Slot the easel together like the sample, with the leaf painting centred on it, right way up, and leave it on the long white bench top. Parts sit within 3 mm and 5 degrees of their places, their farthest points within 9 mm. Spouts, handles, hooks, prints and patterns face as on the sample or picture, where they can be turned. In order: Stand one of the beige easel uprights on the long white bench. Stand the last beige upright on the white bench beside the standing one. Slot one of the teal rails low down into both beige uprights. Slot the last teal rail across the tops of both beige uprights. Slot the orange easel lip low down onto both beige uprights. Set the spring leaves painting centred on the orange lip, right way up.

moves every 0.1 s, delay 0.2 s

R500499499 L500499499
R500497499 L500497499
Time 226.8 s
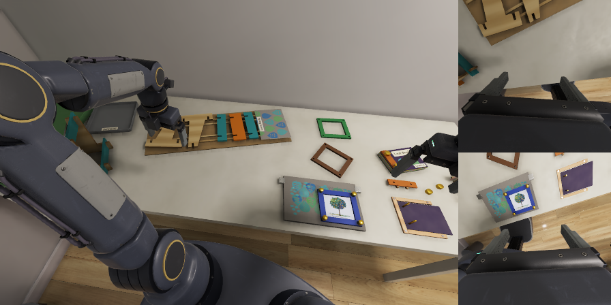C553 R614611311500600500593500464110e583535241 L451632363500600500593500464110e436537294

R500492499e500492500 L500492499e500492500
R499488499e500487500 L500487499e500487501
R499489499e500488501 L499489499e500488501
hold
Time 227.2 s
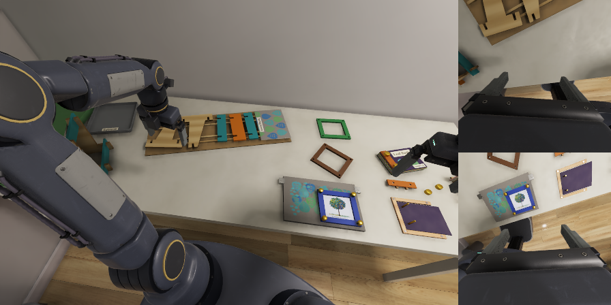C553 R614610311500600500593500464110e583536241 L451631363500600500593500464110e436538294

R500499499
hold
L500499499
hold
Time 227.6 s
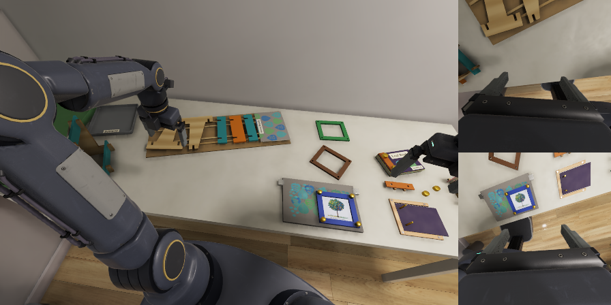C553 R614611311500600500593500464110e583535241 L451632363500600500593500464110e436537294

B501499502
B504497510
B510493523
B517489538
B523486550
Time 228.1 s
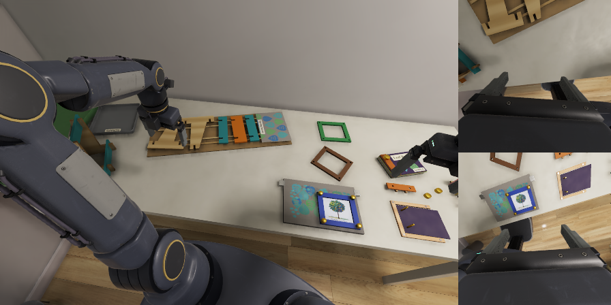C553 R614611311500600500593500464110e583535240 L451632363500600500593500464110e436537295

B527483560
B530481569
B532480573
B534479577
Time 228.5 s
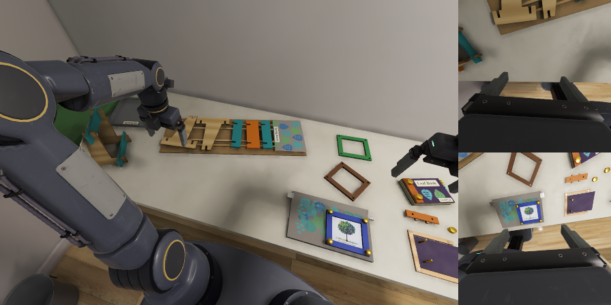C553 R614611311500600500593500464110e582535238 L451632363500600500593500464110e436537295

B534480576
B533480574
B529482565
B526484559
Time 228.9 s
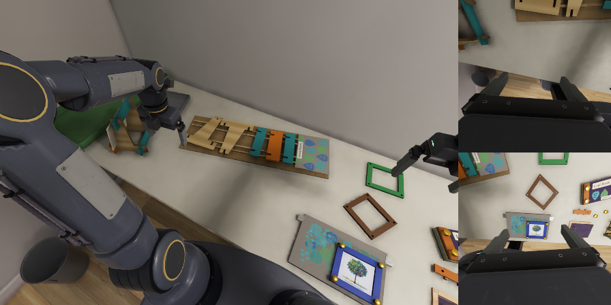C553 R614611311500600500593500464110e581535238 L450632363500600500593500464110e435537295

B520487547
B515490534
B508494519
hold
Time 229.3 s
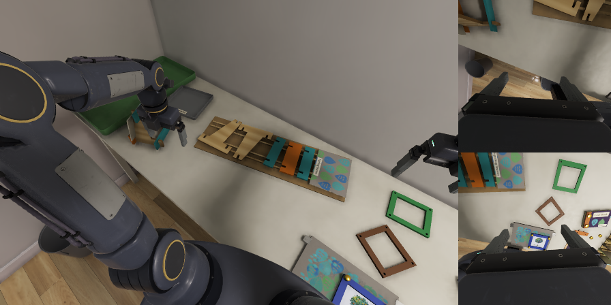C553 R614611311500600500593500464110e582535239 L450632362500600500593500464110e435537294

hold
hold
hold
hold
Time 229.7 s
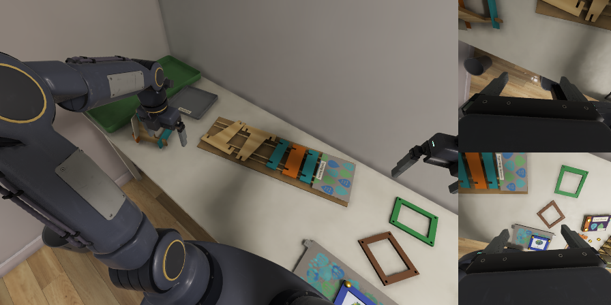C553 R614611311500600500593500464110e583535241 L451632363500600500593500464110e436537294

hold
hold
L506503502500500500473
L513507506
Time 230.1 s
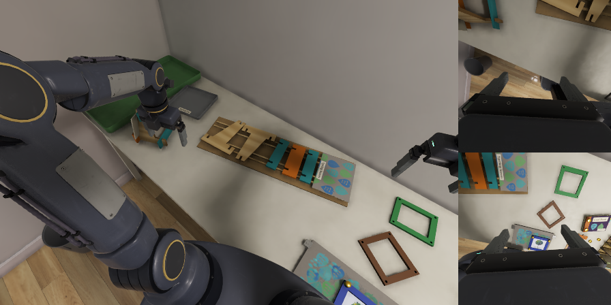C553 R614611311500600500593500464110e583535241 L451632363500600500593500464110e436537294

L521512510500501500500
L527515513500502500500
L533518516500503500500
L537520518501504500500
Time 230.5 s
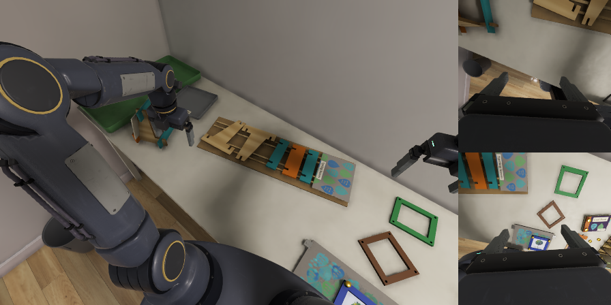C553 R614611311500600500593500464110e583535241 L457636366500600499593500463110e437538299

L538522519501504500500
L539522519501504499500
L540522519500504499500
L539522519500504500500
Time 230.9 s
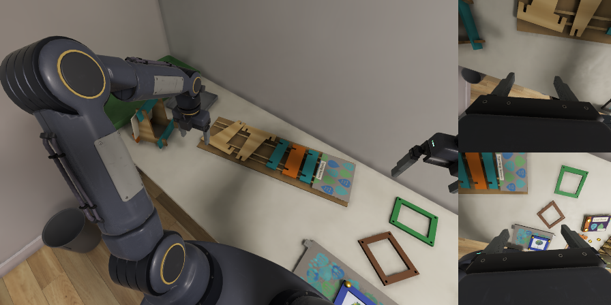C553 R614611311500600500593500464110e583535241 L473645374499600500591500458083e443543312

L539522520501504500500
L538521519501504500500
L538521519501504500500
L539522519500504499500
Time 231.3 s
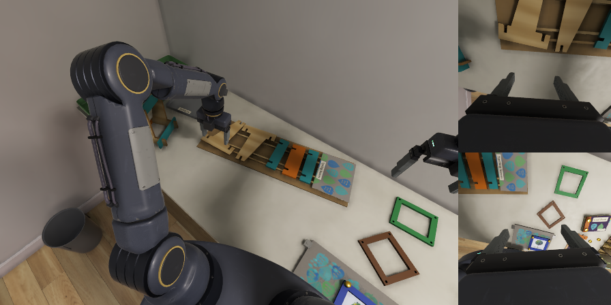C553 R614611311500600500593500464110e583535240 L489654382500600500588500453083e453551326

L539522519500504499500
L540522520501504500500
L537521519501503500500
L536521518501503500500
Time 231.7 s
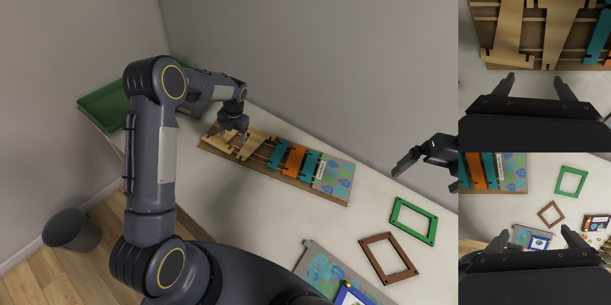C553 R614611311500600500593500464110e583535240 L508665392500600500585500447083e468564338

L530517515500503499500
L526514512
L520511510501501500500
L515508507501501500500
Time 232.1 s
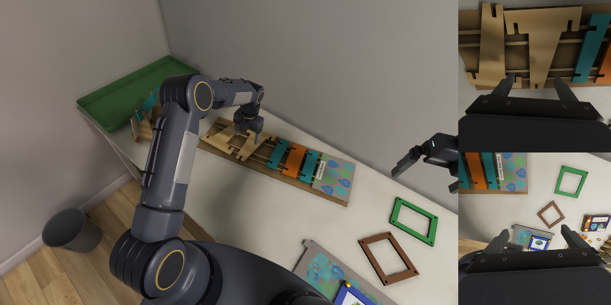C553 R614611311500600500593500464110e583535240 L520672398500600499583500444083e477574343

L507504504
hold
hold
hold
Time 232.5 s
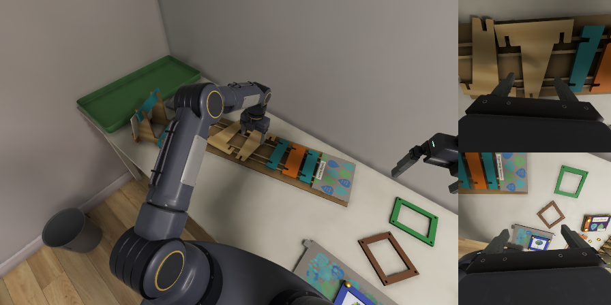C553 R614611311500600500593500464110e583535240 L526675401500600500582500443083e483581345

hold
L499499499
L498498499
hold
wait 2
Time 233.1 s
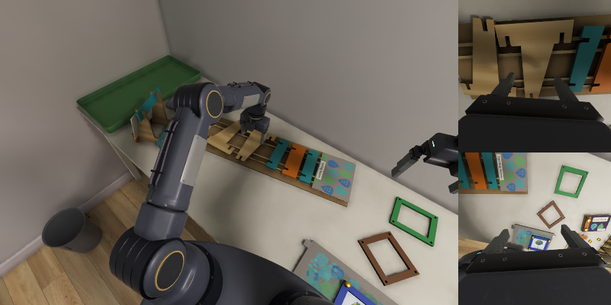C553 R614611311500600500593500464110e583535240 L526675401500600500583500443083e482581345

L499506498
L499513498
L499518499
L499519500
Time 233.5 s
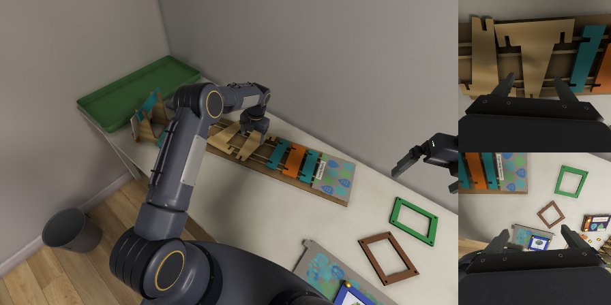C553 R614611311500600500593500464110e583535240 L526678400500600500582500443083e483582346

L499518499
L499515499
L500513499
L500510499
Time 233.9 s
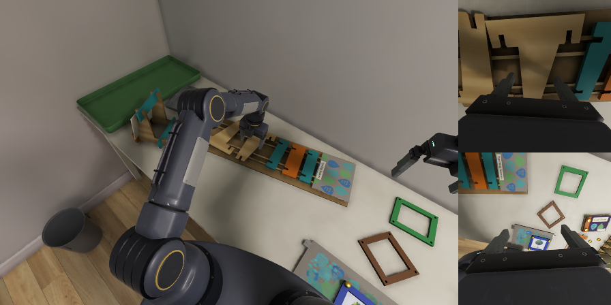C553 R614611311500600500593500464110e583535240 L525685400500600500582500443083e484586347

L500508499
L499506500
L499503500
hold
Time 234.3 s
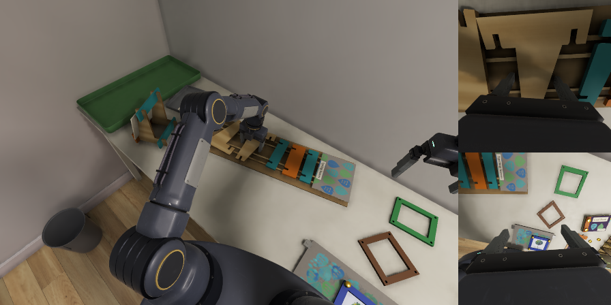C553 R614611311500600500593500464110e583535240 L526689400500600500582500443083e484589348

hold
L500499499500500500460
L500499499500500500460
L499499499500500500460
hold
L499499499500500500460
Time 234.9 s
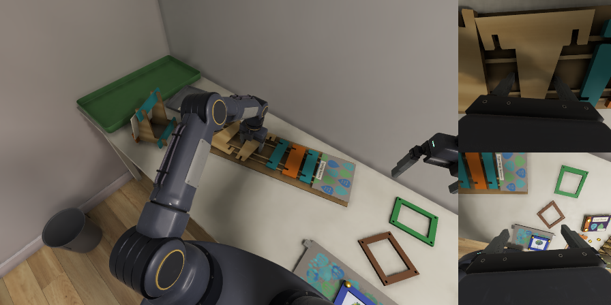C553 R614611311500600500593500464110e583535240 L525690400500600500582500443076e485589348

L500499499500500500460
L500499499500500500490
L500499499500500500490
L499499499500500500490
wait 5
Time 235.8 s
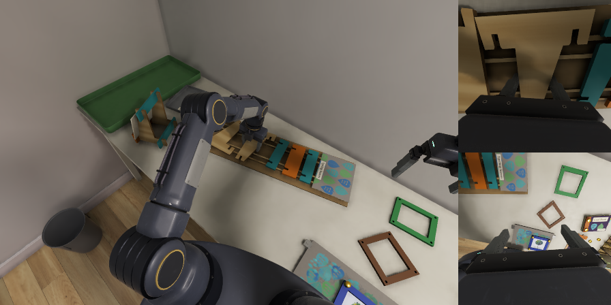C553 R614611311500600500593500464110e583535240 L525690400500600500583500444063e485589348

R492499501502500501460 L499492499
R483498504504501503460 L500483499
R476496506507502505460 L502475497500499499500
R473495508509503507500 L505473493500498498500
R469492511512503510460 L509475487498494495500
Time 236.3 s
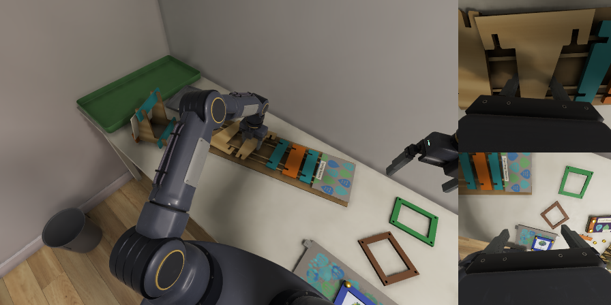C553 R609611312497600504593504463110e583535239 L526685400500600500583500444063e484587347

R466489514514503512460 L514478482496489492500
R467489515514503512460 L516481479494487491500
R467491515514503511460 L518482478494486490500
R471495512512503510470 L518484477493486490500
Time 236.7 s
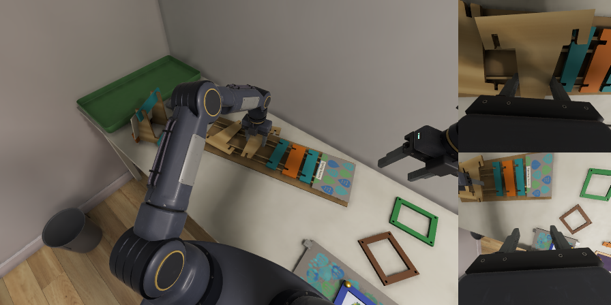C553 R597607317483596521589524462057e582535232 L530676395508600496588491454063e482580345

R476499509510502509500 L518484478493486490500
R481502507507501506500 L518484478492486490500
R485502506505501504500 L518484478491486491500
R490501503 L517485477491487491500
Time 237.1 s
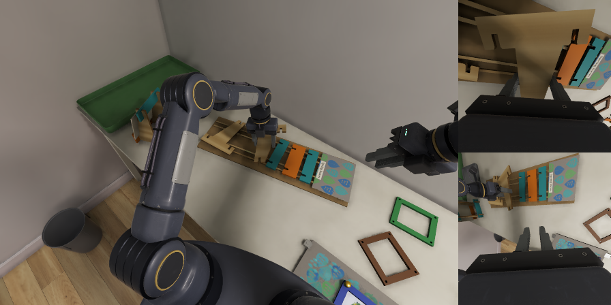C553 R585606323472588537583542464020e582535227 L538669385524597490593474474063e478574343

L518485477491487491500
L518484477490487491500
L518483477489487492500
L518483478489487492500e489497500
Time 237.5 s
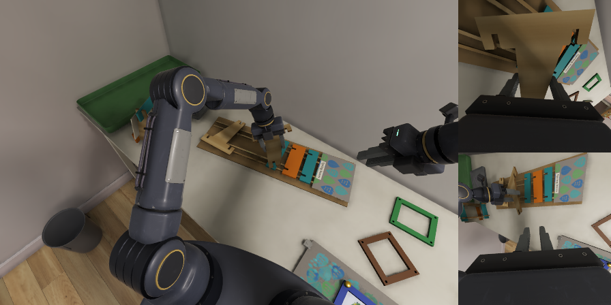C553 R582607324470587540582545465020e581535227 L547662375540590482591459500063e473569341

L518484478488487492500e489498500
L517484478488488492500
L517483477488489492500
L517483478487489493500
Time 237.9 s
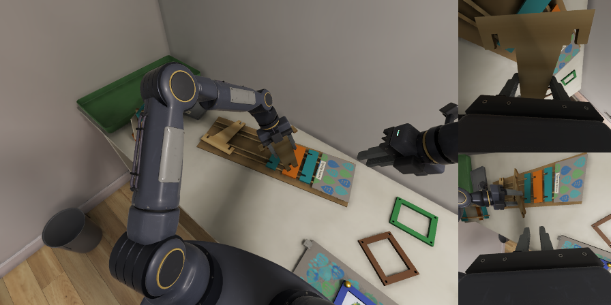C553 R582607324470587540582545465020e582535227 L554656367552582477585452522063e470568341

L517482478486489493500
L517482478486490493500
L517482478486490493500
L517482479486491493500
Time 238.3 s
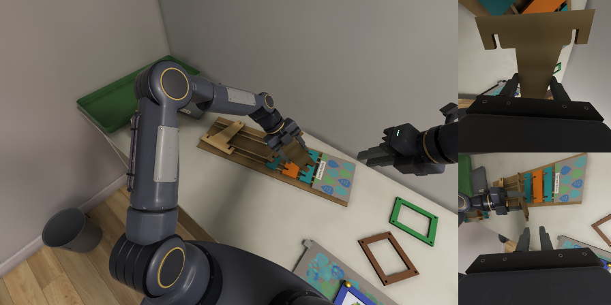C553 R582607324470587540582545465020e581535227 L561649358564571472574450545063e467566340

L516482479486491493500
L515482479485492494500
L515482480485493494500
L515483480487494495500
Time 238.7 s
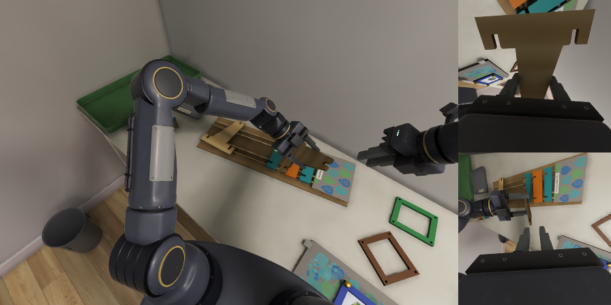C553 R582607324470587540582545465020e581535227 L569642349575558468562455564063e464567340

L514484481490495496500
L512485483493497497500
L509488487496498498500
L505492491
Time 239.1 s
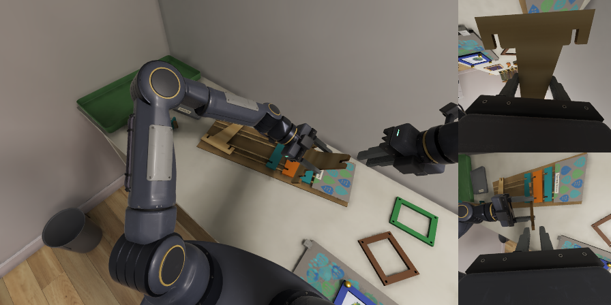C553 R582607324470587540582545465020e581535227 L575636341581547465554464576063e463568341

hold
hold
hold
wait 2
R498499498
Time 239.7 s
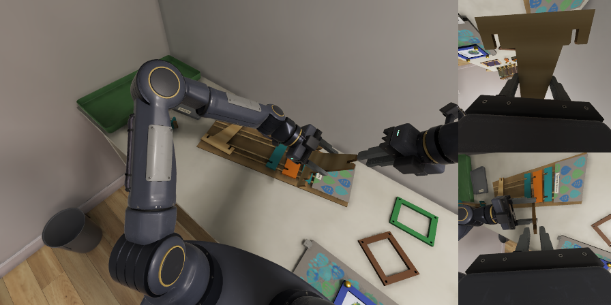C553 R582607324470587540582545465020e581535227 L577633338582545464553466578063e464567341

hold
hold
hold
R497505502
R495512505
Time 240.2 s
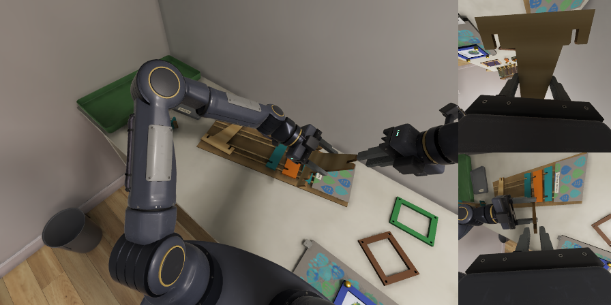C553 R582607324470587540582545465020e581535227 L577633338582545464553466578063e464567341

R494516506501500501500
R494516506
R494514505500500500500
R495511505
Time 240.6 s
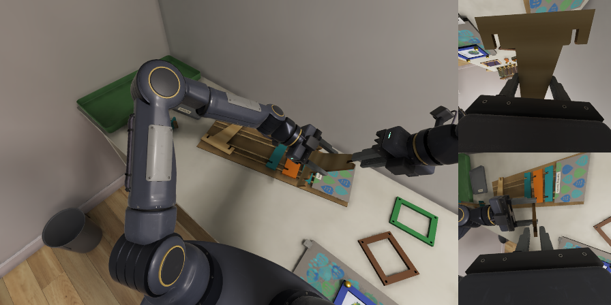C553 R581611326469586540582545465020e582535230 L577633338582545465553466578063e464567341

R496509504
R497506502
R497503500
hold
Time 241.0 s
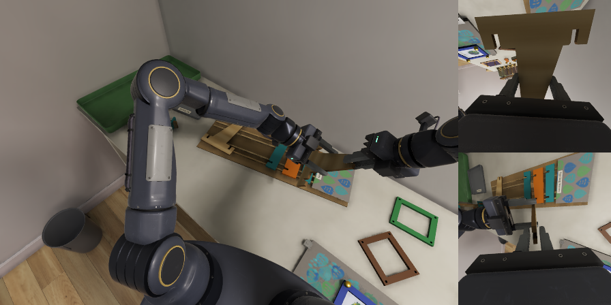C553 R579616328469586540582546465020e582535234 L577633338582545465553466578063e464567341

hold
R500499500500500500480
hold
hold
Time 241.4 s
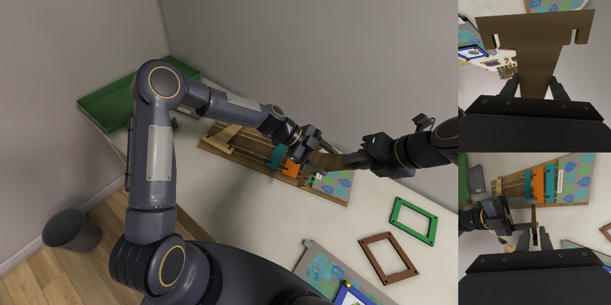C553 R578617329469586540582546465020e582535234 L577633338582545464553466578063e464567341

hold
hold
hold
R499499499
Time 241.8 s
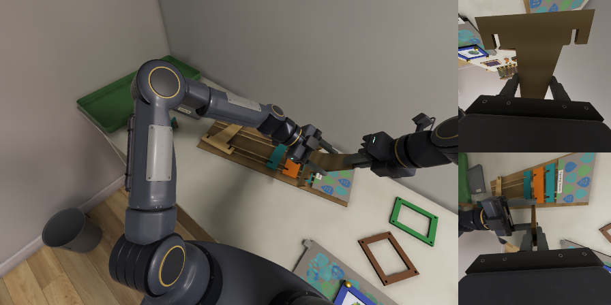C553 R579617329469586540582545465008e582535235 L577633338582545464553466578063e464567341

hold
hold
L499500499500500500512
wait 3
L500499499
hold
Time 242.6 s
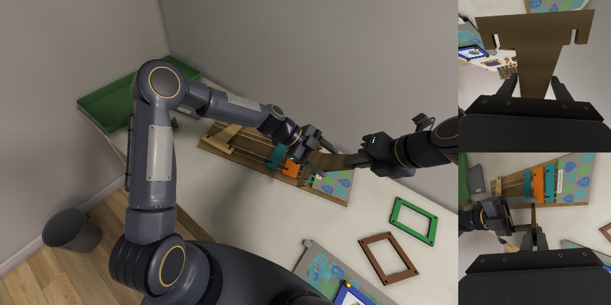C553 R579617329469586540582545465008e582535235 L577633338582545464553466578075e464567341

hold
hold
L492496502
L485492506
L479490509
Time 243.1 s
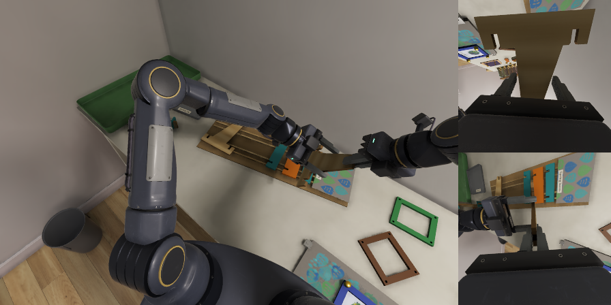C553 R579617329469586540582545465008e582535235 L577633338582545464553466578075e464567341

R498499499 L476492512502501500512
R492501498501499499500 L473499517506503502500
R484504496500498498500 L473506521510504503500
R476506494499495496500 L474511523513506504500
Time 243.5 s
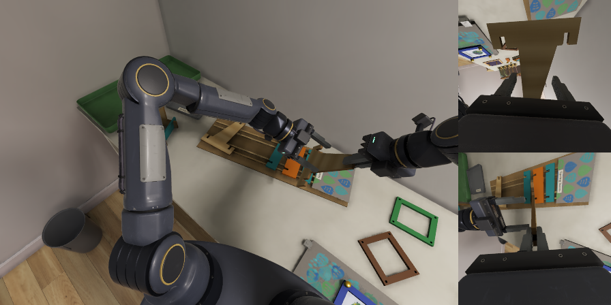C553 R578617329469586540582545465008e582535235 L569630342582546465553465577075e458564339

R471508493499492493500 L476514524515508505500
R468509492498489491500 L477515523516509505500
R464510491498486490500 L477516523516509505500
R462510491497485490500 L477516523515510506500
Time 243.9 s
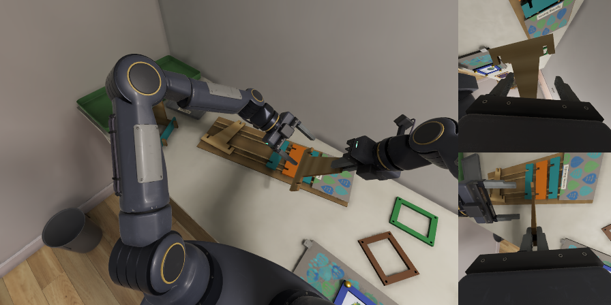C553 R570620327472589537587540470008e581535234 L559634352576556467561456565087e455562337

R463510491497485490500 L478516523515510506500
R463509491496485491500 L478516523515511506500
R462508491496485491500 L477516523515511506500
R462508491496485492500 L477516523514511507500
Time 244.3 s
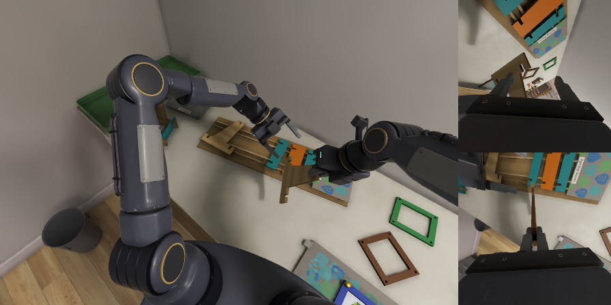C553 R555625324479594528596525487008e579534238 L550641362567569471573448545087e456563338

R462508490495485492500 L477516523513511507500
R462507490495484492500 L478516524513512507500
R462506491495484492500 L477516524512513507500
R463507491495484493500 L478514523512513507500
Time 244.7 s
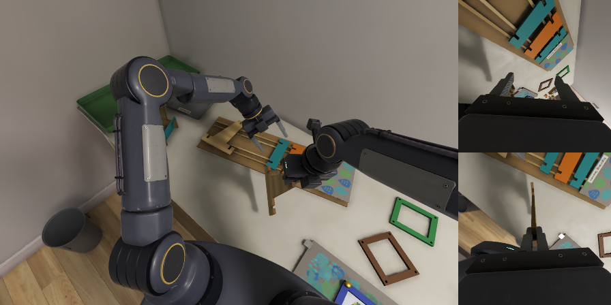C553 R539629320486597518599512508008e575533247 L540648372555580476583449521087e457564339

R463507491494484494500 L477515523512513507500e502510507
R464508491494485495500 L477515523511514508500
R467510491495486495500 L476515524511514508500
R473513493496490496500e476505519 L477514522510513508500
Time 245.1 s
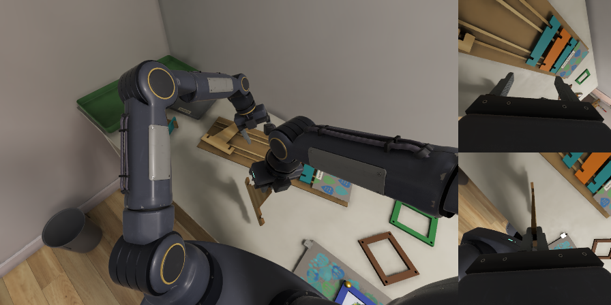C553 R523632317495600507595503530008e566534257 L531655383543588481590456496087e459568341

R479515494497493498500 L477513523510514508500
R488516496 L477513523509514509500
R497514498500499500500 L477513523508514509500
R501508499 L477513522507515509500
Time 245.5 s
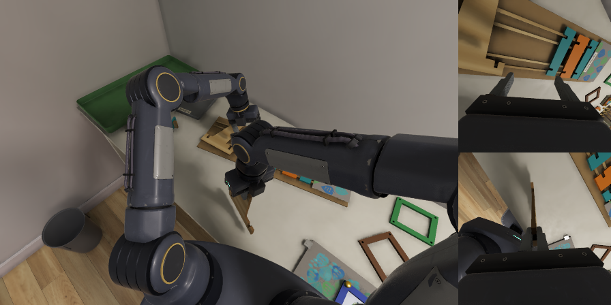C553 R511637314500600500589500545008e556536266 L521662393529595487590469471087e461572344

L477513522507515509500
L477512522507514509500
L478512522506514509500
L479511522505512508500
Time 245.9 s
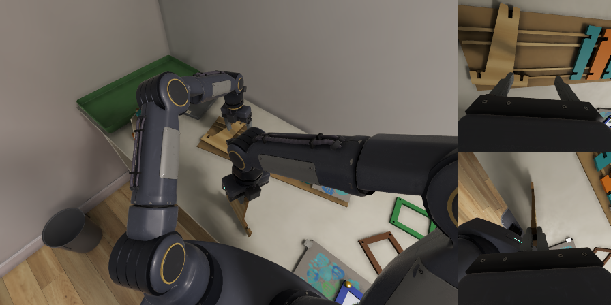C553 R510642314500600500589500546008e555537268 L510668403514599493585484449087e464577347

L480511520504509506500
L482509517503506504500
L487507513501503503500
L493503507
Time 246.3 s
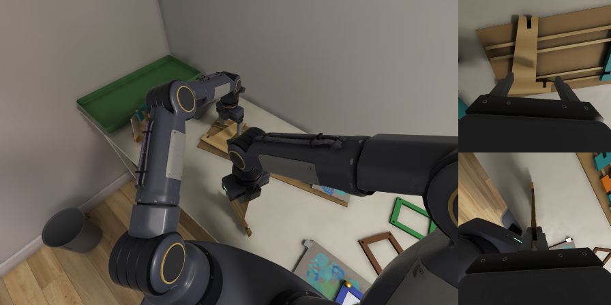C553 R510641314500600500589500546008e555537268 L501673413502600499575497434087e466584349

hold
L500498499501500500500
hold
hold
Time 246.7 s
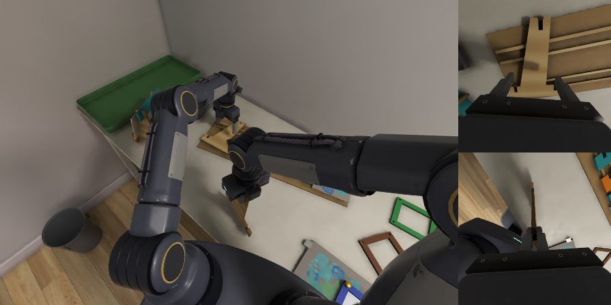C553 R510641314500600500589500546008e555537268 L498675417500600499573500432087e467588351

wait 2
L501499498
R501500498 L502499498
hold
R501499499
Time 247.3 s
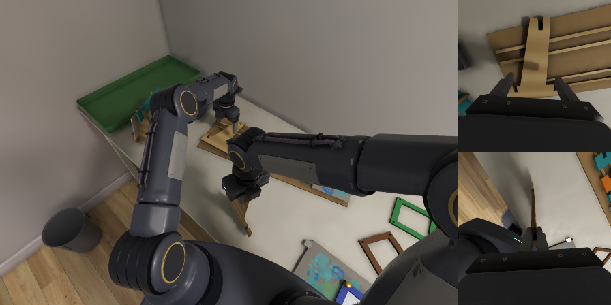C553 R510641314500600500589500546008e555537268 L498675417500600500573500432087e467587351

hold
hold
R500504499 L500505499
R500509499500499500500 L500512499
R501511499 L500518499
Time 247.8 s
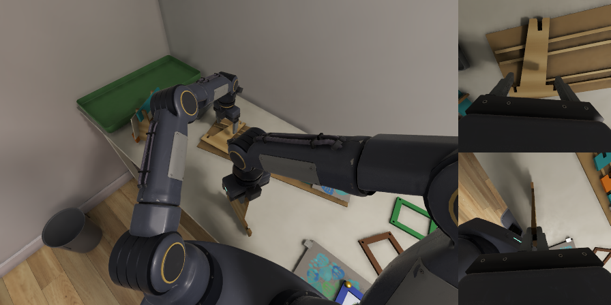C553 R510642314500600500589500546008e555537268 L498675417500600500573500432087e467587351

R501509499 L500519499
R500507498 L500518499
R500505498 L500515499
L500513498
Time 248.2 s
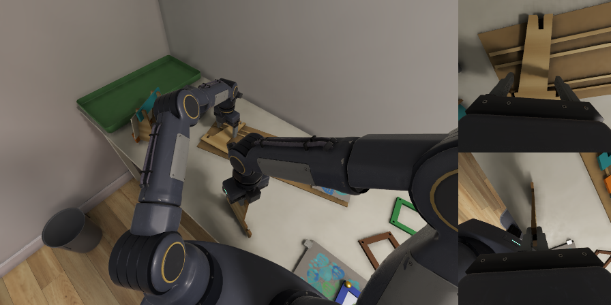C553 R511646314500600500588500547008e553538270 L498683417500600500573500432087e467591352

L500511498
L500509498
L500506499
hold
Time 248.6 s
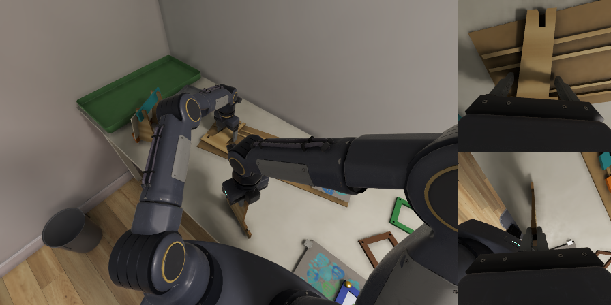C553 R510647314500600500588500547008e553538271 L498689417500600500573500432087e468596353

R500500499500500500500
R500500499500500500510 L501499499500500499460
R501500499500500500505 L501499499500500499460
L500499499500500500460
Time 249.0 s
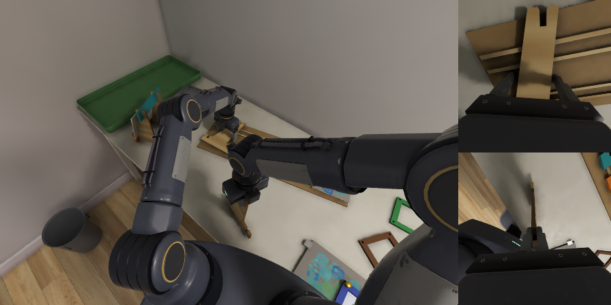C553 R510647314500600500588500547008e553538271 L498690417500600500573500432087e468596353

hold
R500500498 L501499499500500500460
L501499499500500500460
L501499499500500500490
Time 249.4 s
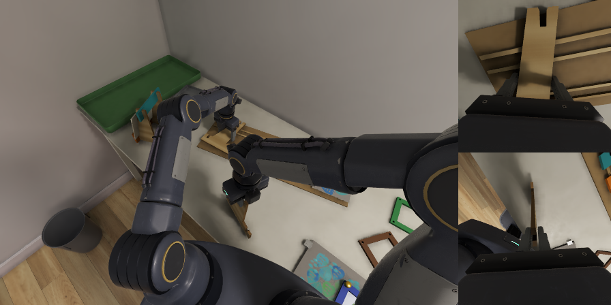C553 R511647314500600499588500547013e553538271 L498690417500600500573500432067e468596353

L500499499500500500490
L500499498500500500490
hold
hold
hold
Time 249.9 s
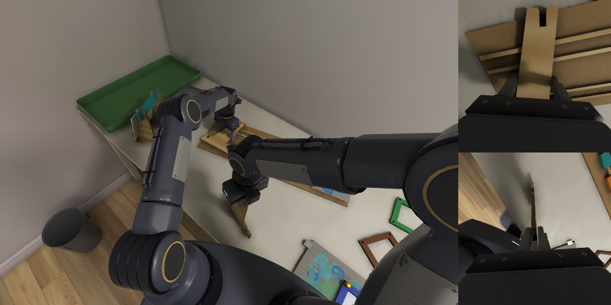C553 R510647314500600499588500547013e553538271 L498690417500600500573500432066e468596353

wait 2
R500494499 L500490499
R500488499 L500481498
R500483499 L500471495501501498500
R501481498 L500468489501503496500
R501475500 L499467483503506492500
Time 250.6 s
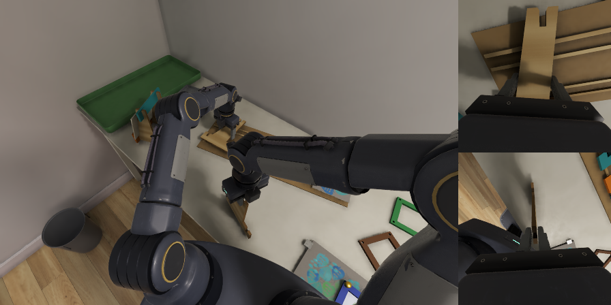C553 R510644314500600499588500547013e554538270 L498685416501600500573499432066e468594352

R501469504499501502507 L499468478504509488500
R502466513498502506500 L499469473505511486500e457466481
R504466523496504511500 L499471471506512486500
R507467530495505514500 L499472471507511486500
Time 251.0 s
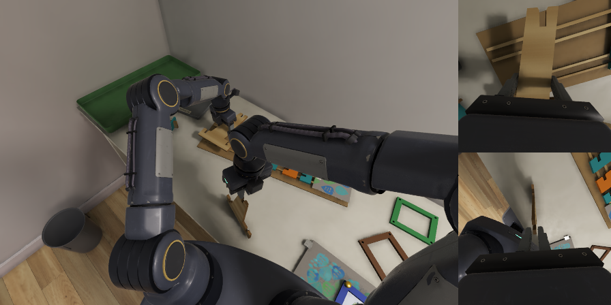C553 R511633316498600498589503546016e557536266 L497672409514599504565494425066e457579347

R509469534495505515500 L499473470507511485500
R510470536494505515500 L499473468508511485500
R510472536494505515500 L499475468509511486500
R511473539494505515500 L498475467509510486500
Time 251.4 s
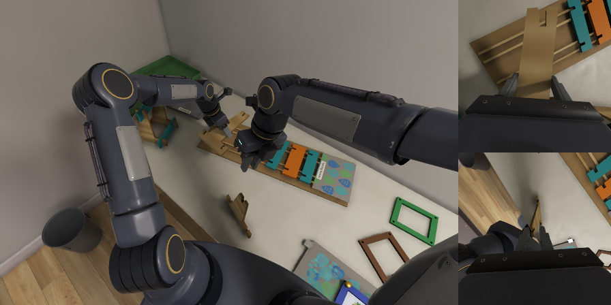C553 R513619329478597492589523539020e564538268 L497661397536593510550490414066e439567337

R510475540494505515500 L498476466509510486500
R507480539494504514500 L499477467510510487500
R504484539494504513500 L499478466511510487500
R499492536495503511500 L499479465511509487500
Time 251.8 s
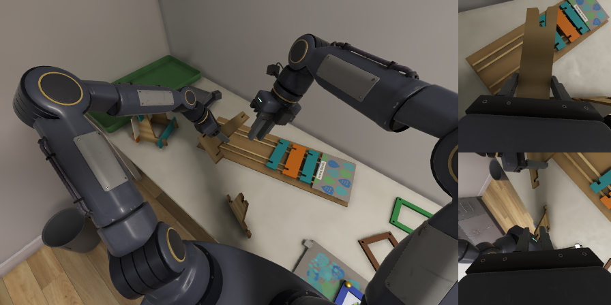C553 R518608346457589486584545529020e569544279 L496651384555582516535494407066e423561324

R493500529496503508500 L500480466511508487500
R491505521497502505500 L501481469510507489500
R491506513 L502482473509505490500
R495504506 L503484480506503494500
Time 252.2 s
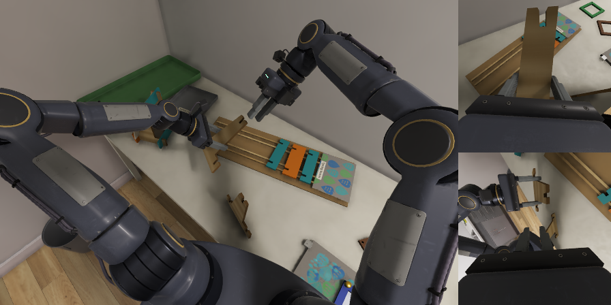C553 R517606360444581482578559522020e569555293 L496642369571567520523504403066e408562311

L503486485503502497500
L503491491
hold
hold
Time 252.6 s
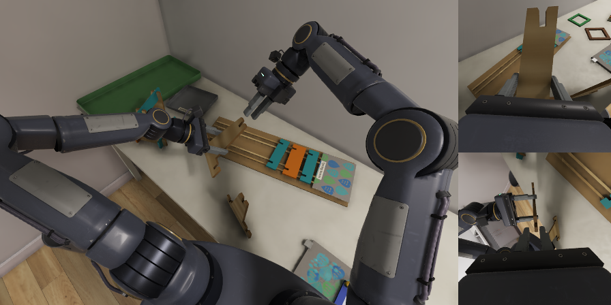C553 R515607363443580481577560522020e567560298 L496636362577560522520510402066e401564302

hold
hold
R497505497
R493511495
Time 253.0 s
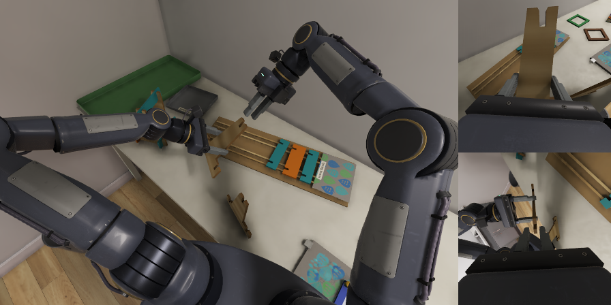C553 R515607363443580482577560522020e567559297 L497636362577560521519510402066e401564302

R490514494
R490514495
R491513496
R493511496
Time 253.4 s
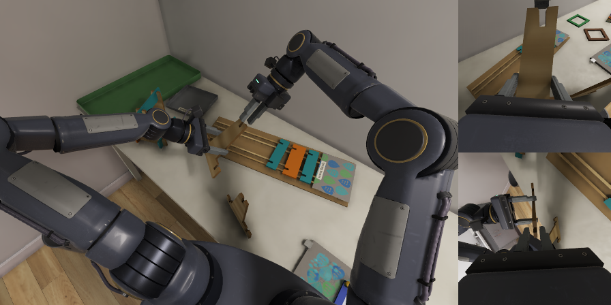C553 R511613362443580482577560522020e566559297 L497636362577560521520510402066e401564302

R495508496
R496505497
R498502498
hold
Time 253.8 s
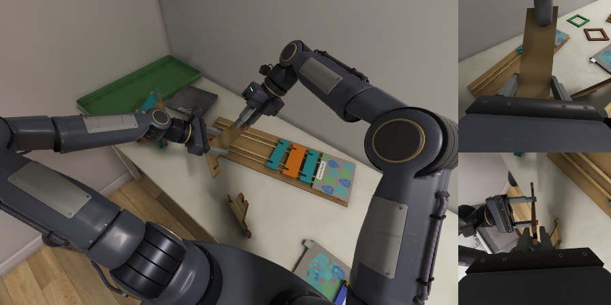C553 R509617361443580482577560522020e566559297 L497636362577560521520510402066e401564302

hold
R501499498500500501480
hold
hold
hold
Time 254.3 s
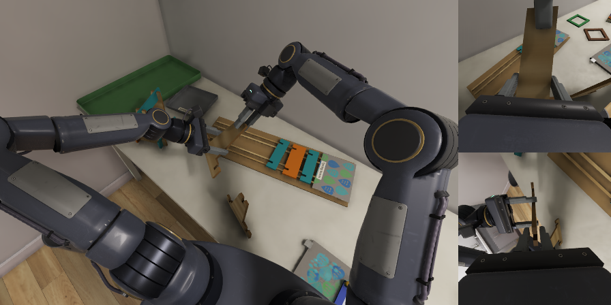C553 R508617361443580481577560521020e566559298 L497636362577560521520510402066e401564302

hold
hold
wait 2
L501499499500500499512
hold
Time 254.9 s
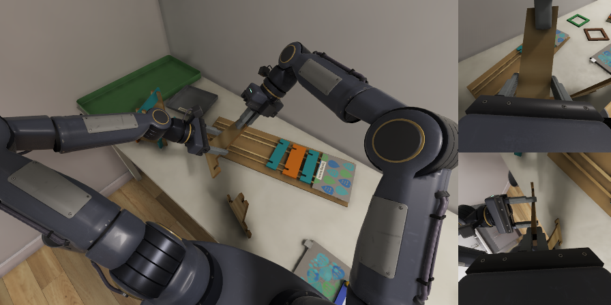C553 R508617361443580482577560522008e566559297 L496636362577560521519510402066e401564302

L500499499
hold
hold
hold
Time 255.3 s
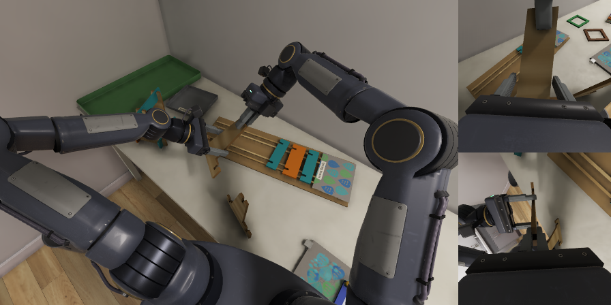C553 R508617361443580481577560521008e566559298 L496636362577560521520509402078e400565302

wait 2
L495494497
L489489495
L484486492500501501500
R502500498501500500500 L483484489500502501500
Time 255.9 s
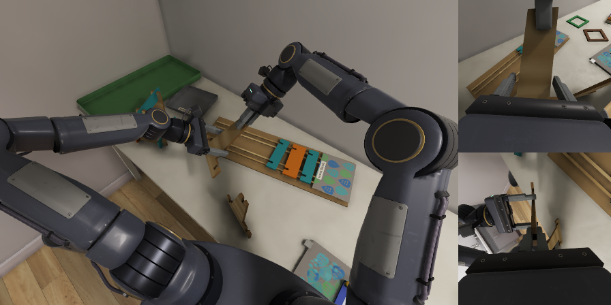C553 R508617361443580481577560521008e566559297 L496635362577560521520509402078e400564301

R508502498501499499500 L490482482498505500500
R515505498501499498500 L498482473496508500460e499495484
R522509495503498495500 L506481465494512501460
R526511490505498491500 L510481460493513501460
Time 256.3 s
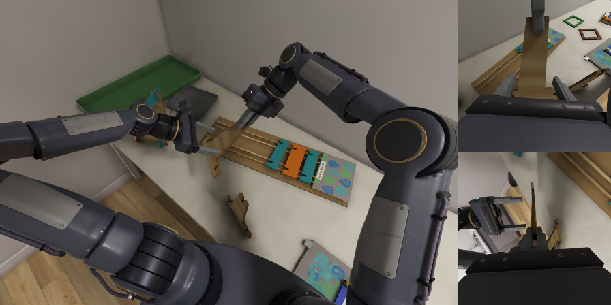C553 R509618361443580482577559522008e566559297 L489629358578560518516508402078e399561291

R530512482507497488500 L510482461493512500500
R531513475507496486500 L506483467495511500460
R532513470507495485500 L504485474496508500468
R531512469506495485500 L503490482498505500500
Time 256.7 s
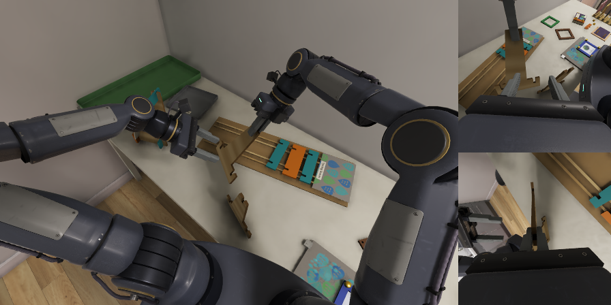C553 R519623357454588486583548528008e569554292 L492622343578562499499499400052e400558286

R531513468506494485500 L502495489
R529513469506495485500
R530513471506495485500 L500499498
R529514474505495486500
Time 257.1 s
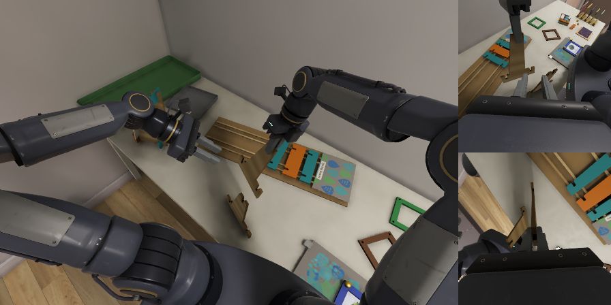C553 R532629345476597492589525538008e571545280 L493618335578562490491496400021e400557283

R524517480504496489500
R517519486503497492500
R510518493501499495500
R504515497
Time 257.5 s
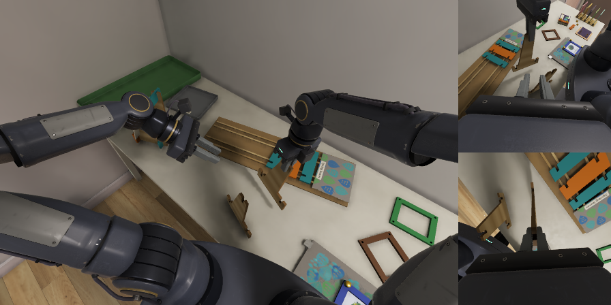C553 R544635335496600499589504546008e571540271 L493617335578562490491496400020e400557283

R501508498
R500502498
hold
hold
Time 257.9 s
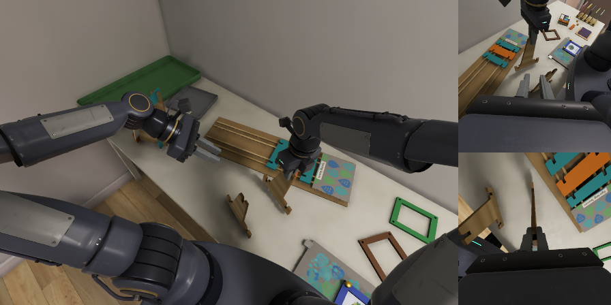C553 R546642333500600500589500546008e570540272 L493617335578562490491496400020e400557283

R500504499
R500509498
R501510498501500501500
R501508499
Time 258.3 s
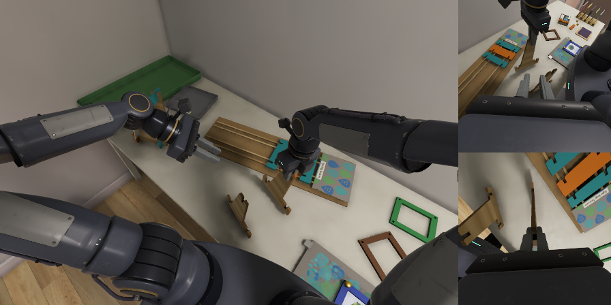C553 R546643333500600500589500546008e570540272 L493617335578562490491496400020e400557283

R500506499
R500505498
hold
R501501499500500500510
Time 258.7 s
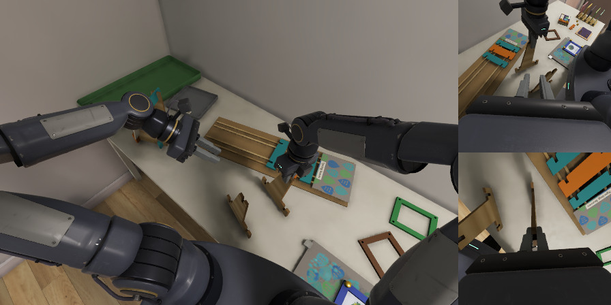C553 R546647333499600500589500546008e570541274 L493617335578562490491496400020e400557283

R501501499500500500505
hold
hold
hold
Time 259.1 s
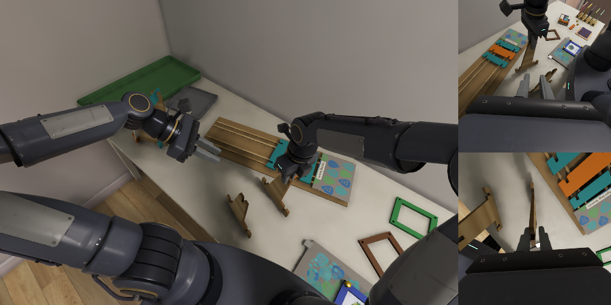C553 R546647333499600500589501546018e570541275 L493618335578562490491496400020e400557283

hold
R500493499
R500487498
R500482498
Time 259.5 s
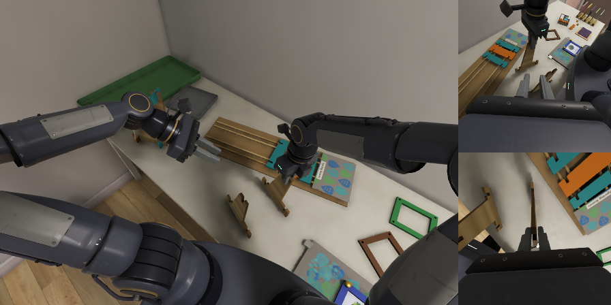C553 R546647333500600500589500546013e570542275 L493617335578562490491496400020e400557283

R501481499
R501477501
R500476504500501500540
R500479513500506500500
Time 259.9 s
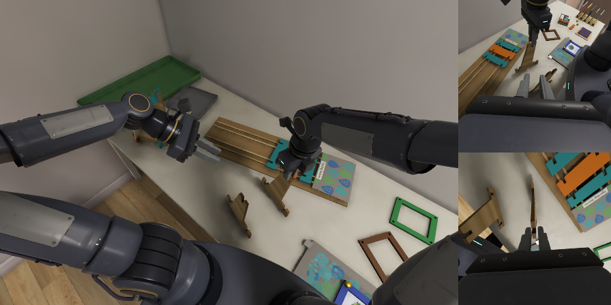C553 R546640333499600500589500546013e570540271 L493617335578562490491496400020e400557283

R500486523500510500500
R501498531500514499500
R502508534501517499500
R502517533501518500500
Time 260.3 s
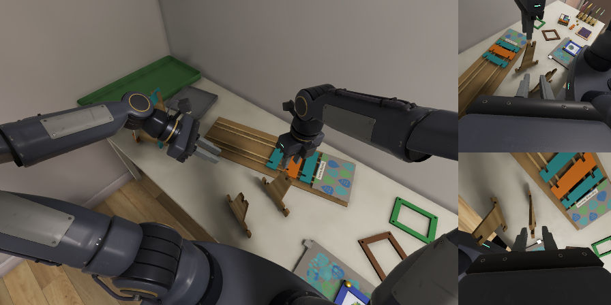C553 R546633340500600500593500537038e569540272 L493617335578562490491496400020e400557283

R503524530501518500500
R504529527501518500500
R505531526501519500500
R505530526501519500500
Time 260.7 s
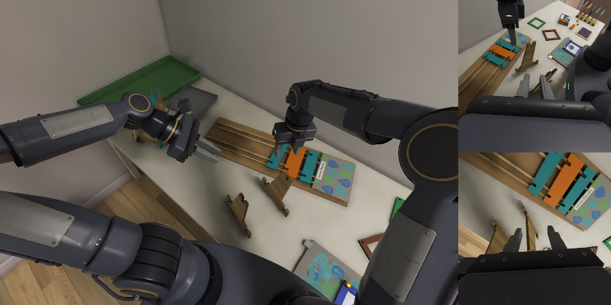C553 R547643356501600500600499508053e564549287 L493617335578562490491496400020e400557283

R505531526500519500500
R505531526501518501500
R505531526501518501500
R505530526501518500500
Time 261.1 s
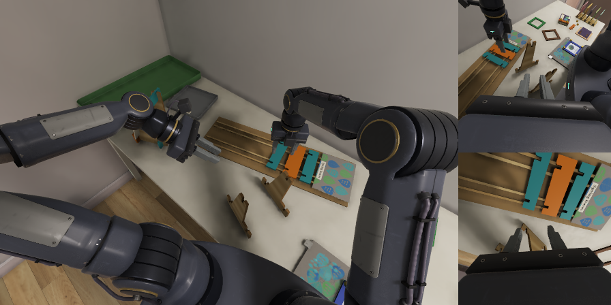C553 R549654366501600500599499484053e561557296 L493617335578562490491496400020e400557283

R504528524500517500500
R504526522500515501500
R504523520500512501500
R504519517501508500500
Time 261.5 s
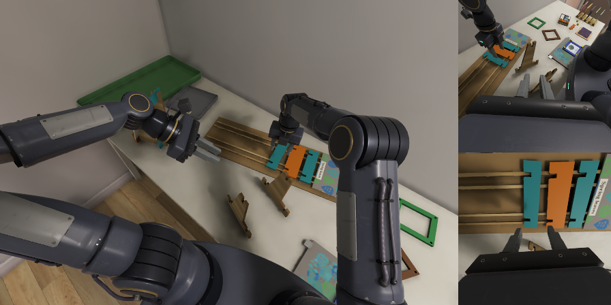C553 R551667377500600500591500459053e558570306 L493617335578562490491496400020e400557282

R503514513501504500500
R501507506501502500500
R501502501
hold
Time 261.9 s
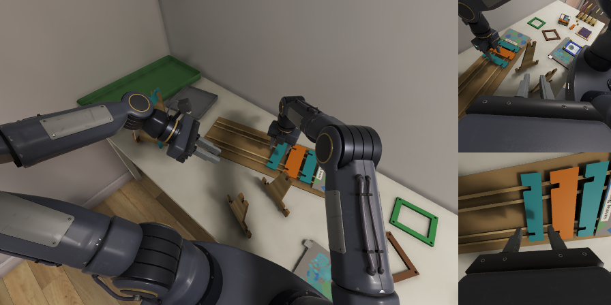C553 R552675384500600500587500450053e557582312 L493618335578562490491496400020e400557282

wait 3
R501505499
R502512500
R502518500
R501520500
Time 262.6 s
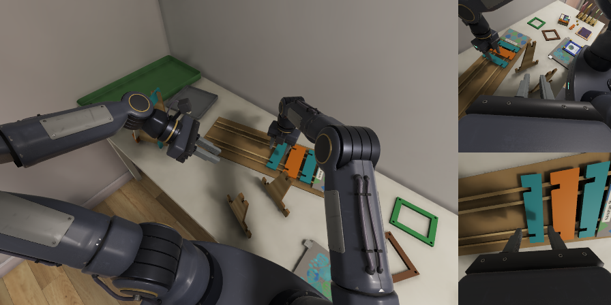C553 R552676384500600501586500449053e557583313 L493617335578562490491496400020e400557282

R501518499
R501516499
R501513499500500500500
R500512498
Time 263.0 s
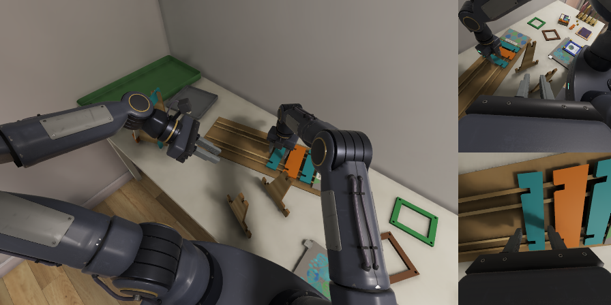C553 R552684384500600500586500450053e557588315 L493617335578562490491496400020e400557282

R500508498
R501506499
R501503499
hold
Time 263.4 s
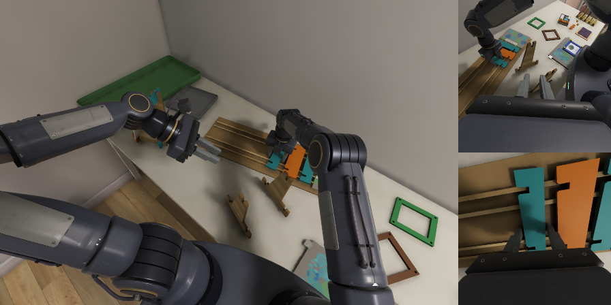C553 R552689384500600500586500450053e557591316 L493617335578562490491496400020e400557282

hold
R500499499500500500460
R500499499500500500460
R500499499500500500460
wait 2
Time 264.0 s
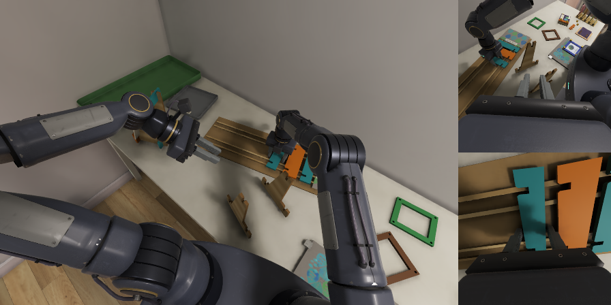C553 R553690384500600500586500449053e557592316 L493617335578562490491496400020e400557282

R501499499500500500460
R501499499500500500490
R501499499500500500490
R500499498500500500490
hold
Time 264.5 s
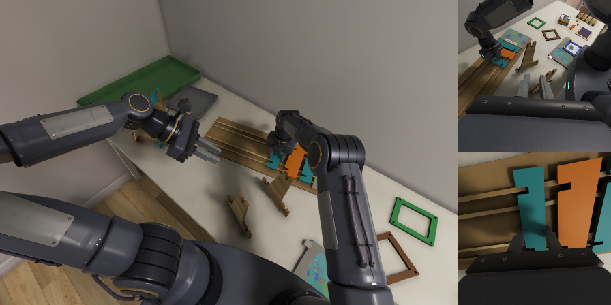C553 R553690384500600500586500450042e557592316 L493617335578562490491496400020e400557282

hold
hold
R501500499
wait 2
R501491499
R501483499
R503476497501498500500
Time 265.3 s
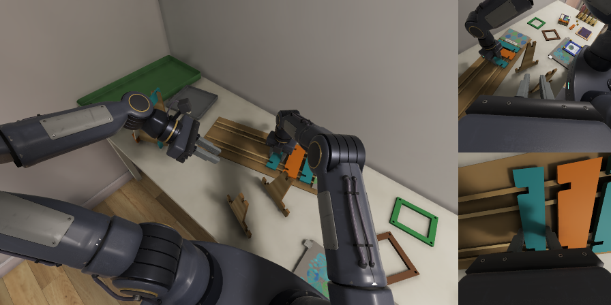C553 R553690384500600500586500450042e557592316 L493617335578562490491496400020e400557282

R505477494502496501500
R509481491503491501500
R511487489504487502500
R512490488505484502500
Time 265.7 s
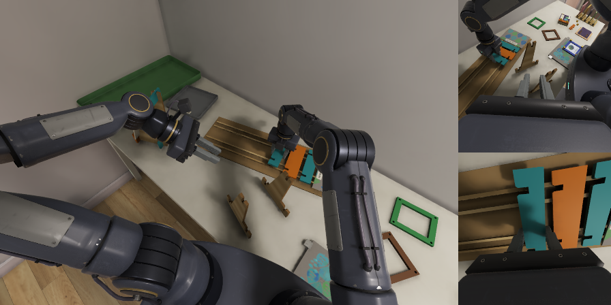C553 R554682383500600501588501452042e558585314 L493617335578562490491496400020e400557282

R512490489506482501500
R511490489506482501500
R510491488506482501500
R511491488506482500500
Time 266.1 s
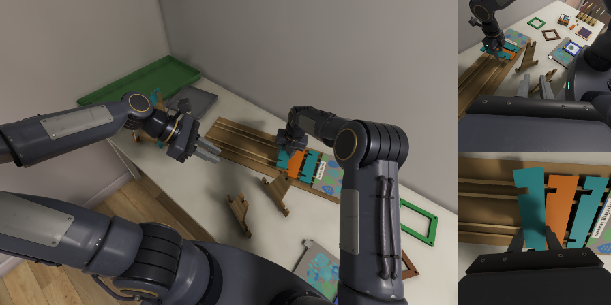C553 R558678379497600508596505473042e565576309 L493617335578562490491496400020e400557282

R511490488506482500500
R510490489506482500500
R510490488507482499500
R509490488507482499500
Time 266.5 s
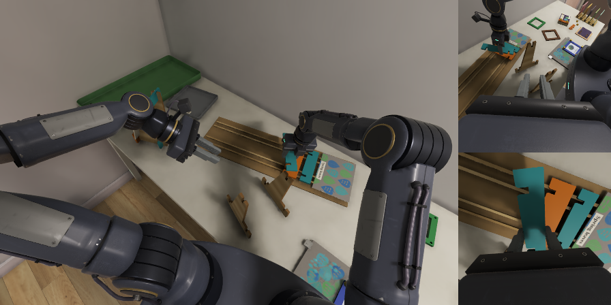C553 R562674375493599515600507500042e573569303 L493617335578562490491496400020e400557282

R509489488507482498500
R509489488506482498500
R509488488506482498500
R509488488507482498500
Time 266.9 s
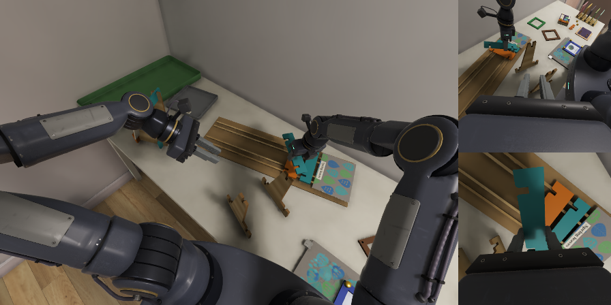C553 R566670370490597523596504527042e581563296 L493617335578562490491496400020e400557283

R507488489507482498500 L502499499499500500500
R507487489507482497500 L509501501498500501500
R507487489507483497500 L517502503497500502500
R507487488507483496500 L524503504493500503500
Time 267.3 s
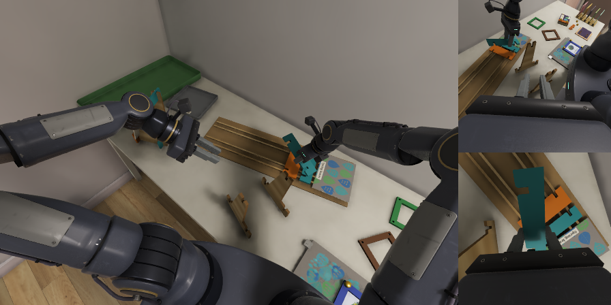C553 R569665366486595529586497552042e589559289 L493617335578562490491495401020e400557283

R506487488508482496500 L527504505489500504500
R506486489507483496500 L529505505486501506500e520501544
R506486489507483496500 L531504506484501507500e519508549
R505486489507483495500 L532503506483501508500e522511551
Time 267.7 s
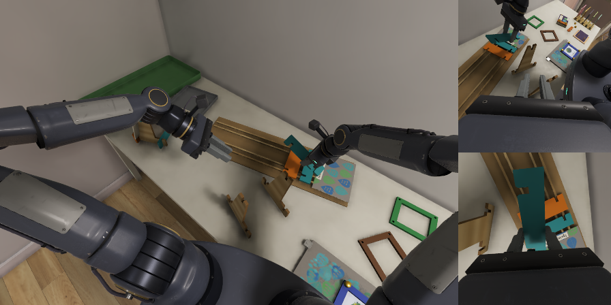C553 R572660361483592535569486571042e595557281 L502619337575564483491485402020e407554294

R504486489508483495500 L532502506484500509500e525511548
R503485489508483495500 L532499507484500510500
R503485489508483495500 L531496507484500511500
R503484490507483495500 L531495507485501511500
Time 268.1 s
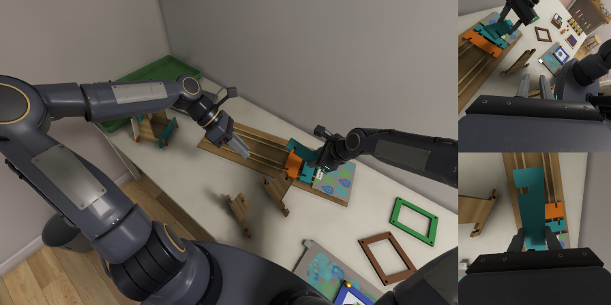C553 R574653356479589541545471585042e602554270 L517621340566566465494458410020e419559319

R502484490507484494500 L531496506485501511500
R501484490508484494500 L531499505486500511500
R500484490508484494500 L532501505486500512500
R500484490508484494500 L532503504486500513500
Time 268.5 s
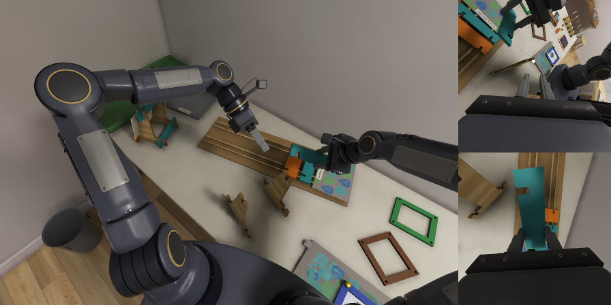C553 R575648353477587544524461589042e605553263 L528620343556566450501440420020e431563331

R498484490508484494500 L532504504487500513500
R497484491508484494500 L531504504488501513500
R495485491508484493500 L530504504488501513500
R493486492507486494500 L529504504490501512500
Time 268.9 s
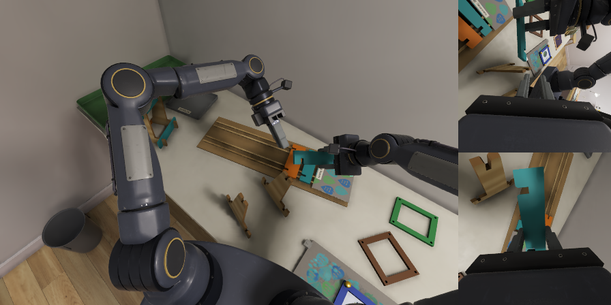C553 R575641349474583549498449586042e608552255 L542621346543564437514426434020e450570342

R491487493506489495500 L526503503492500510500
R488489494504492497500 L522503502495500507500
R486491495503495498500 L518503502497500504500
R490494496 L511502502
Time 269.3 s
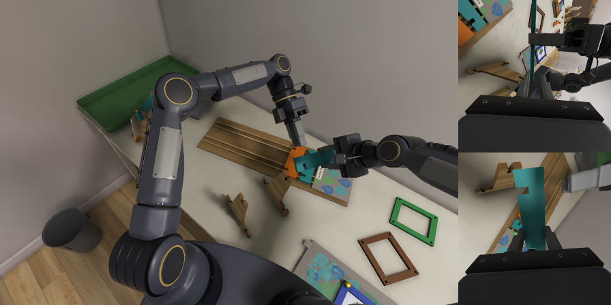C553 R572635346471581551476442578042e608551249 L554623348531560427527420446020e471579347

R495497498
R498499499500499500500 L499499499500500500500
hold
L499499499
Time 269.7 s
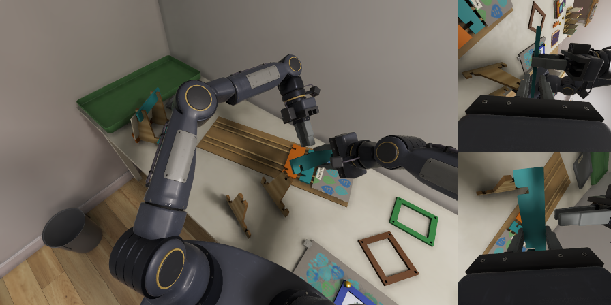C553 R569633345470580552472440575042e607550247 L560624349529559425530420448020e479583347

hold
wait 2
R498499500 L498500500
hold
hold
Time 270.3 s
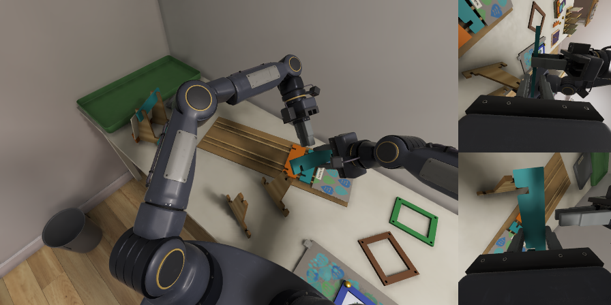C553 R569633345469580552471440575042e607550247 L560624349528559425530420448020e479583347

hold
L501503495
L504507491
L505508489
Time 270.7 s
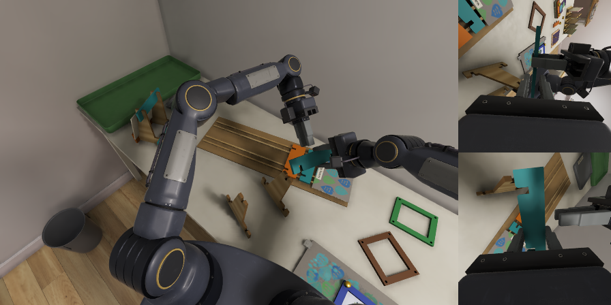C553 R568633345469580552471440575042e607550248 L560625348528559425530420448020e479583347

L504508489
L503507489
L502506491
L501505493
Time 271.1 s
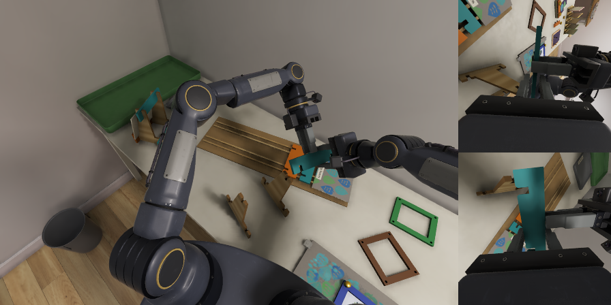C553 R568633345469580552471440575042e607550248 L562628344528559425530420448020e479583347

L501503494
L500501496
hold
hold
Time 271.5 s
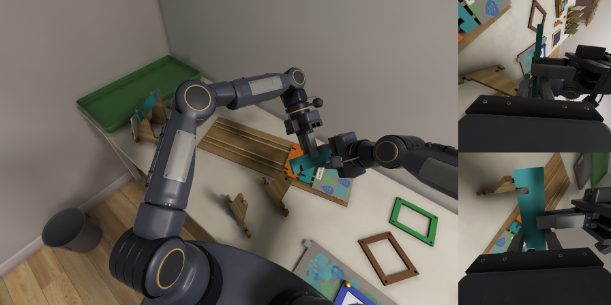C553 R568633345469580552471440575042e607550248 L563630342528559425530420448020e478583347

L499499500500499500480
hold
hold
hold
hold
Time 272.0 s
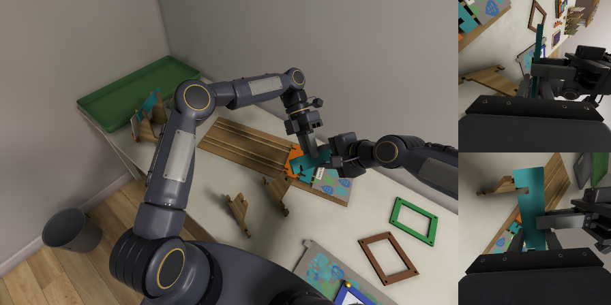C553 R568633345469580552471440575042e607550248 L563630342529559425530420448020e478583347

hold
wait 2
R499499499500501500512
hold
L499500499500500500500
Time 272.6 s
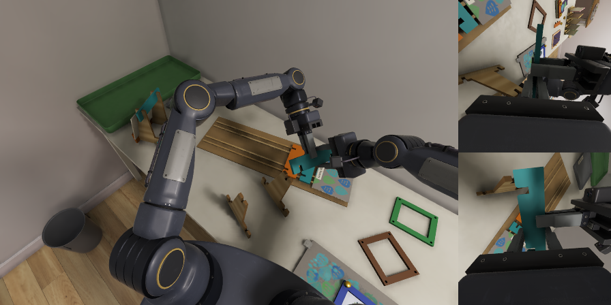C553 R568633345469580552471440575042e607550248 L563630342529559425530420448007e478583347

hold
hold
hold
hold
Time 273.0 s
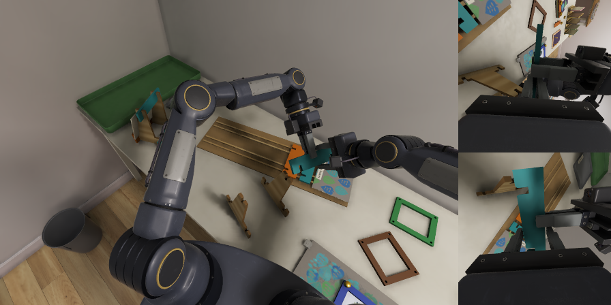C553 R568633345470580552472440575054e607550248 L562630342529559425530420448007e478583347

R499500499
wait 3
R502493495
R504486491
R506483489
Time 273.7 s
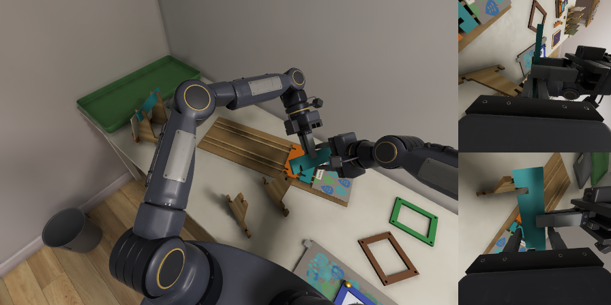C553 R568633345470580552472440575054e607550248 L562630342529559425530420448007e478583347

R508484489499499500509 L499499498
R511487492497497503500 L501499491501500500500
R512489495494496506500 L502499483502500501500
R512491497490495509500 L503501474505501503500
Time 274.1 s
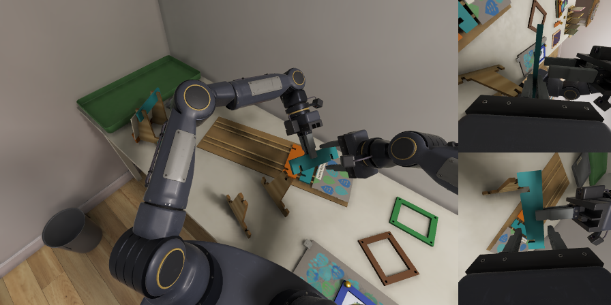C553 R572626341469580551471441576055e606548241 L563630341529559425530420448007e478583347

R510492498488494511500 L502505467509501504500e498481491
R509493499488493512500 L501511462513501505500e498476488
R507493501488493512500 L497517458516501507500e501472484
R501497505488494512500 L493523458517501507500
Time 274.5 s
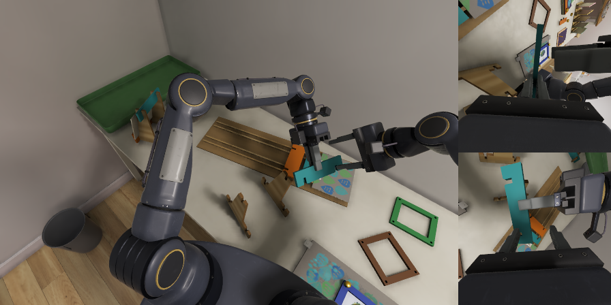C553 R577623340454581536473448581063e612553242 L564631330525568431533427441007e477577345

R494502507488494512500 L490527461517501507500
R488506507488494512500 L486529465517500507500
R485508505488494512500 L483530468517500506500
R483510503488494512500 L479532471517500506500
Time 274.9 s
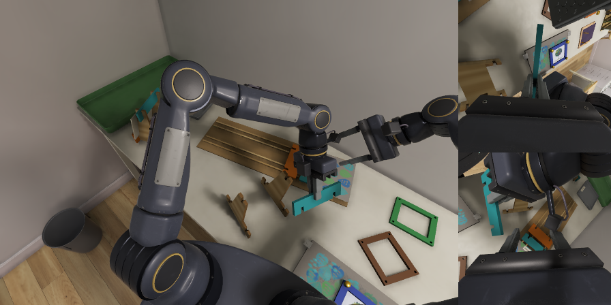C553 R576623343435575515473460588063e620567256 L560644311515587452540451423007e479562335

R482512501487494512500 L475532475517500506500
R482512500488493513500 L473527485515500505500
R482512500488493513491 L471522496514499504500
R482514499488493513500 L469514509513499505500
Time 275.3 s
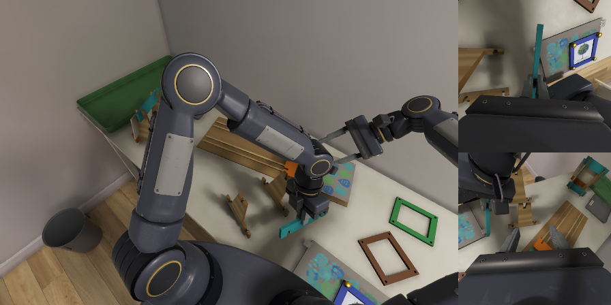C553 R570627344424564498472470591063e622575266 L552656302509596472543471414007e483555327

R481516498489493513500 L469506519513499505500
R481517497489493513500 L474499526512499504500
R481520495489492513509 L480497528511499503500
R482522493490492513500 L486500524507499502500
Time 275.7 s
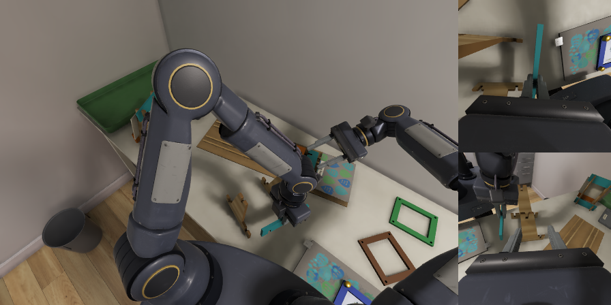C553 R563634343414546480467479592054e622589278 L540661307503600491545491411007e483549319

R484523492492492512500 L491506516503500501500
R485523492493492511500 L495515508501500501500
R486521492495492509500 L498522502
R489520492497494506500 L500523499
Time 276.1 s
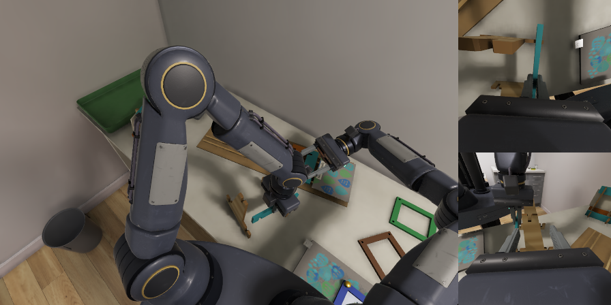C553 R556643341410526464459485590063e620604287 L535663316500600499546499411007e481547317

R492516494499497503500 L499518499e511510507
R495509496 L499509499e505506505
Le501503503
R499499499
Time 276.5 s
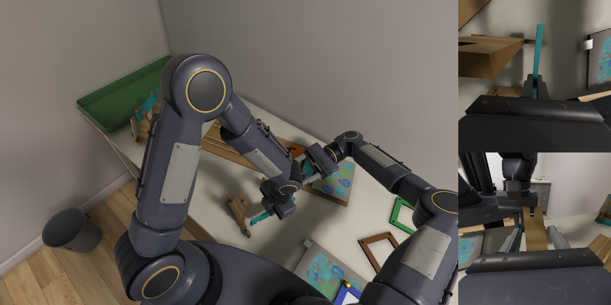C553 R552651338412517456454485588063e617614291 L535672316500600499546500411007e487551320

L499500499
R498499499
R493500496
R487501493 L499501499
R484502492 L499502499501500499500
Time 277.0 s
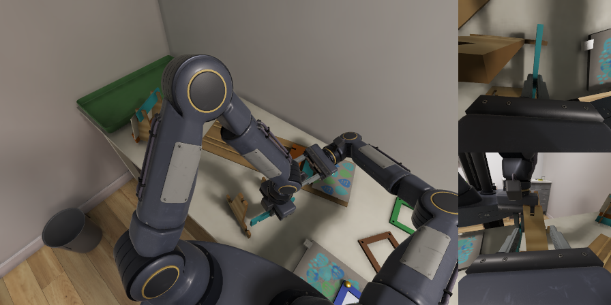C553 R552651338412517457454485588063e617614291 L535672316500600499546500411007e487551320

R484502492 L500502499
R486502492 L500501499
R488502493 L499501499
R491501495
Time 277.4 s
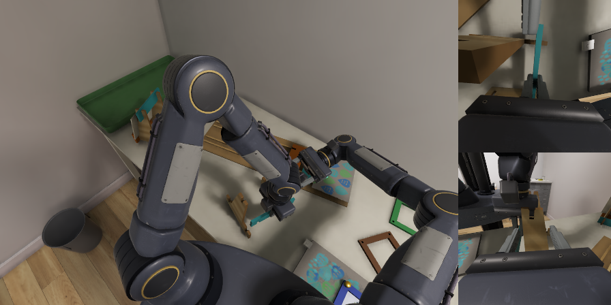C553 R545652335412517457454485588063e618614290 L535673316500600500546500411007e488551320

R493501497
R496500498
hold
R499499499
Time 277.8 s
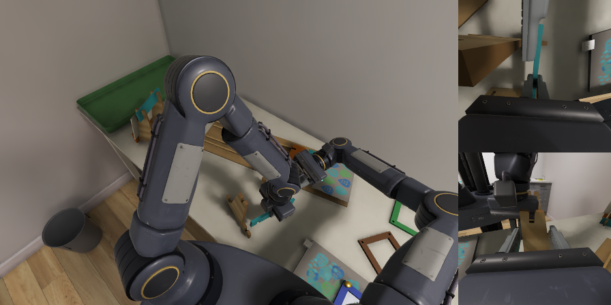C553 R542653333412517457454485588063e618614290 L535673316500600500546500411007e488551320

R499499499500500500460
R499499499500500500460
R499499499500500500460
hold
R499500499500500500460
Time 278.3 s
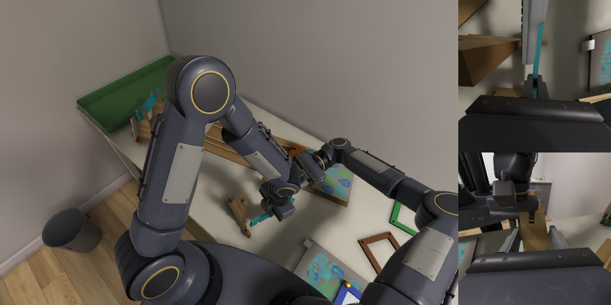C553 R542653333412517457454485588059e618614290 L535673316500600500546500411007e488551320

R499500499500500500490
R499500499500500500490
R499500499500500500490
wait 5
L500503500
L500507500
L499510499
L499511499
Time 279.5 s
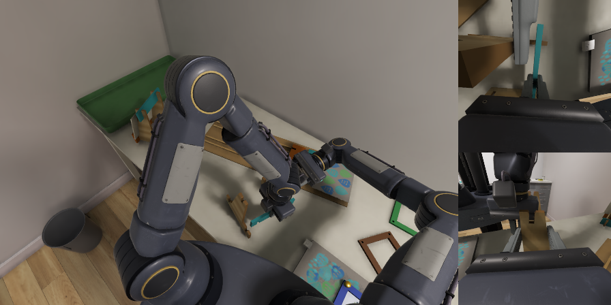C553 R542653333412517457454485588052e618614290 L535674316500600500546500411007e488552320

L499510499
L499508499
hold
L499503500499500501500
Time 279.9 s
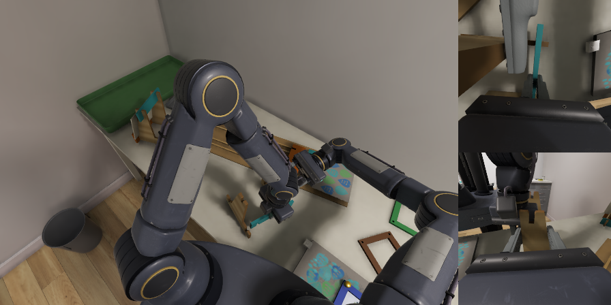C553 R542653333412517457454485588052e618614290 L535678316501600501546500411007e491554321

hold
hold
L499504499
L499506498
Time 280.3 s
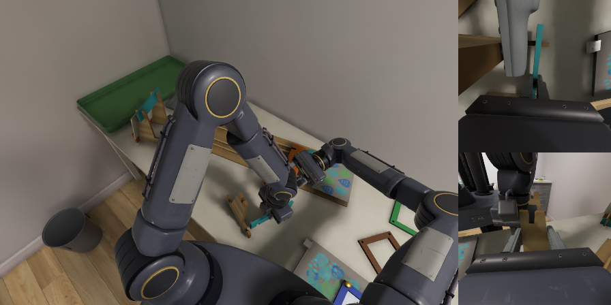C553 R542653333412517457454485588052e618614290 L535679316502600500546499411007e492554321

L499508498
L499509499
L499509499
R499500500 L499510500
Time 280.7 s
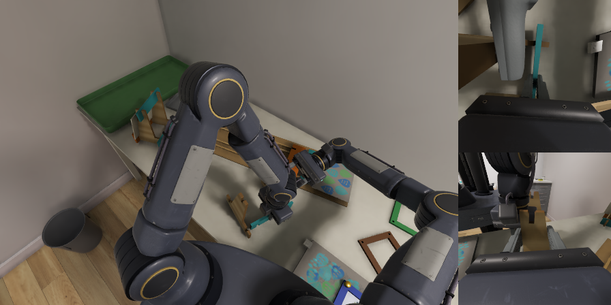C553 R542653333412517457454485588052e618614290 L535680316501600500547500411007e493555321

L499511500
L498511499499500502500
L497511499
L496511498
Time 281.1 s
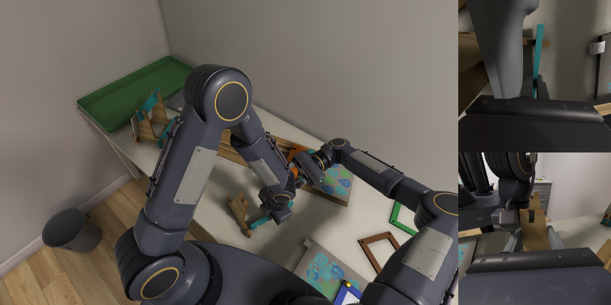C553 R542653333412517457454486588052e618614290 L536682316502600500546499411007e495556322

L496512498
L496513498
hold
hold
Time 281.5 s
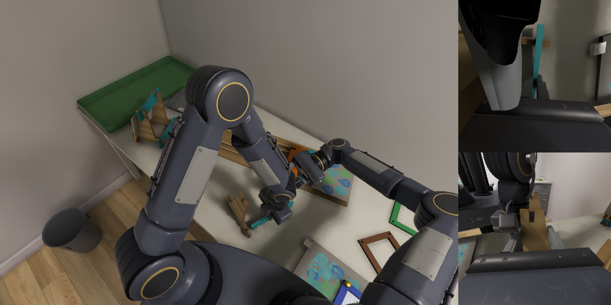C553 R541653333411517457454486588052e618614291 L536683317502600500546499411007e496557322

L496510498
L496508498
R502499501 L496507498
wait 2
L497505498
L498503499500500501500
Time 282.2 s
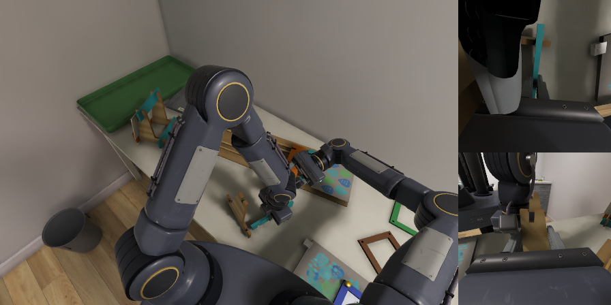C553 R541653333411516457455486588052e618614290 L536683316501600500546499411007e495557322

L499501499500500500500
L499500499
L499499499
hold
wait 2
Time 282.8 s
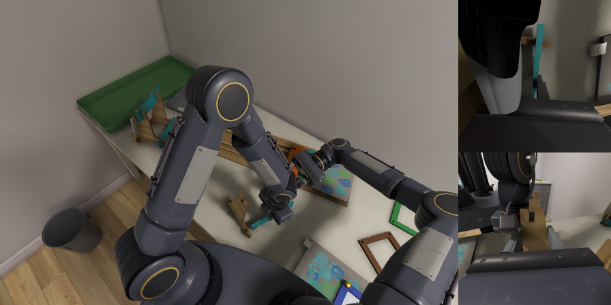C553 R541653333411516457455486588052e618614290 L536683316501600500546499411007e495557322

L498496499
L498493499
L499490499
L500489500
L499489499
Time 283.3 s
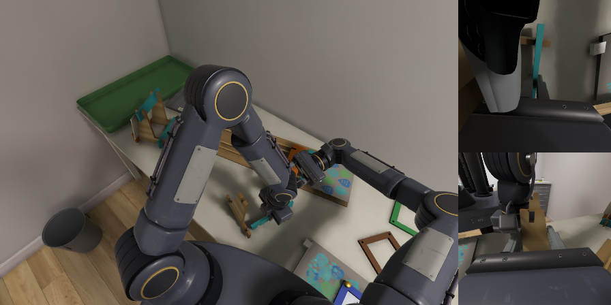C553 R541653333411516457455486588052e618614290 L536682316500600499546499411007e495557322

L499490499
L499490499
L498491499
L498491499
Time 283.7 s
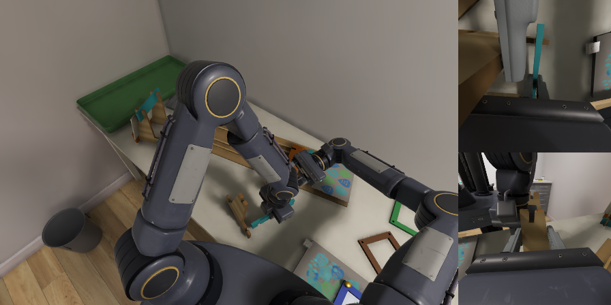C553 R542653333412517457454486588052e618614290 L536678316501600500546499411007e492554321

L498491499
L498491498500500501500
L498491498
L498494499
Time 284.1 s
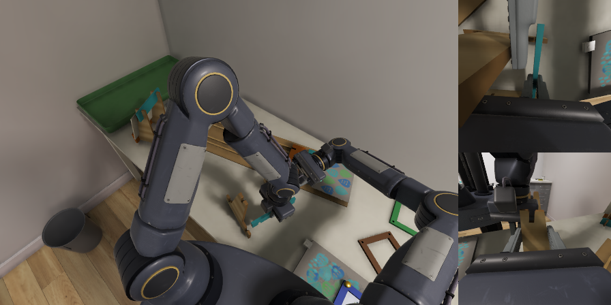C553 R542653333412517457454485588052e618614290 L535674316501600500546499411007e489552320

hold
hold
hold
R500499500 L502499496
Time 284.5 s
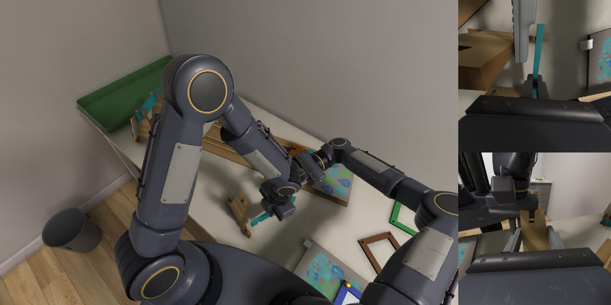C553 R542653333412517457454485588052e618614290 L535672316501600500546499411007e487551319

R501499500500500501500 L505499493500500501500
R501499500 L508501490
R502499501499500502500 L509504489
R503499501499500503500 L509507489
R503499501499500503500 L507510490
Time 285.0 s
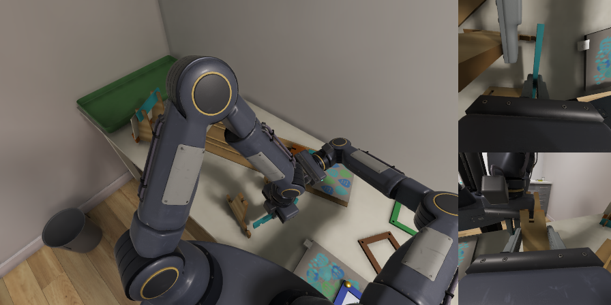C553 R542653333411516457454485588052e618614290 L537672313500600500546500411007e489551318

R502498501499500502500 L504514493
R502498501499500502500 L502517496
R501499501499500502500 L500517498
R500499500 L499515499e510510505
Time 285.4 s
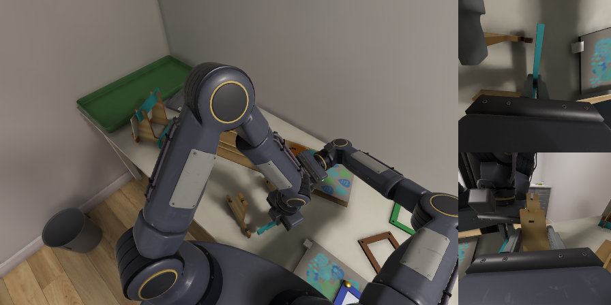C553 R544653334411512456455485588052e618617290 L540676310499600500546500411007e496554317

L499512499
R499499499 L499510499
L499507499
L499506499
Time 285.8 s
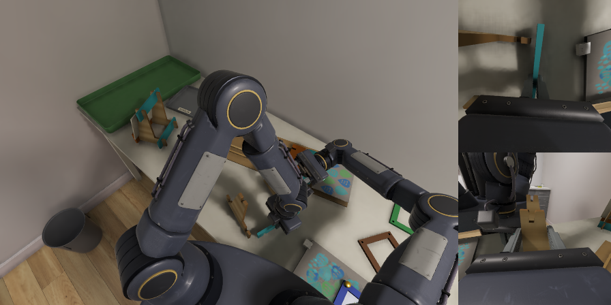C553 R544652335411510456455485588052e618618290 L540683309499600500546500411007e501558318

L499507500
L499506500
L498505499
L498504499
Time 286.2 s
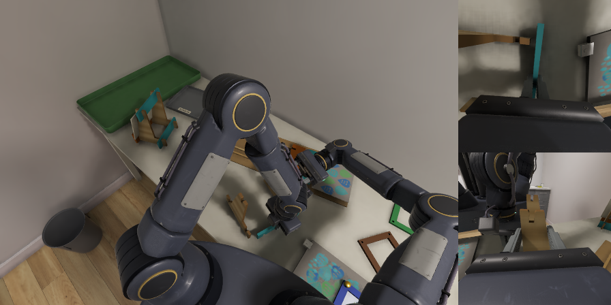C553 R544653335411510456455485588052e618618290 L541686309499600499546500411007e502559319

hold
L498503499
L498500499
L498496499
L498489500
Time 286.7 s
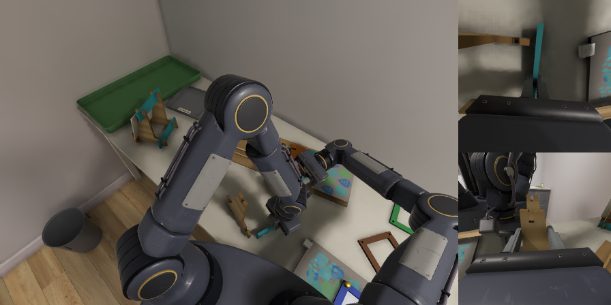C553 R544653335411510456455485588052e618618290 L541686309499600499546500411007e503560319

L499481500
L499477499
L499476499
L498479501
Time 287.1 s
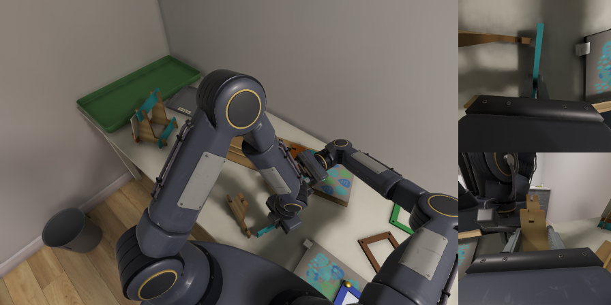C553 R544652335411510456455485588052e618618290 L541680309500600500546500411007e498556318

L498483504
L496489508
L494494511
L493497512
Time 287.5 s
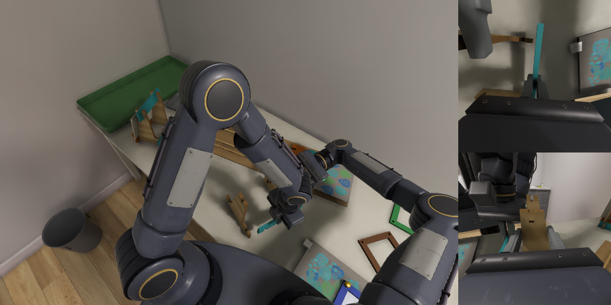C553 R544653335411510456455485588052e618618290 L540673310500600500546500411007e493553318

L494500512
L495501510
L496501507
L497500503
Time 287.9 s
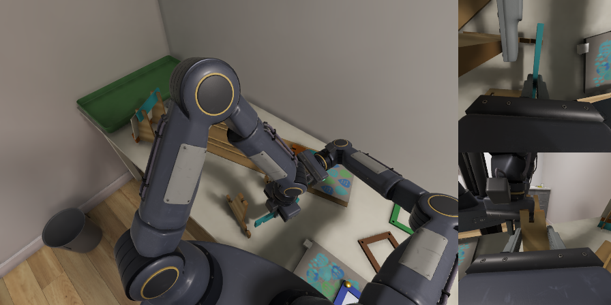C553 R544653335411510456455485588052e618618290 L538672316500600500546500411007e490552320

hold
hold
hold
R499500499 L499502501500501500500
R499501499 L499504502
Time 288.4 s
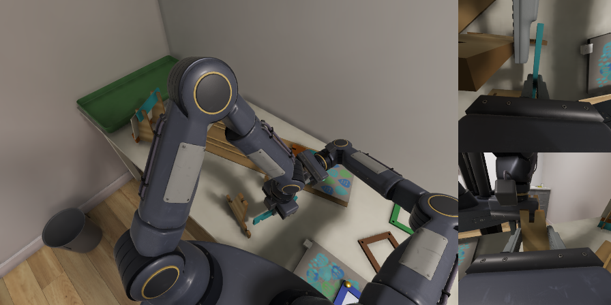C553 R544653335411510456455485588052e618618290 L537673317500600500546500411007e489552321

R499502499 L499505501500501500500
R499502499 L500504500
R499502499 L500504499
L499504499
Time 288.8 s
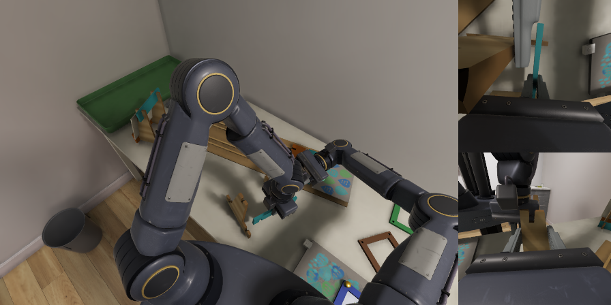C553 R544653335411510456455485588052e618618290 L537674318499600499545500411007e489553321

L499505499
L499506499
L499507500
L499506500
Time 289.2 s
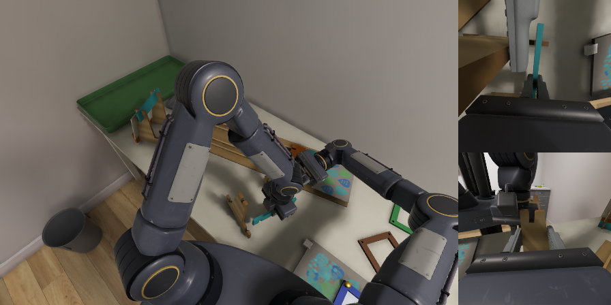C553 R544653335411510456455485588052e617618291 L537677318499600500545500411007e491555322

hold
L499503499
hold
hold
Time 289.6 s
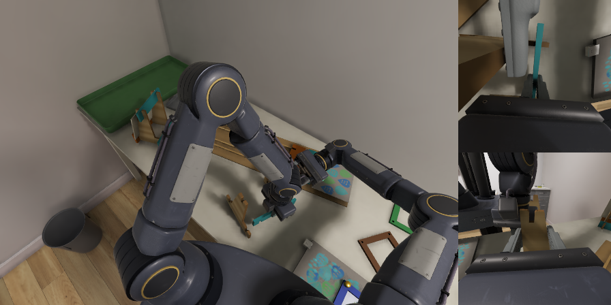C553 R545653335411510456455485588052e617618291 L537678318501600500545500411007e492555322

L498502499499500502500
L498504499
L497505499499500502500
L497505499
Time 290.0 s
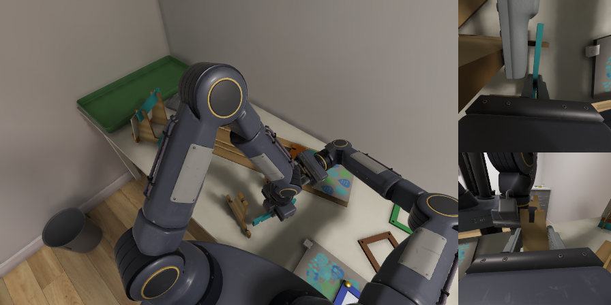C553 R545653335411510456455485588052e617618291 L538679318500600500545500411007e493556322

L497505499
L497504499499500502500
L497503499
hold
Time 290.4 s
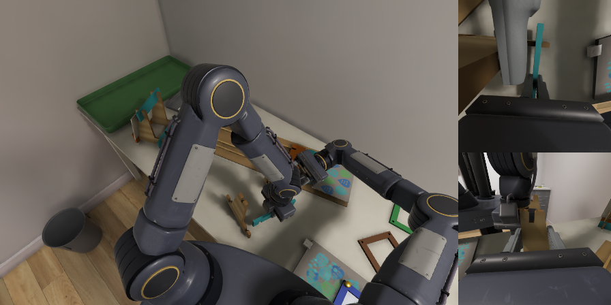C553 R544653335411510456455485588052e617618291 L537680318500600500545500411007e494556323

hold
hold
L497502498
L496502498
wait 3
L496503498
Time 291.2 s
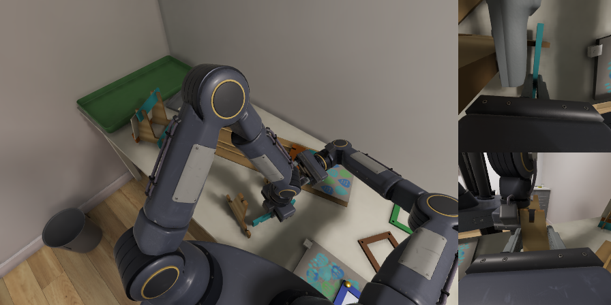C553 R544653335411509456455485588052e617618291 L537680318500600499545500411007e494557323

L496504498
L497505498
L497505499
L497505499
L497504499
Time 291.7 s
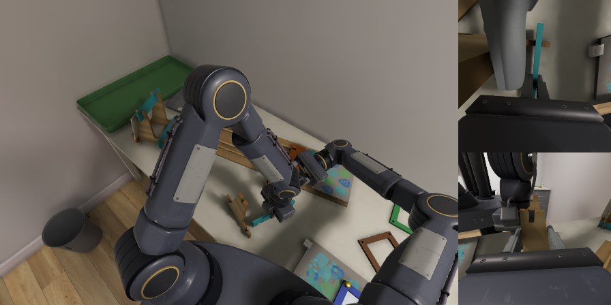C553 R544653335411510456455485588052e618618291 L537681318500600499545500411007e494557323

hold
L498503499
hold
hold
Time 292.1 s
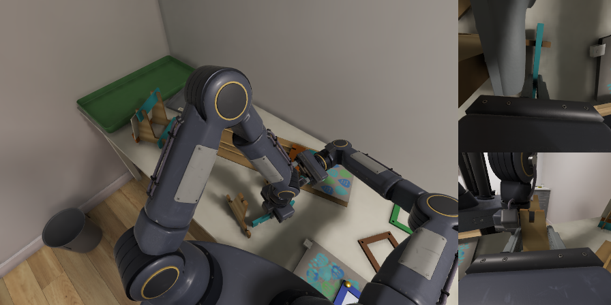C553 R544653335411509456455485588052e617618291 L537682318500600499545500411007e495558323

L497504499
L497507499
L497508499
L497508499
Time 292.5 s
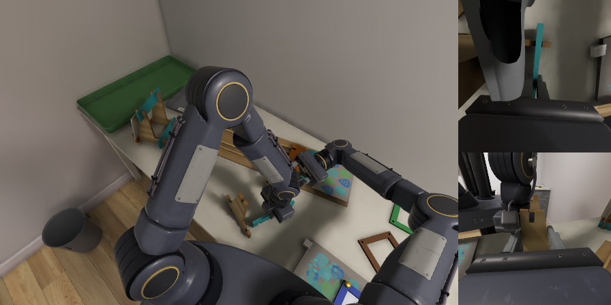C553 R544653335411509456455485588052e618618291 L537683318500600499545499411007e495558323

L498508499
L498507499
L497506499
L497505499
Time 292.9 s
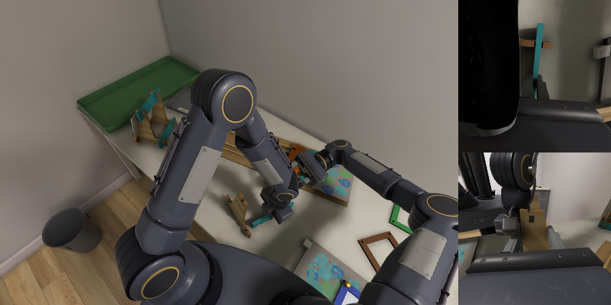C553 R544653335411509456455485588052e617618291 L537685318499600499545500411007e497559323

L497505499
hold
L498503499
R499500499 L499502499
L499501499500500501500
R499499499 L500500499
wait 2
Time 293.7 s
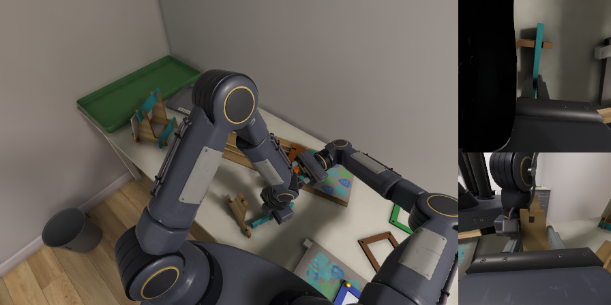C553 R544653335411510456455485588052e618618291 L537686318499600499545500411007e498560323

hold
R499495499 L499497499
R499491500 L499492499
R499486500 L499487499e488495503
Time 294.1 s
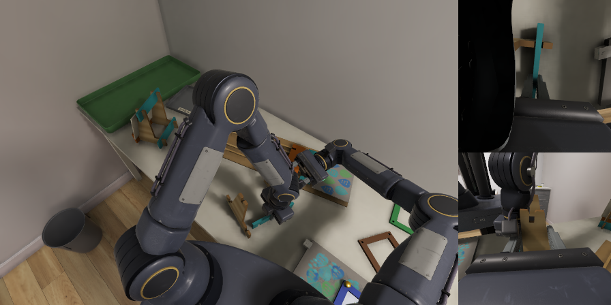C553 R544653335411510456455485588052e618618290 L537686318499600500545500411007e498560323

R498482499 L498484499
R498479499 L498480499
R498478498 L497480498
R496481497 L496482497
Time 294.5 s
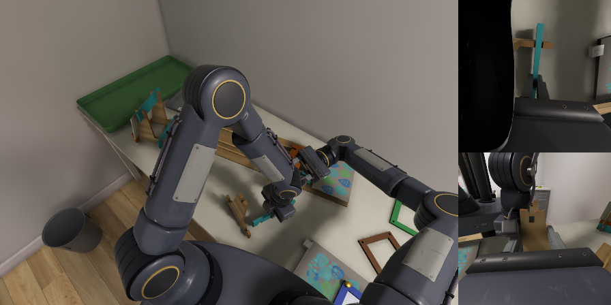C553 R544647334411510456455485588052e618614290 L537680318499600500545500411007e494557323

R494484497 L493485496
R490490495499499501500 L490490494
R488495493 L488496492499499500500
R486498492 L486499491
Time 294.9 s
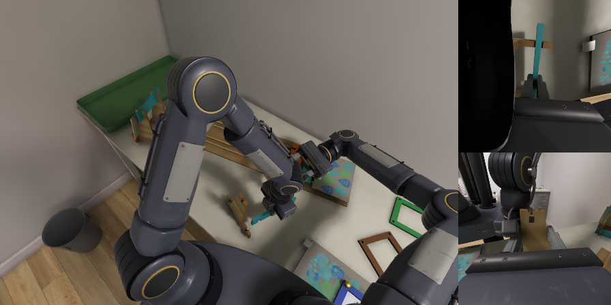C553 R542639333411510456455485588052e619610289 L535672316499600499545500411007e487552321

R485499491 L485500491500499501500
R485501491 L485502491
R487502492500499501500 L487503492
R490503494 L489504494499500501500
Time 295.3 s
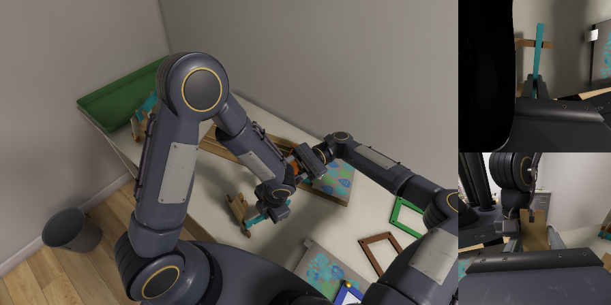C553 R537639330411509455454485588052e619609288 L530672313498600499546500411007e485550319

R493503496 L493504495
L496503497
R498500499
hold
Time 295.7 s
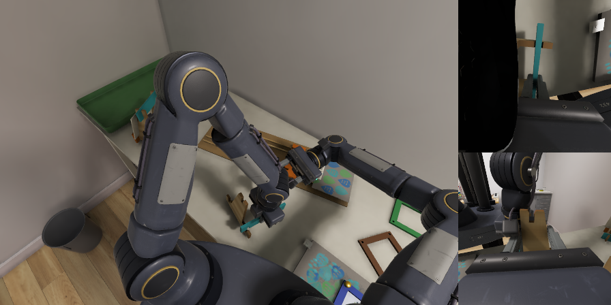C553 R533641328411508454454485587052e619610289 L526674311498600498547500411007e485549318

hold
R499501499 L499503499
R500504499 L499506498
R500505499 L499507498
R500505499 L499507499
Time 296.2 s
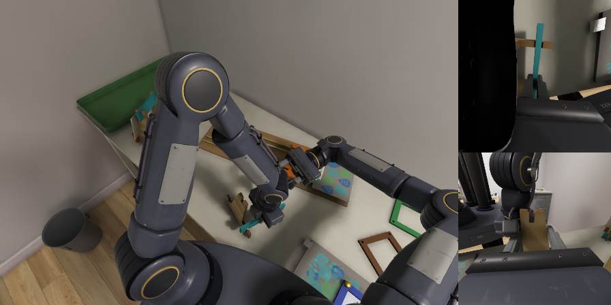C553 R533641328411509455454485587052e619610289 L526674311498600499546500411007e485549318

R499507499 L499509499
R499509499 L499511499
R499509499 L499511499
R499508499 L499509499
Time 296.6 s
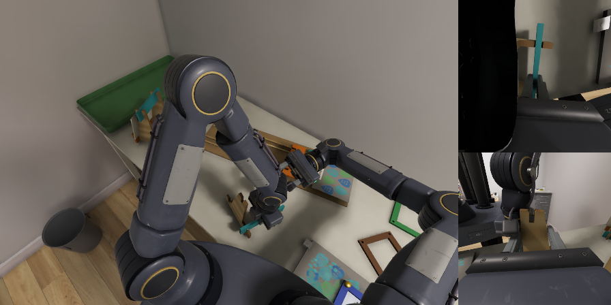C553 R533645328411508455454485587052e619612289 L526678311498600499546500411007e488551319

R499507499 L499508499
R499506500 L499508499
R499507500 L499508499
R499507499 L499508499
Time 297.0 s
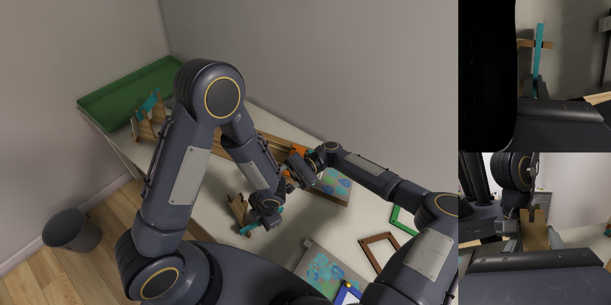C553 R533649328411508455454485587052e618615290 L526681311498600498546500411007e492553319

R499506499 L499508499
R499505500 L499507499
R499503500 L499505499
L499503499
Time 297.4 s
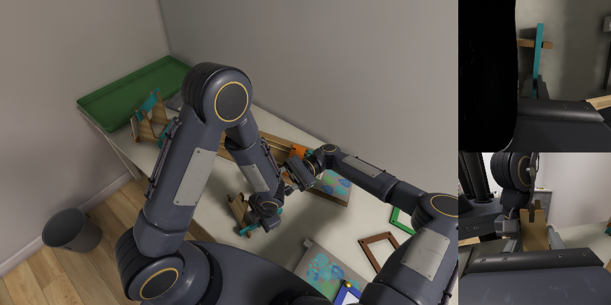C553 R533652328411508455454485587052e618617290 L526685311498600499546500411007e495555320

R499500499
hold
hold
R500500499500501500511
L499500500500500500500
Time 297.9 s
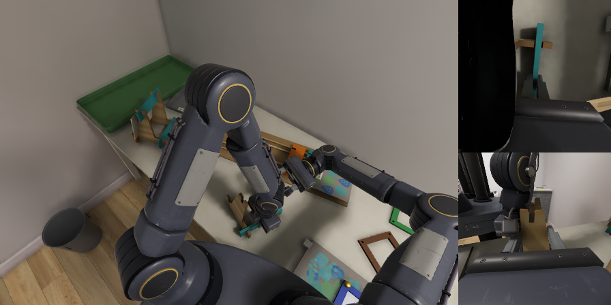C553 R533653328411508455454485587052e618617290 L526686311498600499546500411007e496556320

hold
hold
hold
hold
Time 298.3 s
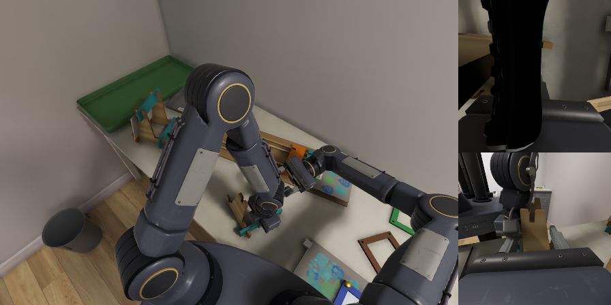C553 R533653328411508455455485588063e618617290 L526685311498600498546500411007e496556320

hold
R500499500 L500500499
R505498503
R511498506
R518498509
R522497511
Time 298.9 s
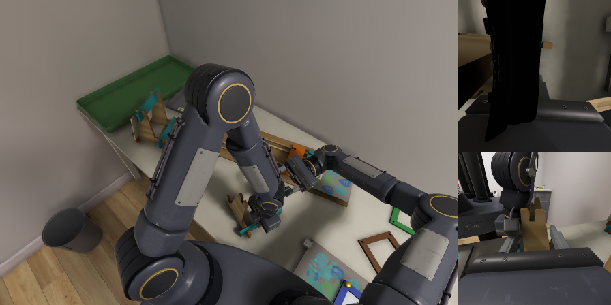C553 R535652329411508455455485588063e618617290 L526685311498600499546500411007e496556320

R522497511
R517498508
R508499504 L499499499
L499498500
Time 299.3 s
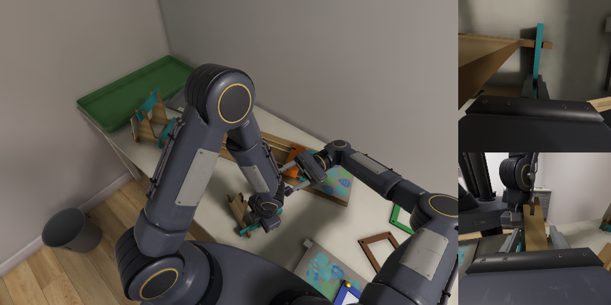C553 R544652334411508455455485588063e618617290 L526685311498600499546500411007e496556320

R499499499 L499497500
L499497500
hold
hold
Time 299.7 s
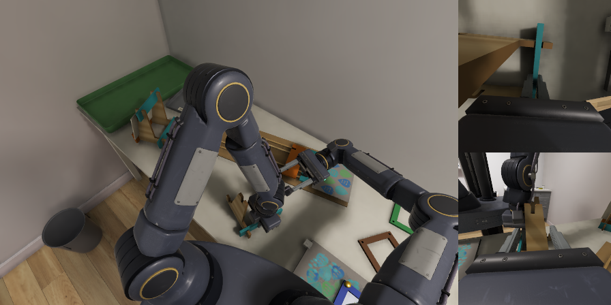C553 R546652334411508455455485588063e618618290 L526685311498600498546500411007e495555320

hold
L500500499
hold
L499501500
L499501500
L499502499
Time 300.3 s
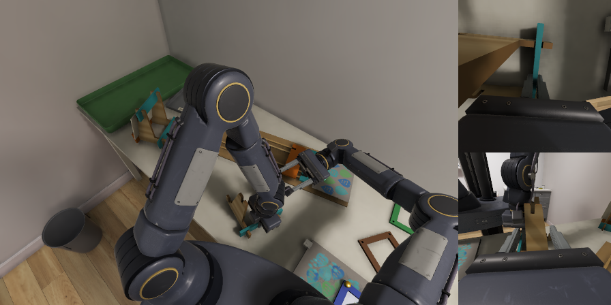C553 R546652334411508455455485588063e618618290 L526685311498600498546500411007e495555320

L499502499501500500513
L499502499
hold
hold
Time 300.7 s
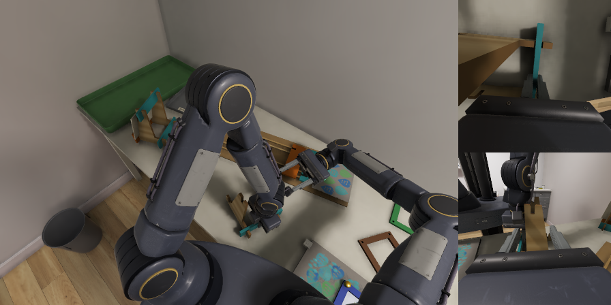C553 R546652334411508455455485588063e618618290 L526686311498600499546500411007e496555320

hold
hold
hold
hold
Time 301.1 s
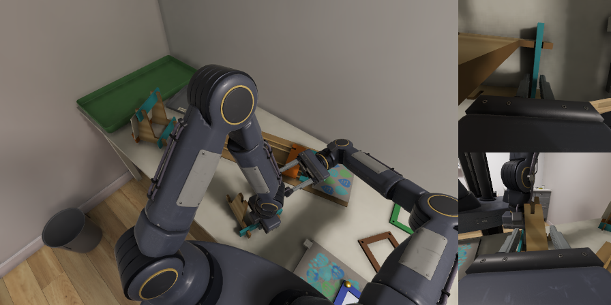C553 R546652334411508455455485588063e618618290 L526686311498600499546500411020e497556319

R499499499492500496485 L499493500
R499499499482501491500 L499486499
R499499500470503484500 L499478499
R499499499462504480500 L499471499
R499499499459504479500 L499463499
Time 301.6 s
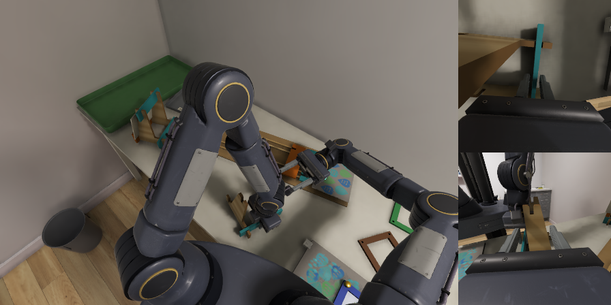C553 R546651334411508455455505589063e616614292 L526682311498600499546500411020e492553319

R499500499457504478500 L499458499
R499499500457504478500 L499460499
R499499500457504478500 L499465500
R499499499458504479500 L499474500e479493497
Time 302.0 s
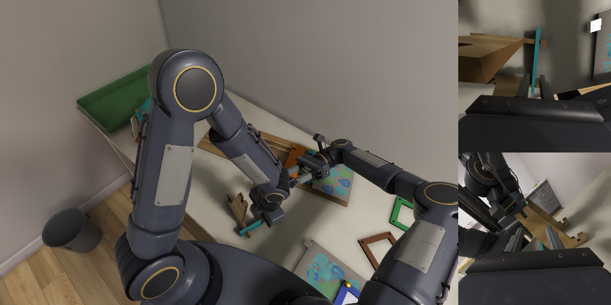C553 R546651334411508455469560574048e614609294 L526669311498600499546500411020e482547316

R499499499457504478500 L500480499e485496498
R499500500457503478500 L500490499e493498499
R499500500456504478500 L500496499e498499500
R499500499458504478500 Le500500501
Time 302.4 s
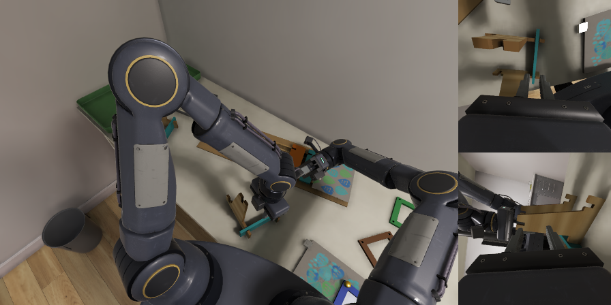C553 R546651335411508455502599515048e609601298 L526656311498600499546500411020e472542313

R499499499458504478500
R499499499457504478500
R500500500460504479500
R504502504476502485500
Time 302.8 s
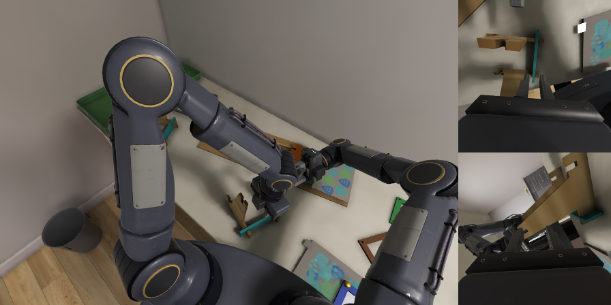C553 R545652335411508455528588461048e605597300 L526656311498600499546500411020e472542313

R508505509493501491500
R510507511502500492500
R511508512506500489500
R512508513508500487500
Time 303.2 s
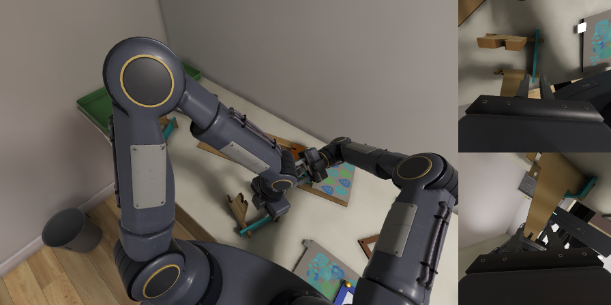C553 R547653337411512455542560432048e601596303 L526656311498600499546500411020e472542313

R513509514508500485500
R514511515508500483500
R514510515509500483500
R515510515509500483500
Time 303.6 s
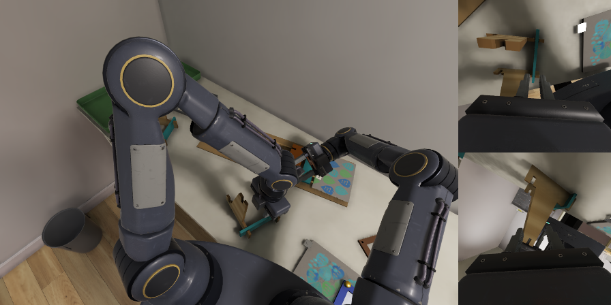C553 R553657343415532457553557437048e598593303 L526656311498600499546500411020e472542313

R515510515509500484500
R515510516509500483500
R515509516509500483500
R516509516509500483500
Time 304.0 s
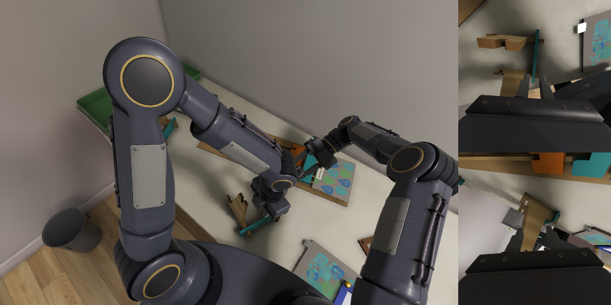C553 R560662350428559464568549445048e593587304 L526656311498600499546500411020e472542313

R517509516509500483500
R517509516509500483500
R516509516509500483500
R516509516508500483500
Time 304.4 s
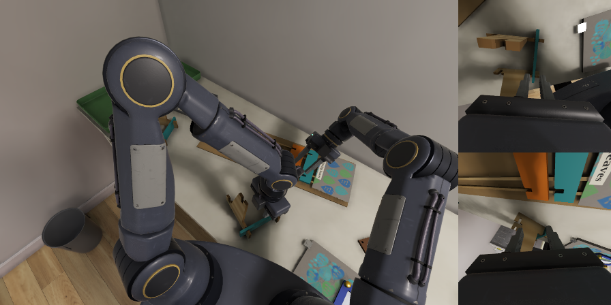C553 R566665357443577471577539450048e590584305 L526656311498600499546500411020e472542313

R517508516508501483500
R518507517509501483500
R518506516509500483500
R516506516509500484500
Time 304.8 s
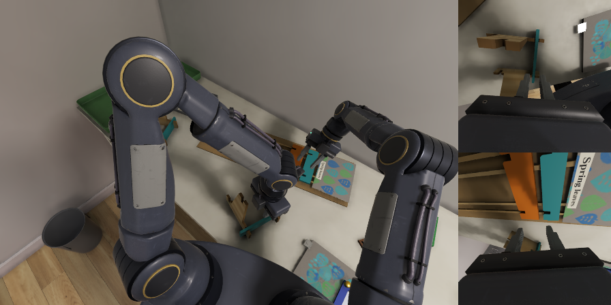C553 R574669364463591481585525453048e585580305 L526656311498600499546500411020e472542313

R515506515508500484500
R515505514507500486500
R513504513506500489500
R512504512505500492500
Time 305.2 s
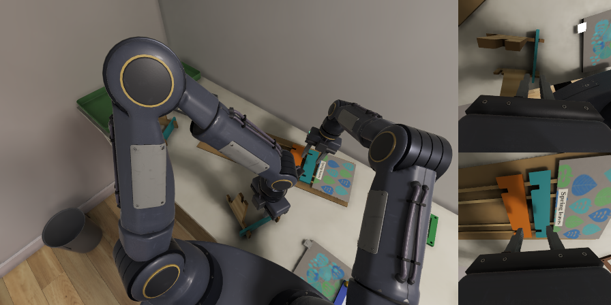C553 R581672371486599493589509455048e579577306 L526656311498600499546500411020e472542313

R510504510503500494500
R506503506
hold
hold
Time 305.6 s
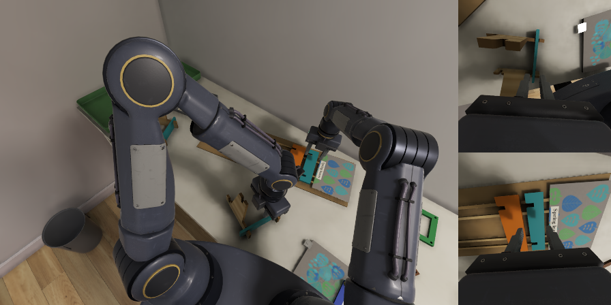C553 R587674376499600500590501456048e576578308 L526656311498600499546500411020e472542313

hold
hold
R500505498
R500511498
R500515498
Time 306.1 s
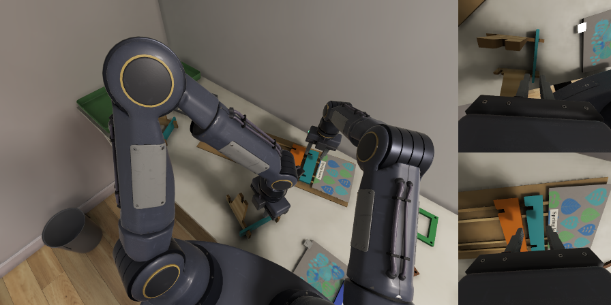C553 R587675377500600500590500456048e575579308 L526656311498600499546500411020e472542313

R500516498
R500514498
R500510499
R499508499
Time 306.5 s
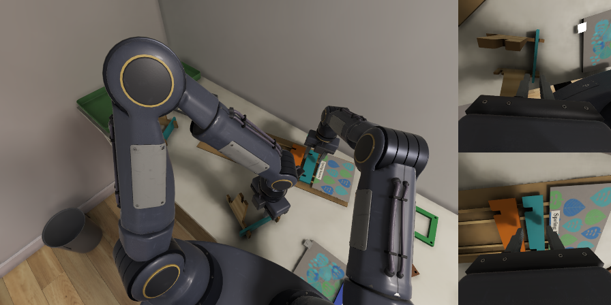C553 R587681376500600500590500456048e576582310 L526656311498600499546500411020e472542313

R499506499
R500502499501500500500
R500500499
hold
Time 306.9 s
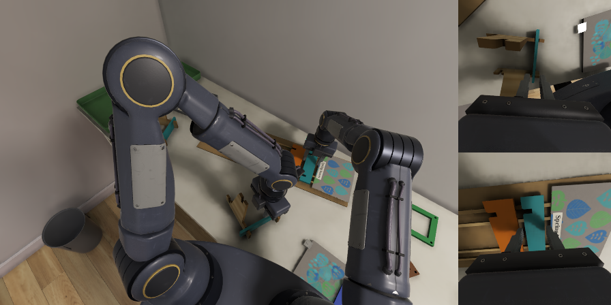C553 R587685376500600500590500456048e576584311 L526656311498600499546500411020e472542313

hold
R499503499
R499507499
R500509499
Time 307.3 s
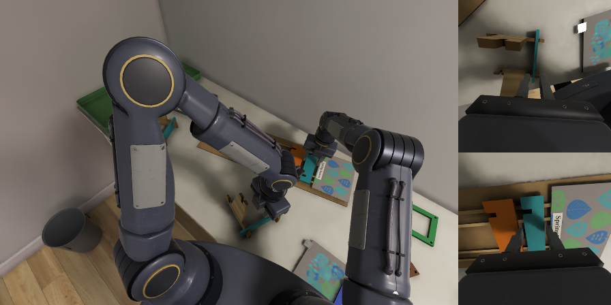C553 R587685376500600500590500456048e576584310 L526656311498600499546500411020e472542313

R500508500
R500506500
R500504499
hold
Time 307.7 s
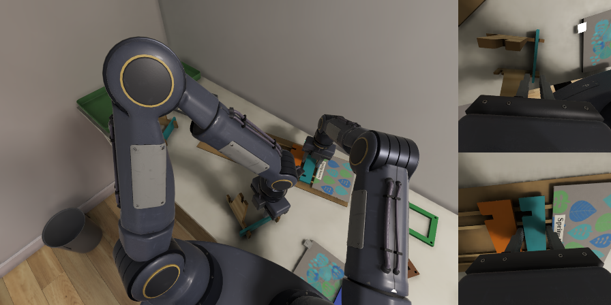C553 R587689376500600500590500456048e576587311 L526656311498600499546500411020e472542313

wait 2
R500499499500500500460
R500499499500500500460
R500499499500500500460
hold
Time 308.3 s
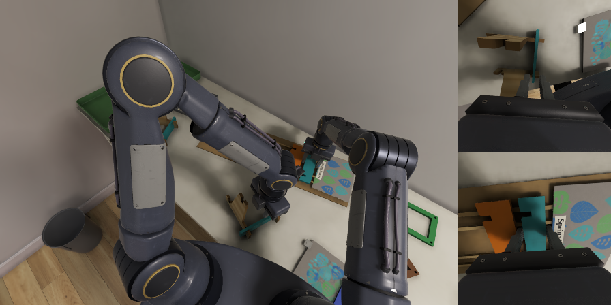C553 R587690376500600500590500456048e576587312 L526656311498600499546500411020e472542313

R500499499500500500490
R500499499500500500490
R500499499500500500490
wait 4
R499491499 L498491496499500499500
R499482499 L495482493498501498500
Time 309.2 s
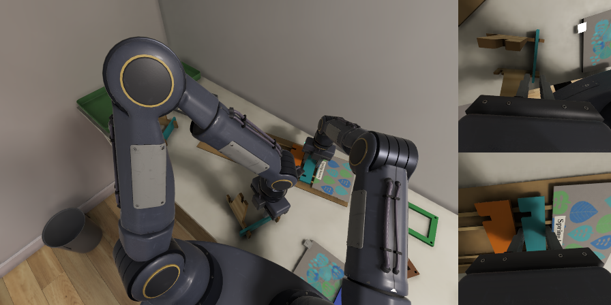C553 R588690376500600500590500456042e576587311 L526656311498600499546500411020e472542313

R498473496501498500500 L493473490497502495500
R498469491501496500500 L493465487495503493500
R497468486503491501500 L493458486491503491500
R496471484505486502500 L495453487489504490500
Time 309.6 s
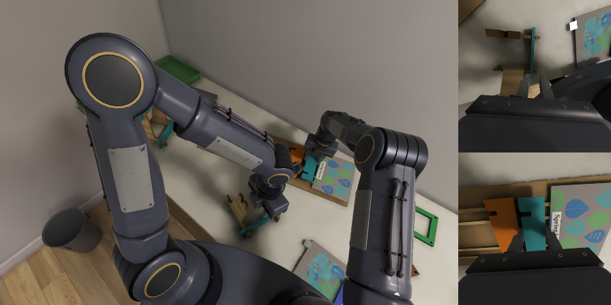C553 R587682375500600501590501457042e576583310 L524648308503600496545495411020e464540310

R496475483506483503500 L497449492488503490500
R497478483506482503500 L500448498487503491500
R497479482507482502500 L506451508486503493500
R497480482507482501500 L511455517486502495500
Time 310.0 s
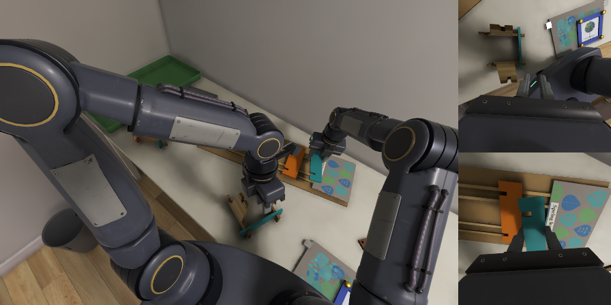C553 R586670368495599509598507480042e581567299 L523625304517596478538473411020e444536298

R498482482507482501500 L517463525486501497500
R497482482507482501500 L521471532486500498500
R497482481507482500500 L525479536486500499500
R496482480507482500500 L528486538485499500500
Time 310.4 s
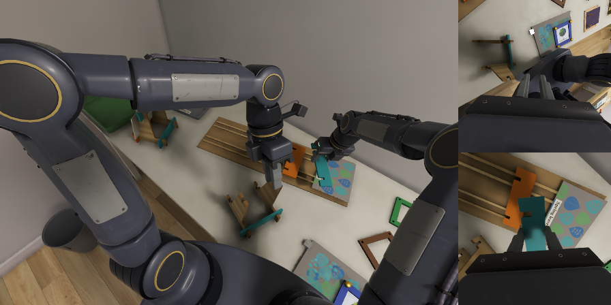C553 R585663362491598517600509504042e586559291 L528610312522589461534455417020e445538302

R497483479507483499500 L531493536485497502500
R497484479507483499500 L533499535485496503500
R497485478508483499500 L535505529486495504500
R497486478508483499500 L534511523486494505500
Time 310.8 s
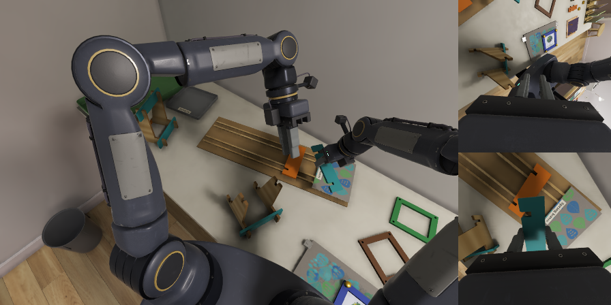C553 R583656353487596524595506531042e591552278 L540604328522579443536439429020e457546320

R497486477508483498500 L532515511489495505500
R496488478507483498500 L526517501492496503500
R496488478508483498500 L520515494
R496489477508483498500 L513512494499499501500
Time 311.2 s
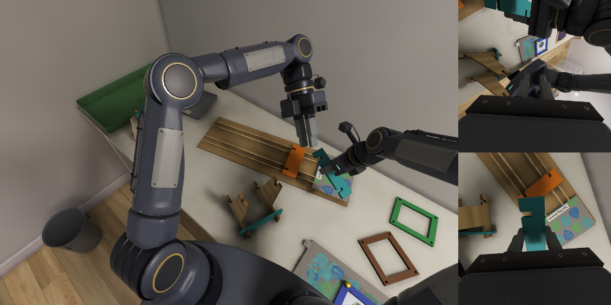C553 R582650343481593532583497556042e596547262 L555610335521568430545430445020e476561334

R496490476508483497500 L507506495
R496491476509483497500
R495492476509483497500
R495493476509484497500
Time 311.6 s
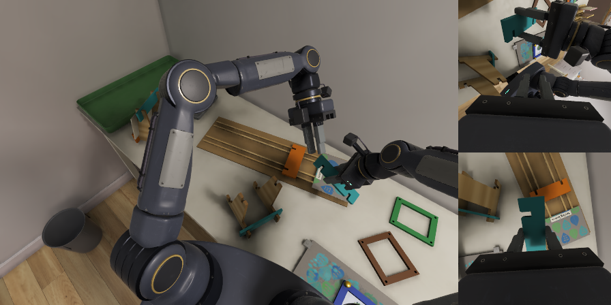C553 R581646335477590537568488572042e598545253 L559614334521568429547430447020e479563335

R494494477509484496500
R492495476509483496500
R490495477509483496500
R488494478509483496500
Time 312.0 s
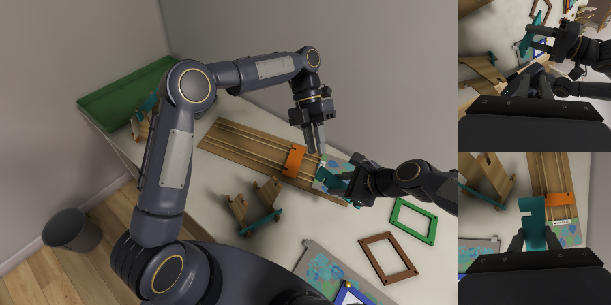C553 R579643325472586543549474583042e598543241 L559614334521568430547430446020e479563335

R485491483510484496500
R481489488510484496500
R480487494510484495500
R479484499511484495500
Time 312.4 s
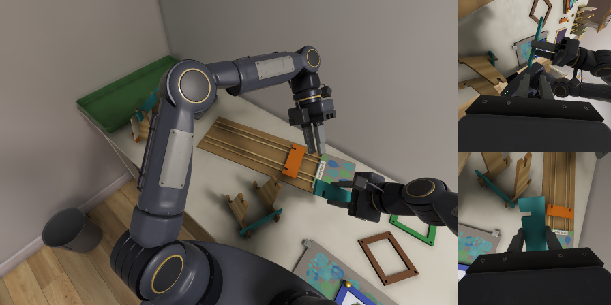C553 R573641318466581547527460588042e595541232 L559614334521568430547430446020e479563336

R479482503511484495500
R480481506511484495500
R482481507510485495500
R483481508510486496500
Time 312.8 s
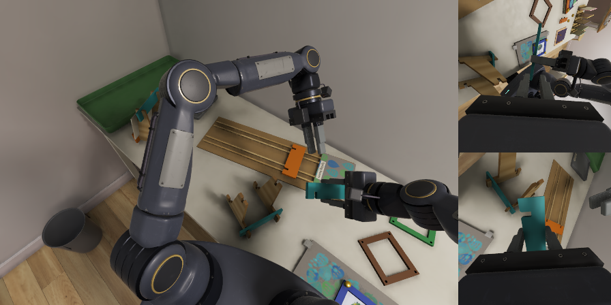C553 R565634318461577551502446584042e591539228 L559614334521568430547430446020e480563336

R482481508510487496500
R482480508508489497500
R484482507505493498500
R487484506503496499500
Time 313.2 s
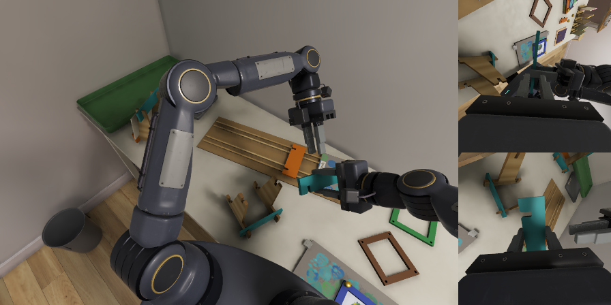C553 R558626321455572553483435574042e590538227 L559614334521568430547430446020e480563335

R492490503
R496496501501500500500
hold
hold
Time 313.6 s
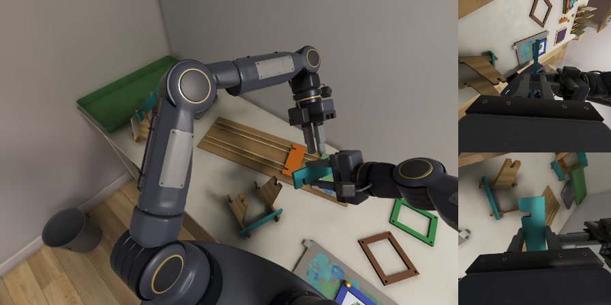C553 R554621324453571553478433571042e588538227 L559614334521568430547430446020e480563335

R500499499 L501504495
L502508491
L503510488
L503509488
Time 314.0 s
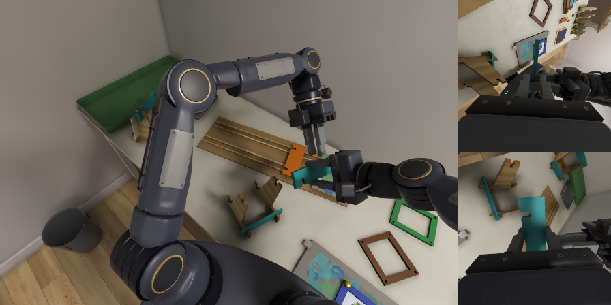C553 R553621324453571553478433571042e588538227 L559615333521568430547430446020e480563335

L502508490
L501507491
L501506493
L501504494
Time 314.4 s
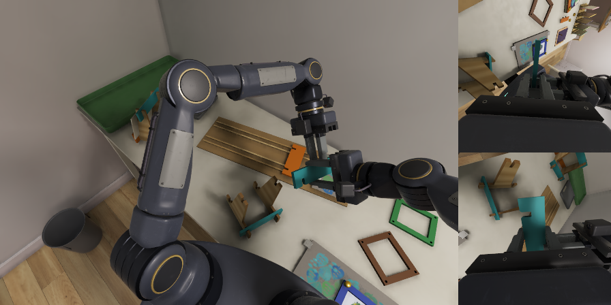C553 R554621324453571553478433571042e588538227 L561619329521568430547430446020e480563335

hold
hold
hold
L499500499499500499480
hold
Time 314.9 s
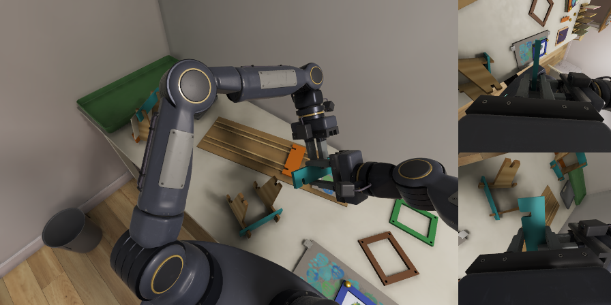C553 R554621324453571553478433571042e588538227 L561620327521568430547430446020e480563335

L499500499500500500500
hold
hold
hold
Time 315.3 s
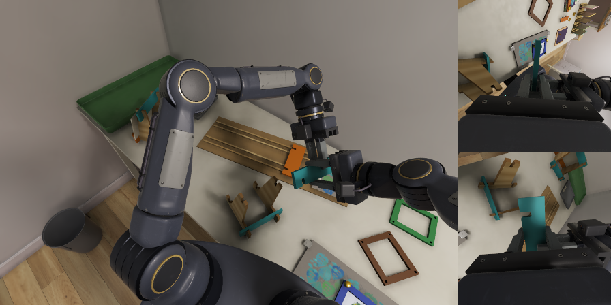C553 R554621324453571553478433571042e588538227 L561621327522567429546429447010e480563335

hold
hold
R499499499500500500512
hold
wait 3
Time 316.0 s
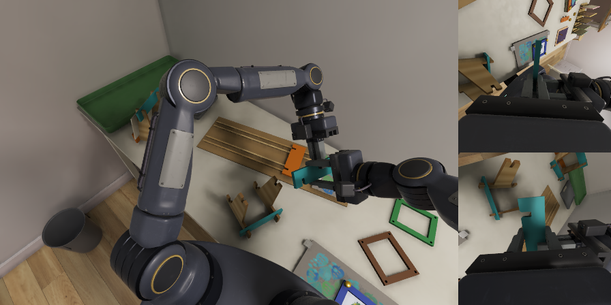C553 R554621324453571553478433571043e588538227 L561621327522567429546429447007e480563335

hold
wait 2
R503494494
R508488489
R511483484499499500500
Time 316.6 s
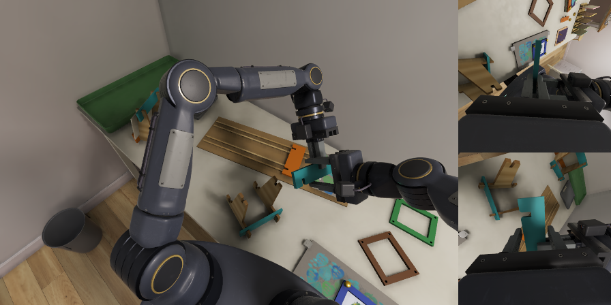C553 R554621324453571553478433571054e588538227 L561621327522567429546429447007e480563335

R513482480497498502509 L498499499
R514488478493497505500 L493497497502500500500
R513498478489495507500 L487495494504500501500
R514509479487493508500 L484495493508500502500
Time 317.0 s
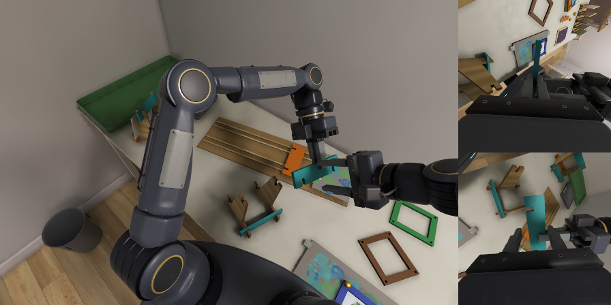C553 R559614317451571550478434572054e571533223 L561621327522567429546429447007e480563335

R513517482486493509500 L481495492512501502500
R510523487485493510500 L478495492515502503500
R506527493484492510500 L475494492516502503500
R502531499485491509500 L473495492517502504500
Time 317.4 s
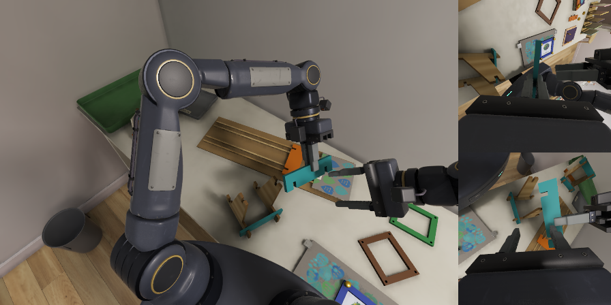C553 R565619309438572531479446582063e582536225 L554619324520577439547438437007e474556330

R498532504485491508500 L471497494518502504500
R493532509485491508500 L470499496518502505500
R487531513486491508500 L470502498517502505500
R481529519486490508500 L470505500517502505500
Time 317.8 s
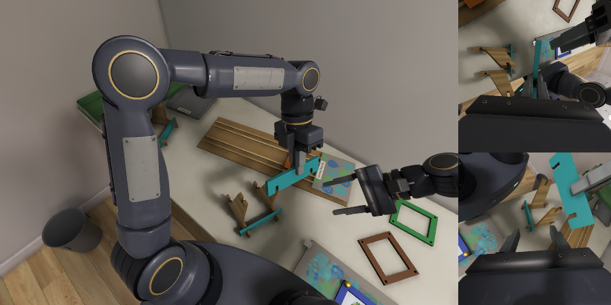C553 R565632310426567507474463589063e610552236 L543617322514591460548459423007e465545319

R475526523486489506500 L471508501517503505500
R469520526487488505500 L475512503516502505500
R465514527489488503500 L480515503514502505500
R466509525493492502500 L486517501512502504500
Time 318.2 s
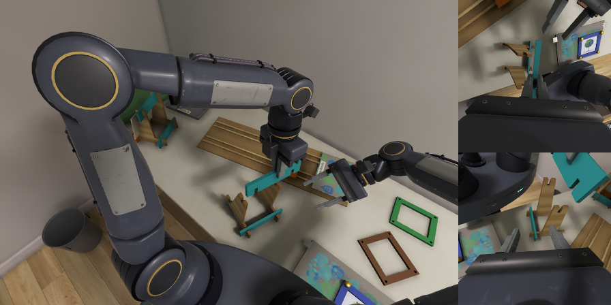C553 R557644318420557482463478590063e622571259 L531620322506598484547483414007e457539308

R471505522497496501500 L492518499509501503500
R478502517 L497518498505500502500
R482500513 L499516499
R490500507 L500509500
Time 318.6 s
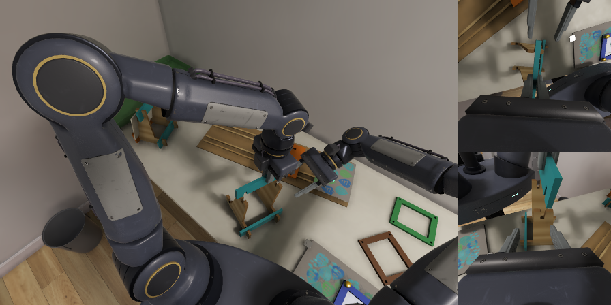C553 R545648329421552468454485588063e617582281 L526628323501600499546499411007e456537304

R496499502 L500502499
hold
hold
R495503497 L499500499
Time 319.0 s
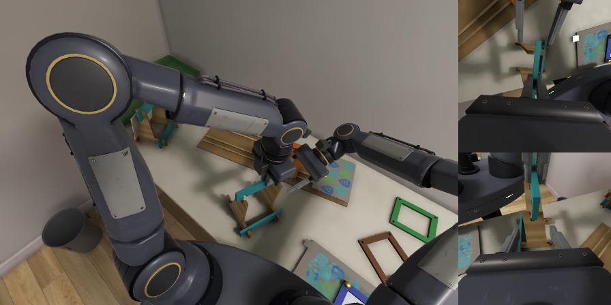C553 R541648332421552468454485588063e615584285 L526631323500600500547500412007e458538305

R489506495 L499501499
R486508493 L499502499
R485508493 L499502499
R487507494 L499502498
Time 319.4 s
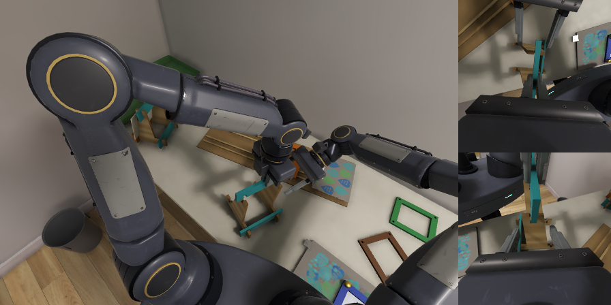C553 R538650330421552468455485588063e615584285 L526632323500600500547500412007e458538306

R490506495
R492505496 L499500499
R494503497
hold
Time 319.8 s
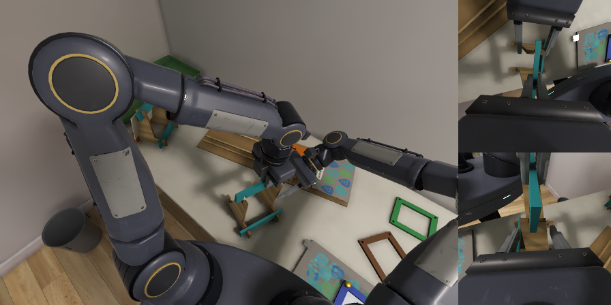C553 R533653328421552468455485588063e614585287 L526633322500600500547500412007e459538306

R499500499
R499500499500500500460
R499500499500500500460
R499499499500500500460
R500499499500500499460
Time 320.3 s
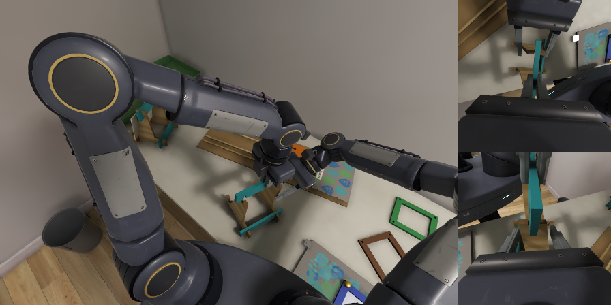C553 R532654328421552468455485588063e614586287 L526633322500600500547500412007e458538306

R500499499500500499490
R500499499500500500490
R499499499500500500490
hold
hold
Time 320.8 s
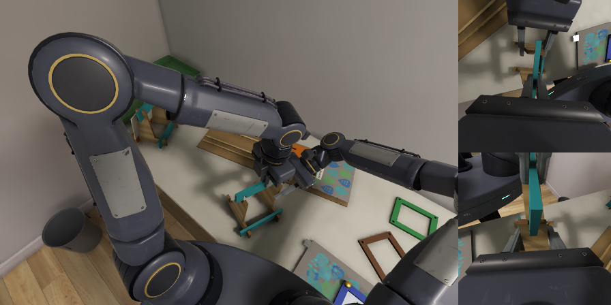C553 R532654328421553468455485588052e614585287 L526633322500600500547500412007e459538306

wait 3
L499501499
R500499499500500501500 L500503499
L500504500
L500505500
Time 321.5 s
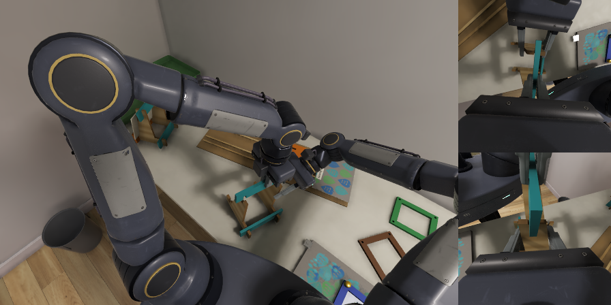C553 R532654328421553468454485588052e614585287 L526633322500600500547500412007e459538306

L499507499
L499510499
L499510499
L499509499
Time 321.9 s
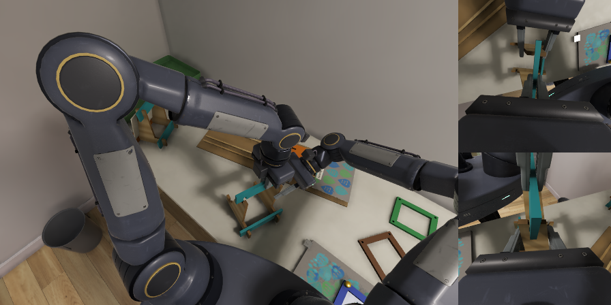C553 R532654328421552468455485588052e614586287 L526635322500600499547499412007e460538307

hold
L499503499500500501500
hold
hold
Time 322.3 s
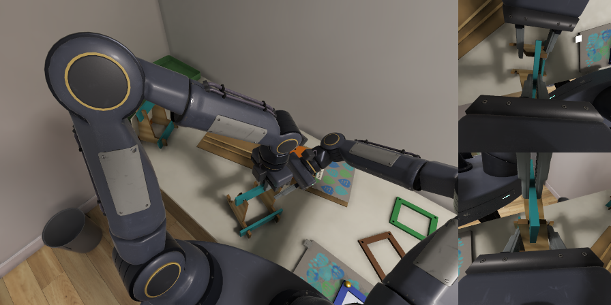C553 R532654328421552468455485588052e614586287 L526638323501600500547500412007e461539308

L499504499
L499506499
L499508499
L499509499
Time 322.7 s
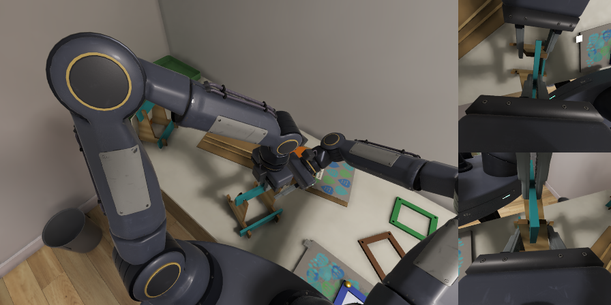C553 R532654328421552468455485588052e614586287 L526639323501600500547500412007e461539308

L499510499
L499509499
L498508499
R499499499500499500500 L498507499
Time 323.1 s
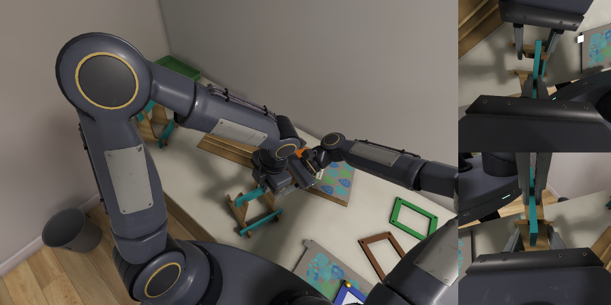C553 R532654328421553468455485588052e614586287 L526642323501600501547500412007e462539309

L499507499
L499506499
L499505499
L499505499
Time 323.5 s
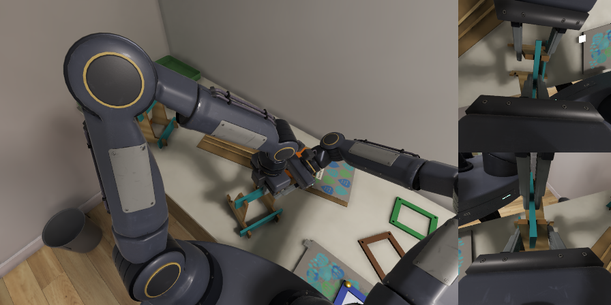C553 R532654328421553468454485587052e614586287 L526645323501600500547500412007e464540310

hold
hold
L499503499
L499501499
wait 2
R500499500500500500511 L499500499
hold
L499499499
hold
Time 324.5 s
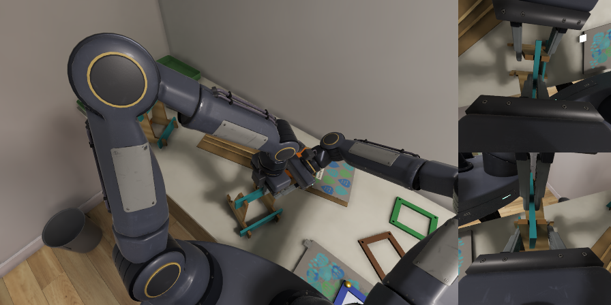C553 R532654328421553467454485587052e614586287 L526645323500600500547500412007e464540310

hold
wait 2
R500499499
R505496501
R511491504
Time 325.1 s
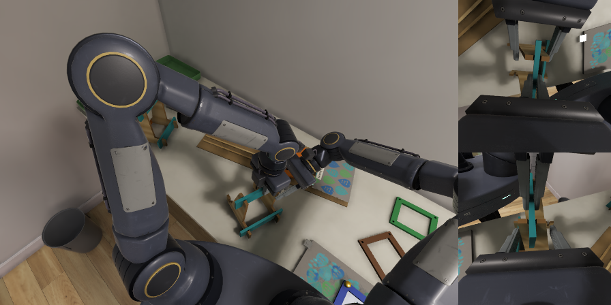C553 R533654328421552467454485588063e614586287 L526645323500600500547500412007e464540310

R519486507
R525484511500500500506
R531488515503499497500
R532494518507496493500
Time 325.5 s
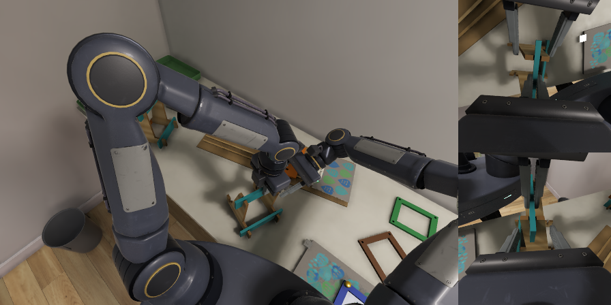C553 R537651330421552467454485588063e614585286 L526645323500600500547500412007e464540310

R532501522510494489500
R528507525511493488500 L499498499
R524512528511493487500 L499497499
R518514529511493487500 L499496499
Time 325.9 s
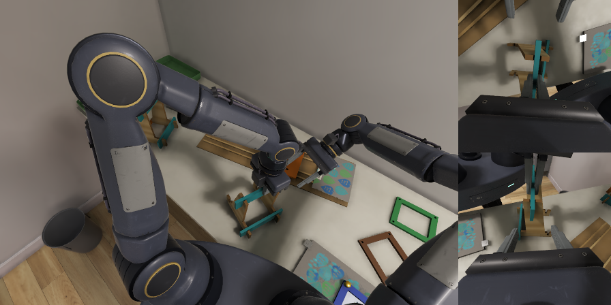C553 R551648338428562469449482584069e613582286 L526645323500600500547500412007e464540310

R513516529511492487500
R510518528511492487500
R507518527511492487500
R507518528511492486500
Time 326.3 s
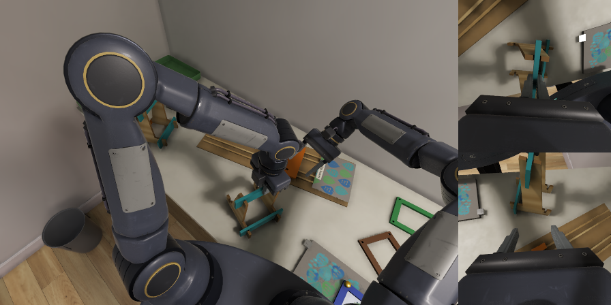C553 R560654350444578473436480575069e607583293 L526644322500600500547500412007e463540310

R507518528511492486500
R508517526510492487500
R509516525510492487500
R510516524510492486500
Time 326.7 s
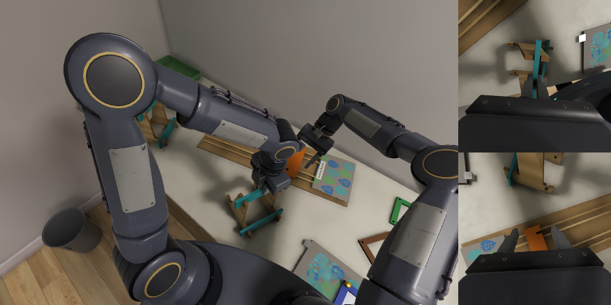C553 R564662363466592481423484562069e597586301 L526644322500600500547500412007e464540310

R510515523510493486500
R510513522510493487500
R510512520508494488500 L500499499
R510510518506495490500
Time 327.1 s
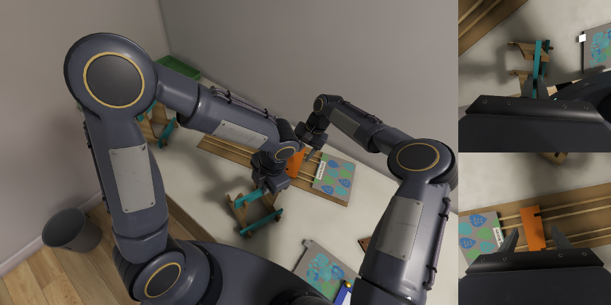C553 R567668372484598490415491552069e592587305 L526644322500600500547500412007e464540310

R509509516505497493500
R507508513503498496500
R504505507502499498500
hold
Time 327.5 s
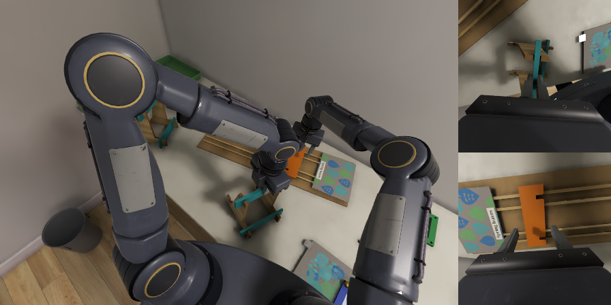C553 R572673381498600499411499545069e587589308 L526644322500600500547500412007e464540310

hold
hold
hold
R500505499 L500500499
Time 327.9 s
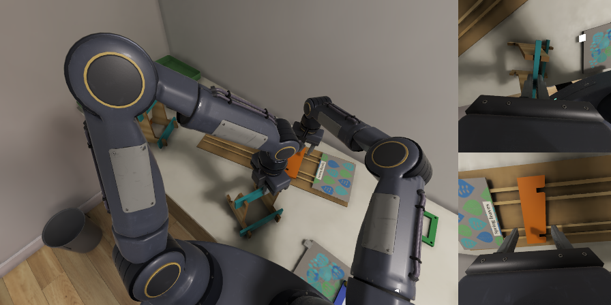C553 R573675383500600500410500544069e586591309 L526644322500600500547500412007e464540310

R499512499 L500501499
R499518499
R499520499 L499501499
R500519499 L499501499
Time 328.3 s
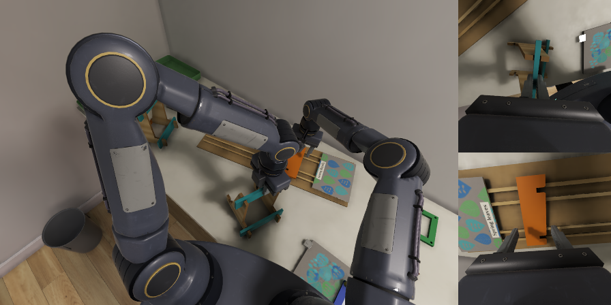C553 R573679383500600500410500544069e586593310 L526644322500600500547500412007e464540310

R500516499 L499502499
R500513499
R499511499
R499509499
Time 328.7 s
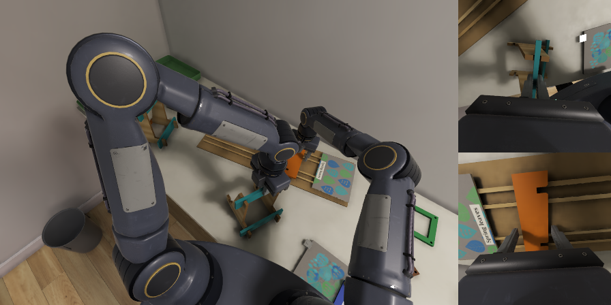C553 R573686383500600500410500544069e586597311 L526645322500600500547500411007e464540310

R500506499
hold
hold
R499499499500500500460 L499502499500500500513
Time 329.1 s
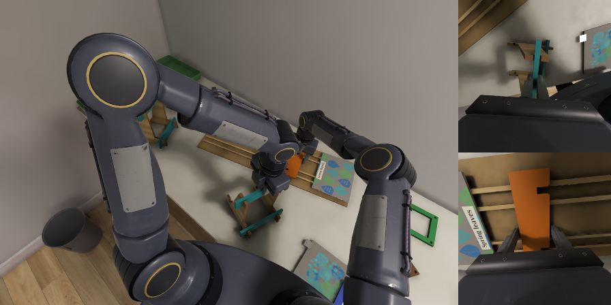C553 R573690383500600500410500544069e585599312 L526645322500600500547500412007e464540310

R499499499499500500460
R499499500500500500460
R500499500500500500460
R500499499500500500490
R500499499500500500490
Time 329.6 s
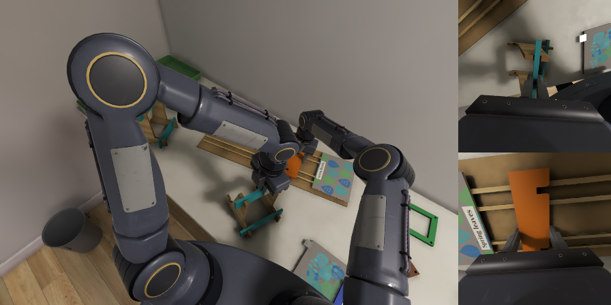C553 R573690383500600500410500544057e585600312 L526645322500600500547500412008e464540310

R499499499500500500490 L500499499
hold
hold
hold
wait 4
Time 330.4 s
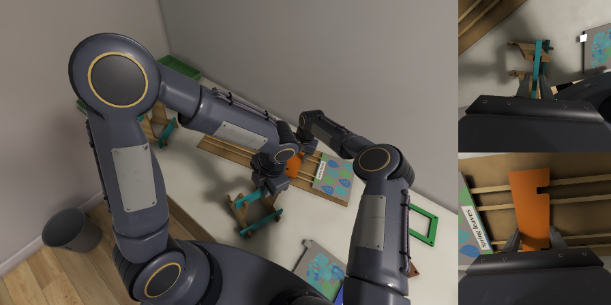C553 R573690383500600500410500545057e585600312 L526645322500600500547500412020e464540310

hold
hold
L500500499
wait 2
L500499499
R500498499 L500498499
R500491499 L500493499
R500483498 L500487499
R501479495500501500500 L500481499
R503480492500502501500 L501478498501502500500
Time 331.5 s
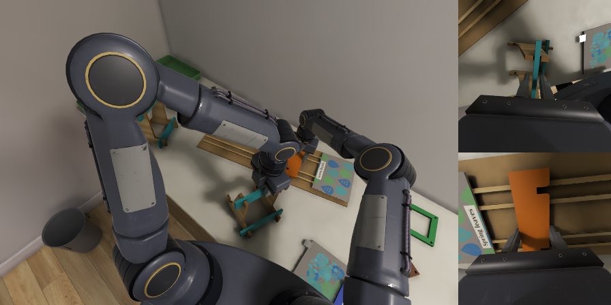C553 R573688383500600500410500545057e585599312 L526644322500600500547500412020e464540310

R507485485498506503500 L504480499503505499500
R509491479496511504500 L508486501506508498500
R510494475495515505500 L510490502509510498500
R510495474494517505500 L512492501511512499500
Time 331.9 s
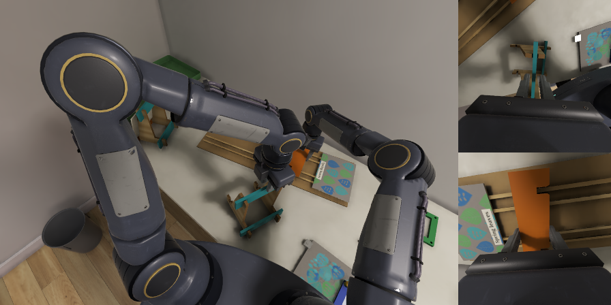C553 R575681379497600498413499550057e588593309 L528636322501600503542502409020e461538307

R510495473493517506500 L513493500512514499500
R509496473493517505500 L513493500512514499500
R507495474492517505500 L513492500512514499500
R506493474492518504500 L512492499513514500500
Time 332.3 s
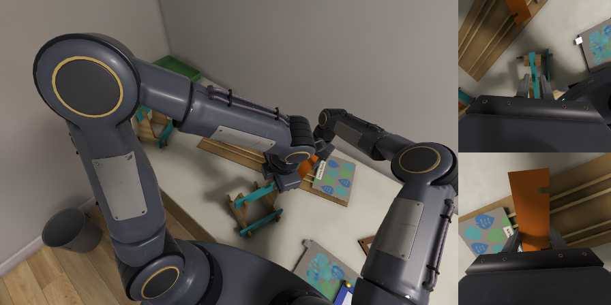C553 R579679368488599491428498570057e596588303 L533632323505598518525516405020e462537304

R505491474491517504500 L512492498513513501500
R503488473491517503500 L511492497513513501500
R500486475490517503500 L512493497513513501500
R497482477490517502500 L512495497513513502500
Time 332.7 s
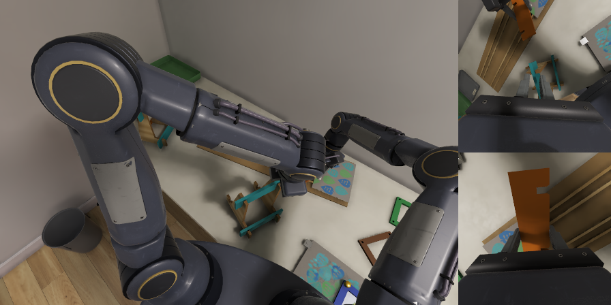C553 R581676357479596484448503585057e601584298 L538629323510593535506534406020e464536301

R494480480490516502500 L513498499513512503500e514501500
R492478482489516501500 L513500500514512503500e516502501
R490477484488516501500 L514501500514512503500
R488476485488516501500 L514501500514512503500
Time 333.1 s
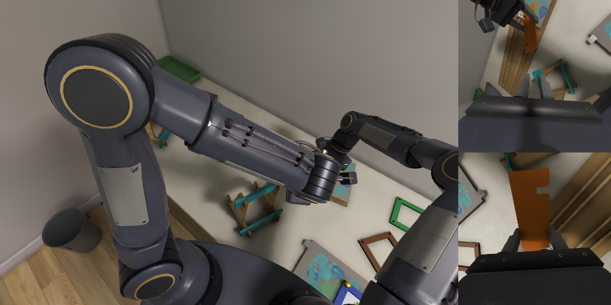C553 R580669348471593476470515594057e604579293 L544628323515586549488551415020e468536300

R487477486488515500500 L513501501514511503500
R487476487488516499500 L513502501515511504500
R487477487488515499500 L512502501514510504500
R488477485487515499500 L512501501514510505500
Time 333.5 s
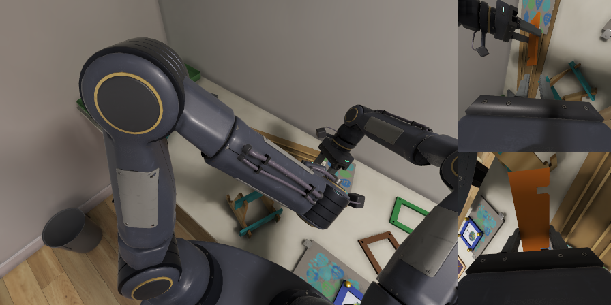C553 R575659343464588468493531595057e602574291 L550628323520575563472566431020e476536299

R488478485487514498500 L511501501512508504500
R489478485488514498500 L510501501511506503500
R490480485489512498500 L510502501508505503500
R491482486490510498500 L510502500506504502500
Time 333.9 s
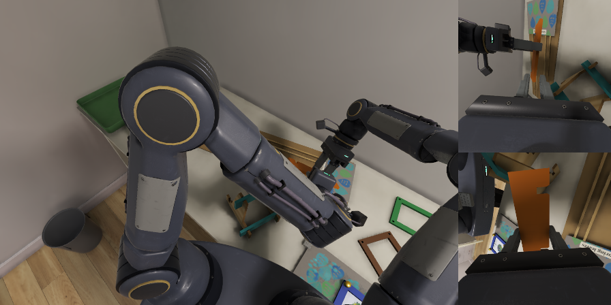C553 R570649336458581460516550585057e600568288 L556629324525562574458576450020e487538296

R492483487493506498500 L506501500
R492485488496504499500
R495490492
hold
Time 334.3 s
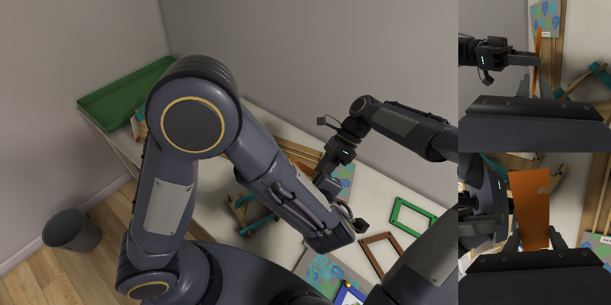C553 R567643331456578457526558578057e599564286 L559630324527558577455578456020e491540295

R499499499
hold
hold
L499500499501500500500
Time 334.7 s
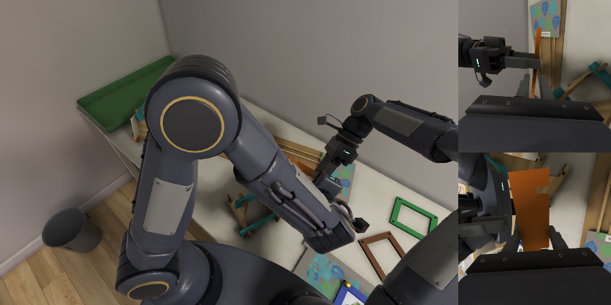C553 R566641330455578456526558577057e598563284 L559630324527559577455578456020e491540295

L499502502
L500505506
L501507510
L502507511
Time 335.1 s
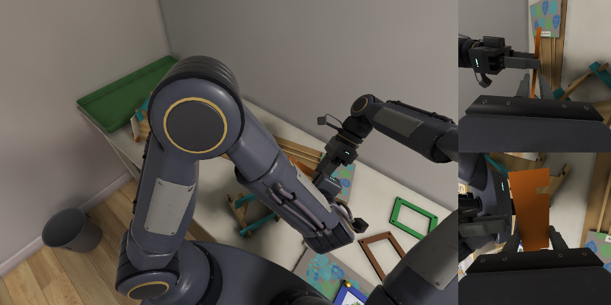C553 R566641330455578456526558577057e599563284 L559631325527558577455578457020e491540296

L503507511
L502506509500500500500
L501505506
L501504504
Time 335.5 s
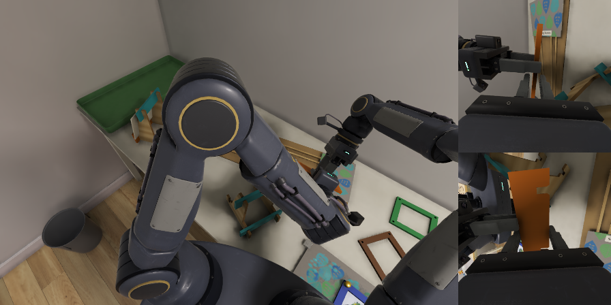C553 R566641330455578456526558577057e598563284 L560634330527558577455578457020e493542298

L501502503
hold
hold
L498499499500500500480
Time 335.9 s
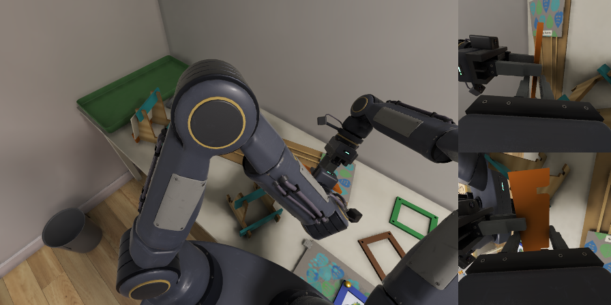C553 R566641330455578456526558577057e598562284 L561636332527558577455578456020e495543299

hold
hold
hold
hold
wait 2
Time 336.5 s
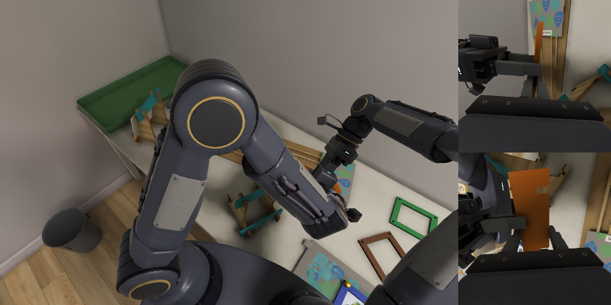C553 R566641330455578456526558577057e598562284 L561636332526558577455578456008e495543299

hold
hold
hold
hold
hold
R499500499500500500512
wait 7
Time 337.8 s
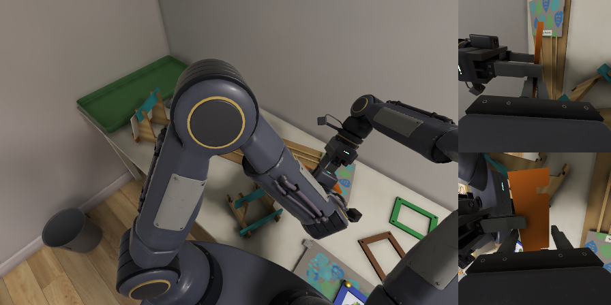C553 R567641330455578456526558577069e599563284 L561636332526558577455578456007e495543299

R502493503
R506486507
R509481508
R511480508501500500500 L498498499
R515477507504500503500 L497490499499500500500
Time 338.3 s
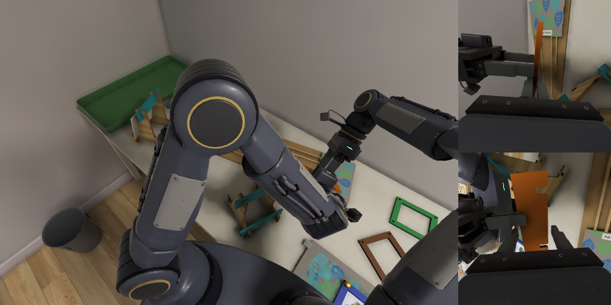C553 R569638332455578456526558577069e598563285 L561636332526558577455578456007e495543299

R519475506508500506494 L495481498498499499500
R523475504511499509500 L492473497494497497500
R525478505513498510500 L488468497490496496500
R523485504512498510500 L483467500487494495500
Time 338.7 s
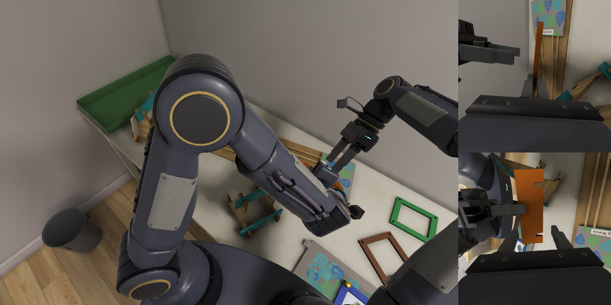C553 R576628335450578463523553581069e600562282 L560631331526560576456577454007e491541299

R520493503510498508500 L478468502485492494500
R513505502509497507500 L471475507484491494500
R503515501509496507500 L465483511484491494500
R492523500510494509500 L462492514484490495500
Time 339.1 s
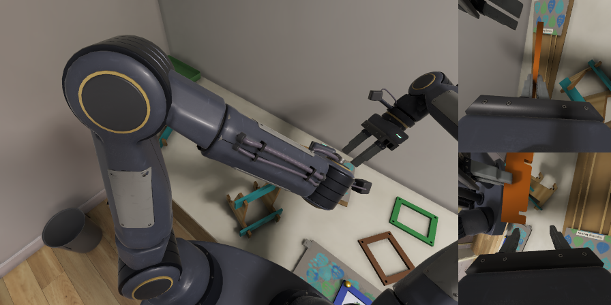C553 R586623337441576474514542590063e606562277 L552617332525572565467569436007e473536298

R483525498511493510500 L461500515485489496500
R476525497511492511500 L460508516485488497500
R473521497511491511500 L462513515485488498500
R471519497510490512500 L463517515485488498500
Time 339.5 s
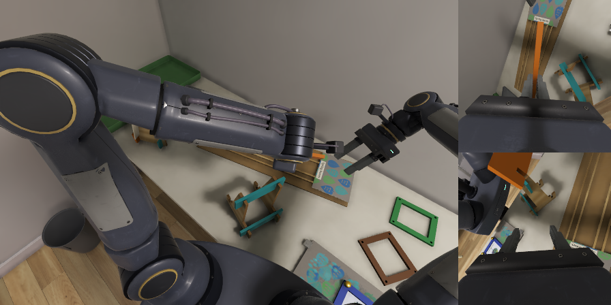C553 R582633337433571479500529596063e611566275 L536615338521584550483554417007e455534297

R470517497510490512500 L465520514486487499500
R470514497509490512500 L467524512487486500500
R470512496508490513506 L468528510487486500500
R470511496507489514500 L471531507487486501500
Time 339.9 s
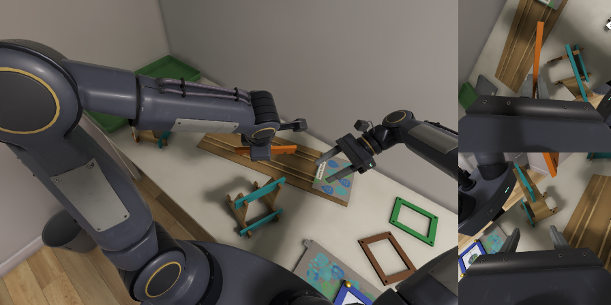C553 R568642336423561478480511597063e615574277 L520625346514593533503533406007e447535297

R470510496506489514500 L474533504488486501500
R471508495506489513500 L479537499488485502500
R472506495505490513500 L485538493488485502500
R473506495504491512494 L494537487489485503500
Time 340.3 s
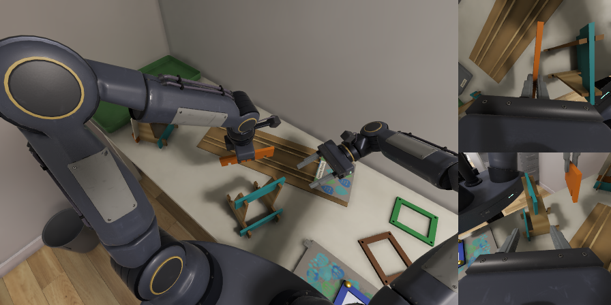C553 R557646334417548471466498594069e617581281 L510637348509598519520517404007e448537301

R475506496502492510500 L501535482490485503500
R477505497502494507500 L508532479492487503500
R481505498 L511528480494491502500
R488503497500499501500 L509526485497495502500
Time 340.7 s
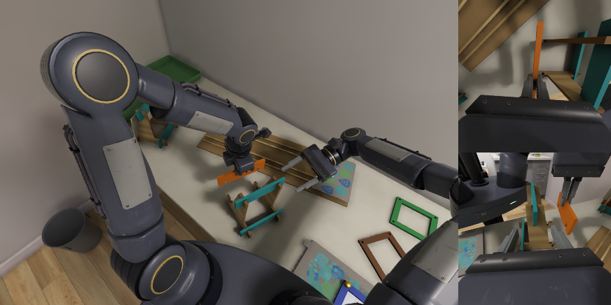C553 R546649333415536462455487588069e616591287 L508653342502600504541503409007e455540311

L504525493499498501500
L501523497
L500518499
L500509499
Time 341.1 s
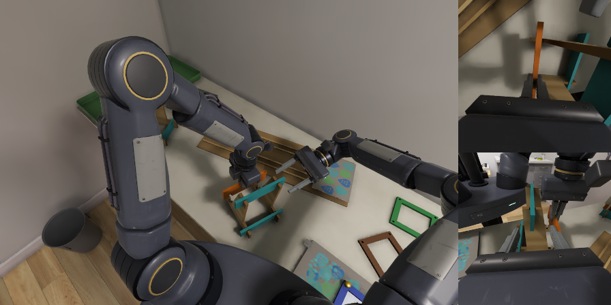C553 R542650332415535461454485588063e615593289 L511664337499600500547501412007e465544318

hold
L499499499
hold
R498500499
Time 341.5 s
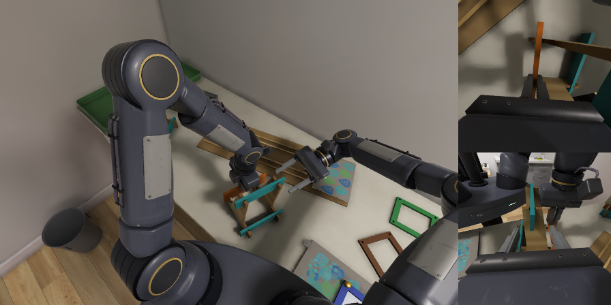C553 R542650332415535461454486588063e615593289 L511668337499600500547501412007e468546320

R493501497 L500500500
R488503494 L500501500
R485504492 L500501499500500499500
R485505492 L500501499
R486505493 L499501499
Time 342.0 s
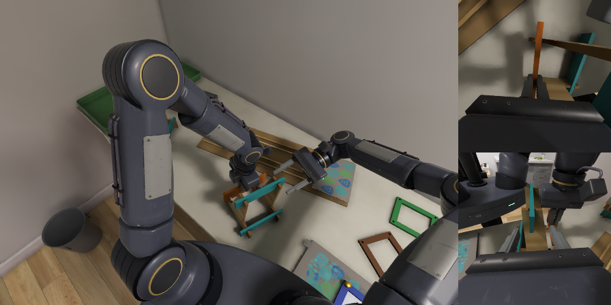C553 R539651331415535461454486588063e615593290 L512668337499600500547500412007e468547321

R488504494 L499501499
R491503496
R493502496
L500500500500501500500
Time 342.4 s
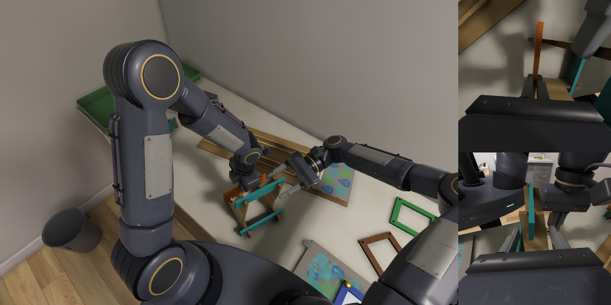C553 R534653329415535461454486588063e614594290 L512669337500600500547500412007e468547321

hold
hold
R500499499500500500460 L499499499
R499499499500500500460
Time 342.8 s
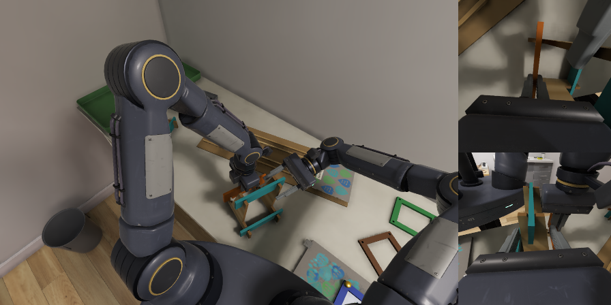C553 R533654328415535461454486588063e614594291 L512669338500600500546500411007e469547321

R499499499500500500460
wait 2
R500499499500500500460
R500499499500500500490
R500499499500500500490
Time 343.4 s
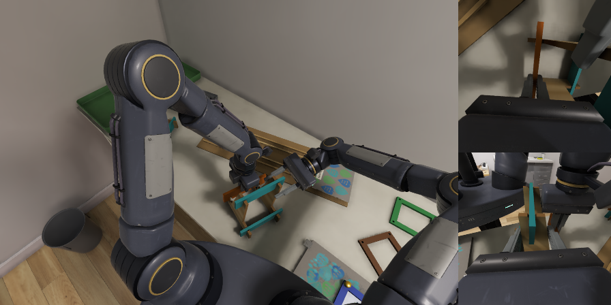C553 R533653328415535461454486588052e614594290 L512669338500600500546500411007e468547321

R499499499500500500490
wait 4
R500499499 L500503499500499500500
R500499499500500501500 L500506499
R501499499 L500509499
L499511499
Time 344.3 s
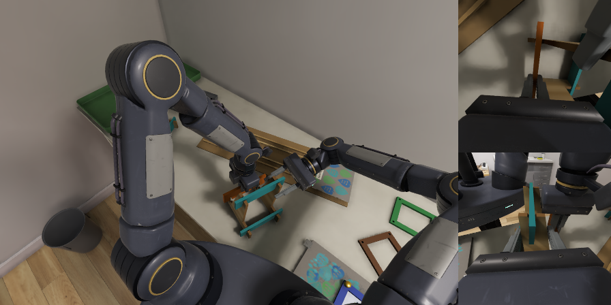C553 R533653328415535461454486588052e614594290 L512670337500600500547500412007e469547321

L499510499
L499509499
hold
hold
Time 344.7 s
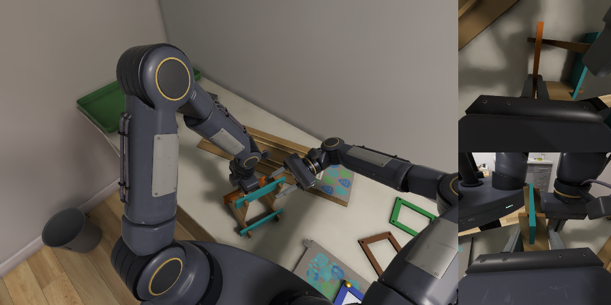C553 R533653328414534461455485588052e615594290 L512675337500600500547500412007e472550324

hold
R498499500500499500500 L499501499500499500500
R498499500500498500500 L498501499
R498499500500498500500 L498501499500499500500
R498499499 L498500499500499500500
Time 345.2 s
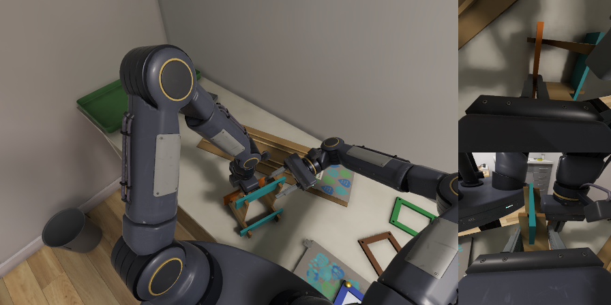C553 R533653328414534461454486588052e614594291 L512675337500600500547500412007e472550324

R498499499500499501500
hold
hold
hold
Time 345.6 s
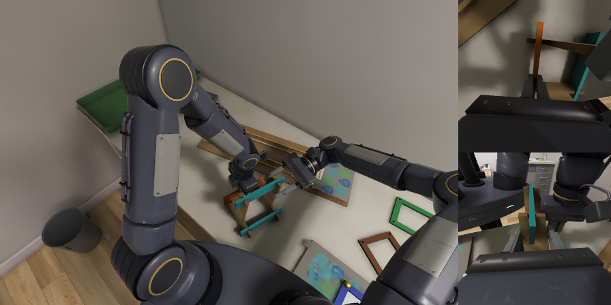C553 R532653328415534459452486587052e613595292 L511675337500600500548500412007e472550324

L500502499
L500503499
L500504500
L500505500
L500505500
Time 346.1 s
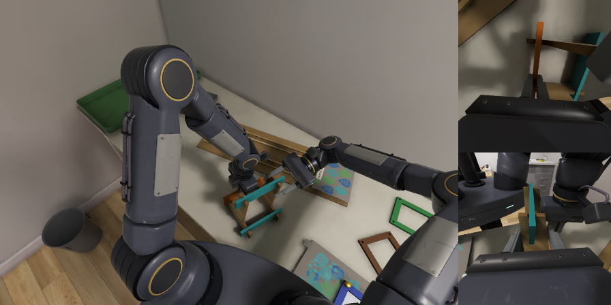C553 R532653329415533459452485587052e613595292 L511676337500600500548500412007e473550324

L500505499
hold
hold
hold
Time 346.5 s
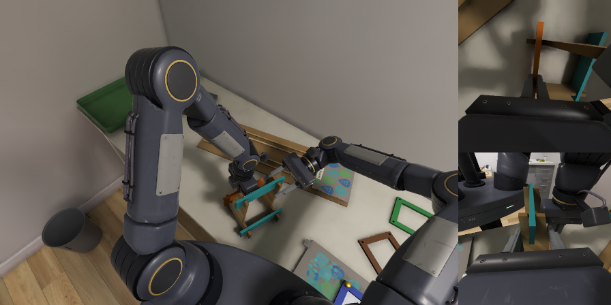C553 R532653328415533459452486587052e613595292 L511678337500600500548500412007e474551325

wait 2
R500499499 L500503499
L499505499
L499506499
L499506499
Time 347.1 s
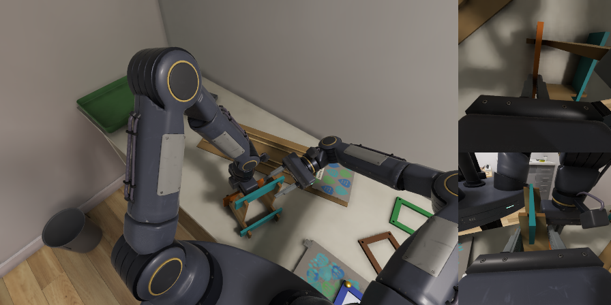C553 R532653328415533459452486587052e614595292 L511678337500600500548500412007e474551325

L499506499
L499506499
R500499499 L499505499
L499505499
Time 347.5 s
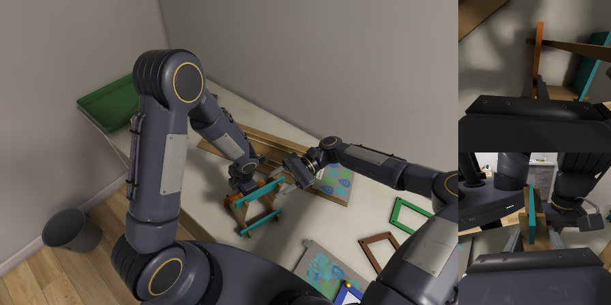C553 R532653328415533459452485587052e614595292 L511680337500600500548500412007e476553326

hold
L499504499
L499503499
L499501499
L499500499
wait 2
R499499499500500500511
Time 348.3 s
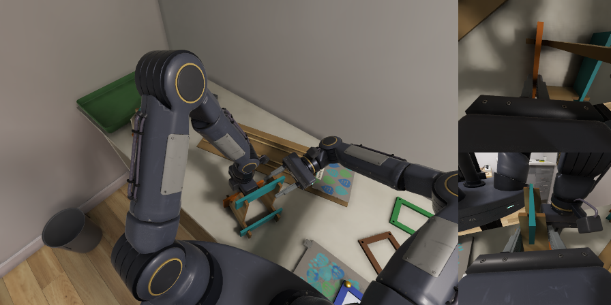C553 R533653328415533459452485587052e614595292 L511681337500600500548500412007e476553326

L499499499
hold
hold
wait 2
R500500499
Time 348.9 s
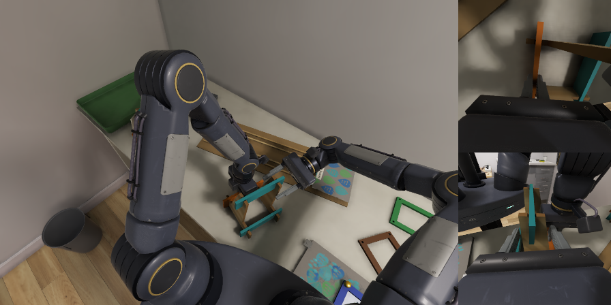C553 R532653328415533459452486587063e614595292 L511681337500600500548500412007e476553326

R501500500
R507497503
R513494506
R521491510
R527491512500500500540
R531495513496504498540
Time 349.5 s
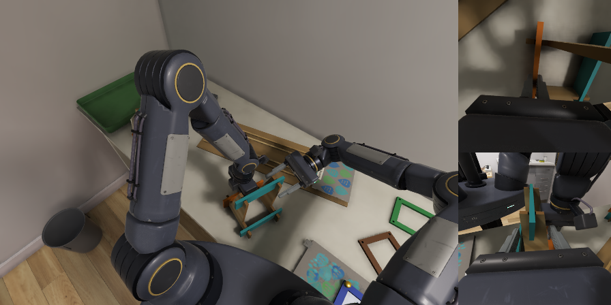C553 R536652330415533459452486587063e614595291 L511681337500600500548500412007e476553326

R529501511492508497540
R527505508489511496540
R525506507488512495533 L500499499
R523506506487513495500
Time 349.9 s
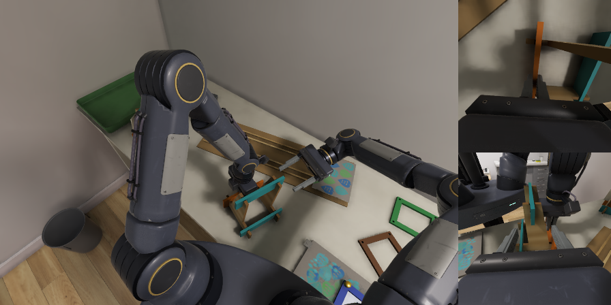C553 R548650335414533462457492590077e615595290 L511681337500600500548500412007e476553326

R522505505487513496500
R522506503486513496500
R522505503486513497500
R523505503486513497500
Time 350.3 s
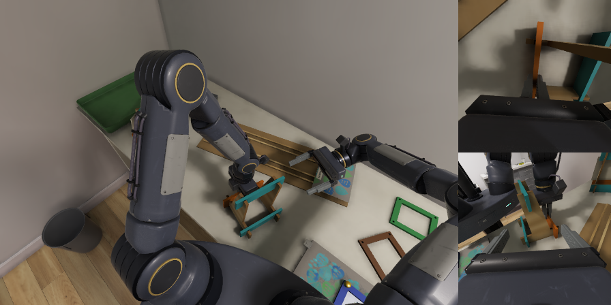C553 R558653338409532472475512596110e618595286 L511681337500600500548500412007e476553326

R522504502487512497500
R523504501486512497500
R523504502486513498500
R523504501486513498500
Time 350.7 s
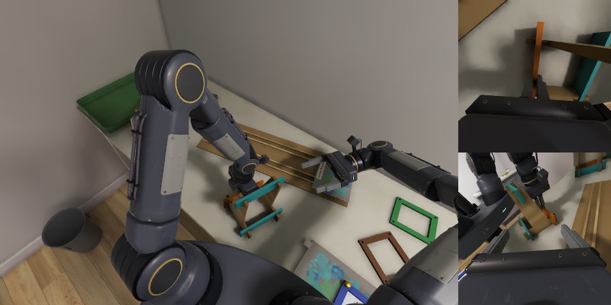C553 R568656340407532483494532594110e621595283 L511681337500600500548500412007e476553326

R522503500486513499500
R523503500486513499500
R524503500486513499500
R524503500485513500500
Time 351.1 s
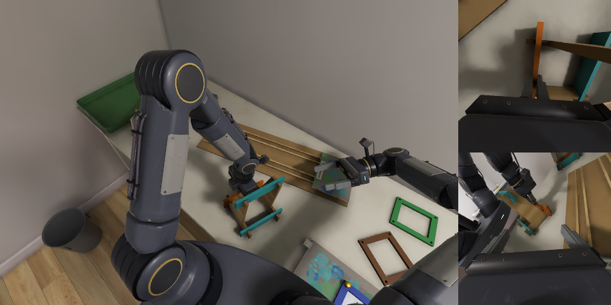C553 R578657340405532494512551585110e623595279 L511681337500600500548500412007e476553326

R523503499486513501500
R523503499486513501500
R524502499486512500500
R524502499485513501500
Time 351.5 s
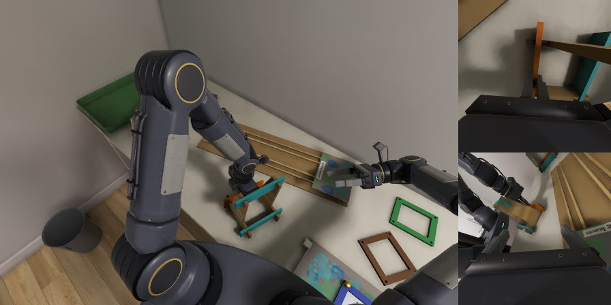C553 R588659340405531506527568568110e625595275 L511681337500600500548500412007e476553326

R524502499486513502500
R524502499486513502500
R523502500486513502500
R524503500486513503500
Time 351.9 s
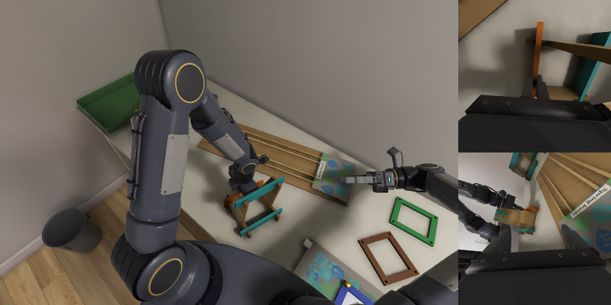C553 R599660340407532517536581546110e627595272 L511681337500600500548500412007e476553326

R524504501487513504500
R524505502487513504500
R523506504487514504500
R522508506487514504500
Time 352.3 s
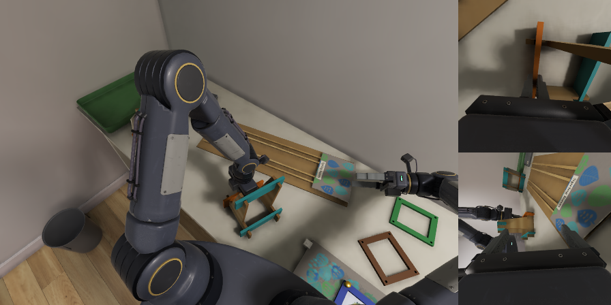C553 R610662341410532528539590522110e629597270 L511681337500600500548500412007e476553326

R520510508487513504500
R516512511489511504500
R513513513492509503500
R510513512495506502500
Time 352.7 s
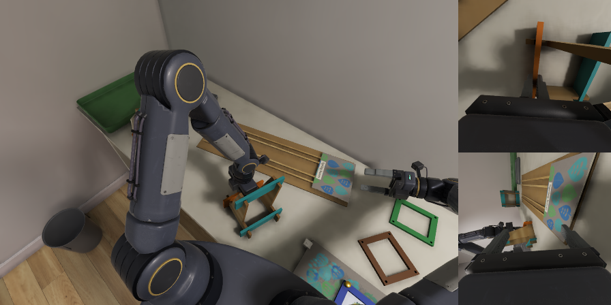C553 R620666344415534540534594494110e630603270 L511681337500600500548500412007e476553326

R507511510497504501500
R503506506
hold
R499499500500500500500
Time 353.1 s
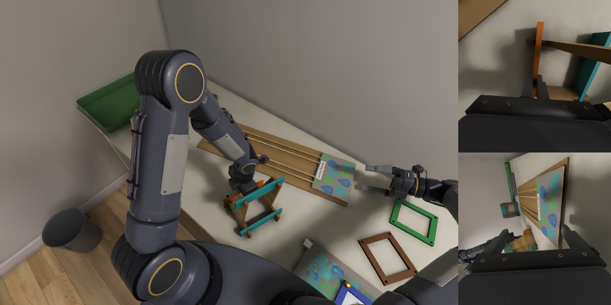C553 R625671348417534544530594485110e629609273 L511681337500600500548500412007e476553326

hold
hold
hold
hold
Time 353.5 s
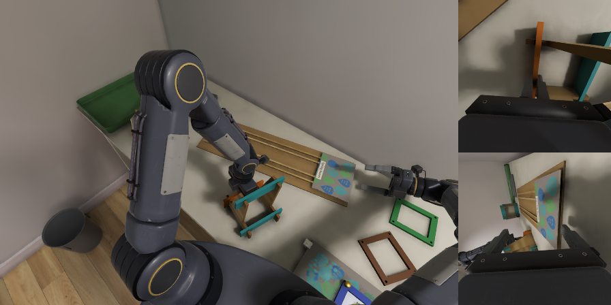C553 R625672349417534544530594484110e629610274 L511681337500600500548500412007e476553326

hold
L499500500
L499501500
L499502500500500500513
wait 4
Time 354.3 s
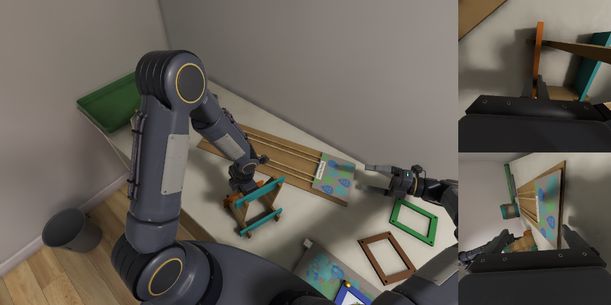C553 R625672349417534544530594484110e629610274 L511681337500600500548500412010e476553327

hold
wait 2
L499493499
L499485499
L499475499
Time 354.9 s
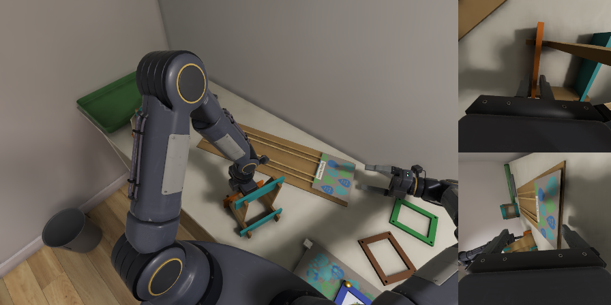C553 R625672349417534544530594484110e629610274 L511681337500600500548500412020e476553327

L498469499
L498466499
L500466501
L505470508500498500500
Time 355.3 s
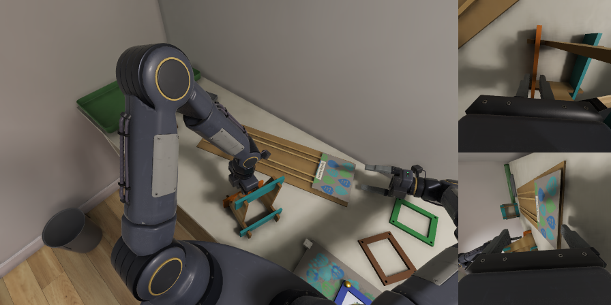C553 R625672349417534544530594484110e629610273 L511672337500600500548500412020e470548322

L511475516500496500480
L522481523499494500500
L533486526498492500500
L542495522499490500500
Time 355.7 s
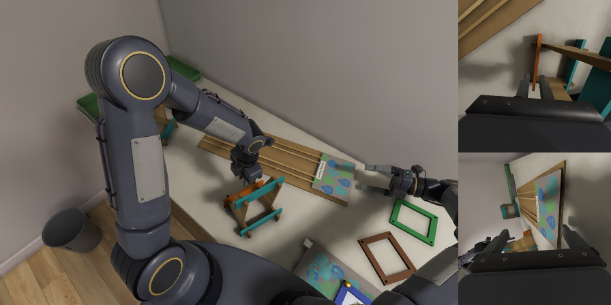C553 R625672349417534544530594484110e629610274 L514659341500600500551500414020e464544318

L546502515500489500500
L549507507500489500500
L549510501500489500500
L549512496500490500500
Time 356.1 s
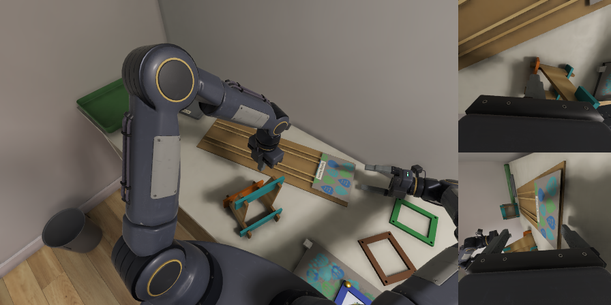C553 R625672349417534544530594484110e629610273 L531657350500600498562499422000e475550323

L549513493500489500500e539523504
L547513491501489499500
L547513490501489499500
L548514488501490500500
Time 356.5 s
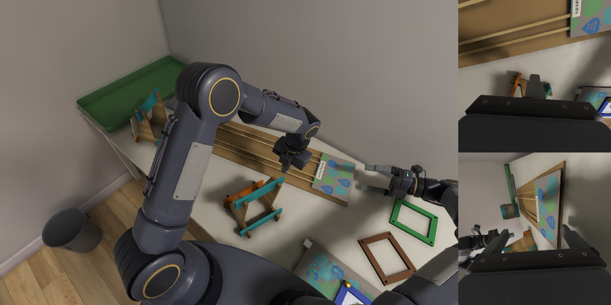C553 R625672349417534544530594484110e629610273 L552662349499600497574499433000e493558325

L547514487501490500500
L547514487501490499500
L546514488502491499500
L544515489501494499500
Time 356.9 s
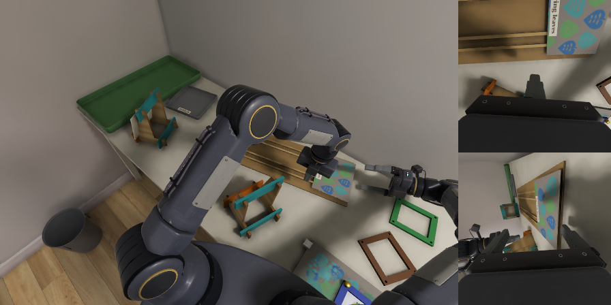C553 R625672349417534544530594484110e629610273 L573668344499600499583500445000e510569321

L538515490501497500500
L528515493
L518516495500500499500
L509516498
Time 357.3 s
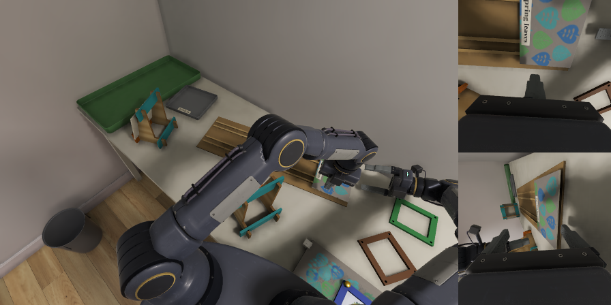C553 R625672349417534544530594484110e628610273 L593675339499600500588501453000e526586315

L502515499
L499509500
hold
hold
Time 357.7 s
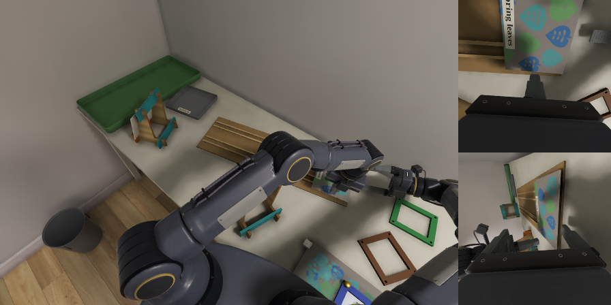C553 R625672349417534544530594484110e628610273 L597682338500600500588500453000e528592314

L498499499
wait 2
R495501501 L499503499
R491503503 L499508499
R489503504 L498510500
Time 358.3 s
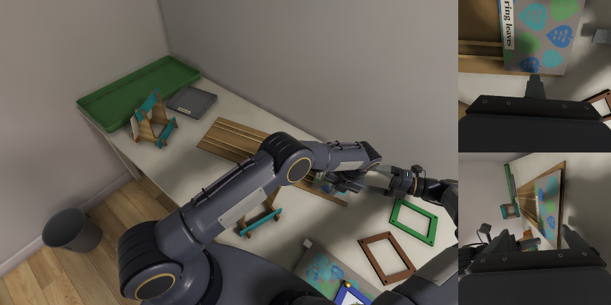C553 R625672349417534544530594484110e629610274 L596682339500600500588500453000e528592315

R490503504 L498510500
R492502503 L499508500
R494501502 L499506499
L498504499
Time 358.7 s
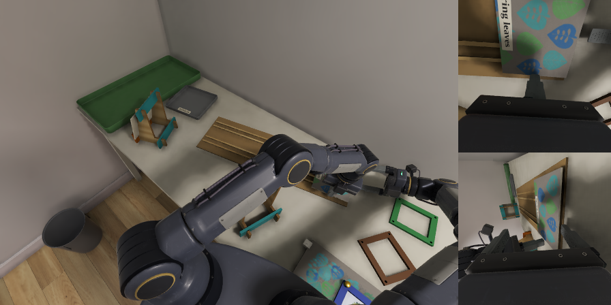C553 R621674351417534544530594484110e628610274 L596687339500600500588500453000e529594315

R497499500 L498505499
L498505499
L498505499
R499499499
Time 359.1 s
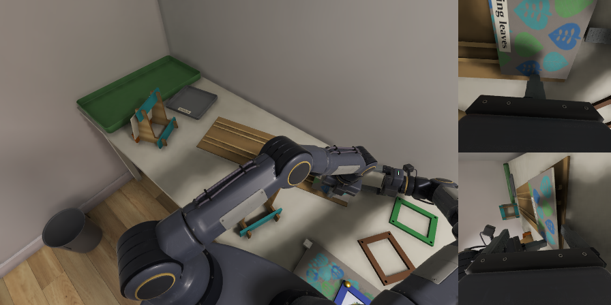C553 R620674351417534544530594484110e628610275 L597688339500600500588500453000e529596315

hold
hold
R494500502
R490500504
R488499505
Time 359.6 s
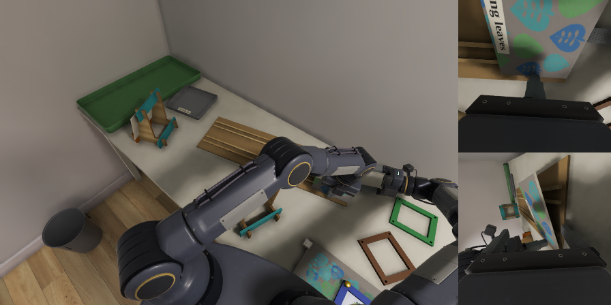C553 R620674351417534544530594484110e628610275 L597689339500600500588500453000e530596315

R489499505
R490499504
R491499504
R492499503
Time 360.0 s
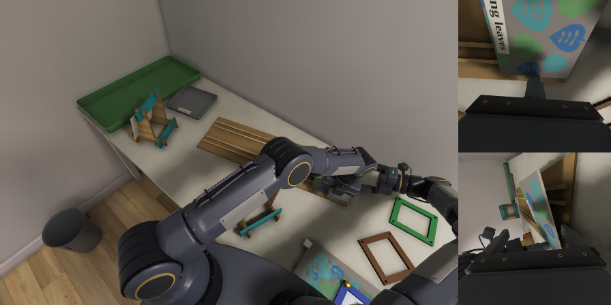C553 R616675354417534544530594484110e627608276 L597689339500600500588500453000e530596315

R494500502
L498501499
R498499500 L498499499
L498497499
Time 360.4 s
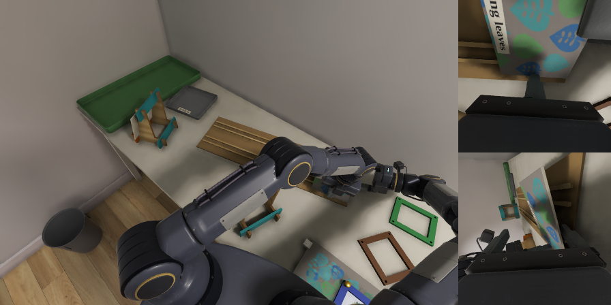C553 R613675355417534544530594484110e627608277 L597689339500600500588500453000e530596315

L498496499
L498495499
L498493499
L497488496
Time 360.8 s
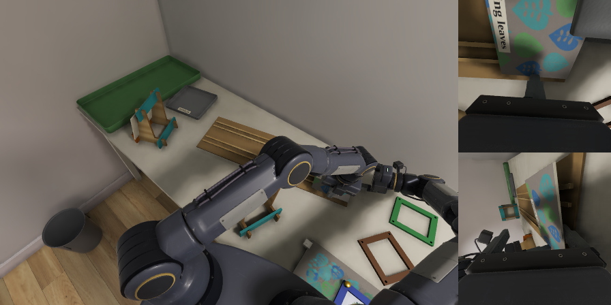C553 R613675355417534544530594484110e627608277 L597688339500600500588500453000e529595315

R499499499500500499460 L495482493
R499499499500500499460 L494477491
R498499499500500500460 L491474492500500500540
L484474498500500498540
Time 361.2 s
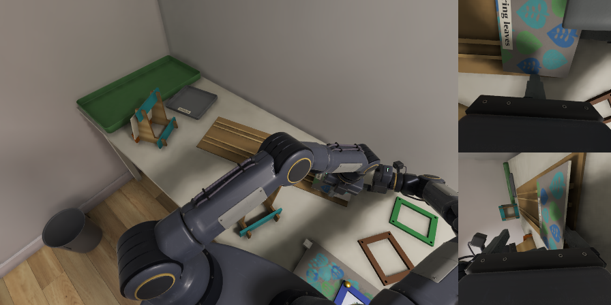C553 R613675355417534544530594484110e627607276 L596683337500600500588500453000e528591314

R499499500500500500460 L475476507499500497540
R499500500500500500460 L466479516498501494540
R498501500500500500460 L461482522498501492531
R498502499500500500460 L459483524498501491500
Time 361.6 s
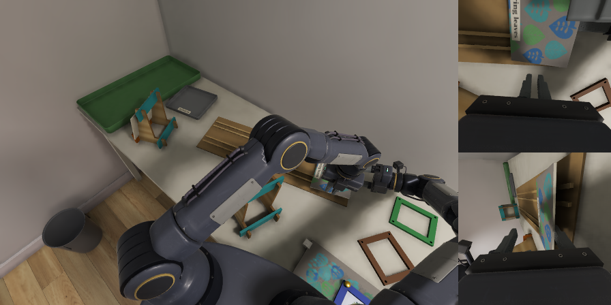C553 R613675355417534544530594484067e627607277 L590673337502600500588498453019e521578316

R499503499500500500462 L458483526497501491500
R499504499 L457483527497501491500
R499503499 L457484526497501491500
R499502499 L457484525497501491500
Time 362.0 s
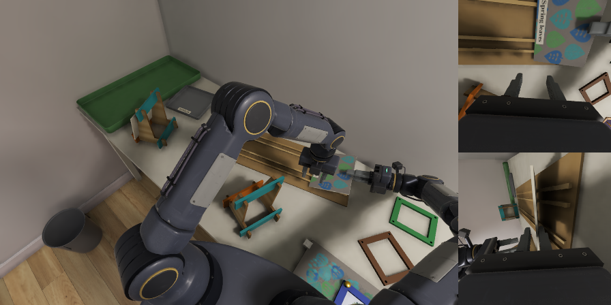C553 R613676355417534544530594484004e627609277 L571665349517598495586483452050e497564327

R499501499 L456483527498501491500e446494518
L458483525498502491500
R499500499 L457482526498501491500
L458481525497501491500
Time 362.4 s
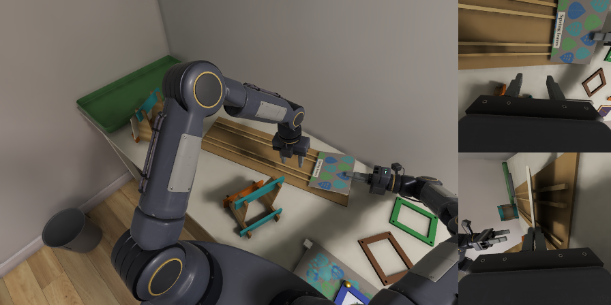C553 R613678355417534544530594484003e627610277 L556659358528596492583472451050e481560332

L459481524497501492500
L463483521498501493500
L470486517499501494500
L476488513
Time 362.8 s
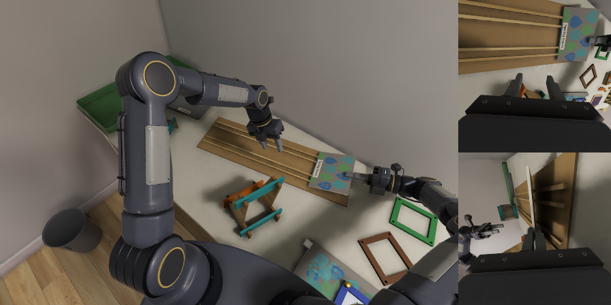C553 R613678355417534544530594484003e627610277 L538652369540591488577460451050e460560335

L481491510499500498500
L490495505
L496499501500500500500
hold
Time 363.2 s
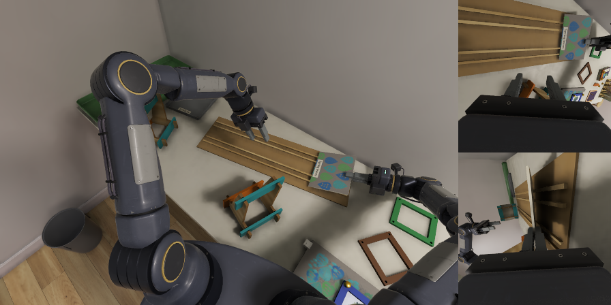C553 R613678355417534544530594484003e627610277 L528647376545588486574454451050e451560334

hold
R499490500
R498482500
R492475499500500499500
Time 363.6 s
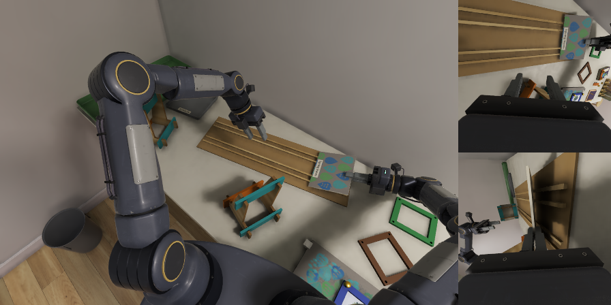C553 R613678355417534544530594484003e627610277 L527647376545588486574454451050e450560334

R485473499499501499500
R474471501495502499500
R465471502491502498500
R459472502489502496500
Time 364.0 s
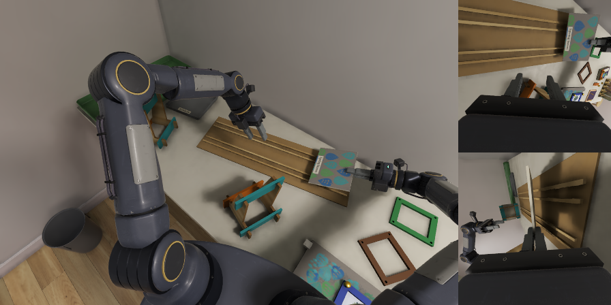C553 R610669355418535544531594483003e627601275 L527647376545588486574454451050e450560334

R456474502487503494500e475451505
R455475502486504494500e470452506
R454475503487504494500
R453476503488504493500
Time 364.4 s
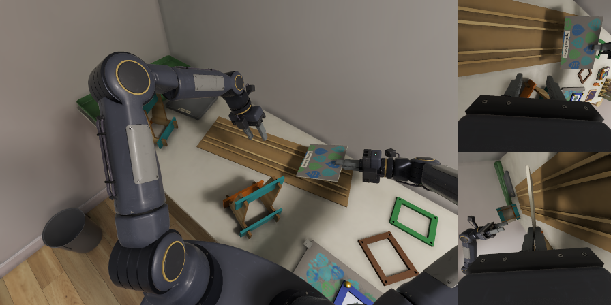C553 R594658356422547541535588467003e620580275 L527647376545588486574454451050e450560334

R455478502488504492500
R455478501488504491500
R453478500489504491500
R453479499490505490500
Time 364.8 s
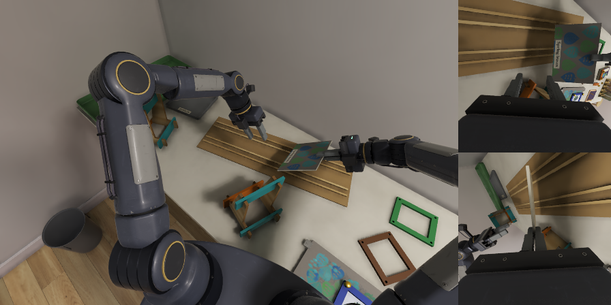C553 R573647358431564534542574447003e602559277 L527647376545588486574454451050e450560334

R453480498490505490500 L500499499
R453482495491505489500
R454484492492505489500
R453485488492506488500
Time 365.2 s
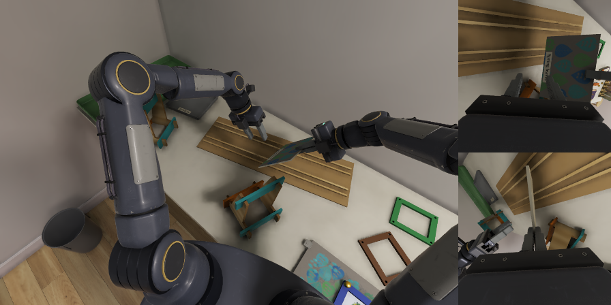C553 R555640358442577529547560435003e589550276 L527647376545588486574454451050e451560334

R453486485492507487500
R454490478493507486500
R457495472494507486500
R463501466495507485500
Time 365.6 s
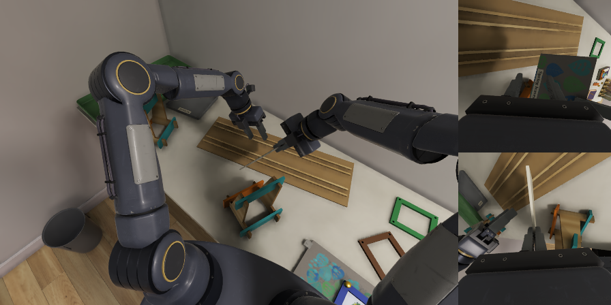C553 R536634354460589523550542424003e570541274 L527647376545588486574454451050e451560334

R469505462495507485500
R477510463496506489500
R484515467498504492500
R493519476499502496500
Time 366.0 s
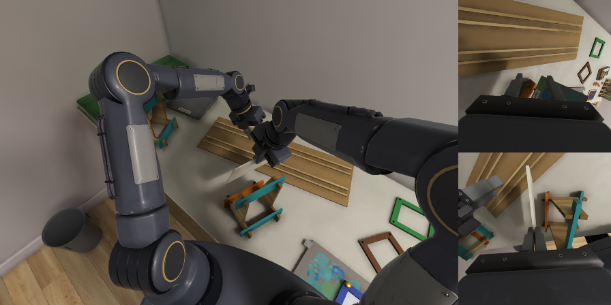C553 R520634341482597518549525416003e552536266 L527647376545588486574454451050e451560335

R498521484
R501521491
R501517495
R501510497
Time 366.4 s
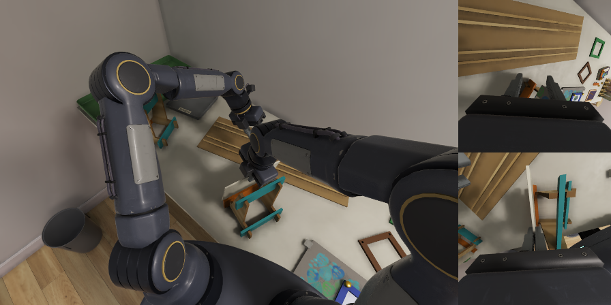C553 R516642331490598517547519414003e545536264 L528647376545588486574454451050e451560335

hold
hold
hold
hold
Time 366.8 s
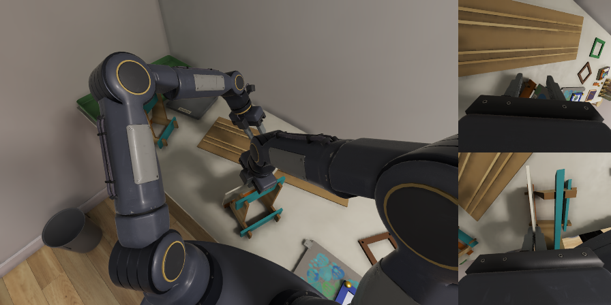C553 R516647330490598517547519414003e544537266 L527647376545588486574454451050e451560335

R501499499500500499500
hold
R501499498
hold
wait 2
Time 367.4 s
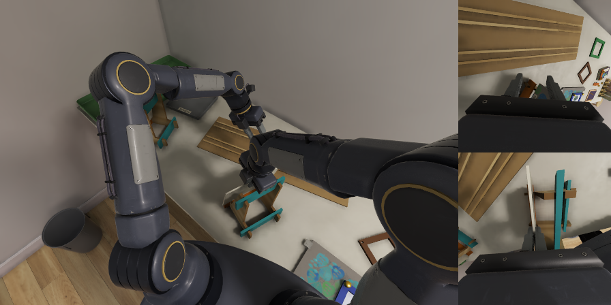C553 R516647330491598516548519414003e543537266 L527647376545588486574454451050e451560335

R502500499
R502502499
R502504499
R501506499
R500507499
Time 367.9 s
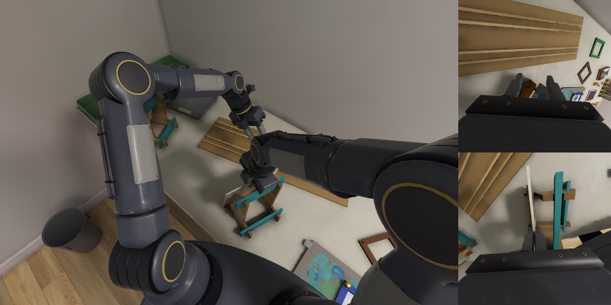C553 R517648330491598516548519414003e544537266 L527647376545588486574454451050e451560335

R500507499
R500505499
R501503499
hold
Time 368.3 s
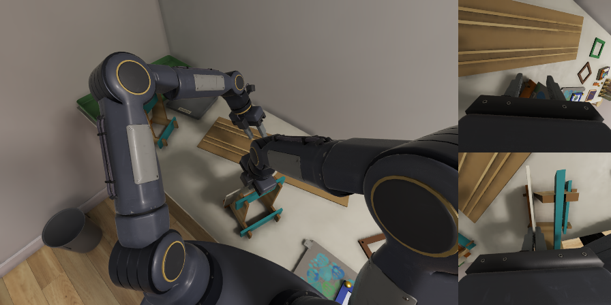C553 R517651330491598516548519414003e543538268 L527647376545588486574454451050e451560335

hold
R500499499
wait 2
R500499498
R500500498
hold
R500501499
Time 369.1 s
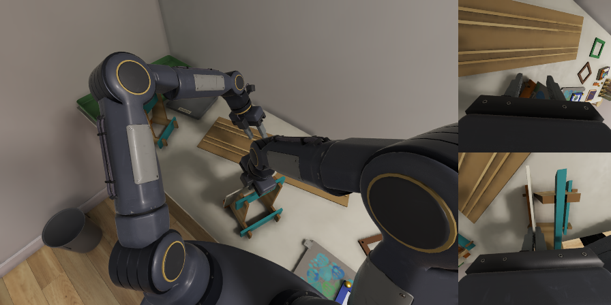C553 R517652330491598516548519414003e542538269 L527647376545588486574454451050e451560335

R500501499
R500501499500500501510
hold
hold
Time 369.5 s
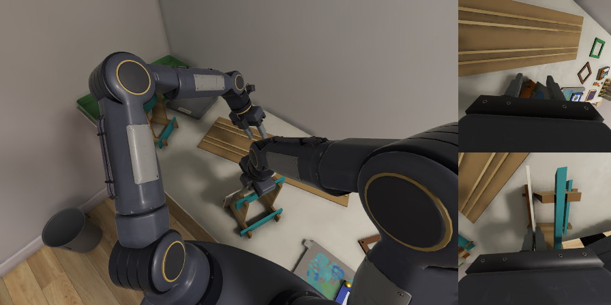C553 R517652330491598516548519414003e542538269 L527647376545588486574454451050e451560335

hold
hold
hold
R501494498
R502489497
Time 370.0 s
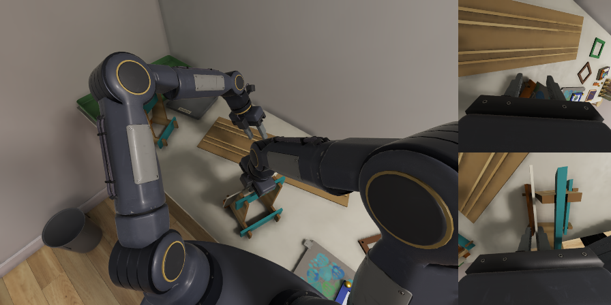C553 R517653330490598516547519414013e543539269 L527647376545588486574454451050e451560335

R502486497
R502486496
R502482496
R502477495500500500540
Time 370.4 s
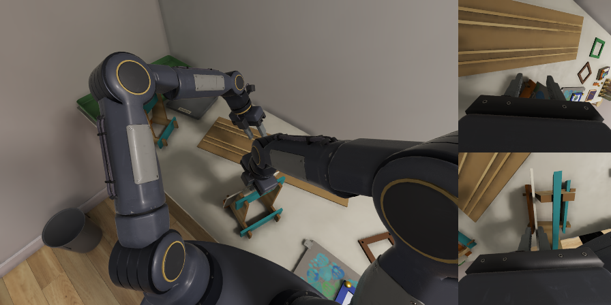C553 R517648329490598516547519414013e544537267 L527647376545588486574454451050e451560335

R503473495500500500540
R503473495500500499540
R502477496500500499540
R501483497500500500540
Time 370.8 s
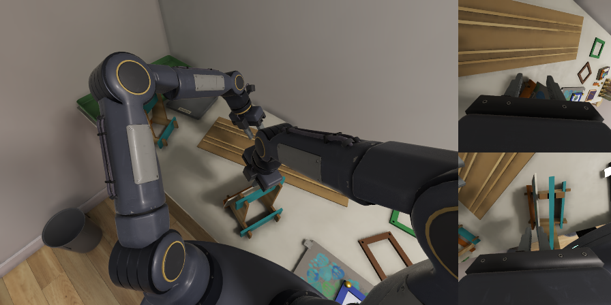C553 R518639327490598516547519414013e547534260 L527647376545588486574454451050e451560335

R501491498500500500529
hold
hold
hold
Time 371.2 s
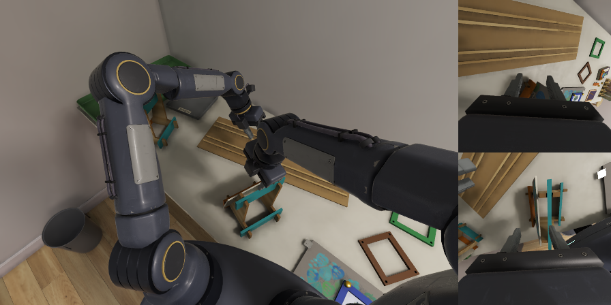C553 R518633327491598516547519414060e550533256 L527647376545588486574454451050e451560335

hold
hold
R500499499
hold
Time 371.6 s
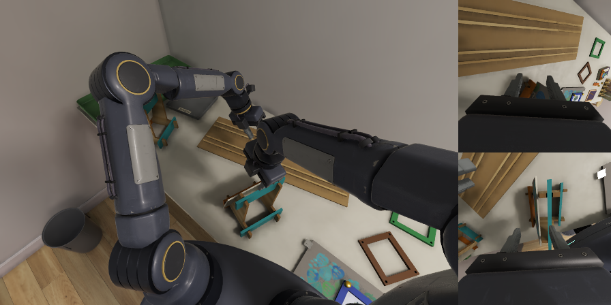C553 R518633327491598516547519414060e550533256 L527647376545588486574454451050e451560335

hold
hold
hold
hold
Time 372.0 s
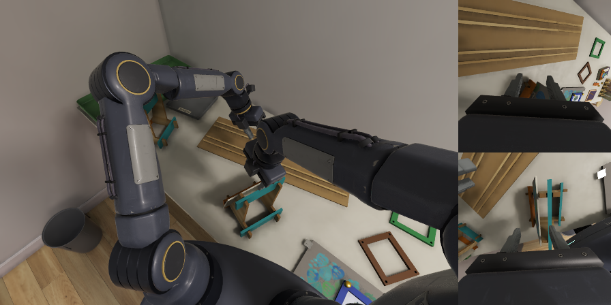C553 R518633327491598516547519414060e550533256 L527647376545588486574454451050e451560335

done
